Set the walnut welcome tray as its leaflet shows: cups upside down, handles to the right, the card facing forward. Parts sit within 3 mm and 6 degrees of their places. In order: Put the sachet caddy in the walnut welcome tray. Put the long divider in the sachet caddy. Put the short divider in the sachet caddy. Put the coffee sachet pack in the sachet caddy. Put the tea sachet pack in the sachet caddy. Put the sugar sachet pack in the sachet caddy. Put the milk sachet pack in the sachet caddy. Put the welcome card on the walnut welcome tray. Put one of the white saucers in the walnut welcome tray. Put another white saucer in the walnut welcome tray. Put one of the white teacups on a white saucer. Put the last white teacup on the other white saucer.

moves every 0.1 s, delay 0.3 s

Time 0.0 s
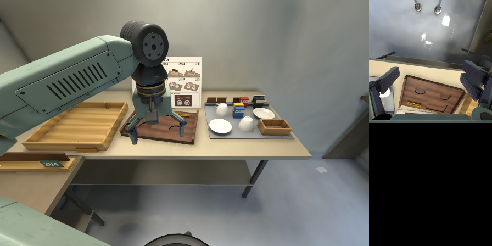C540 R482578326500600500401500486120e420543266

hold
B503498499
B511493496
B521486493
B531478490
B540472487
B547467484
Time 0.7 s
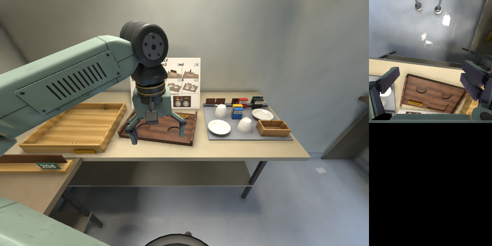C539 R482578326500600500401500486120e420543266

B552464482
B553464482
B553463482
B549466483
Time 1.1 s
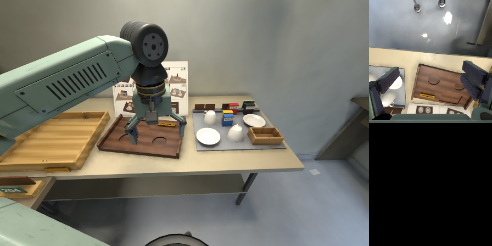C540 R482578326500600500401500486120e418543262

B544469484
B539473486
B531479489
B520486493
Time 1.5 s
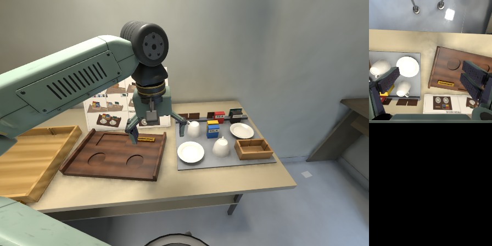C540 R482578326500600500401500486120e420542266

B510493497
hold
hold
hold
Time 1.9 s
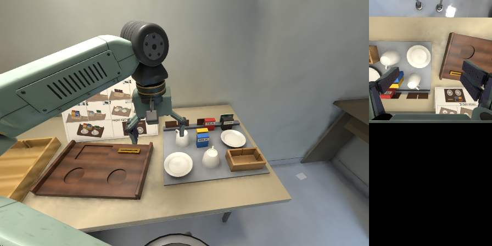C540 R482578326500600500401500486120e419542265

hold
hold
hold
R510501501500494500470
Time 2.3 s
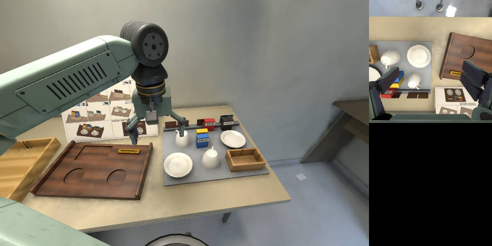C539 R482578326500600500401500486120e420543266

R522502504500488500500
R535504506500481500500e513492527
R543505507500476500500e514502542
R548505508500473500500e518504548
R550504509500472500500e523500546
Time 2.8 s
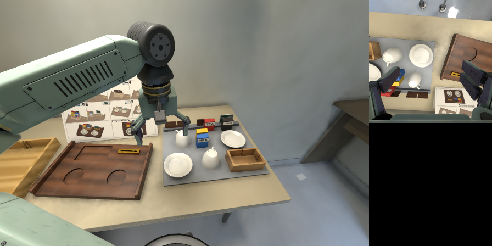C540 R486579327500600500403500477115e422539268

R550505508500472500500e526502546
R549505508501472499500e529508548
R550505508501472499500e532506544
R549505509500472499500e535503539
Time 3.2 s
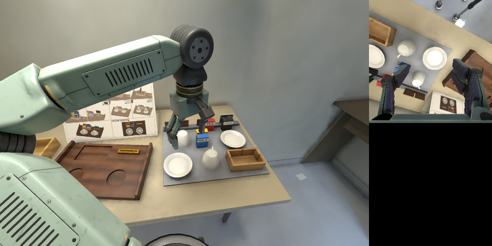C540 R505581331499600500418499443090e430539286

R550505509500472499500e538503537
R549505509501472499500e539505534
R549505508501472500500e541506531
R547506508501473500500e541502525
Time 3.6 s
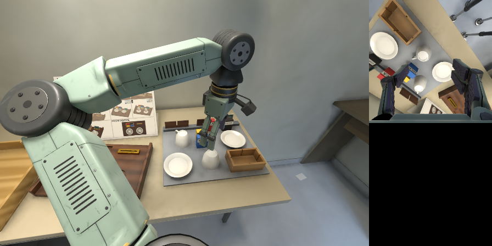C539 R529583335499600499452499412090e448541309

R544509507501473499500e537506522
R538514506501474499500e531508518
R526523505500484499500
R515529503500494499500
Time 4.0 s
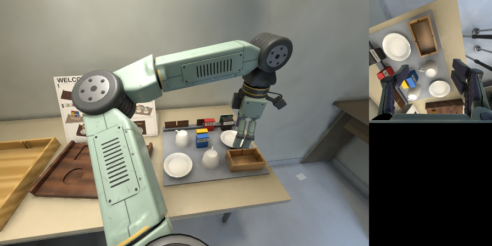C540 R548585338499600500486499401090e462542319

R506529502
R501525501
R500516500
hold
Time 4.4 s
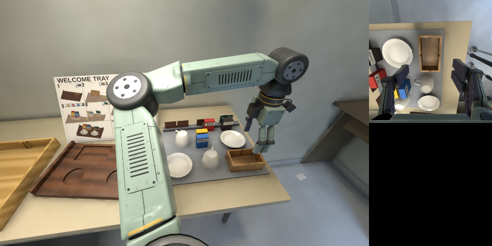C540 R560594340499600499511499401090e472546325

hold
hold
R499511501
R498522501
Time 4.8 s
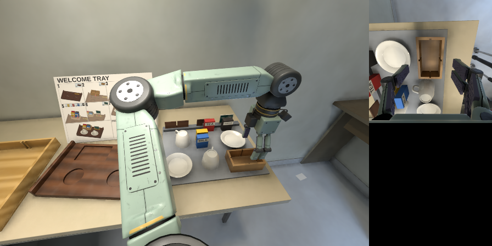C540 R560601340500600500511500401090e471549326

R498528500
R499526500
R500515500
hold
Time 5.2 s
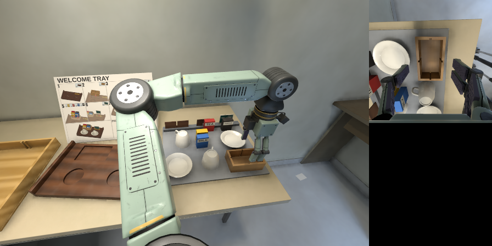C540 R560607340500600500511500401090e470553327

hold
hold
hold
hold
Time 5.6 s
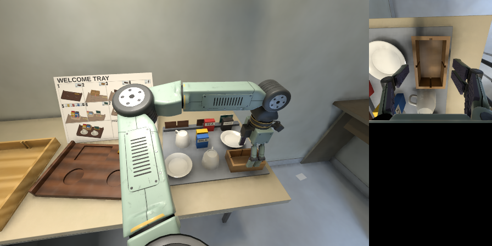C540 R560613340500600500511500401090e470554328

R500502500
R500505500
R500506500
R500506500
R500505500
R500505500
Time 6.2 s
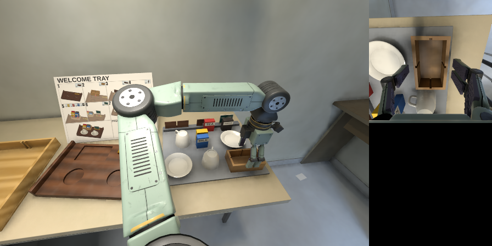C540 R560614340500600500511500401090e470555328

R500505500
R500506500
R500506500
R500506500
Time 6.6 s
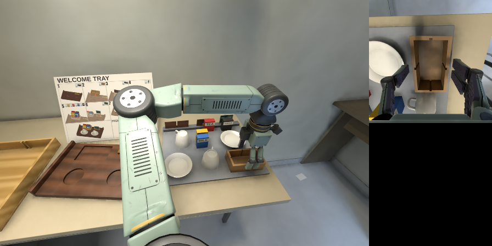C540 R560616340500600500511500401090e470556328

R500505500
R500505500
hold
hold
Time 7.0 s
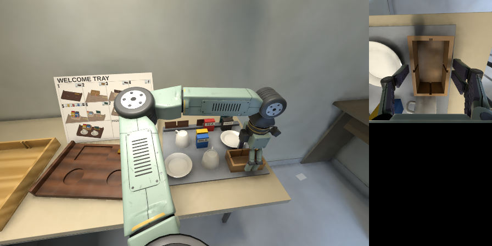C540 R560619340500600500511500401090e470557329

R500500500500500500478
hold
hold
hold
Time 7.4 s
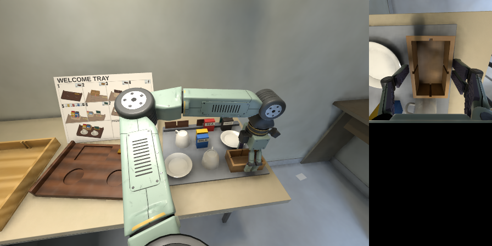C540 R560620340500600500511500401090e470557329

hold
hold
hold
hold
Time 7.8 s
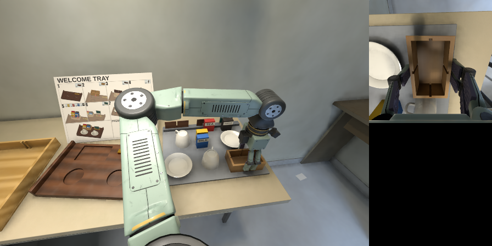C540 R560620340500600500511500401076e470557329

R500488500500500500490
R500475500
R500464500
R498459500
R487460501
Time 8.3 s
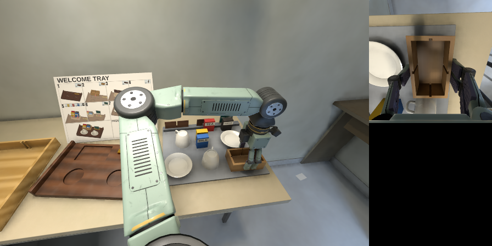C540 R560615340500600500511500401075e470555328

R473465502500501500500
R456480503
R442492504500502501500
R436499505
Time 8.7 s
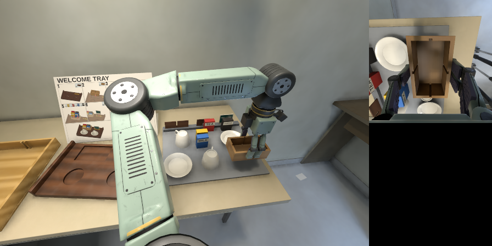C539 R554599341501600500510500401075e465548324

R435501505499501500500
R436501504499502500500
R435501504500502501500
R434501505e461505458
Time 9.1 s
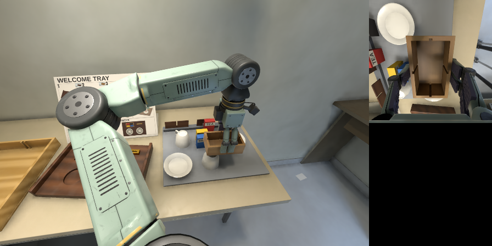C540 R531597342501600500508500400075e449550315

R434501505500501501500e465501455
R436500505500502501500e471503458
R435501505e475497455
R434501505499501501500e480497458
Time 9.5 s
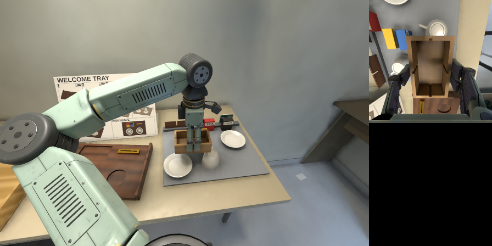C540 R504597344501600500506500400075e430555299

R434500505500502501500e483504463
R435500505500502500500e487499464
R436501505e491494467
R434500505500501501500e492500473
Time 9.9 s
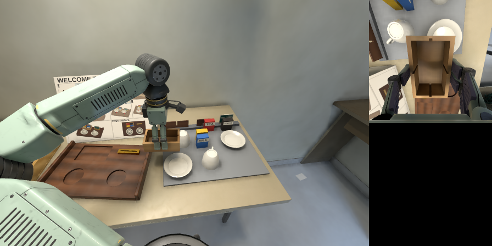C539 R476597345500600500503500400075e419555281

R434500505501502501500e493507480
R436501505e496502483
R435501505500501501500e500492486
R435500505500502501500e500494491
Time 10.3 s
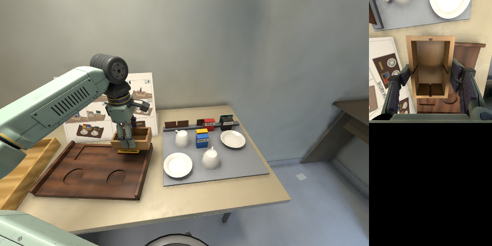C540 R445597347501600500500500400075e414557265

R438501505e499501498
R444508505500501501500
R453516504500501501500
R472525504
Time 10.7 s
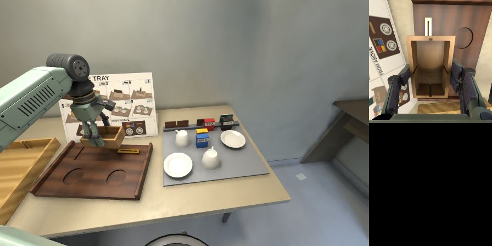C540 R417598349501600500498500400075e413556261

R487531503
R497532502
R500527501
R501515500
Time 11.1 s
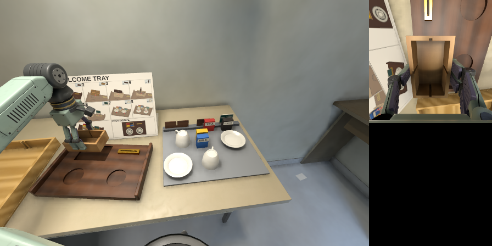C540 R403607350500600500497500400075e412561261

hold
hold
hold
R501501500
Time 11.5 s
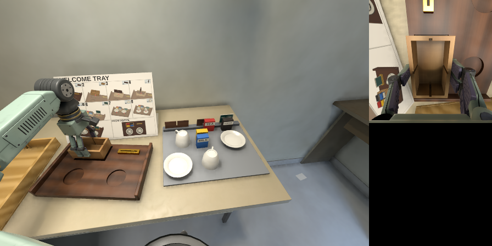C540 R403615350500600500497500400075e411565261

R501502499
R501504499
R501504499
R501505500
R500505500
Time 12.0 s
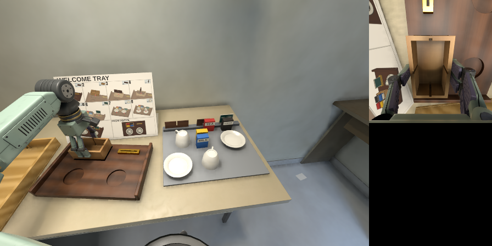C540 R403615350500600500497500400075e411565260

R500505500
R500504500
R500503500
hold
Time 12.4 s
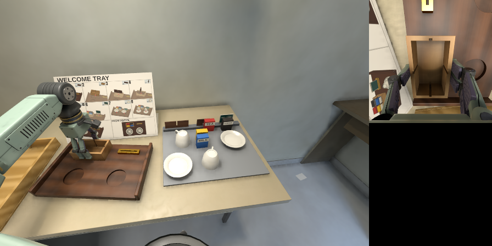C540 R404618349500600500497500400075e411567260

hold
hold
R500500500500500499510
R500500500500500499508
hold
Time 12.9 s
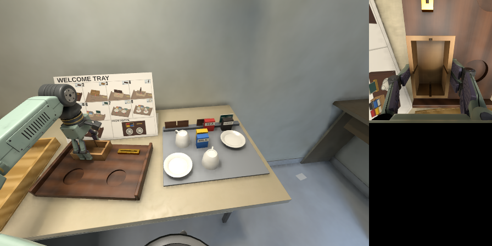C540 R404619349500600500497500400075e411567260

hold
hold
hold
hold
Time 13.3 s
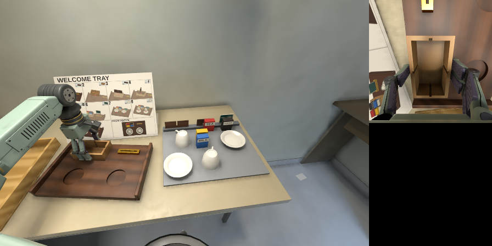C540 R404619350501600500497500400083e411567260

hold
R500491500
R500480500
R501468500
R505462502500500500460
R520468509500499500460
R537478517500498500460
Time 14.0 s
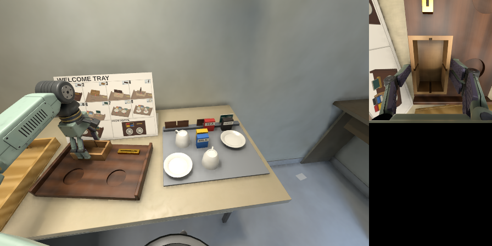C540 R404615349501600500497500400083e411565260

R551488525500498501460
R558496528500497501460
R561500528500497500460
R560500527500497499460
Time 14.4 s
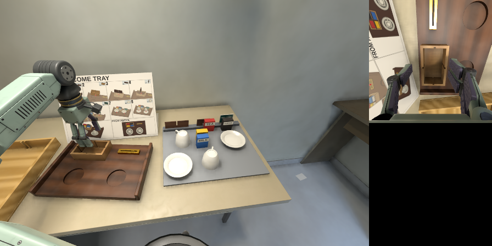C539 R412601353501600500499500400073e414558265

R560500528500497499468
R561500529500497500500
R561500529500497500500
R561500528501497500500
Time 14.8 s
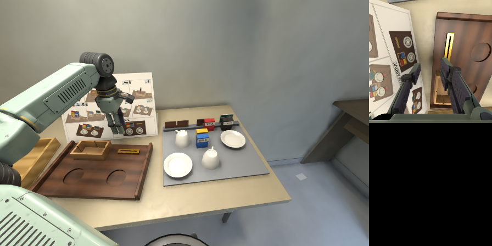C540 R437600365500600500503500400038e419555278

R560500528501496500500
R561500529501496499500
R557502527501497499500
R549504523501498500500
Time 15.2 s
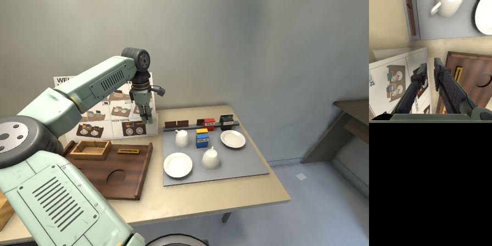C540 R466600379500600500508500400015e432553300

R530513514
R511521505
R500517501
hold
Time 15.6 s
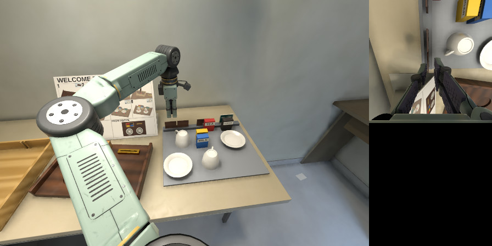C540 R487601389500600500513500401015e443553312

hold
hold
hold
hold
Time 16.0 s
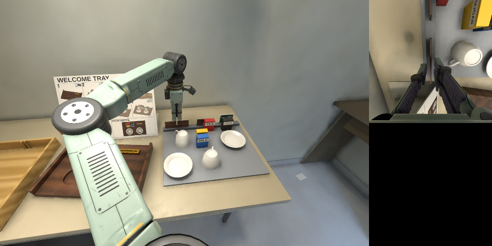C540 R490607391500600500513500401015e444556314

hold
R499500499
hold
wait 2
R500506501
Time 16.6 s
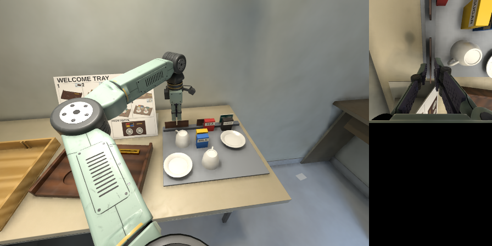C540 R490607391500600501513501401015e444556313

R500512501499499500500
R500515500
R501514499500500500500
R500513499
R500512500
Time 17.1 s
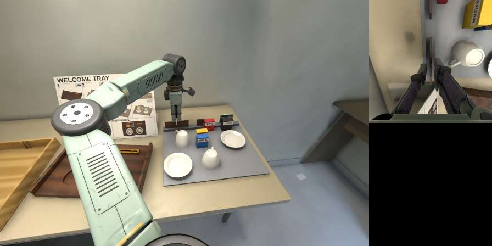C540 R490609391500600500513500401015e444557314

R499508501
R500503500
hold
R500500500500500500485
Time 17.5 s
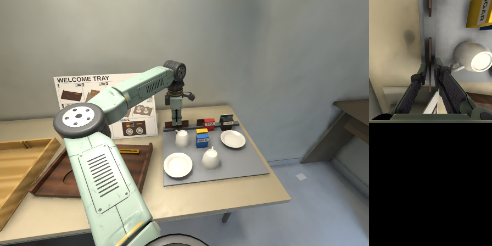C540 R490615391500600500513500401015e443560314

hold
hold
hold
hold
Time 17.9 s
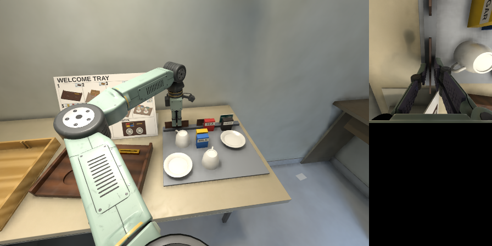C540 R490616391500600500513500401015e443560314

hold
hold
hold
R500492500
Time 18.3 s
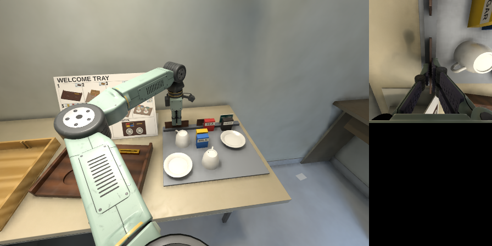C540 R490616391500600500513500401003e443560314

R500483500
R500472500
R499466500
R496461498
R489462495
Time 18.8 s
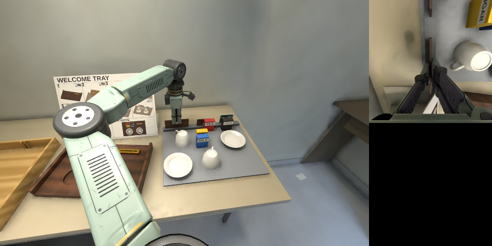C540 R490613391500600500513500401003e443558314

R473472487500501500500
R457486480500502500500
R447495475499503500500
R443499473499503500500
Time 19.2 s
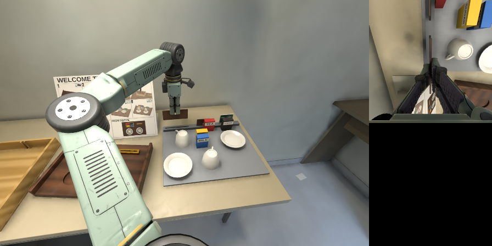C540 R488597390500600500513500401003e444551312

R443502474499503500500
R442503473499503500500
R444502474499503500500
R443502473500503500500
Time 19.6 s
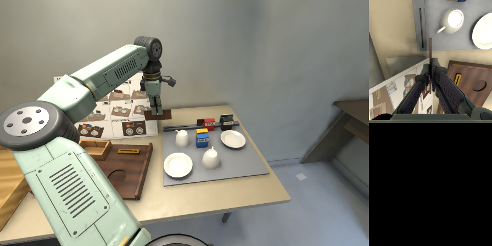C540 R467593380500600501509501400003e432550298

R442502473500503500500
R442502473500503500500
R442502473499503501500
R443502474499503501500
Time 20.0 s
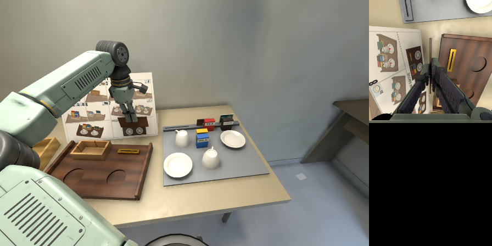C540 R443594368500600500505500400003e421553282

R447504476500503501500
R453507478500503500500
R469514485
R484520493
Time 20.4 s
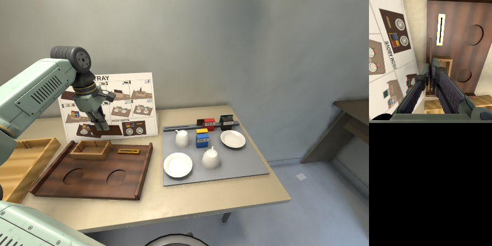C540 R418595356500600500500500400003e415555269

R496514499
R500505500
hold
hold
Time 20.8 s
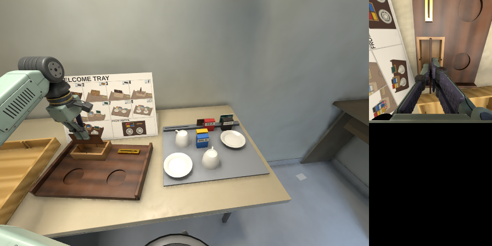C540 R403601349500600500497500400003e413560262

hold
R500502500
R500505500
R500506500
R500506500499500500500
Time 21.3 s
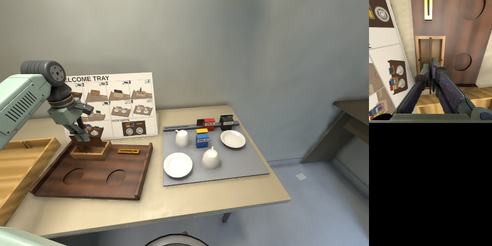C540 R404602349500600500497500400003e413560262

R500506500
R500506500
R500506500
R500505500
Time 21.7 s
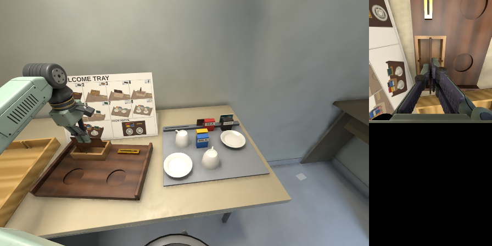C540 R404604349500600499497499400003e412561262

R500505500
R500506500
R500506500
R500505500
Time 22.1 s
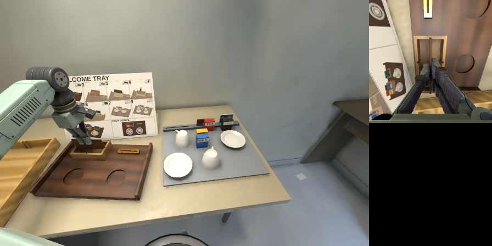C540 R404606349500600499497499400003e412562262

R500505500
R500506500
R500506500
R500505500
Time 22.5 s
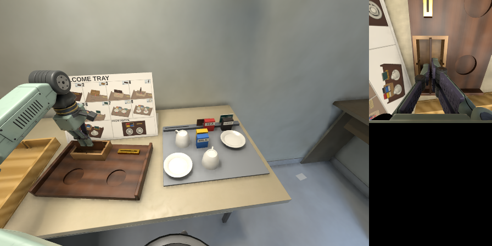C540 R404609349500600499497499400003e412563261

R500505500
R500506500
R500506500
R500505500
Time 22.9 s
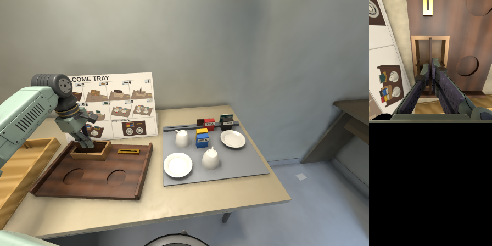C540 R404611349500600499497499400003e411564261

R500503500
hold
hold
R500501500500500500510
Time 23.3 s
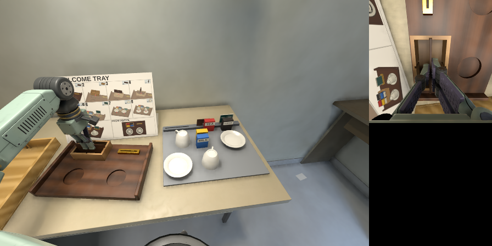C540 R404614349500600499497499400003e411566261

R500501500500500500507
hold
hold
hold
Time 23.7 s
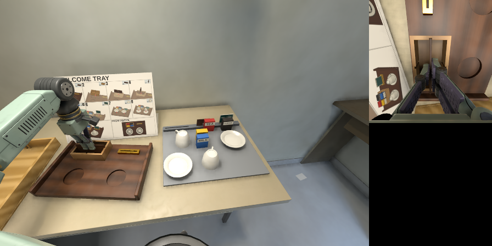C540 R404614349500600499497499400006e411566261

hold
hold
hold
hold
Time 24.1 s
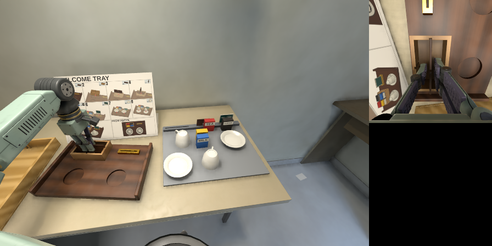C540 R404614349500600499497499400014e411566261

R500491500
R500481500
R502470501
R508466503500500500503
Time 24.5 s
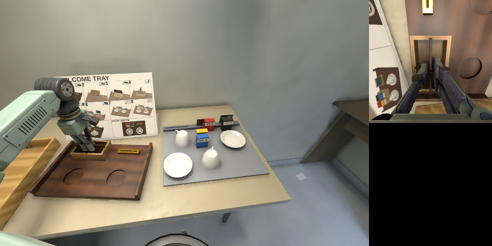C540 R404614349500600499497499400013e411566261

R526474510500499500500
R544486517500498500500
R555495522500498500500
R558500522500498500500
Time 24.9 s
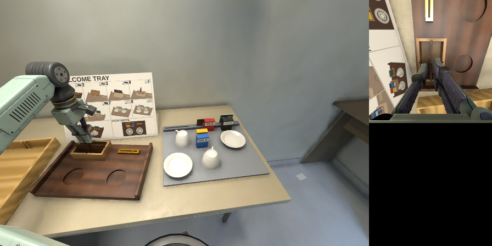C539 R406601350500600499498499400015e413560262

R560500523500498500500
R560500523500497500500
R560500523
R559501523500498499500
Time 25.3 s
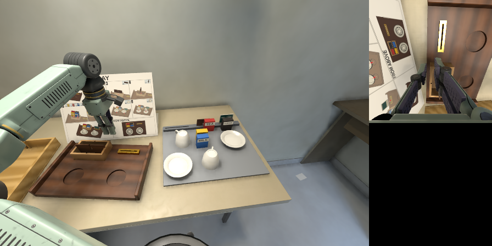C540 R429599360500600499501499400016e416557271

R559500523501497499500
R559500523501497500500
R560500523501498500500
R558500523500498499500
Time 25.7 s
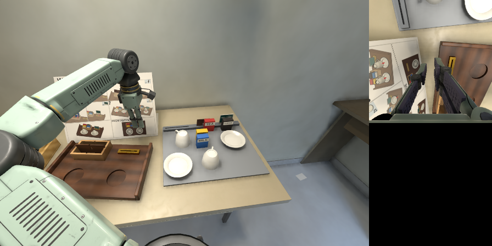C540 R458599371500600499505499400016e424554289

R558500522500498499500
R560500523501498500500
R559500523501497500500
R560500523
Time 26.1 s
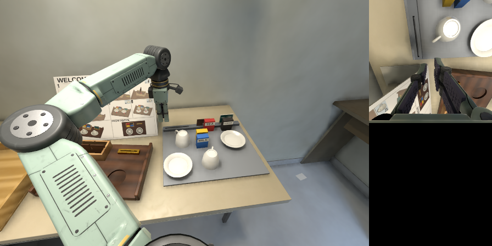C540 R484599381500600499508499400016e437552306

R556501522501498500500
R549503519501498500500
R531512512
R514520506
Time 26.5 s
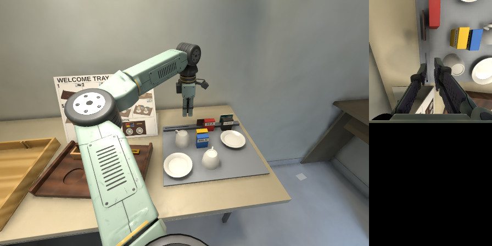C540 R506599390500600499511499401016e451552317

R502515502
hold
hold
hold
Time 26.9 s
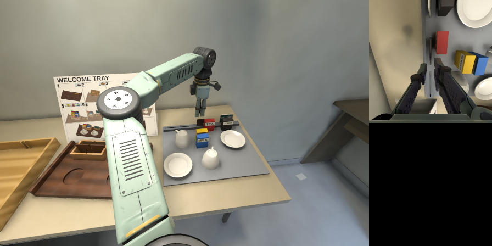C540 R517605395499600500513500401016e462554324

R499506500
R499513500
R499515500
R500514500
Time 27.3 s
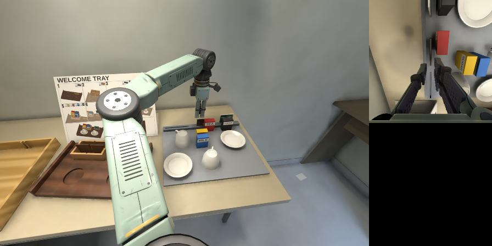C540 R517606395500600500513500401016e461555325

R500514499
R500513500
R500507500
R500502500
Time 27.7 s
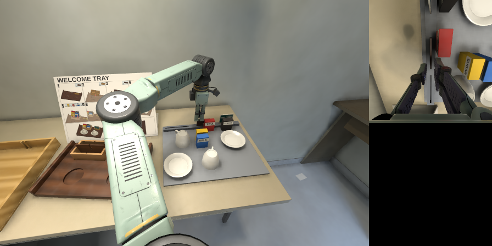C540 R517612395500600500513500401016e460558325

hold
R500500500500500500484
R500500500
hold
hold
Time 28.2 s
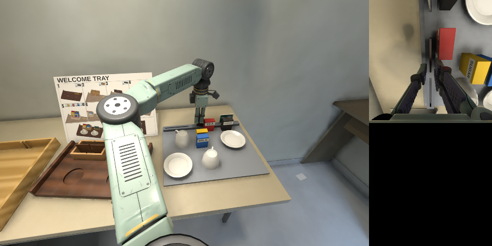C540 R517614395500600500513500401016e460559325

hold
hold
hold
hold
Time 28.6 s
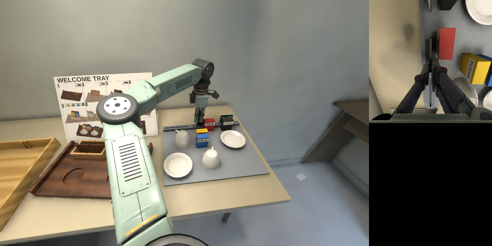C540 R517614395500600500513500401003e460559325

R500492500
R500483500
R500472500
R500465500
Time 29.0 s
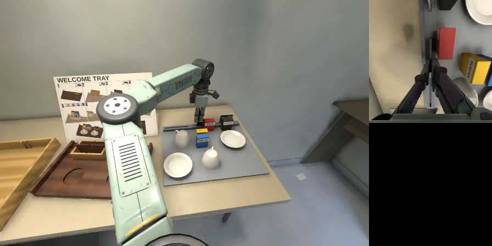C540 R517613394500600500513500401003e460559325

R497461498
R491461496500499500500
R475470489500492500500
R458481482500484500500
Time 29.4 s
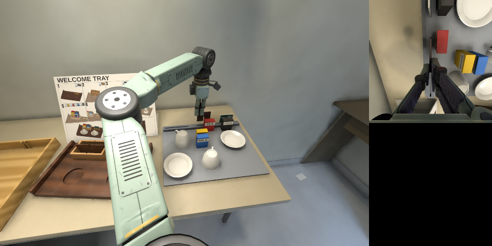C540 R517602395500600500513500401003e461554324

R447492477500480499500
R444498475499479500500
R442501474499479500500
R441502474499479500500
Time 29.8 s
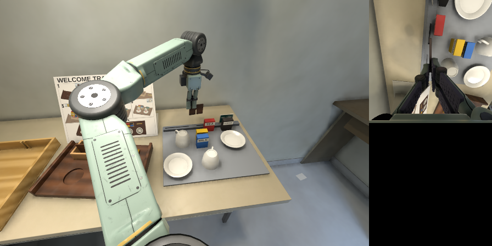C539 R501590387500600501532501405003e450547314

R440502474499479500500e467494459
R442501474499479500500
R441501474499479500500
R442501474499479500500
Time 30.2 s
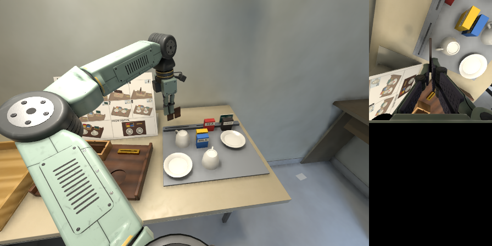C540 R476591376500600501559501419003e434545297

R441502474499479500500
R441501474499479500500
R441501474499479500500
R443501475500480501500
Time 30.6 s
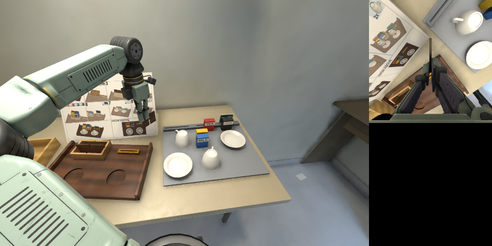C540 R455591366500600500579500438003e426544284

R443501475500480501500
R443501474500479500500
R442502474499479500500
R447503477499481501500
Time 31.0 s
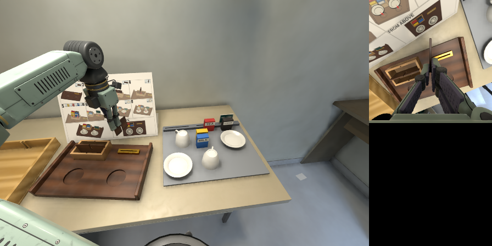C540 R430591355500600500594500465003e419544268

R464510485500487501500
R481517492500493501500
R493514497
R498505499
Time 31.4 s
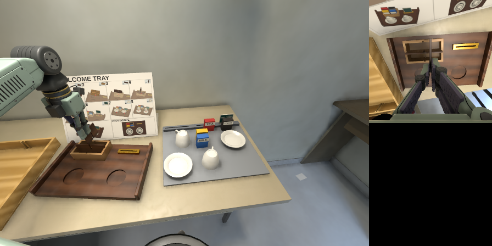C540 R407592344500600500600500493003e417545257

hold
hold
hold
R501502500500500499500
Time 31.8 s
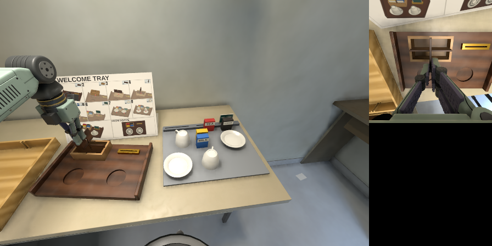C540 R403597343500600500600500497003e416547254

R500504500
R500506500
R500506500
R500505500
R500505500
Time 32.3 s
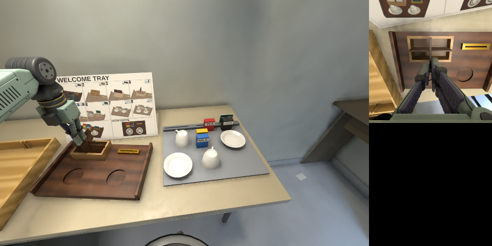C540 R403598343501600500600499497003e415548254

R500506500
R500506500
R500505500
R500505500
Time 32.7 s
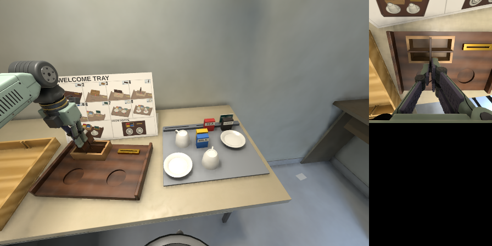C540 R404601343501600500600499497003e415549254

R500505500
R500506500
R500506500
R500506500
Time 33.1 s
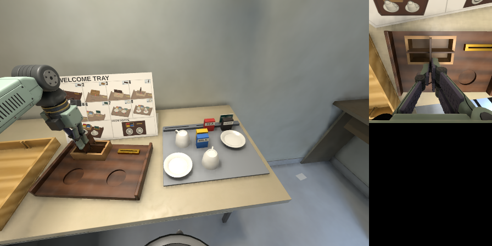C540 R404603343501600500600499497003e414550254

R500505500
R500505500
R500506500
R500506500
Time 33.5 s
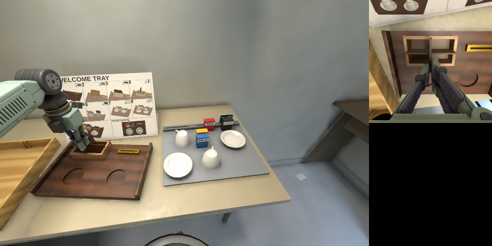C540 R404605343501600500600499497003e414551254

R500505500
R500505500
R500505500
R500506500
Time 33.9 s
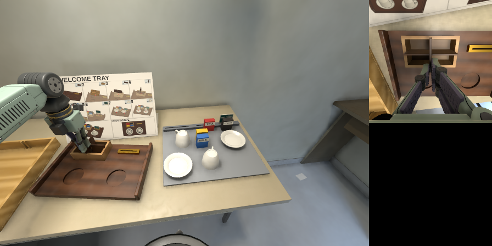C540 R404608343501600500600499497003e414552253

R500506500
R500506500
R500505500
R500505500
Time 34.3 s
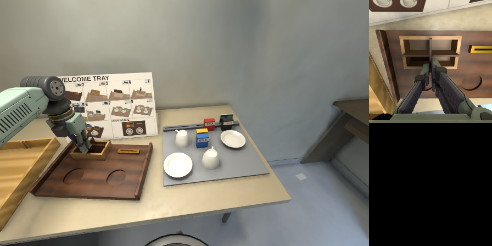C540 R404610343501600500600499497003e413554253

hold
hold
R500501500
hold
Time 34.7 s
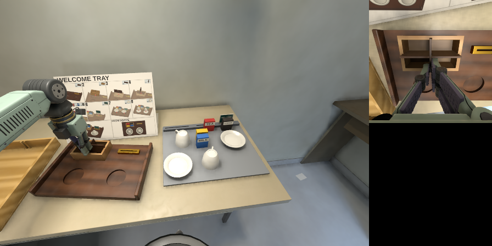C540 R403612343501600500600499497003e413554253

R500501500500500500510
R500501500500500500507
hold
hold
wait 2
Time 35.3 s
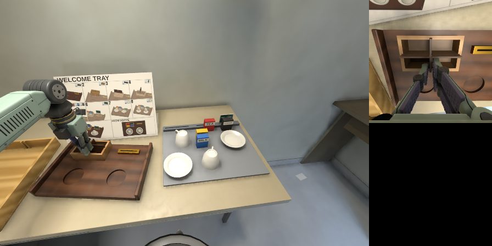C540 R404612343501600500600499497012e413554253

hold
R500491500
R501480500500500500540
R506469501500500500540
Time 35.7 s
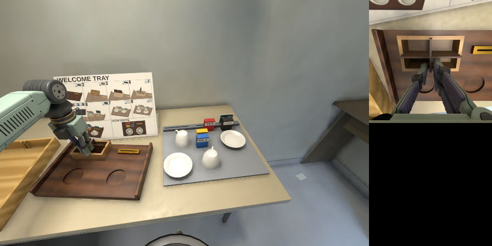C540 R404612343501600500600499497013e413555253

R513466504500500500540
R532477511500499500540
R552491517500498500535e504495517
R563499520499498500500e502503523
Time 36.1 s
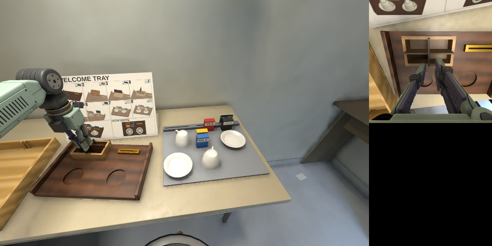C540 R405603343501600500600499497024e414551253

R564500520500498500500e504501527
R564500519500497500500
R563499519e508501533
R565500520500498499500e509507538
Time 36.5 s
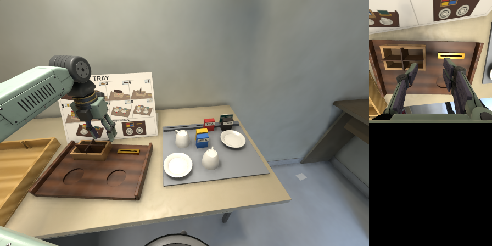C540 R427599351500600500600500500059e416548260

R562501520500498499500e513504539
R563500520500498499500
R563499520500498500500
R564500520500498500500e525499542
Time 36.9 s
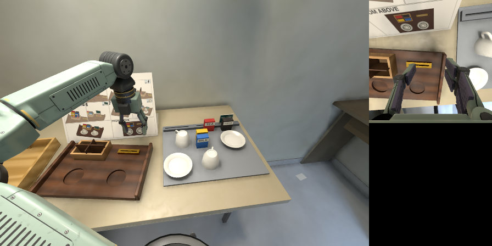C540 R458599360500600500600500503063e421548279

R564500520501498499500e526509545
R564500520501498499500e530508543
R562500519500497500500e536501540
R563500519
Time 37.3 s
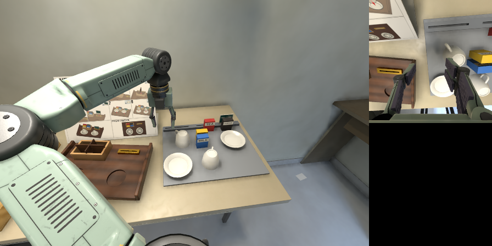C540 R482599368500600499600500506063e429547292

R565500520501498500500
R563500520501498499500
R564499520501498499500
R564500520501498500500
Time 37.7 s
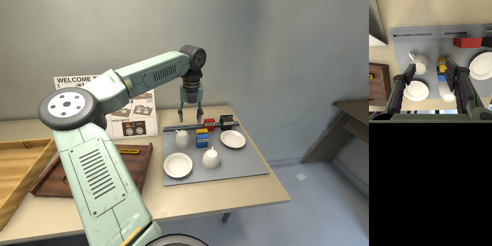C540 R509599377500600499600501510063e445548311

R562501520501498500500
R558503519501498500500
R547508516
R528516510501499499500
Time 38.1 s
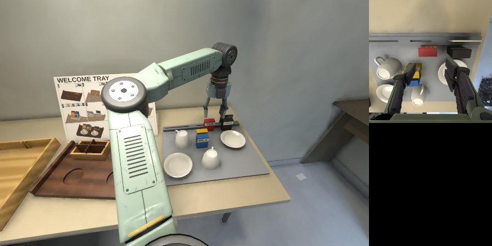C540 R537598385500600499599500513063e467548324

R509522504
R499517502
R499507500
hold
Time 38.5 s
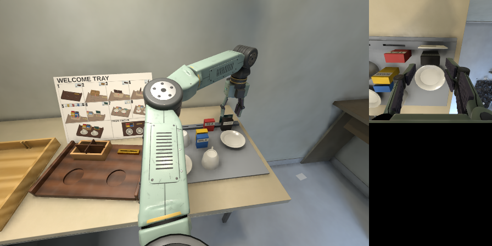C540 R553603391500600499599500515063e487552331

hold
R499500501
R499502500
R499504500
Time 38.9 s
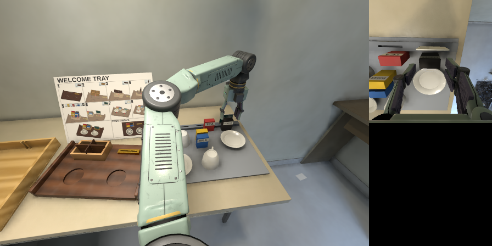C539 R553606391500600500599500515063e486554332

R499505500
R500506500500501500500
R500506500
R500505500
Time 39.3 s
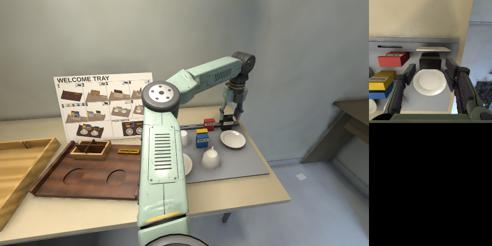C540 R553608391500600500599500515063e485554332

R500505500
R500505500
R500504500
hold
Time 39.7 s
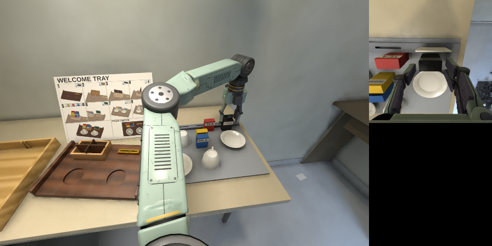C540 R553610391500600500599500514063e485555332

hold
R500500500500500500481
hold
hold
hold
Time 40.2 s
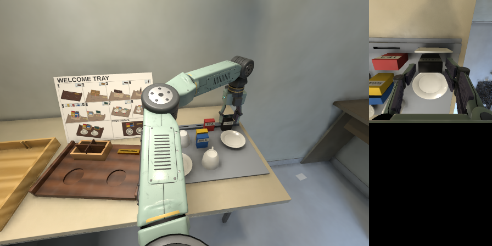C540 R553611391500600500599500514063e484556332

hold
hold
R500500500500500500494
hold
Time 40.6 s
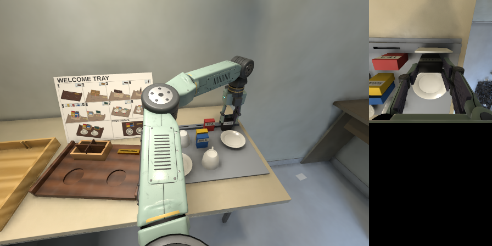C540 R553611391500600500599500514049e484556332

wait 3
R500488500
R500475500
R500463500
R499457499
R492456498
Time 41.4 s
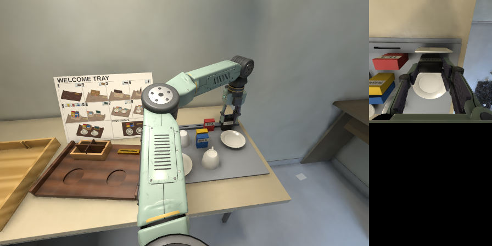C540 R553608391500600500599500514049e485554331

R482462495
R464475491500501500500
R447489487500502500500
R437497484500502500500
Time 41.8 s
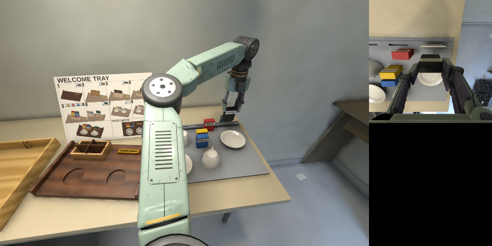C540 R552592390500600500599500514049e487548330

R434500483499502500500
R436501483499502501500
R436502483499502501500
R435502483499503500500
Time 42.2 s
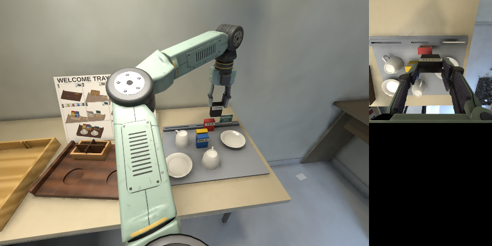C540 R528585384501600501599499512049e463543319

R436502484
R436502484499502500500e461509469
R435502483499502501500
R436502483499502501500
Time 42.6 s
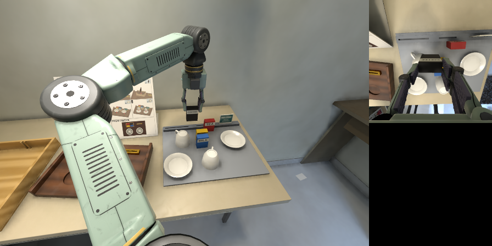C540 R504586378500600501600500508049e447543309

R436502483499502501500
R436501484500503500500
R436501484
R437501484499502500500
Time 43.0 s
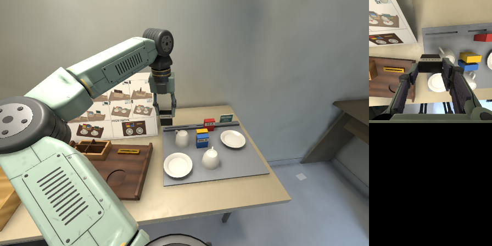C540 R477587370500600501600500506049e431546295

R436501484499502501500
R435501483500502501500
R436501483500502501500
R439502484500502501500
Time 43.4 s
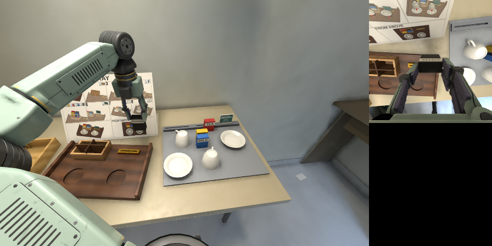C540 R450587363501600500600499502049e422549280

R443504486500502501500
R460511490
R479518495
R492514498
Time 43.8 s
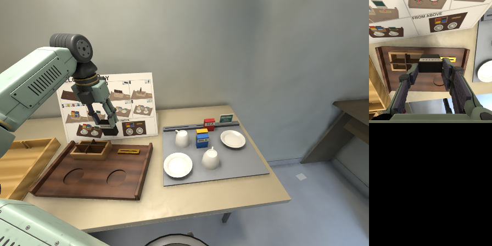C539 R423588356500600500600500499049e416553269

R498505500500501500500
hold
hold
hold
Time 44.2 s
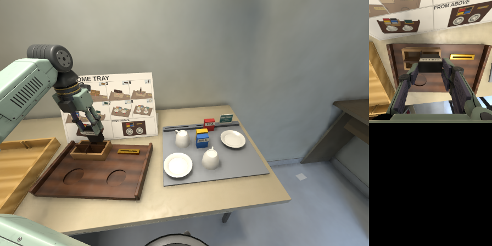C540 R411593352500600500600500498049e414556265

hold
R501500500
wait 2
R500499500
hold
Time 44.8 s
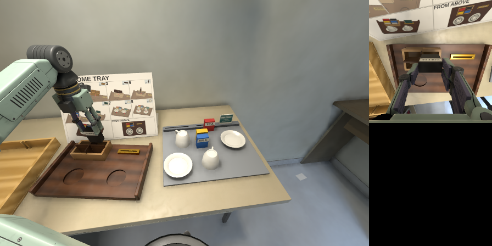C540 R411593353500600500600500497049e414556265

hold
R500504500
R499509499e500498498
R499514499499500499500e501495496
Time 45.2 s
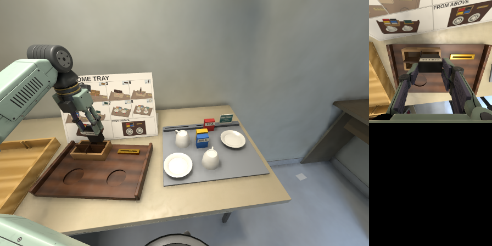C540 R411593353500600500600500497049e414556265

R499516500
R500518500
R500519500
R500518500
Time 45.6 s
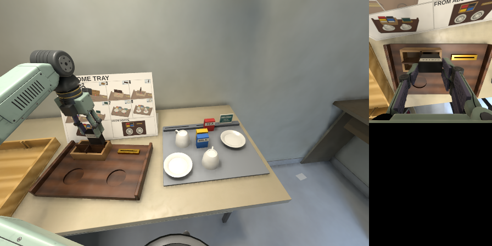C539 R411597352501600499600499497049e414555265

R500516500
R500513500
R500510500
hold
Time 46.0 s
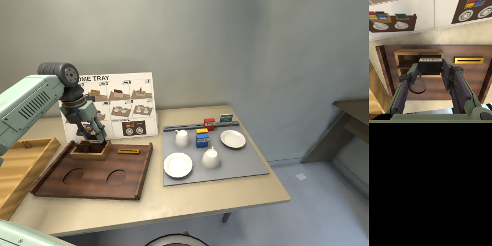C540 R411605352501600499600499497049e413558264

hold
hold
R500500500500500500510
R500500500500500500509
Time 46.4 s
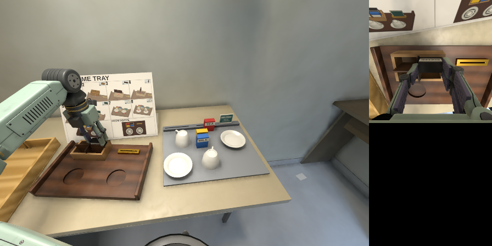C540 R411608352501600500600499497049e413560263

hold
hold
hold
hold
R500492500
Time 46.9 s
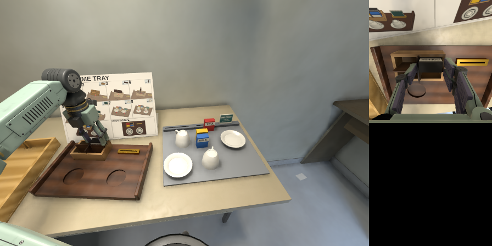C540 R411608352501600500600499497058e413560263

R502483500500500500479
R509476503501503500500
R520475506500507500500
R538484512500513500500
R554495517500517500500
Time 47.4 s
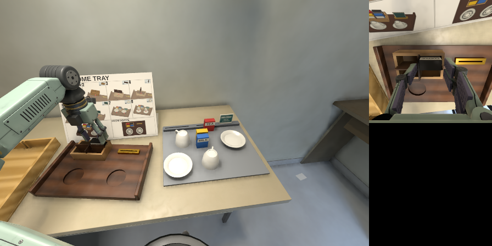C540 R411605352501600500600499497056e413559263

R560501518500520500500
R560501518500521500500
R560500519500520500500
R561500519500520500500
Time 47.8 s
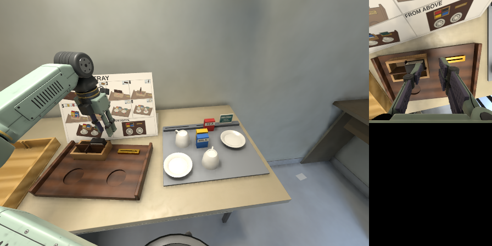C539 R426598357501600500598499480037e416555269

R560500518500520500500
R560500518500521499500
R559501519501520499500
R560501519501520499500
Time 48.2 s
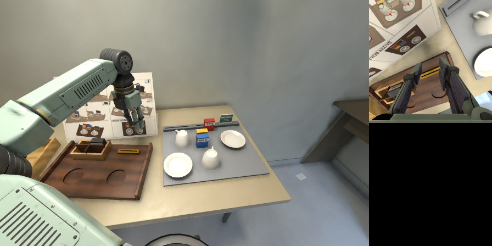C540 R455598366500600499585500448037e423554287

R561501518500520500500
R561501518500521500500
R560501519501520500500
R561500519501520500500
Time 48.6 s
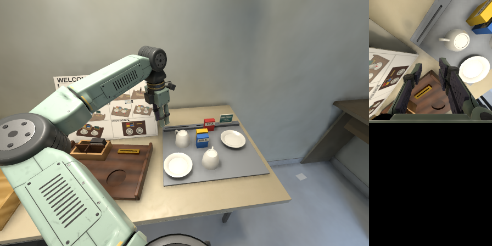C540 R481598375500600500566499425037e434554303

R561500519501521500500
R559501518501520499500
R555503517501519499500
R548506515501517500500
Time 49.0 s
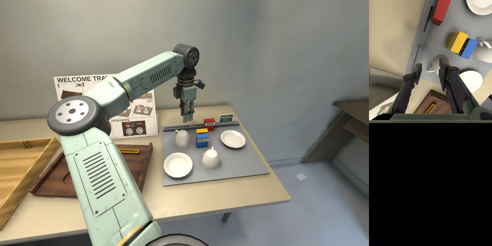C540 R504599382500600499544500410037e446554315

R530514509501510500500
R511521503
R500516501
hold
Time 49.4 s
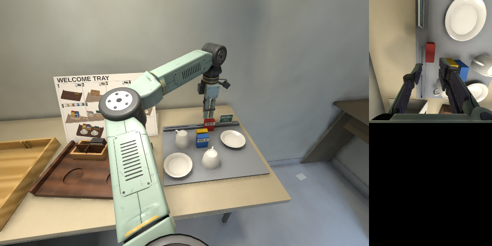C540 R527600389500600500517500401037e465556326

hold
hold
hold
hold
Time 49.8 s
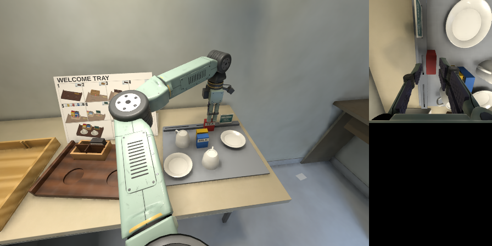C540 R530606390500600500514501401037e466559328

R500502500
R499504500
R499505500
R499506499
R500506499
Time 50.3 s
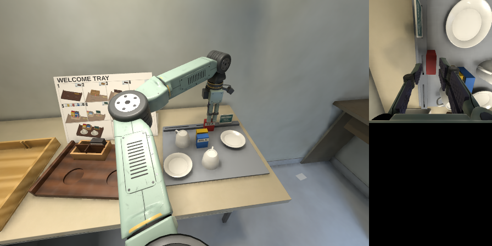C540 R530606390500600501514501401037e466559328

R500506500
R500505501
R500505500
R500504500
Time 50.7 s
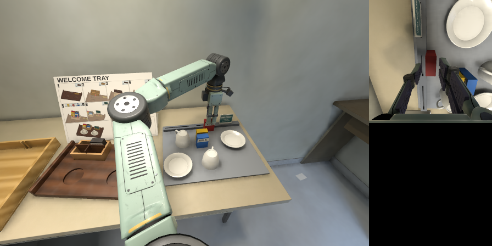C540 R530609390500600501514501401037e465560328

hold
hold
R501500500499500500481
hold
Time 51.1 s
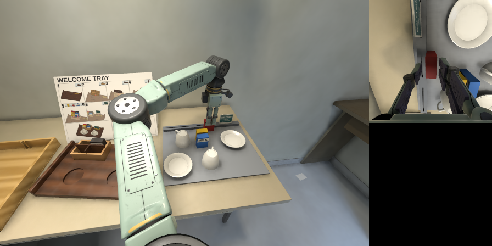C540 R530611390500600501514501401037e465561328

R500500500500500500500
hold
hold
hold
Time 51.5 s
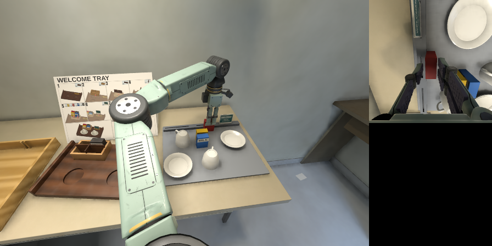C540 R530611390500600500514500401028e466561328

R500500500500500500493
R500500500500500500504
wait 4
R500489500
R500477500
R500465500
R499461499
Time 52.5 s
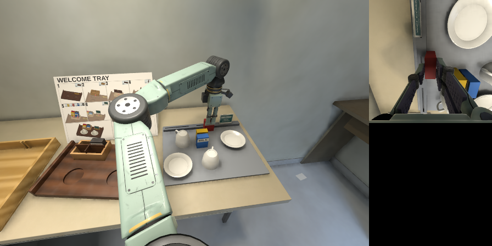C540 R530610390500600500514500401023e466560328

R492459498
R482463495500501500500
R464475491
R449488487500502500500
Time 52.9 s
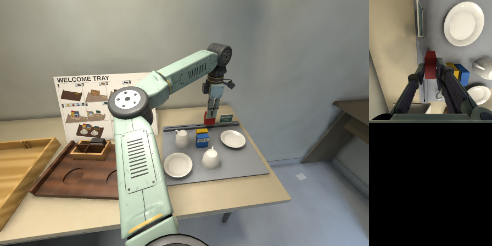C540 R530598390500600500514500401023e468555327

R441497485499502500500
R439500484499502500500
R438501484499502500500
R438500484499503501500
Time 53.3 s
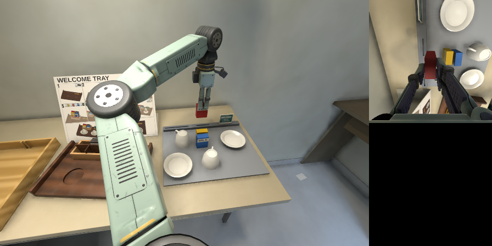C540 R513586385500600501512501401023e453550318

R440500484499503501500
R439500484
R438500484500502500500e471499465
R440500485500502500500e476495465
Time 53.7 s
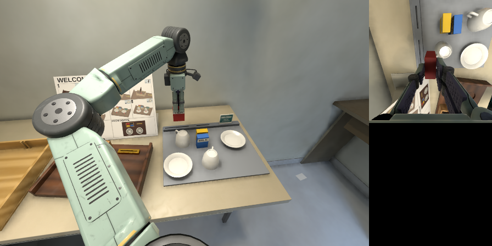C540 R487586378500600500508500400023e437551305

R438500484500502500500e478498466
R438500484499502500500
R439500484499502501500
R439500484500502501500
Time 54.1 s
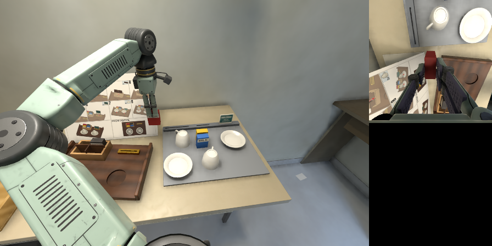C540 R461586371500600501506501400023e425551290

R439500484500502501500
R439500484500502500500e492494476
R440500485500502500500e495491478
R439500485500502501500
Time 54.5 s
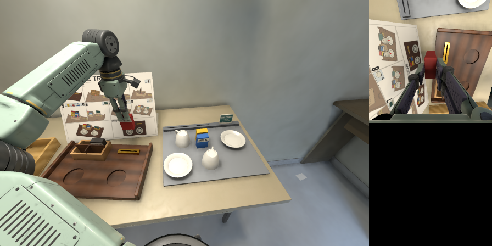C540 R434586364500600500502500400023e419554278

R443503485500502501500
R449507487500502501500
R467514492
R483519496
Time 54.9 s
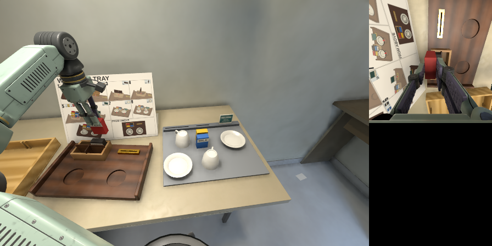C539 R409587357500600500499500400023e417553271

R496514499
hold
hold
hold
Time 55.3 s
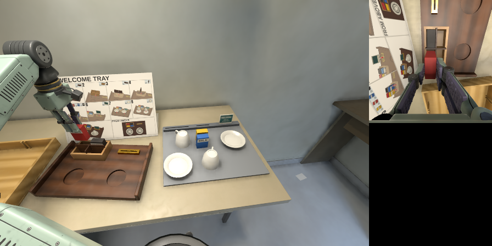C540 R397592354500600500498500400023e415555269

R500504501501501500500
R500509500
R500514500
R500517500
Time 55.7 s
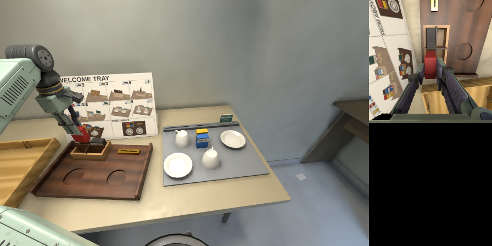C540 R396594354500600501497501400023e415556268

R500519500
R500518500
R500517500
R500516500
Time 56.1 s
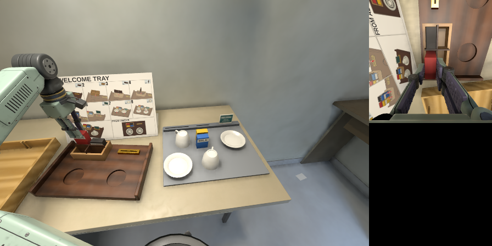C540 R396600354500600501497501400023e414559267

R500513500
R500509500
hold
R500501500
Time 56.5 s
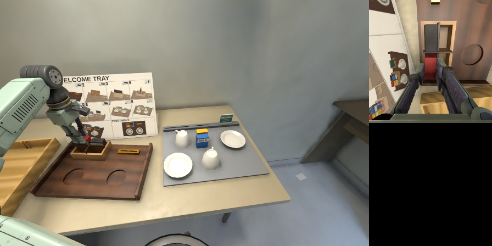C540 R396607354500600501497501400023e413563266

hold
hold
R500500500500500500510
R500500500500500500509
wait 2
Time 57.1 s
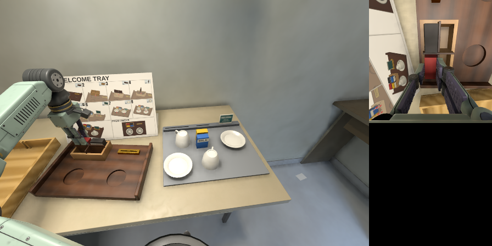C540 R396609354500600501497501400023e412564266

hold
hold
hold
hold
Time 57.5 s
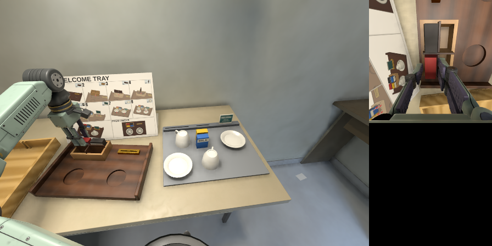C540 R396609354500600501497501400032e412564266

R500492500
R502483500500499500531
R509476501500496500500
R519475502500492500500
R538484505500485500500
R554494507500479499500
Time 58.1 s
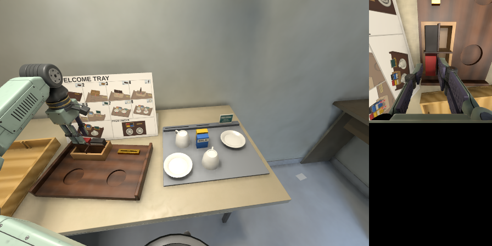C540 R397604354500600501498501400034e413562266

R562501508500476499500
R561501508500475499500
R562500508500475499500
R563501508500475499500
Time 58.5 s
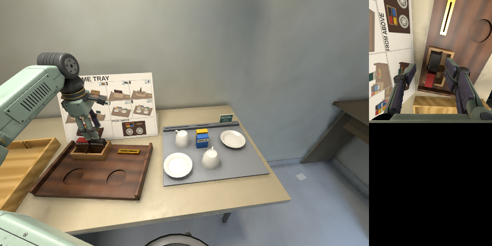C540 R415598356500600501522501403063e414557267

R562501507500475499500
R562501508500475499500
R563501508500475499500
R563501508500475499500e516493529
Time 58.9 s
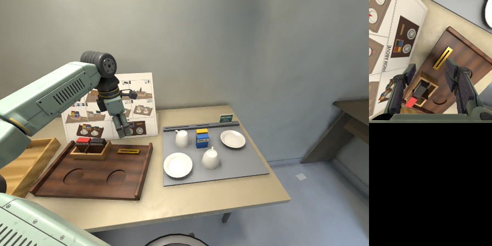C540 R444599360499600501560502420063e418552274

R561501507500476499500e516500532
R561501508500475499500e519500534
R563501508500475499500e522504537
R562500508500475499500e526501536
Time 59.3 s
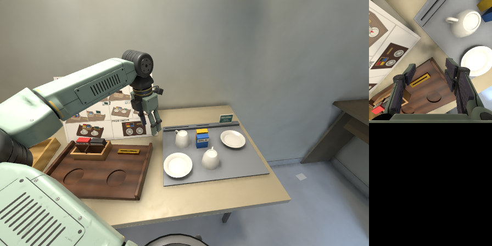C540 R468599363499600501582501443063e423548283

R562500508500475499500e530496534
R562500508500475499500e532502536
R558502507500476499500e532505534
R553504506500478499500e532501528
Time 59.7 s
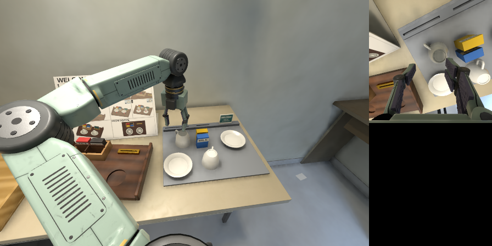C540 R498599368499600500598501482063e437547302

R533512504500486500500
R514518502
R502514501
hold
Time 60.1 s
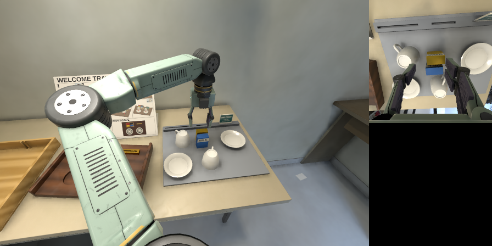C540 R518600370500600500600500510063e447548312

hold
hold
hold
hold
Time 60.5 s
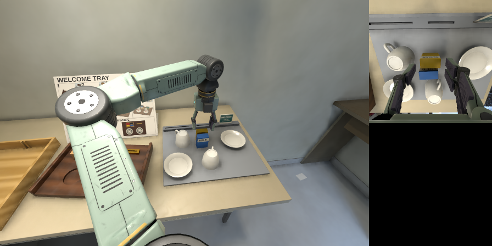C540 R520605370500600500599500512063e449550315

R500502499500499500500
R500504499
R500505500500499500500
R500505500500499500500
R500505499
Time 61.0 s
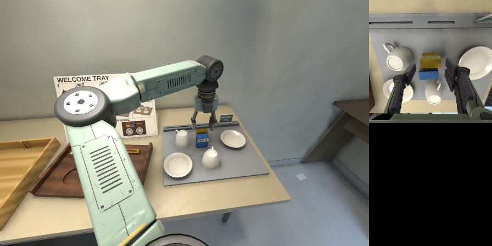C540 R520606370500600500599500512063e449550315

R500505499
R500506500
R500506500
R500505500
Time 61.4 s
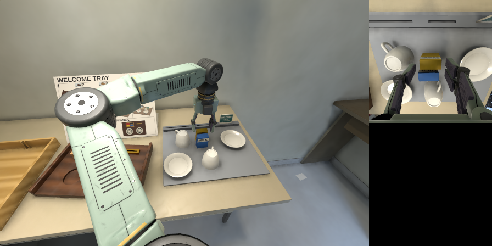C540 R520607370500600500599500513063e448550315

R500505500
R500504500
hold
hold
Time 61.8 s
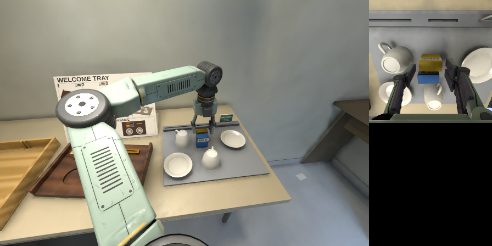C540 R520610370500600500599500513063e448552315

R500500500500500500481
hold
hold
hold
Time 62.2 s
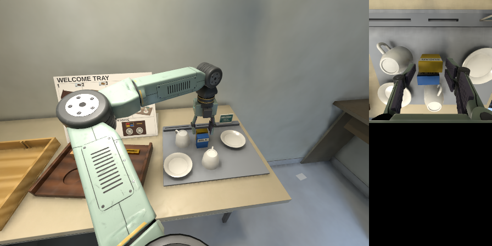C540 R520611370500600500599500513063e448552315

hold
hold
R500500500500500500494
hold
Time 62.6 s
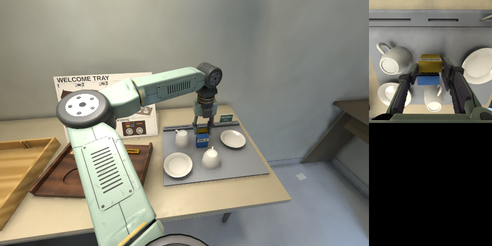C540 R520611370500600500599500513049e448552315

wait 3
R500489500
R500477500
R500465500
R499460499
R493459499
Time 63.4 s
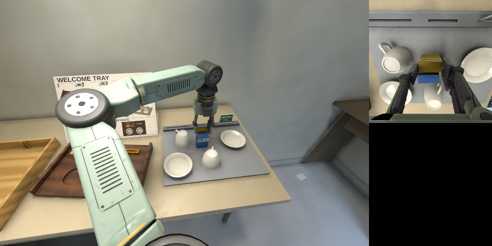C540 R520607370500600500599500513049e448551315

R483463497
R465475493500501500500
R448488490500502500500
R440497488499502500500
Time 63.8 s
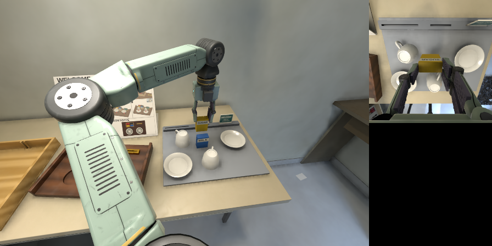C540 R517591370500600500599500513049e449544312

R438500488499502500500
R437501488499502500500
R437501488500503500500
R437501487
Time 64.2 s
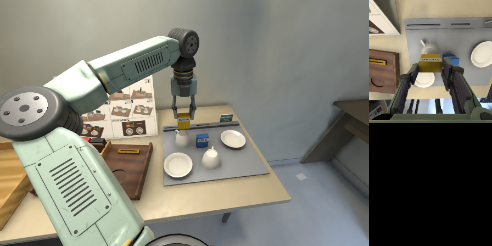C540 R496586365501600500599499511049e438543301

R437500487500502501500e477512468
R438500488499502501500
R439501489499503501500
R439500489
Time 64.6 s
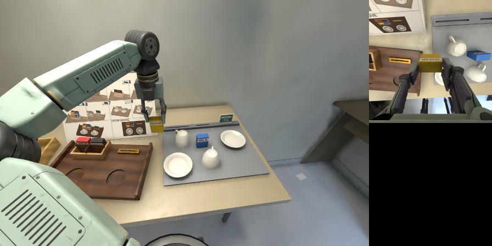C540 R469586359501600501600499507049e425547285

R438500488500502501500
R438500488500502501500e494494472
R438501488500502501500e496493475
R437500488500502501500e496500480
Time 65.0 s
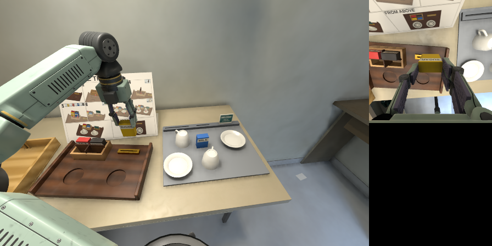C540 R442586354501600500600499504049e418552273

R438501488500503500500
R441503489
R449506490500502501500
R466514494
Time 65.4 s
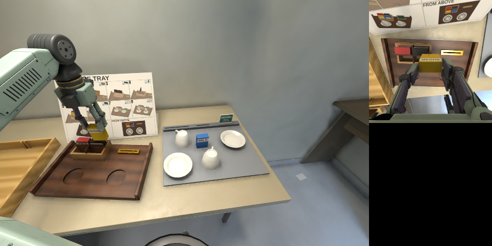C539 R415586348501600500600499500049e415551263

R483520497
R496514500
hold
hold
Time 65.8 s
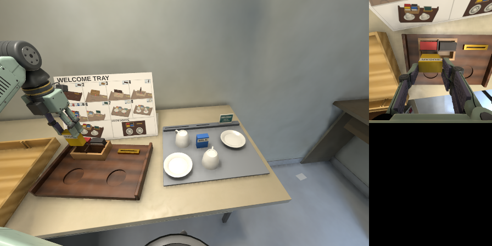C539 R397590345501600500600499498049e414555260

R500504501501500500500
R499509501
R499514500
R500517500
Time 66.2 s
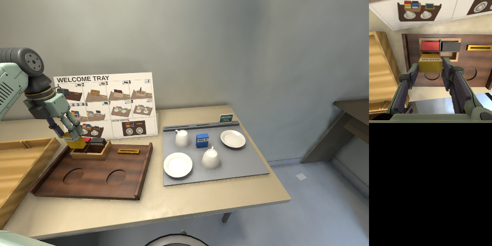C540 R396593344500600500600500498049e413556259

R500519500
R500518500
R500517500
R500517500
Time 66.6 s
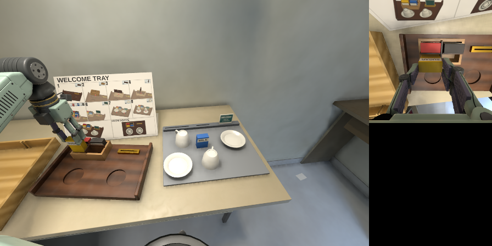C540 R396600345500600501600500498049e412560258

R500513500
R500508500
R500504500
hold
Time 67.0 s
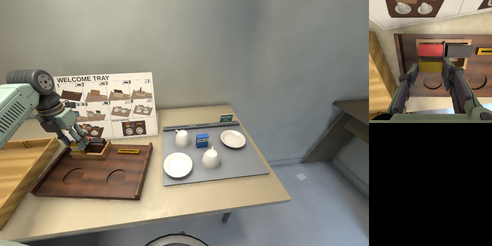C540 R396607345500600501600500498049e411563257

hold
hold
R500500500500500500510
R500500500500500500509
hold
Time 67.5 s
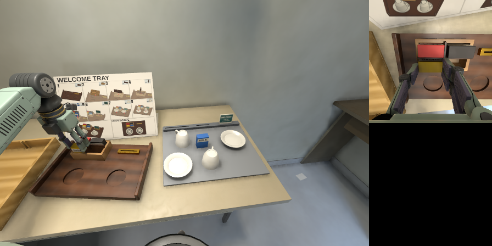C540 R396608345500600501600500498049e411564257

hold
hold
hold
hold
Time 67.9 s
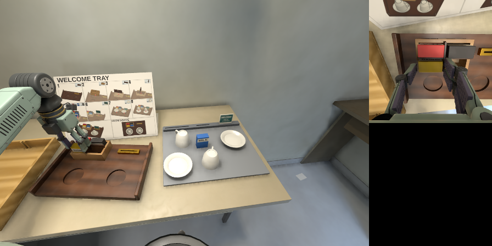C540 R396608345500600501600500498058e411564257

hold
R500492500
R502483500500500500505
R510476501
R520475503500499500500
R539484506500498500500
R555495508500498500500
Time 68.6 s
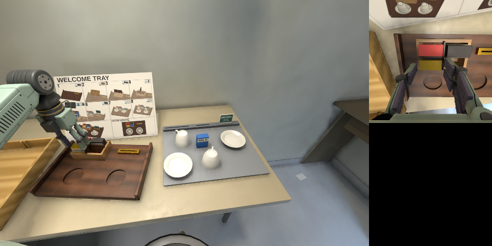C540 R396605345500600501600500498058e411562257

R562501508499498500500
R563501509499497500500
R564501509500497499500
R563501508500497499500
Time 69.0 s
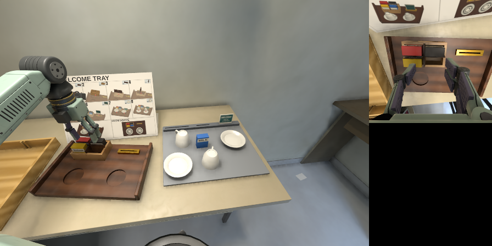C540 R415598347500600501600500500063e413557260

R562501508500497499500
R563501509500497499500
R563500509500497499500
R561500508500497499500e514494533
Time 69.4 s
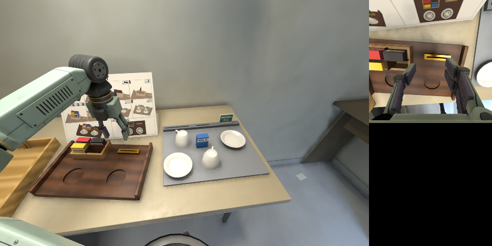C540 R439599351499600500600501504063e415555265

R562501508
R563501509500498499500
R562501509500497500500
R563501509500497500500
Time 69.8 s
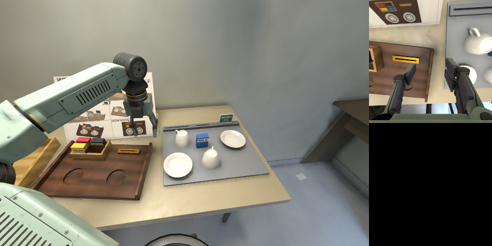C540 R465599355500600500600500509063e420551278

R561501509500497499500e528504541
R561501508500497499500e530511543
R558503508500497499500e532505537
R550505507e530500529
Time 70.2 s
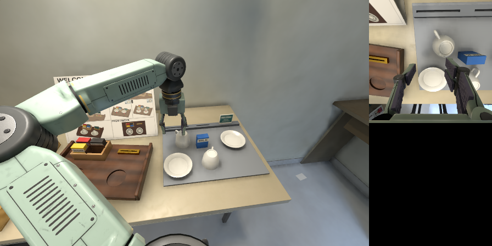C540 R496600359499600500599501513063e433548299

R530513504
R511521501
R500516500
hold
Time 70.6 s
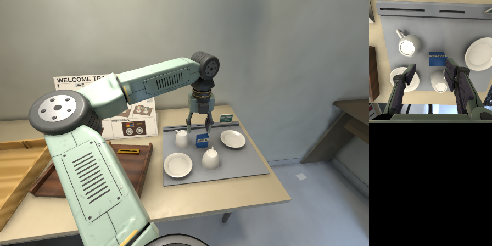C540 R517601362500600499599501516063e444549310

R500500500
hold
hold
R500502500500499500500
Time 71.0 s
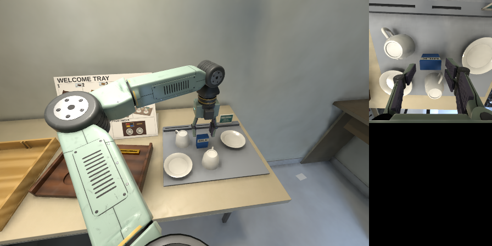C540 R519607363500600500599500516063e445551312

R500503500
R500504500
R500505500
R499505500
R499505500
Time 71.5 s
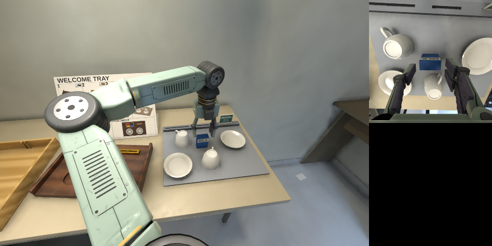C540 R520607363500600500599500517063e445552312

R500504500
R500504500
hold
R500501500
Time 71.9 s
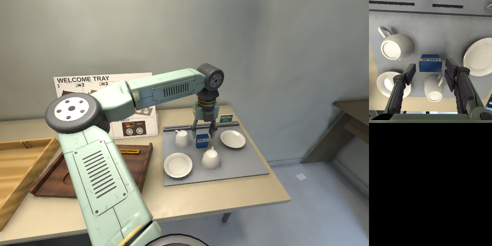C540 R519609363500600500599500517063e444552312

R500500500500500500481
hold
hold
hold
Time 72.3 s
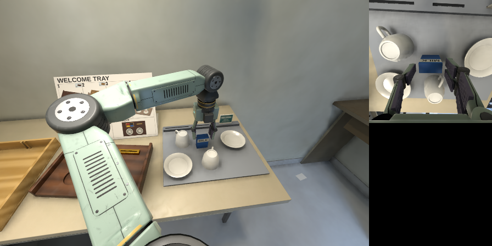C540 R519610363500600500599500517063e444553313

hold
hold
R500500500500500500494
hold
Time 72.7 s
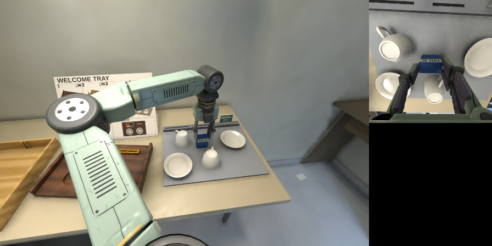C540 R519610363500600500599500517049e444553313

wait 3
R500489500
R500477500
R500467500
R499461500
R493460499
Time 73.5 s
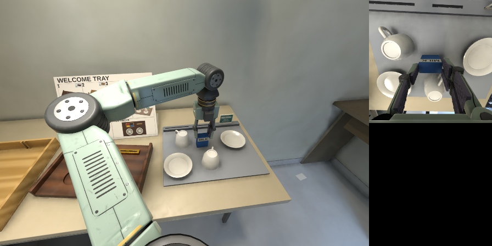C540 R519606363500600500599500517049e445551312

R483464497500501500500
R465475495500502500500
R449488492500503500500
R441497491500503500500
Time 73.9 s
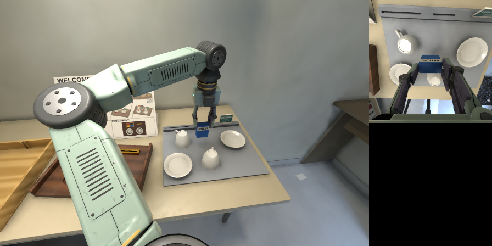C540 R517591362500600500599500517049e446545310

R439500491499503501500e467513468
R439500491499503501500
R438500491500503501500
R439500491500503501500
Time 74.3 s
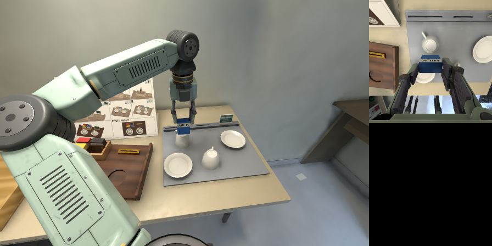C539 R496586359501600501599499513049e435545298

R438500491499503500500
R439500491499503500500e485501465
R439501491500503501500e488496465
R438500491500503501500e489501469
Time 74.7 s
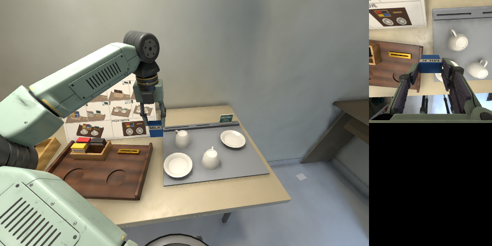C540 R466586354501600500600499508049e421552280

R439500491500503501500
R439501491500503501500e495498475
R439501491500503501500e498493476
R444502491500503500500e497499483
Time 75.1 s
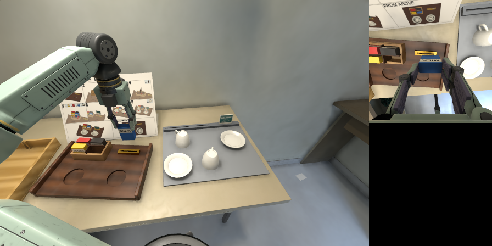C539 R443586350501600500600499503049e417552270

R450506493500503500500
R466514496500502501500
R484519498
R496513500
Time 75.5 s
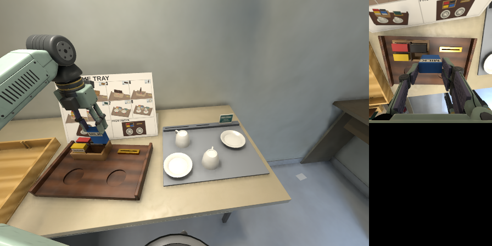C540 R418587346501600500600499499049e415551260

hold
hold
hold
R500504501
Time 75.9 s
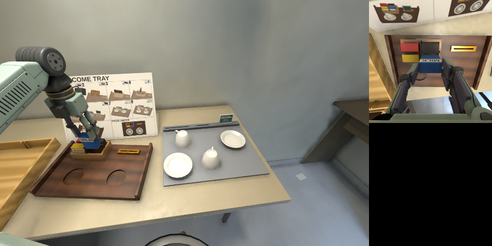C540 R411593345500600500600500498049e413555258

R500508501
R500512500
R500515500
R500516500
R500516500
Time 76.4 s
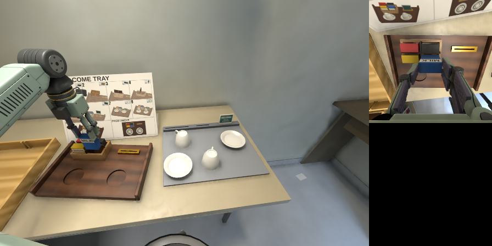C540 R411594345500600500600500498049e413556258

R499515500
R499514500
R500511500
R501508500
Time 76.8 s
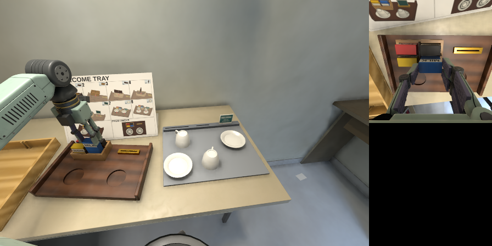C540 R411602345500600500600500498049e412560257

hold
hold
hold
R500500500500501500510
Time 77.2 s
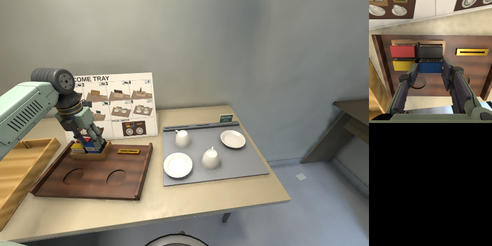C540 R411606345500600500600500498049e411561257

R500500500500501500509
hold
hold
hold
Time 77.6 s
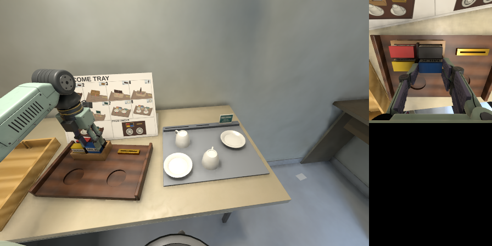C540 R411606345500600500600500497049e411562257

hold
hold
hold
hold
hold
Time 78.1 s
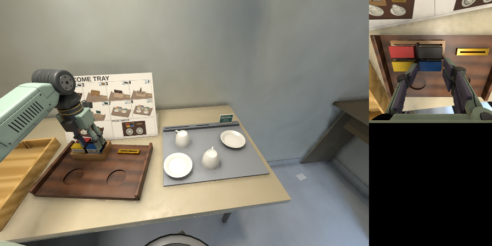C540 R411606345500600500600500497058e411562257

R503488501500500500460
R509478503500501500460
R527479510500507500460
R545488517500514500461
R556496521500517500500
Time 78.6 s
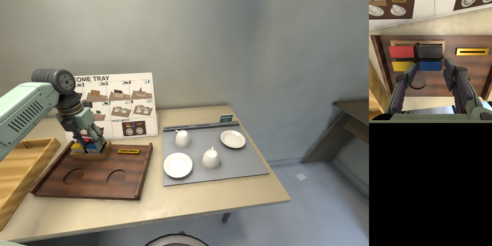C540 R412603346500600500600500497056e412559258

R559499522500517500500
R559500522500517499500
R559500522500517499500
R559500522500516500500
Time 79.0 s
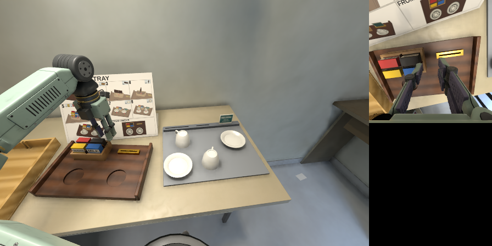C540 R431598353500600500597500477024e415557268

R559500522501516500500
R559500522501517499500
R559500522500517499500
R558500522500516500500
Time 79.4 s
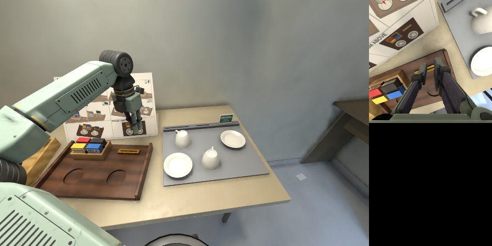C540 R454598362500600500590500456014e419556280

R559500522500517500500
R559500522501517500500
R559500522501517499500
R559500522501516499500
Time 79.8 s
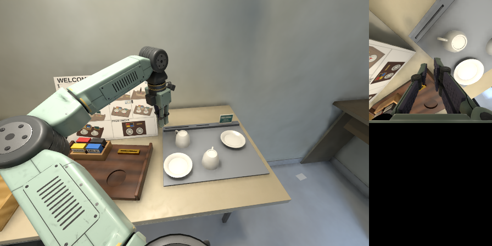C540 R479598371500600500576500436014e430555298

R561500522501517499500
R559500522501517500500
R559499523501517500500
R558500522501516500500
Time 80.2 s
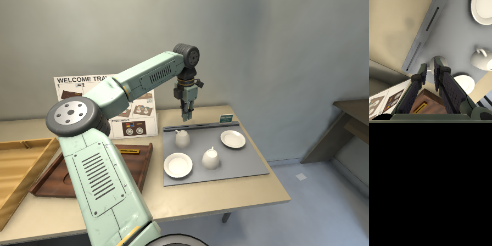C540 R508598382500600500555500417014e451555318

R560500522501517500500
R558501522501517500500
R554502521501516499500
R538510515501511499500
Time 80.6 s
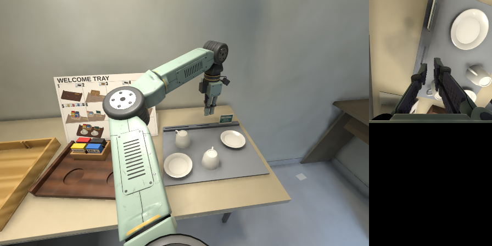C540 R530598391500600500536500407014e468555327

R520517509501505500500
R507513504
R501505502
hold
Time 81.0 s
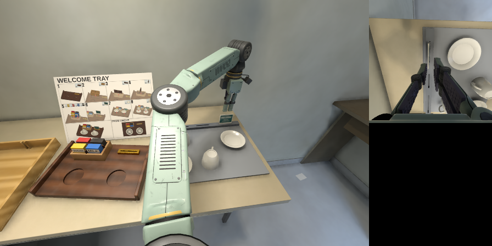C540 R551600399500600499515499401014e492558334

hold
hold
hold
R500506500
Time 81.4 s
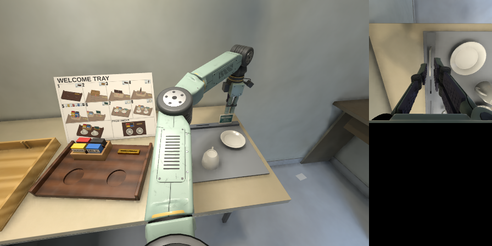C539 R553603400500600500513500401014e494559334

R500512499500501500500
R500516500
R500514500
R500512500
R500512500
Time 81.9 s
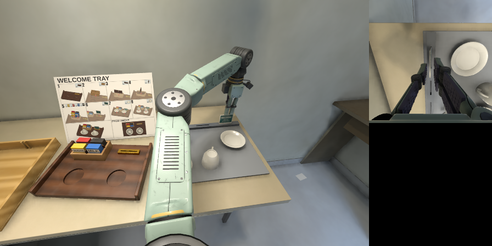C540 R553606400500600500513500401014e493560334

R500508500
hold
hold
R500500500500500500485
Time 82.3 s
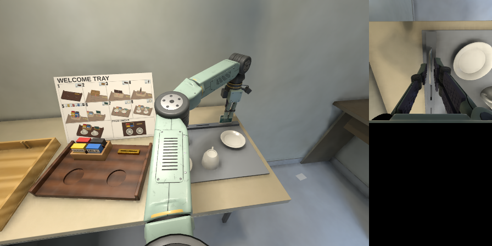C540 R553611400500600500513500401014e492563335

hold
hold
hold
hold
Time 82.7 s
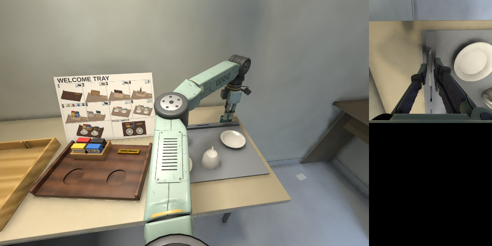C540 R553612400500600500513500401013e492563335

hold
hold
hold
R500491500
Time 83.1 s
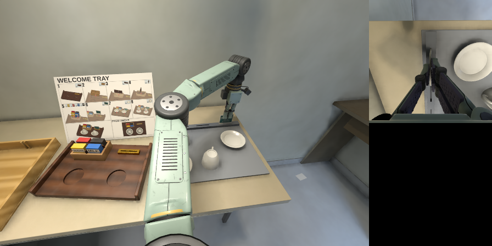C540 R553612400500600500513500401002e492564335

R500482500
R500471500
R499465499
R491462496
R479466491
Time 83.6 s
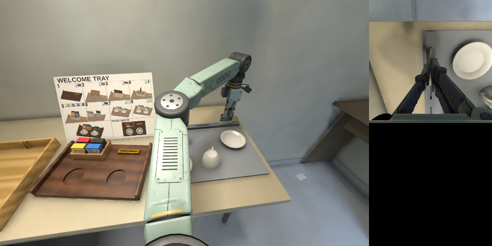C540 R553608400500600500513500401002e492562335

R461478484500501500500
R447491478500503500500
R440499475499503500500e434502483
R439501473498502500500
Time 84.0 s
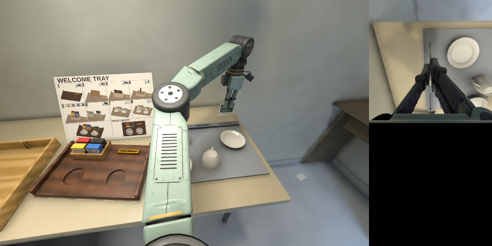C540 R549594398500600501513501401002e490554332

R438501473498502500500
R439501474499502500500
R440501474499503500500
R440501474
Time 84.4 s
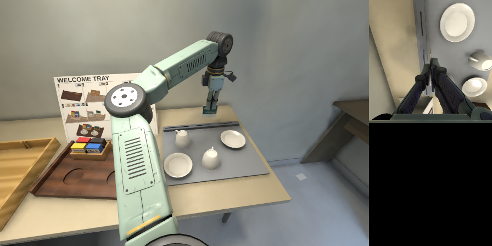C540 R525591387500600501509501400002e464553325

R439500474499502500500e457496459
R439500473499503500500e461492455
R438501473499503500500
R438501473499502500500
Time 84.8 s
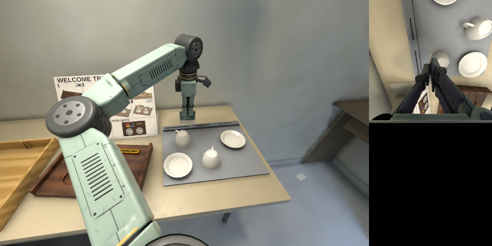C540 R497591375500600501505501400002e437554306

R439501474499502501500
R441500475499503501500e478495454
R441502475499503500500e481493452
R444505476500502500500
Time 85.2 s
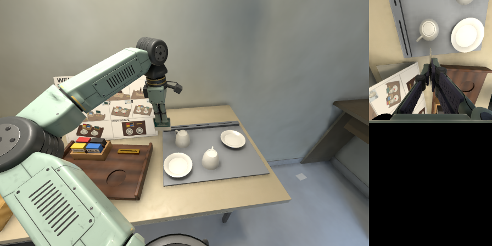C540 R471591363501600501502501400002e422555286

R457515481
R471524488499501501500
R486528495
R495525499
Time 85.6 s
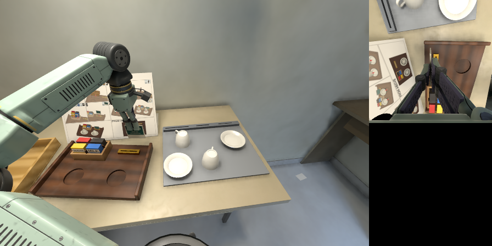C539 R446593352501600501498501400002e415556268

R500516499
hold
R500500500
hold
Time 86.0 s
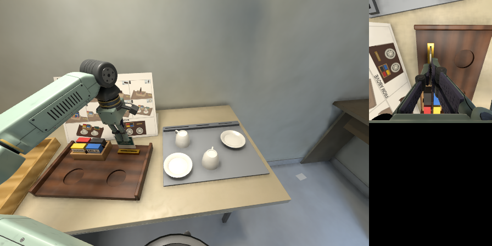C540 R441604350500600500497500400002e413561266

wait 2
R500501500
R500504500500500499500
R500506500
R500506500
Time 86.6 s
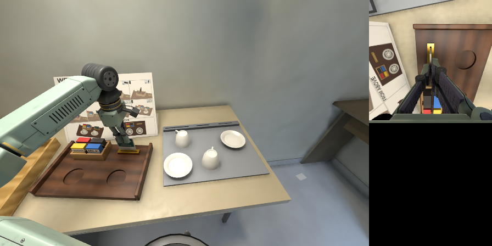C540 R441604350500600500497500400002e413561266

R500505500
R500505500
R500505500
R500505500
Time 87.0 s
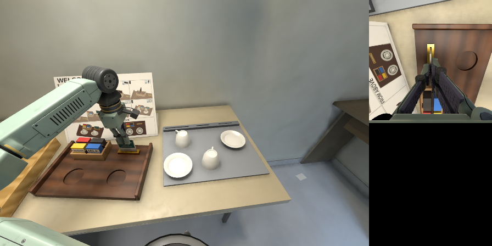C540 R441606350501600500497500400002e413562266

R500506500
R500506500
R500506500
R500505500
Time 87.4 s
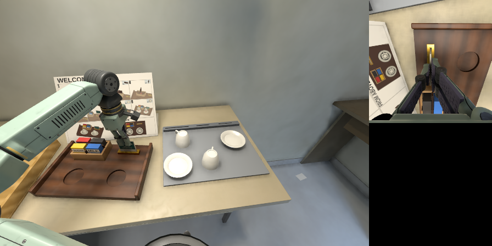C540 R441609350501600500497500400002e412563266

R500504500
R500502500
hold
hold
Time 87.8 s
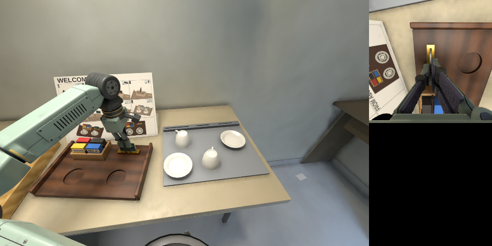C540 R441611350501600500497500400002e412565265

R500500500
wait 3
R500500500500500500510
R500500500500500500507
hold
hold
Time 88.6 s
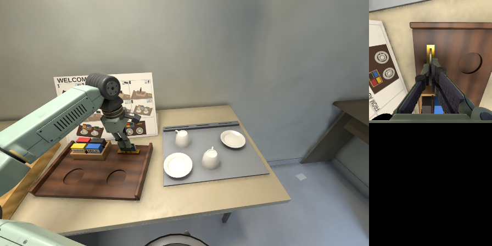C540 R441611350501600500497500400002e412565265

hold
hold
R500492500
R501483500500500500540
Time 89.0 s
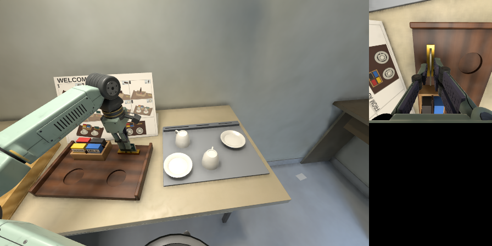C540 R441611350500600500497500400013e412565265

R505473500500500500540
R513469502500500500540
R533478506500500500540
R551493509500500500540
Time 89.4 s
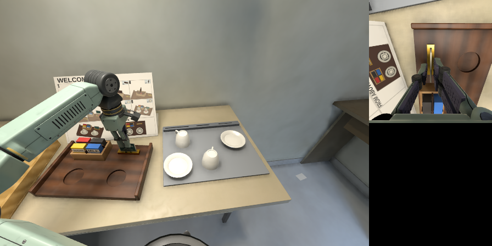C540 R441608350501600500497500400014e413563266

R561501510500501500540
R563502510500501500540
R563501510500500500540
R564501511500500500540
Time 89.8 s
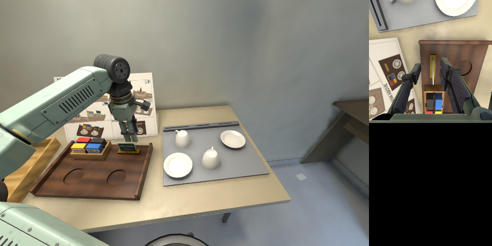C539 R454599352500600501497501400046e416557272

R564501511500500499540
R564501510500500499539
R564502510
R564501511
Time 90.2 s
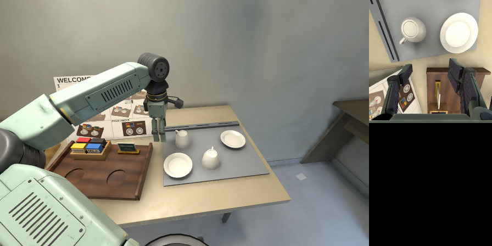C540 R484600358500600500497500400086e427552293

R563501511500501500500
R564501510
R562502510501501499500
R562501510
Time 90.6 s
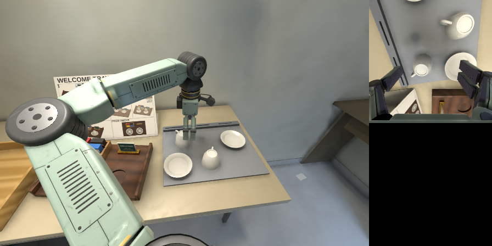C540 R508600362500600500497500400116e438550306

R561503511
R557506510
R543515508
R528525505
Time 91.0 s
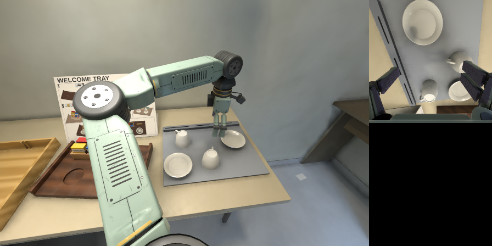C540 R536601366500600500496500400120e459548320

R512532503
R504534502
R500533501
R499527500
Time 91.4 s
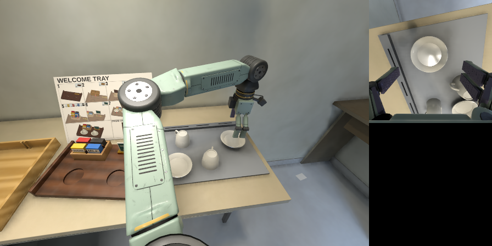C540 R555607370500600500496500400120e475551328

R499517500
hold
hold
hold
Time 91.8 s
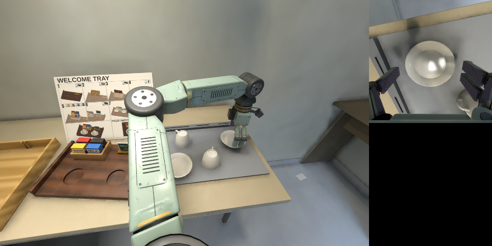C540 R556620370500600500495500400120e475558330

R500501500
R500503500
R500505501
R500506501
R500506500
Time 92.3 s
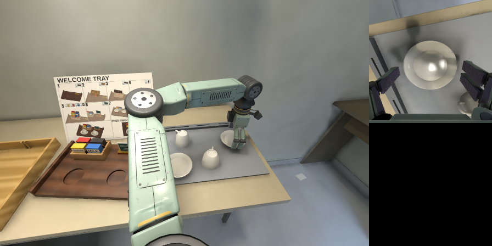C540 R556622370500600500495500400120e474558330

R500506499
R500504500
hold
hold
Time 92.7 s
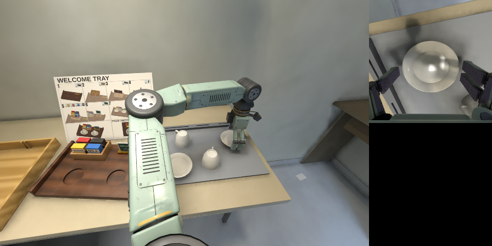C540 R556624370500600500495500400120e474560331

R500500500500500500486
hold
hold
hold
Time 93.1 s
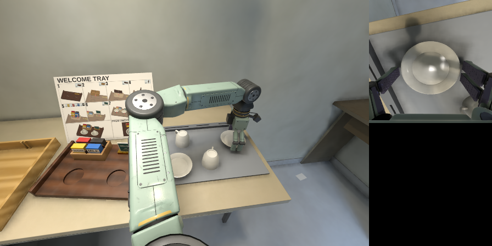C540 R556625370500600500495500400120e474560331

hold
hold
R500500500500500500494
hold
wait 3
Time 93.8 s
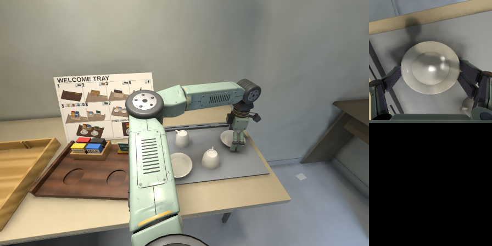C540 R556625370500600500495500400111e474560331

R500488500
R500475500
R500463500
R498458499
R489458495500501501500
R476464490
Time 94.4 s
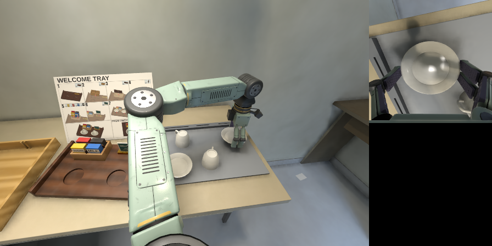C540 R556616370501600500495500400111e474556330

R459477484500502500500
R445491479
R438499476499502500500
R438500475
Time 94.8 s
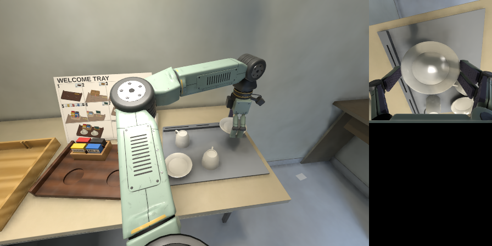C540 R549602367500600501494501400111e471549326

R438500475499502501500
R437500474499503501500
R438501475499503500500
R439501476499502500500
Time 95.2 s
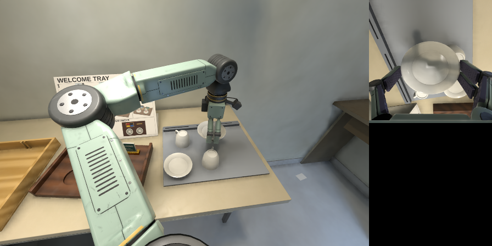C540 R523601357501600501491501400111e448548313

R438501475499502500500
R438500475499502501500
R438500475499502501500
R438500476499502501500e476512444
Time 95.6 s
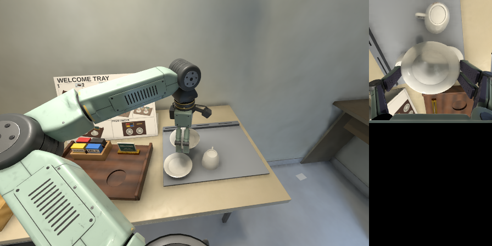C540 R494601344501600501487501401111e424553288

R439500476499502500500e484499439
R437501475499502500500e488500438
R438501475499502501500e493502443
R441502477499502501500e498498447
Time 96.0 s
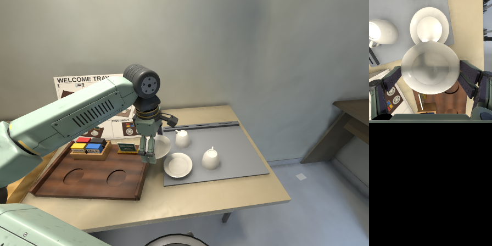C540 R467601334501600501484501401111e413557263

R452510481500502501500e500502458
R464520486e498513470
R479530492500501500500e497519484
R491533497
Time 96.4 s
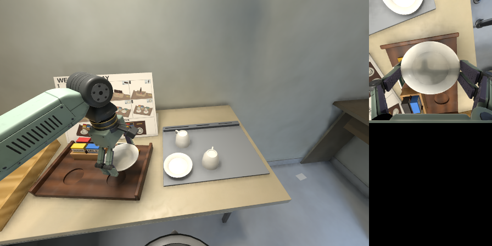C540 R445602325501600500481500402111e412558244

R498532500
R500526500
R501516500
hold
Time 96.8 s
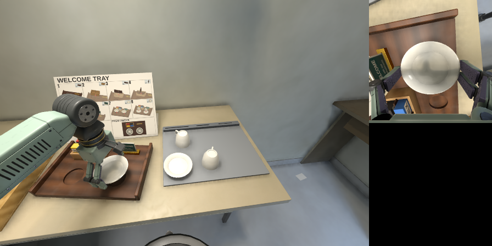C540 R437614321501600500480500402111e411565236

hold
hold
R500500500
R500502500499500500500
R500503500
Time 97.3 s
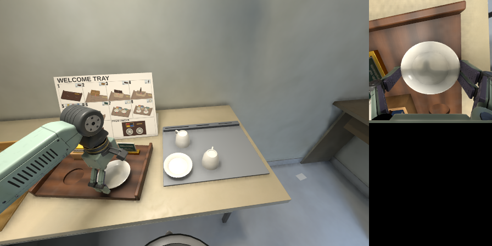C540 R438620321501600500480500402111e410568235

R500504500
R500504500
R500505500
R500505500
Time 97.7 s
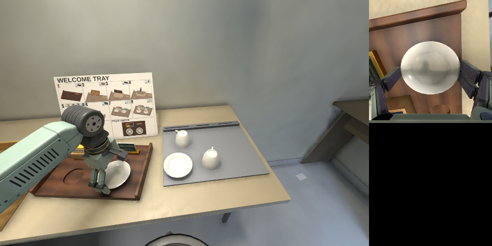C540 R438621321501600499480500402111e410568236

R500504500
R500504500
hold
hold
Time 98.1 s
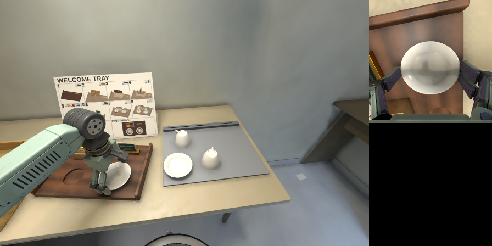C540 R438623321501600499480500402111e410569236

hold
hold
R500500500500500500510
hold
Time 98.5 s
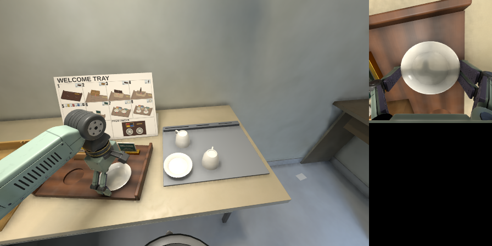C540 R438624321501600500480500402111e410570236

hold
hold
hold
hold
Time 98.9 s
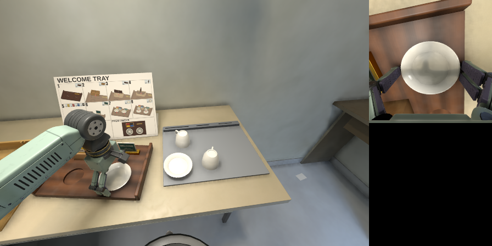C540 R438624321501600500480500402120e410570236

R500491500
R500481500
R501469500
R501462500
R504458501
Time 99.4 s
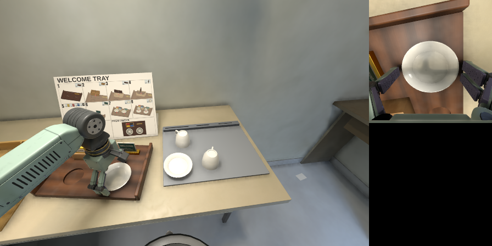C540 R438621321501600500480500402120e410569236

R511459503500501500500
R529470507500505500500
R547484511499510500500
R558496514500512500500
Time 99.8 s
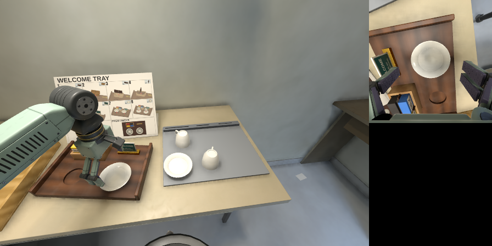C540 R439605322501600500480500402120e411562237

R563501515500512500500
R565503514500512500500e510486549
R563503514500512499500e513486549
R561504514500512499500
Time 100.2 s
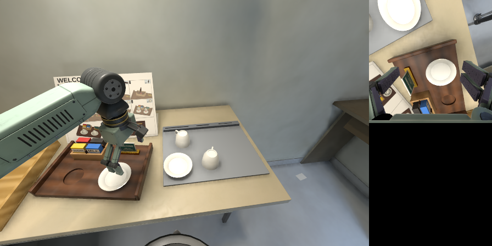C540 R459599327500600500466500406120e413555248

R557506513501511499500
R540516509501507499500
R521527505500504499500
R507534502
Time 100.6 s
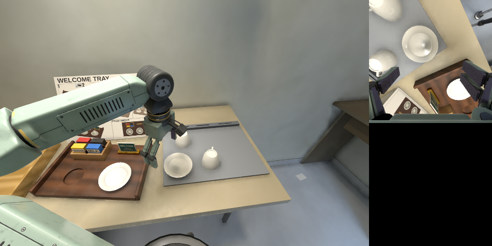C540 R485601333499600499450499413120e418549270

R501535501
R500533500
R500527500501500500500
R500515499
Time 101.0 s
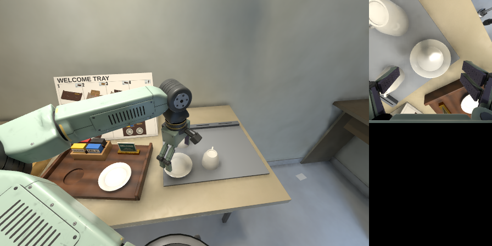C540 R494612335500600499446499416120e421551281

R500505499
hold
hold
hold
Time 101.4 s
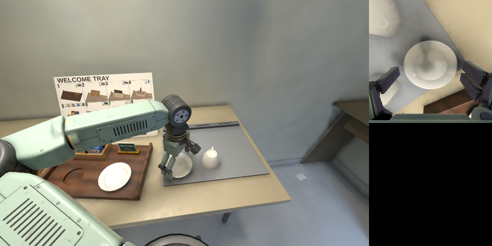C540 R494622335500600500446500416120e420556283

R500502500
R501505500
R501506500
R500505500
R500505500
R500505500
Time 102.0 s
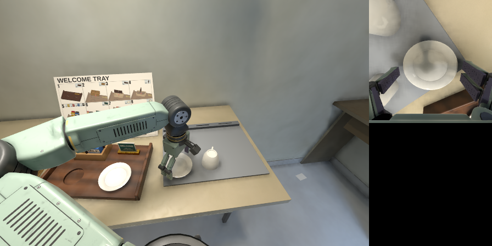C540 R494623335500600500446500416120e420556283

R500504500
hold
hold
R500499500500500500486
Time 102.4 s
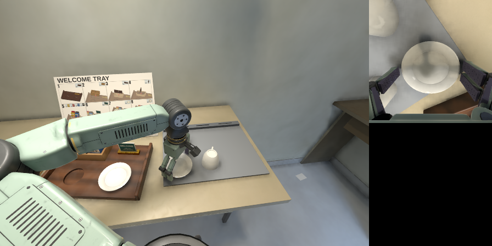C540 R494625335500600500446500416120e420557283

hold
hold
hold
hold
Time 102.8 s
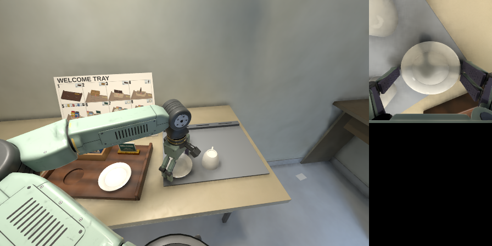C540 R494625335500600500446500416118e420558283

hold
R500501500500500500494
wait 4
R500489500
R500476500
R500464500
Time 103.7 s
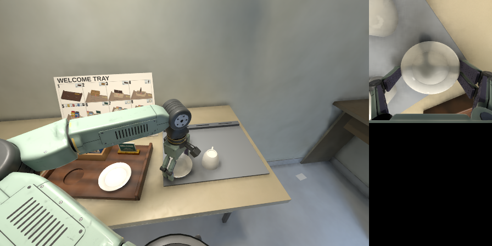C539 R494625335500600500446500416111e420558283

R498459500
R489458499
R477464498500501500500
R459477495500502500500
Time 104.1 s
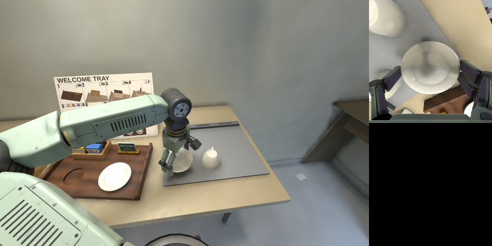C540 R494614335500600500446500416111e421554282

R443490494499503500500
R435498493499503500500e482517454
R435500492500503500500e487516456
R434501492500503501500e492508456
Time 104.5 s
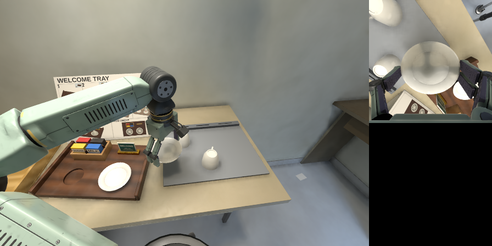C540 R481601333500600501444500417111e418551273

R434501492500503501500e498498458
R435500493500502501500e499500465
R434500492500502501500e498507470
R435501492500503501500e502497475
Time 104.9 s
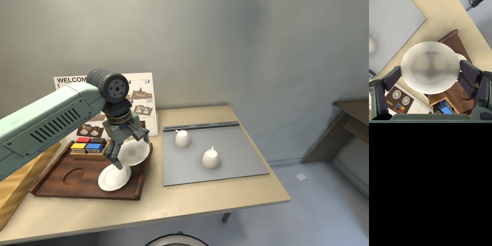C540 R453601330501600500440501420111e412558253

R434501493500503501500e504491479
R435500493500503502500
R437503493500503502500
R450512495500502501500
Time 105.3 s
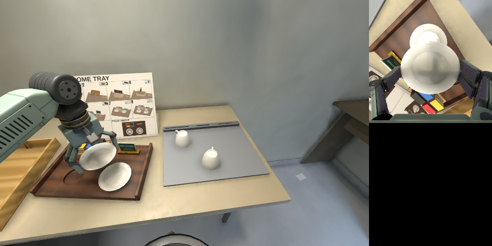C540 R425601326501600500437501423111e412558239

R462522496500501501500
R479530498
R491534499
R499532501
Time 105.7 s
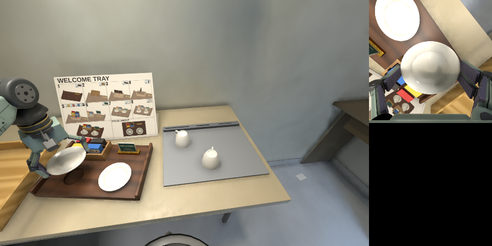C540 R402604323501600500434500425111e412560235

R501527501
R501516500
hold
R500500500
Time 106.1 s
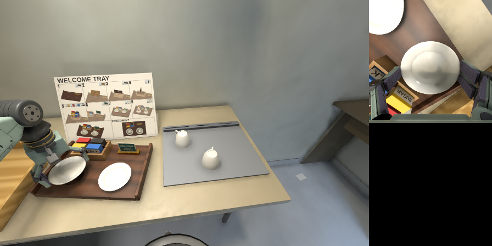C540 R398618322500600500434500425111e411567234

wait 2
R500501500499501500500
R500503500
R500504500
R500505500
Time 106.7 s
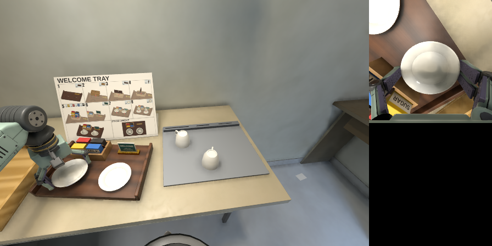C540 R398620322500600500434500425111e410569233

R500505499
R500504500
R500504500
R500504500
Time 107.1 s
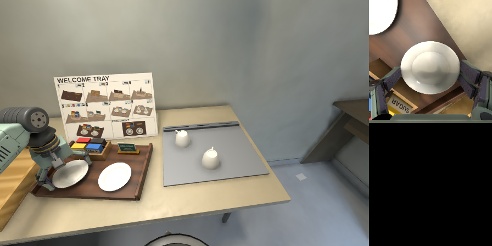C540 R398622322499600499433499426111e410569234

hold
hold
R500500500
hold
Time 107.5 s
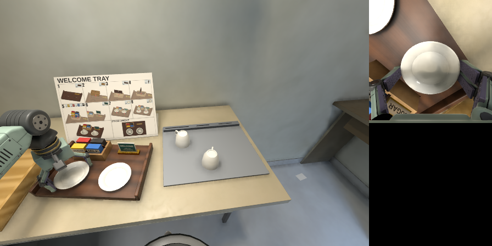C540 R398624322500600499433499426111e410570234

R500500500500500500510
hold
hold
hold
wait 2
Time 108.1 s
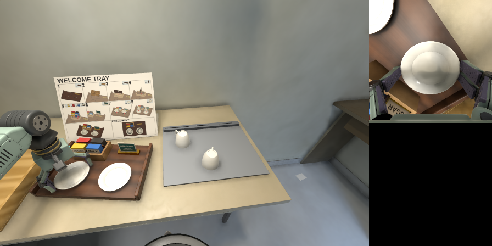C540 R398624322500600499433499426116e410571233

R500492500
R500481500
R500469500
R501462500
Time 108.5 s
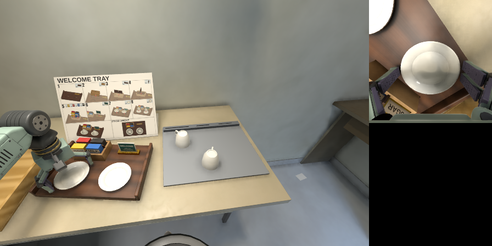C540 R398624322500600499433499426120e410571234

R504457501
R509460502500498500460
R520470503499489500460
R532482504499480499460
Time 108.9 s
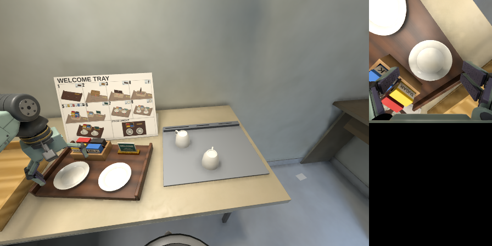C540 R398610322499600499433499426120e411565234

R543492506500474500500
R549498506500472500500
R551501506500472500500e506482505
R551502507500472499500e507480508
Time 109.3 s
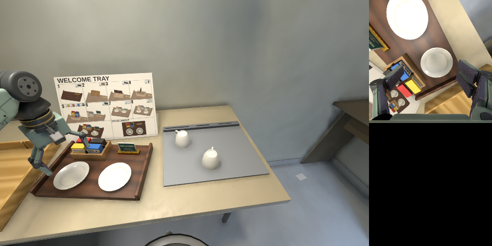C540 R408599324500600499449499414103e413557236

R552502507500472499500e506483512
R552501507500472499500e501495517
R550501507500472499500e499500520
R551501507500472499500e499502524
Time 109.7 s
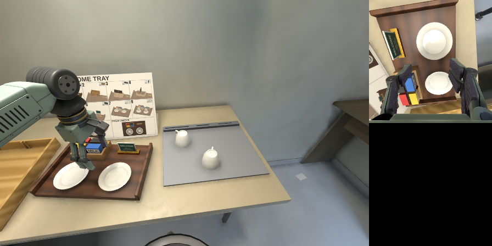C540 R430599327500600499489499401079e415549238

R552501507500472500500e499504530
R552501507501472500500e501502531
R551501507501471499500e504500533
R550501507500472499500e505501536
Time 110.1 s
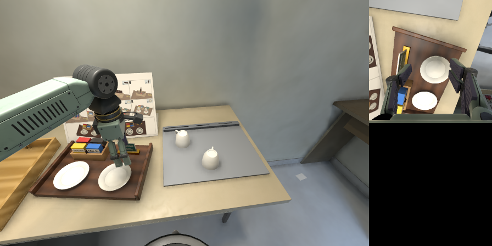C539 R452599330500600499530499405079e416546247

R550501507500472499500e507503540
R551501507500472500500e509504543
R551501507500471500500e513502544
R551501506500472500500e516503544
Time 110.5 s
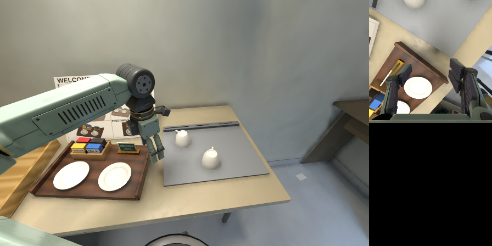C540 R474600333500600499566499425079e417547262

R550501506500472500500e519505545
R551501507501472499500e523504545
R551501507501472499500e526504544
R551502507500472500500e530499541
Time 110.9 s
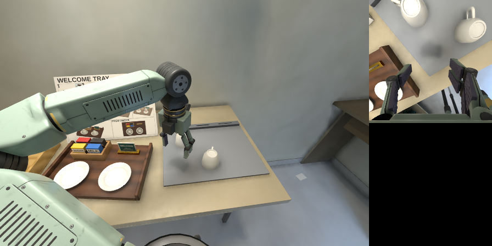C539 R499600337500600499593500464079e425548286

R546505506500474500500e531502537
R541508506501476500500e529503532
R525516503501486499500
R510522501
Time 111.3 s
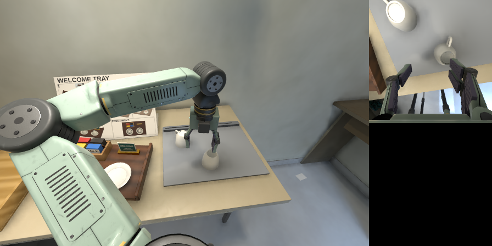C540 R518601339500600499600500499079e434548300

R500516500500499499500
hold
hold
hold
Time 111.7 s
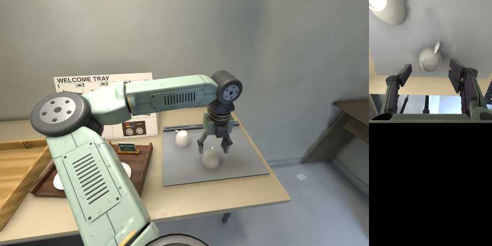C540 R526608341500600500599500516079e442550309

R500500499500504500500
R501501499500507500500
R501501500500506500500
R500500500
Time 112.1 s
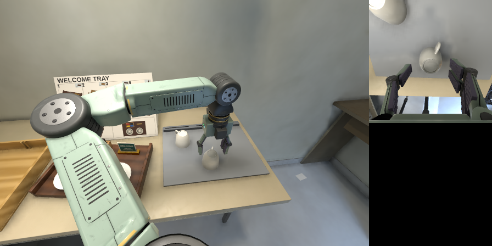C540 R526608341500600500599500516079e442551309

hold
hold
hold
R500502500
R500504500
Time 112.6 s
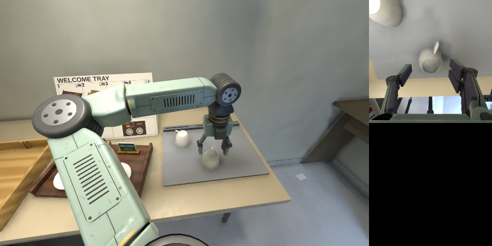C540 R526608340500600500600500509079e441552310

R500506500
R500506500
R500506500
R500505500
R500505500
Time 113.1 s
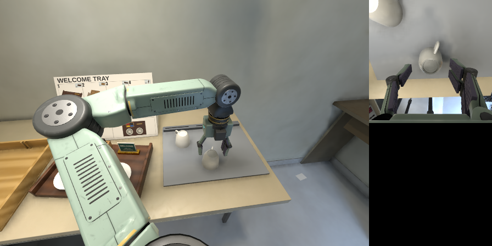C540 R526610340500600500600500509079e441552310

R500505500
R500506500
R500506500
R500505500
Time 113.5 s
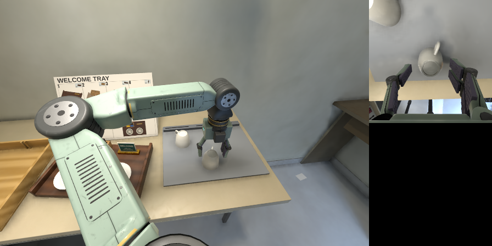C540 R526612340500600500600500509079e441553310

R500505500
R500505500
R500506500
R500505500
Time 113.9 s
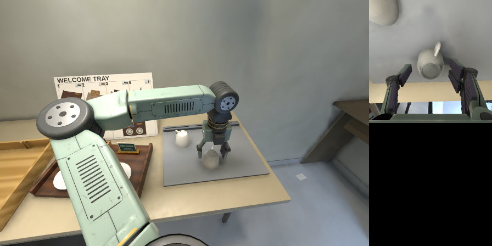C540 R526615340500600500600500510079e441554310

R500505500
hold
hold
R500500500
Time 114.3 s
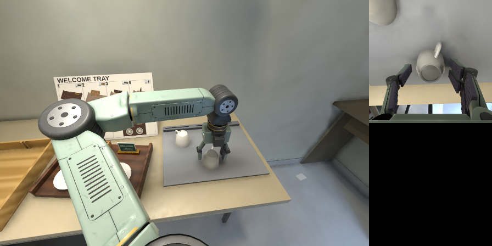C540 R526617340500600500600500509079e441555311

R500500500500500500478
hold
hold
hold
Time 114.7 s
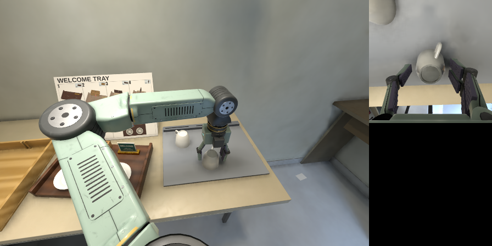C540 R526618340500600500600500509079e441555311

hold
hold
hold
R500500500500500500495
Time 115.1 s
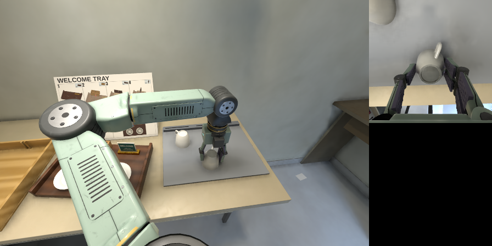C540 R526618340500600500600500509061e441555311

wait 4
R500488500
R500475500
R500463500
R498458499
R489459498500504500500e495489489
R477464495500509500500e486497484
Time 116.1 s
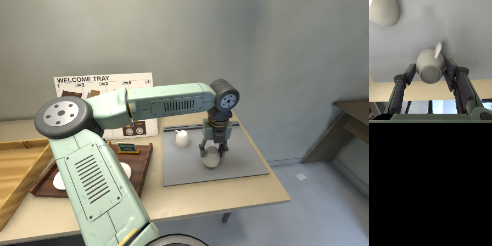C540 R526611340500600500600500509061e441553310

R459479492500517500500e472510476
R444491489500525501500e461522468
R436498487499529501500e459518456
R436500487499528501500e464505445
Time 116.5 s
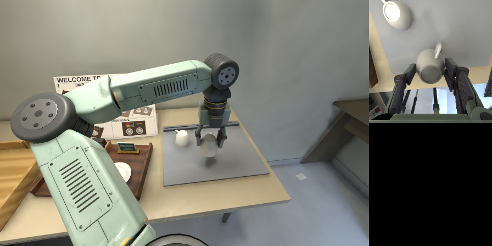C540 R517594338501600501600499496061e435549302

R435500486500528501500e468499437
R434500486500529501500e474499436
R434500486499529501500e480500438
R434501486499529501500e486499439
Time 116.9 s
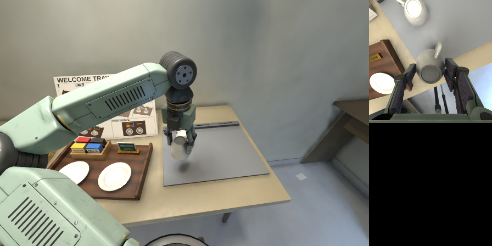C540 R490593332500600501590500455061e419554280

R435500487500528500500e492496440
R435501487500528500500e497496445
R439505488500529501500e499500455
R447510489500527501500e501500464
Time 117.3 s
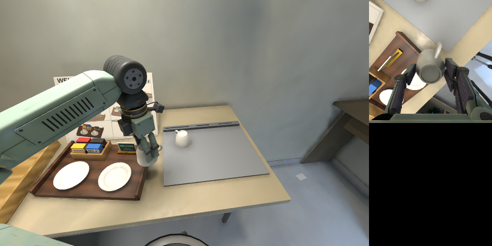C540 R462594326501600500563500422061e413555253

R462520492500517501500e501504475
R480528496500506501500e498511487
R492531499
R498527500
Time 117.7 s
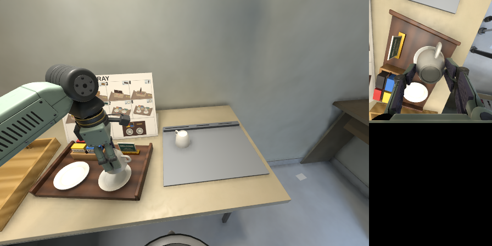C540 R441597322501600500533500406061e413555239

R501516500
hold
R500500500
hold
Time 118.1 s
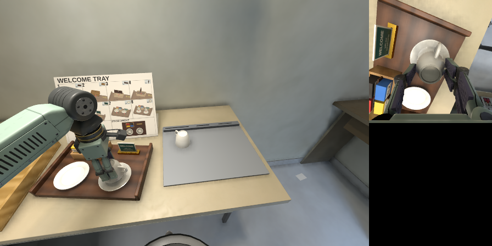C540 R438609321500600500531500405061e412560236

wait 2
R500501500
R500503501500501501500
R500505501
R500505500
R500505500
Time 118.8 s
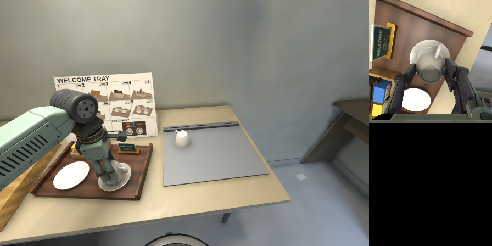C540 R438610321500600500531500405061e412561236

R500505500
R500505500
R500505500
R500503500
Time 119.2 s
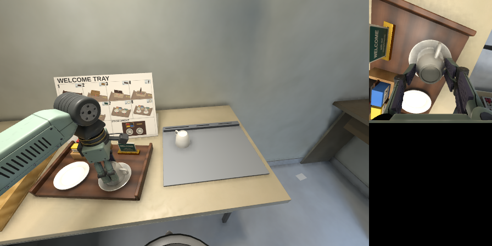C540 R438612321499600500530500405061e411562236

hold
R500500500
hold
hold
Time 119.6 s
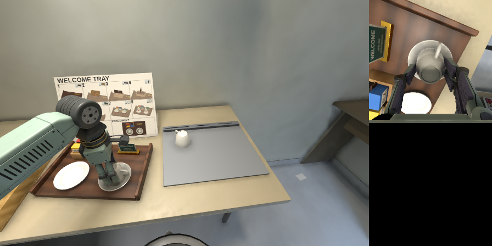C540 R438614321499600500530500405061e411563236

R500501500499500500510
hold
R500500500
hold
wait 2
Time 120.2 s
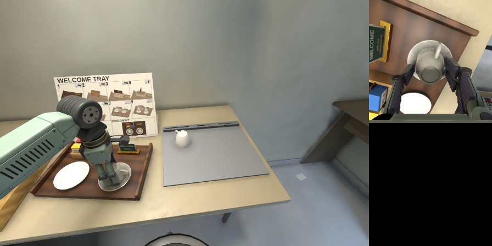C540 R438614321499600499530499405070e411563236

R500491500
R501480500
R502469501
R506464504500498500508
R517472514500489500500
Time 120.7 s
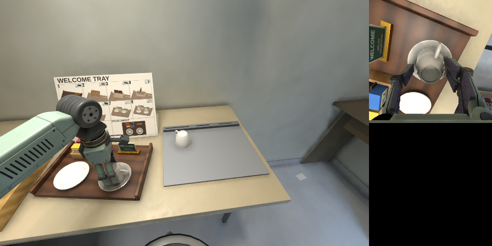C540 R438611321499600499530499405071e412561236

R529485523500479500500
R536496528500473500500
R541500531501471500500e508484542
R542502532501471500500e507494546
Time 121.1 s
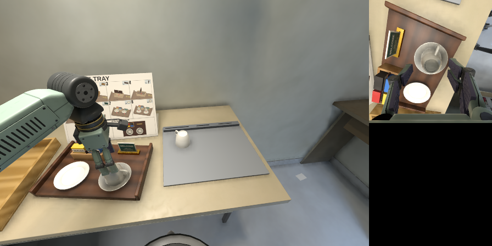C539 R443599325499600499540500408079e414552244

R543502532501471500500e508500550
R541502531501472500500e511501549
R542502532501471499500e513504550
R542502532501471499500e516504548
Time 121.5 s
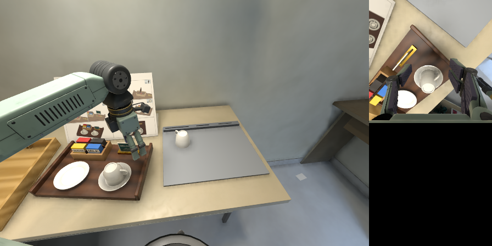C539 R458598337499600499571500430079e416547258

R541502532501471500500e521499545
R541502532501471500500e523504546
R541502531501472500500e524504542
R538506529501473499500
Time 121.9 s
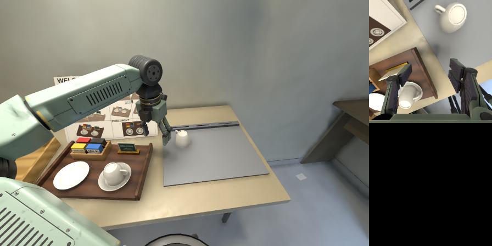C540 R478599352500600499596500471079e424548284

R533510525501477500500
R519518515501486500500
R506524506
R499518500
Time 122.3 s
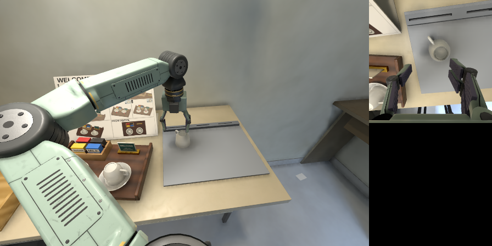C540 R493600364500600499600500507079e433548298

hold
R500500500
hold
hold
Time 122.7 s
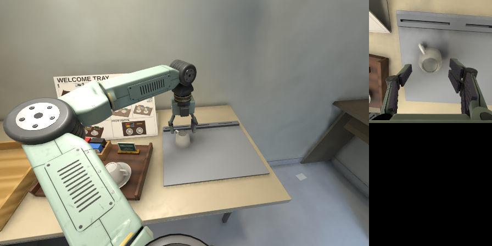C540 R498608368500600500598500519079e436550303

R499502499
R500504499500501500500
R500505500
R500506500
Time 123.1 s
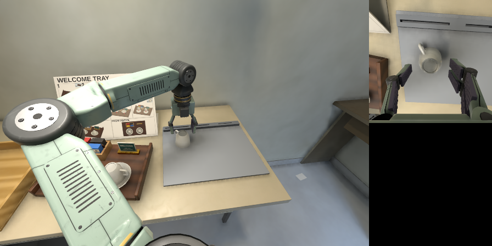C540 R498608368500600500598500519079e436550303

R500506500
R500505500
R500505500
R500505500
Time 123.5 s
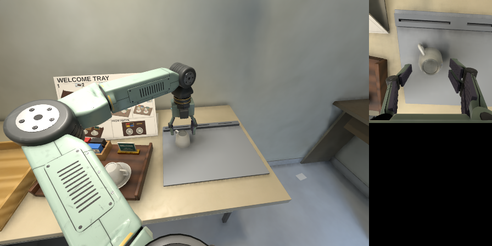C540 R498610368500600500598500518079e435551303

R500506500
R500506500
R500506500
R500505500
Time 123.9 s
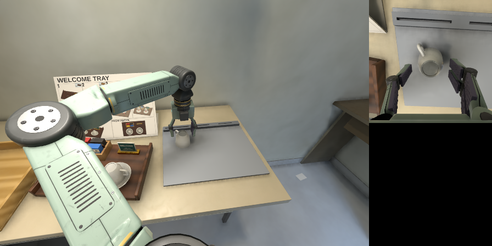C540 R498613368500600500598500518079e435552303

R500505500
R500505500
R500505500
R500505500
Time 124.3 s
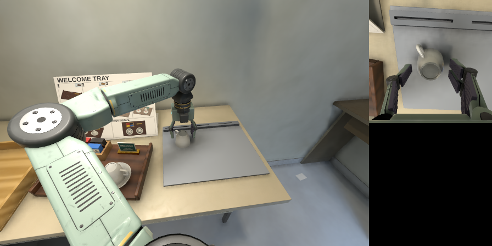C540 R498615368500600500598500518079e435553303

hold
hold
R500500500500500500478
hold
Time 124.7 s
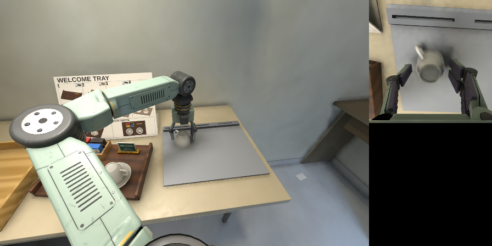C540 R498617368500600500598500518079e434554303

hold
hold
hold
hold
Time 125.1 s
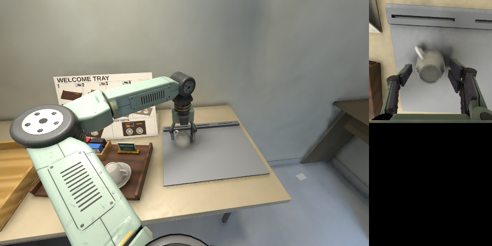C540 R498618368500600500598500518075e434554304

hold
R500500500500500500496
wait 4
R500489500
R500476500
R500465500
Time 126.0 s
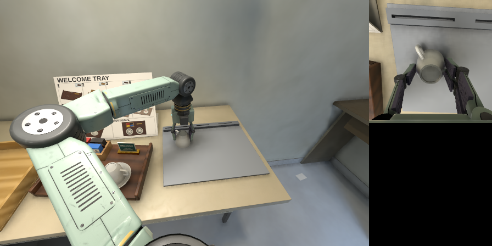C540 R498617368500600500598500518061e434554304

R499459499
R494459497500502500500
R487463494500506500500
R477475490500515500500
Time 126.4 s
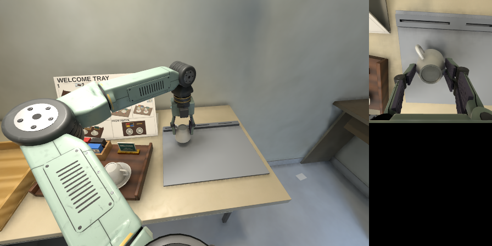C540 R498607368500600500598500518061e435550302

R468487486500523500500
R462496484499527500500
R459499482499528500500
R457500481499528500500
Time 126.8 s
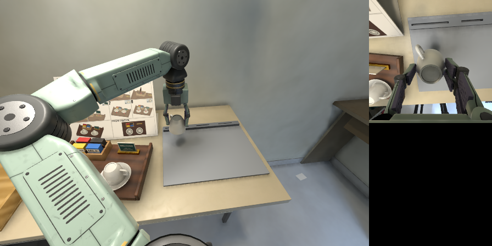C540 R488593363500600501600500497061e431546294

R458500482500527501500
R458500482500528501500
R458500481500528500500e484505466
R458499481499528500500e487502467
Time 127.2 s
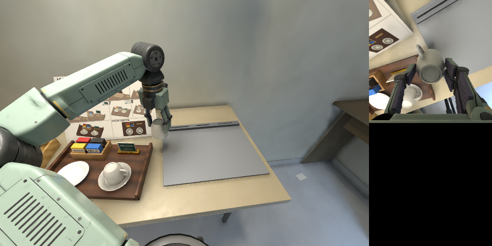C540 R473593357501600500593500462061e423551285

R458500481499528501500e490500467
R458500482500528501500e492499467
R458500482500528500500e494496465
R459499482500527500500e496496468
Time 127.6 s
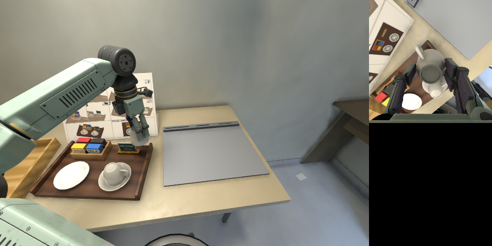C539 R455593348500600500569500427061e416555271

R458500482500527500500e496501472
R457500481500529501500e498498471
R457500481500529501500e499499474
R457499481500529501500e498505477
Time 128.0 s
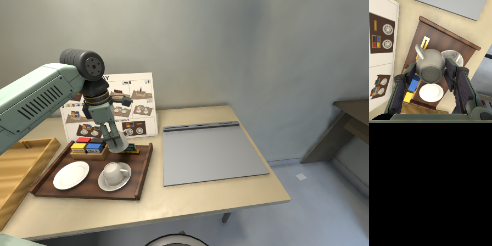C540 R437593340500600500534500406061e414554257

R458499482500527500500e500500479
R458500482500527500500e501499480
R460501482500528501500e500503484
R464507484500527501500e501501485
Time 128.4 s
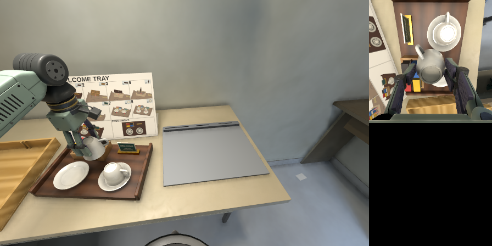C540 R416593331501600501487501401061e413555243

R470513487500523501500e501500487
R480522491500514501500e499507490
R489530495
R496530498
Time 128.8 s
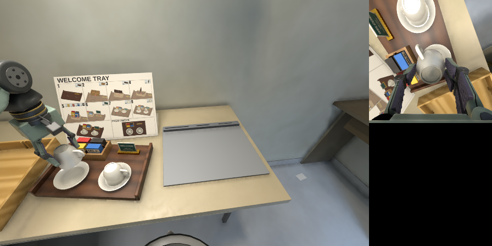C540 R402595324500600500455501411061e413556238

R499526500
R500515500
hold
hold
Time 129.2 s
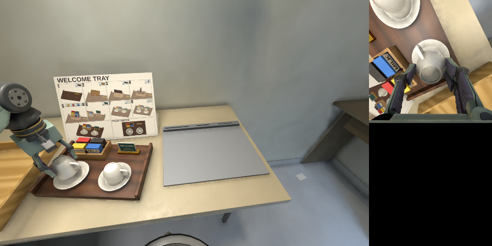C540 R398607322500600500447500415061e412560234

R501499500
hold
R500501500
R500503500
R501505500
R501505500
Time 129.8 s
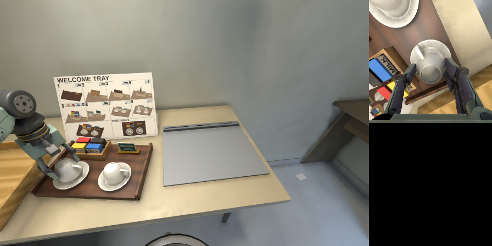C540 R398609322500600501447500415061e412562234

R500505500
R500505500
R500505500
R500504500
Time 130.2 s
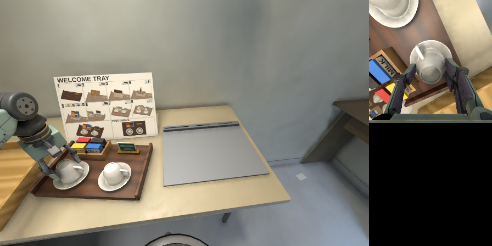C540 R398611322500600500447500415061e411563234

hold
hold
R500500500
hold
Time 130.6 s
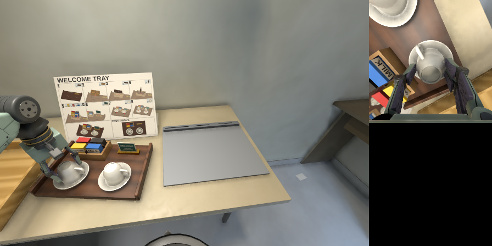C540 R398613322500600500447500415061e411564234

R500500500500500500510
hold
hold
hold
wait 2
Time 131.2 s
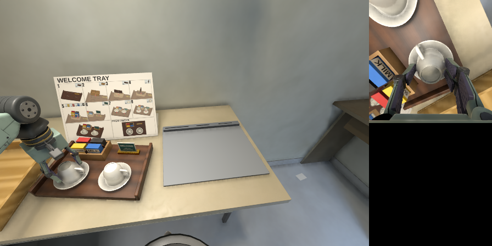C540 R398613322500600500447500415069e411564234

R500492500
R500482500
R500470500
R501462500500500500540
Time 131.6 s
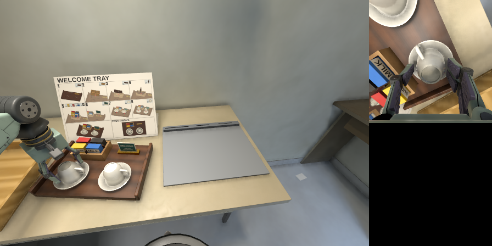C540 R398613322500600500447500415071e411564234

R506460502500500500540
R515461504500500500540
R531465508499500500540
R546471512499500500538
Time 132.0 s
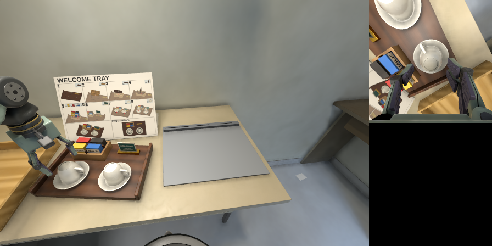C540 R398600323500600501447500415072e412559235

R553477514
R552480513
R541485510
R529490507e501497512
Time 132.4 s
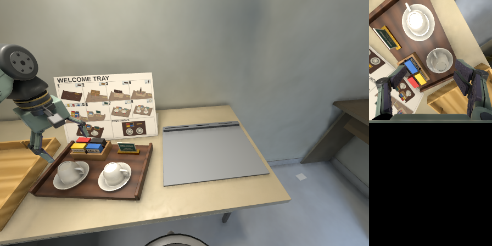C540 R413586327499600500447500415103e415550239

R514496504
hold
hold
R500500500
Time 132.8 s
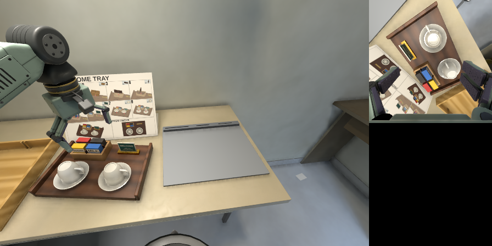C540 R429580331499600500447499415120e416545245

hold
hold
hold
hold
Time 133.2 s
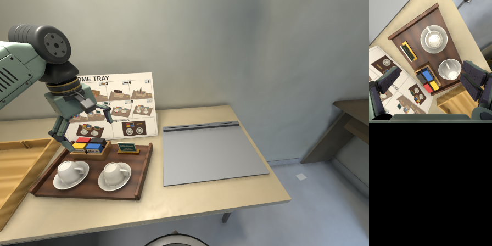C540 R429580331500600500447500415120e416545246

hold
hold
hold
hold
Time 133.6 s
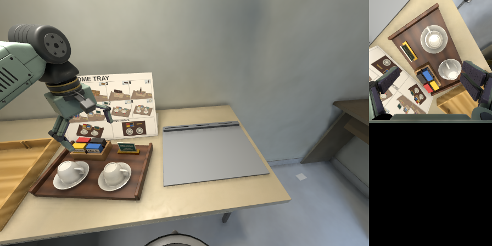C540 R429580331500600500447500415120e416545246

done
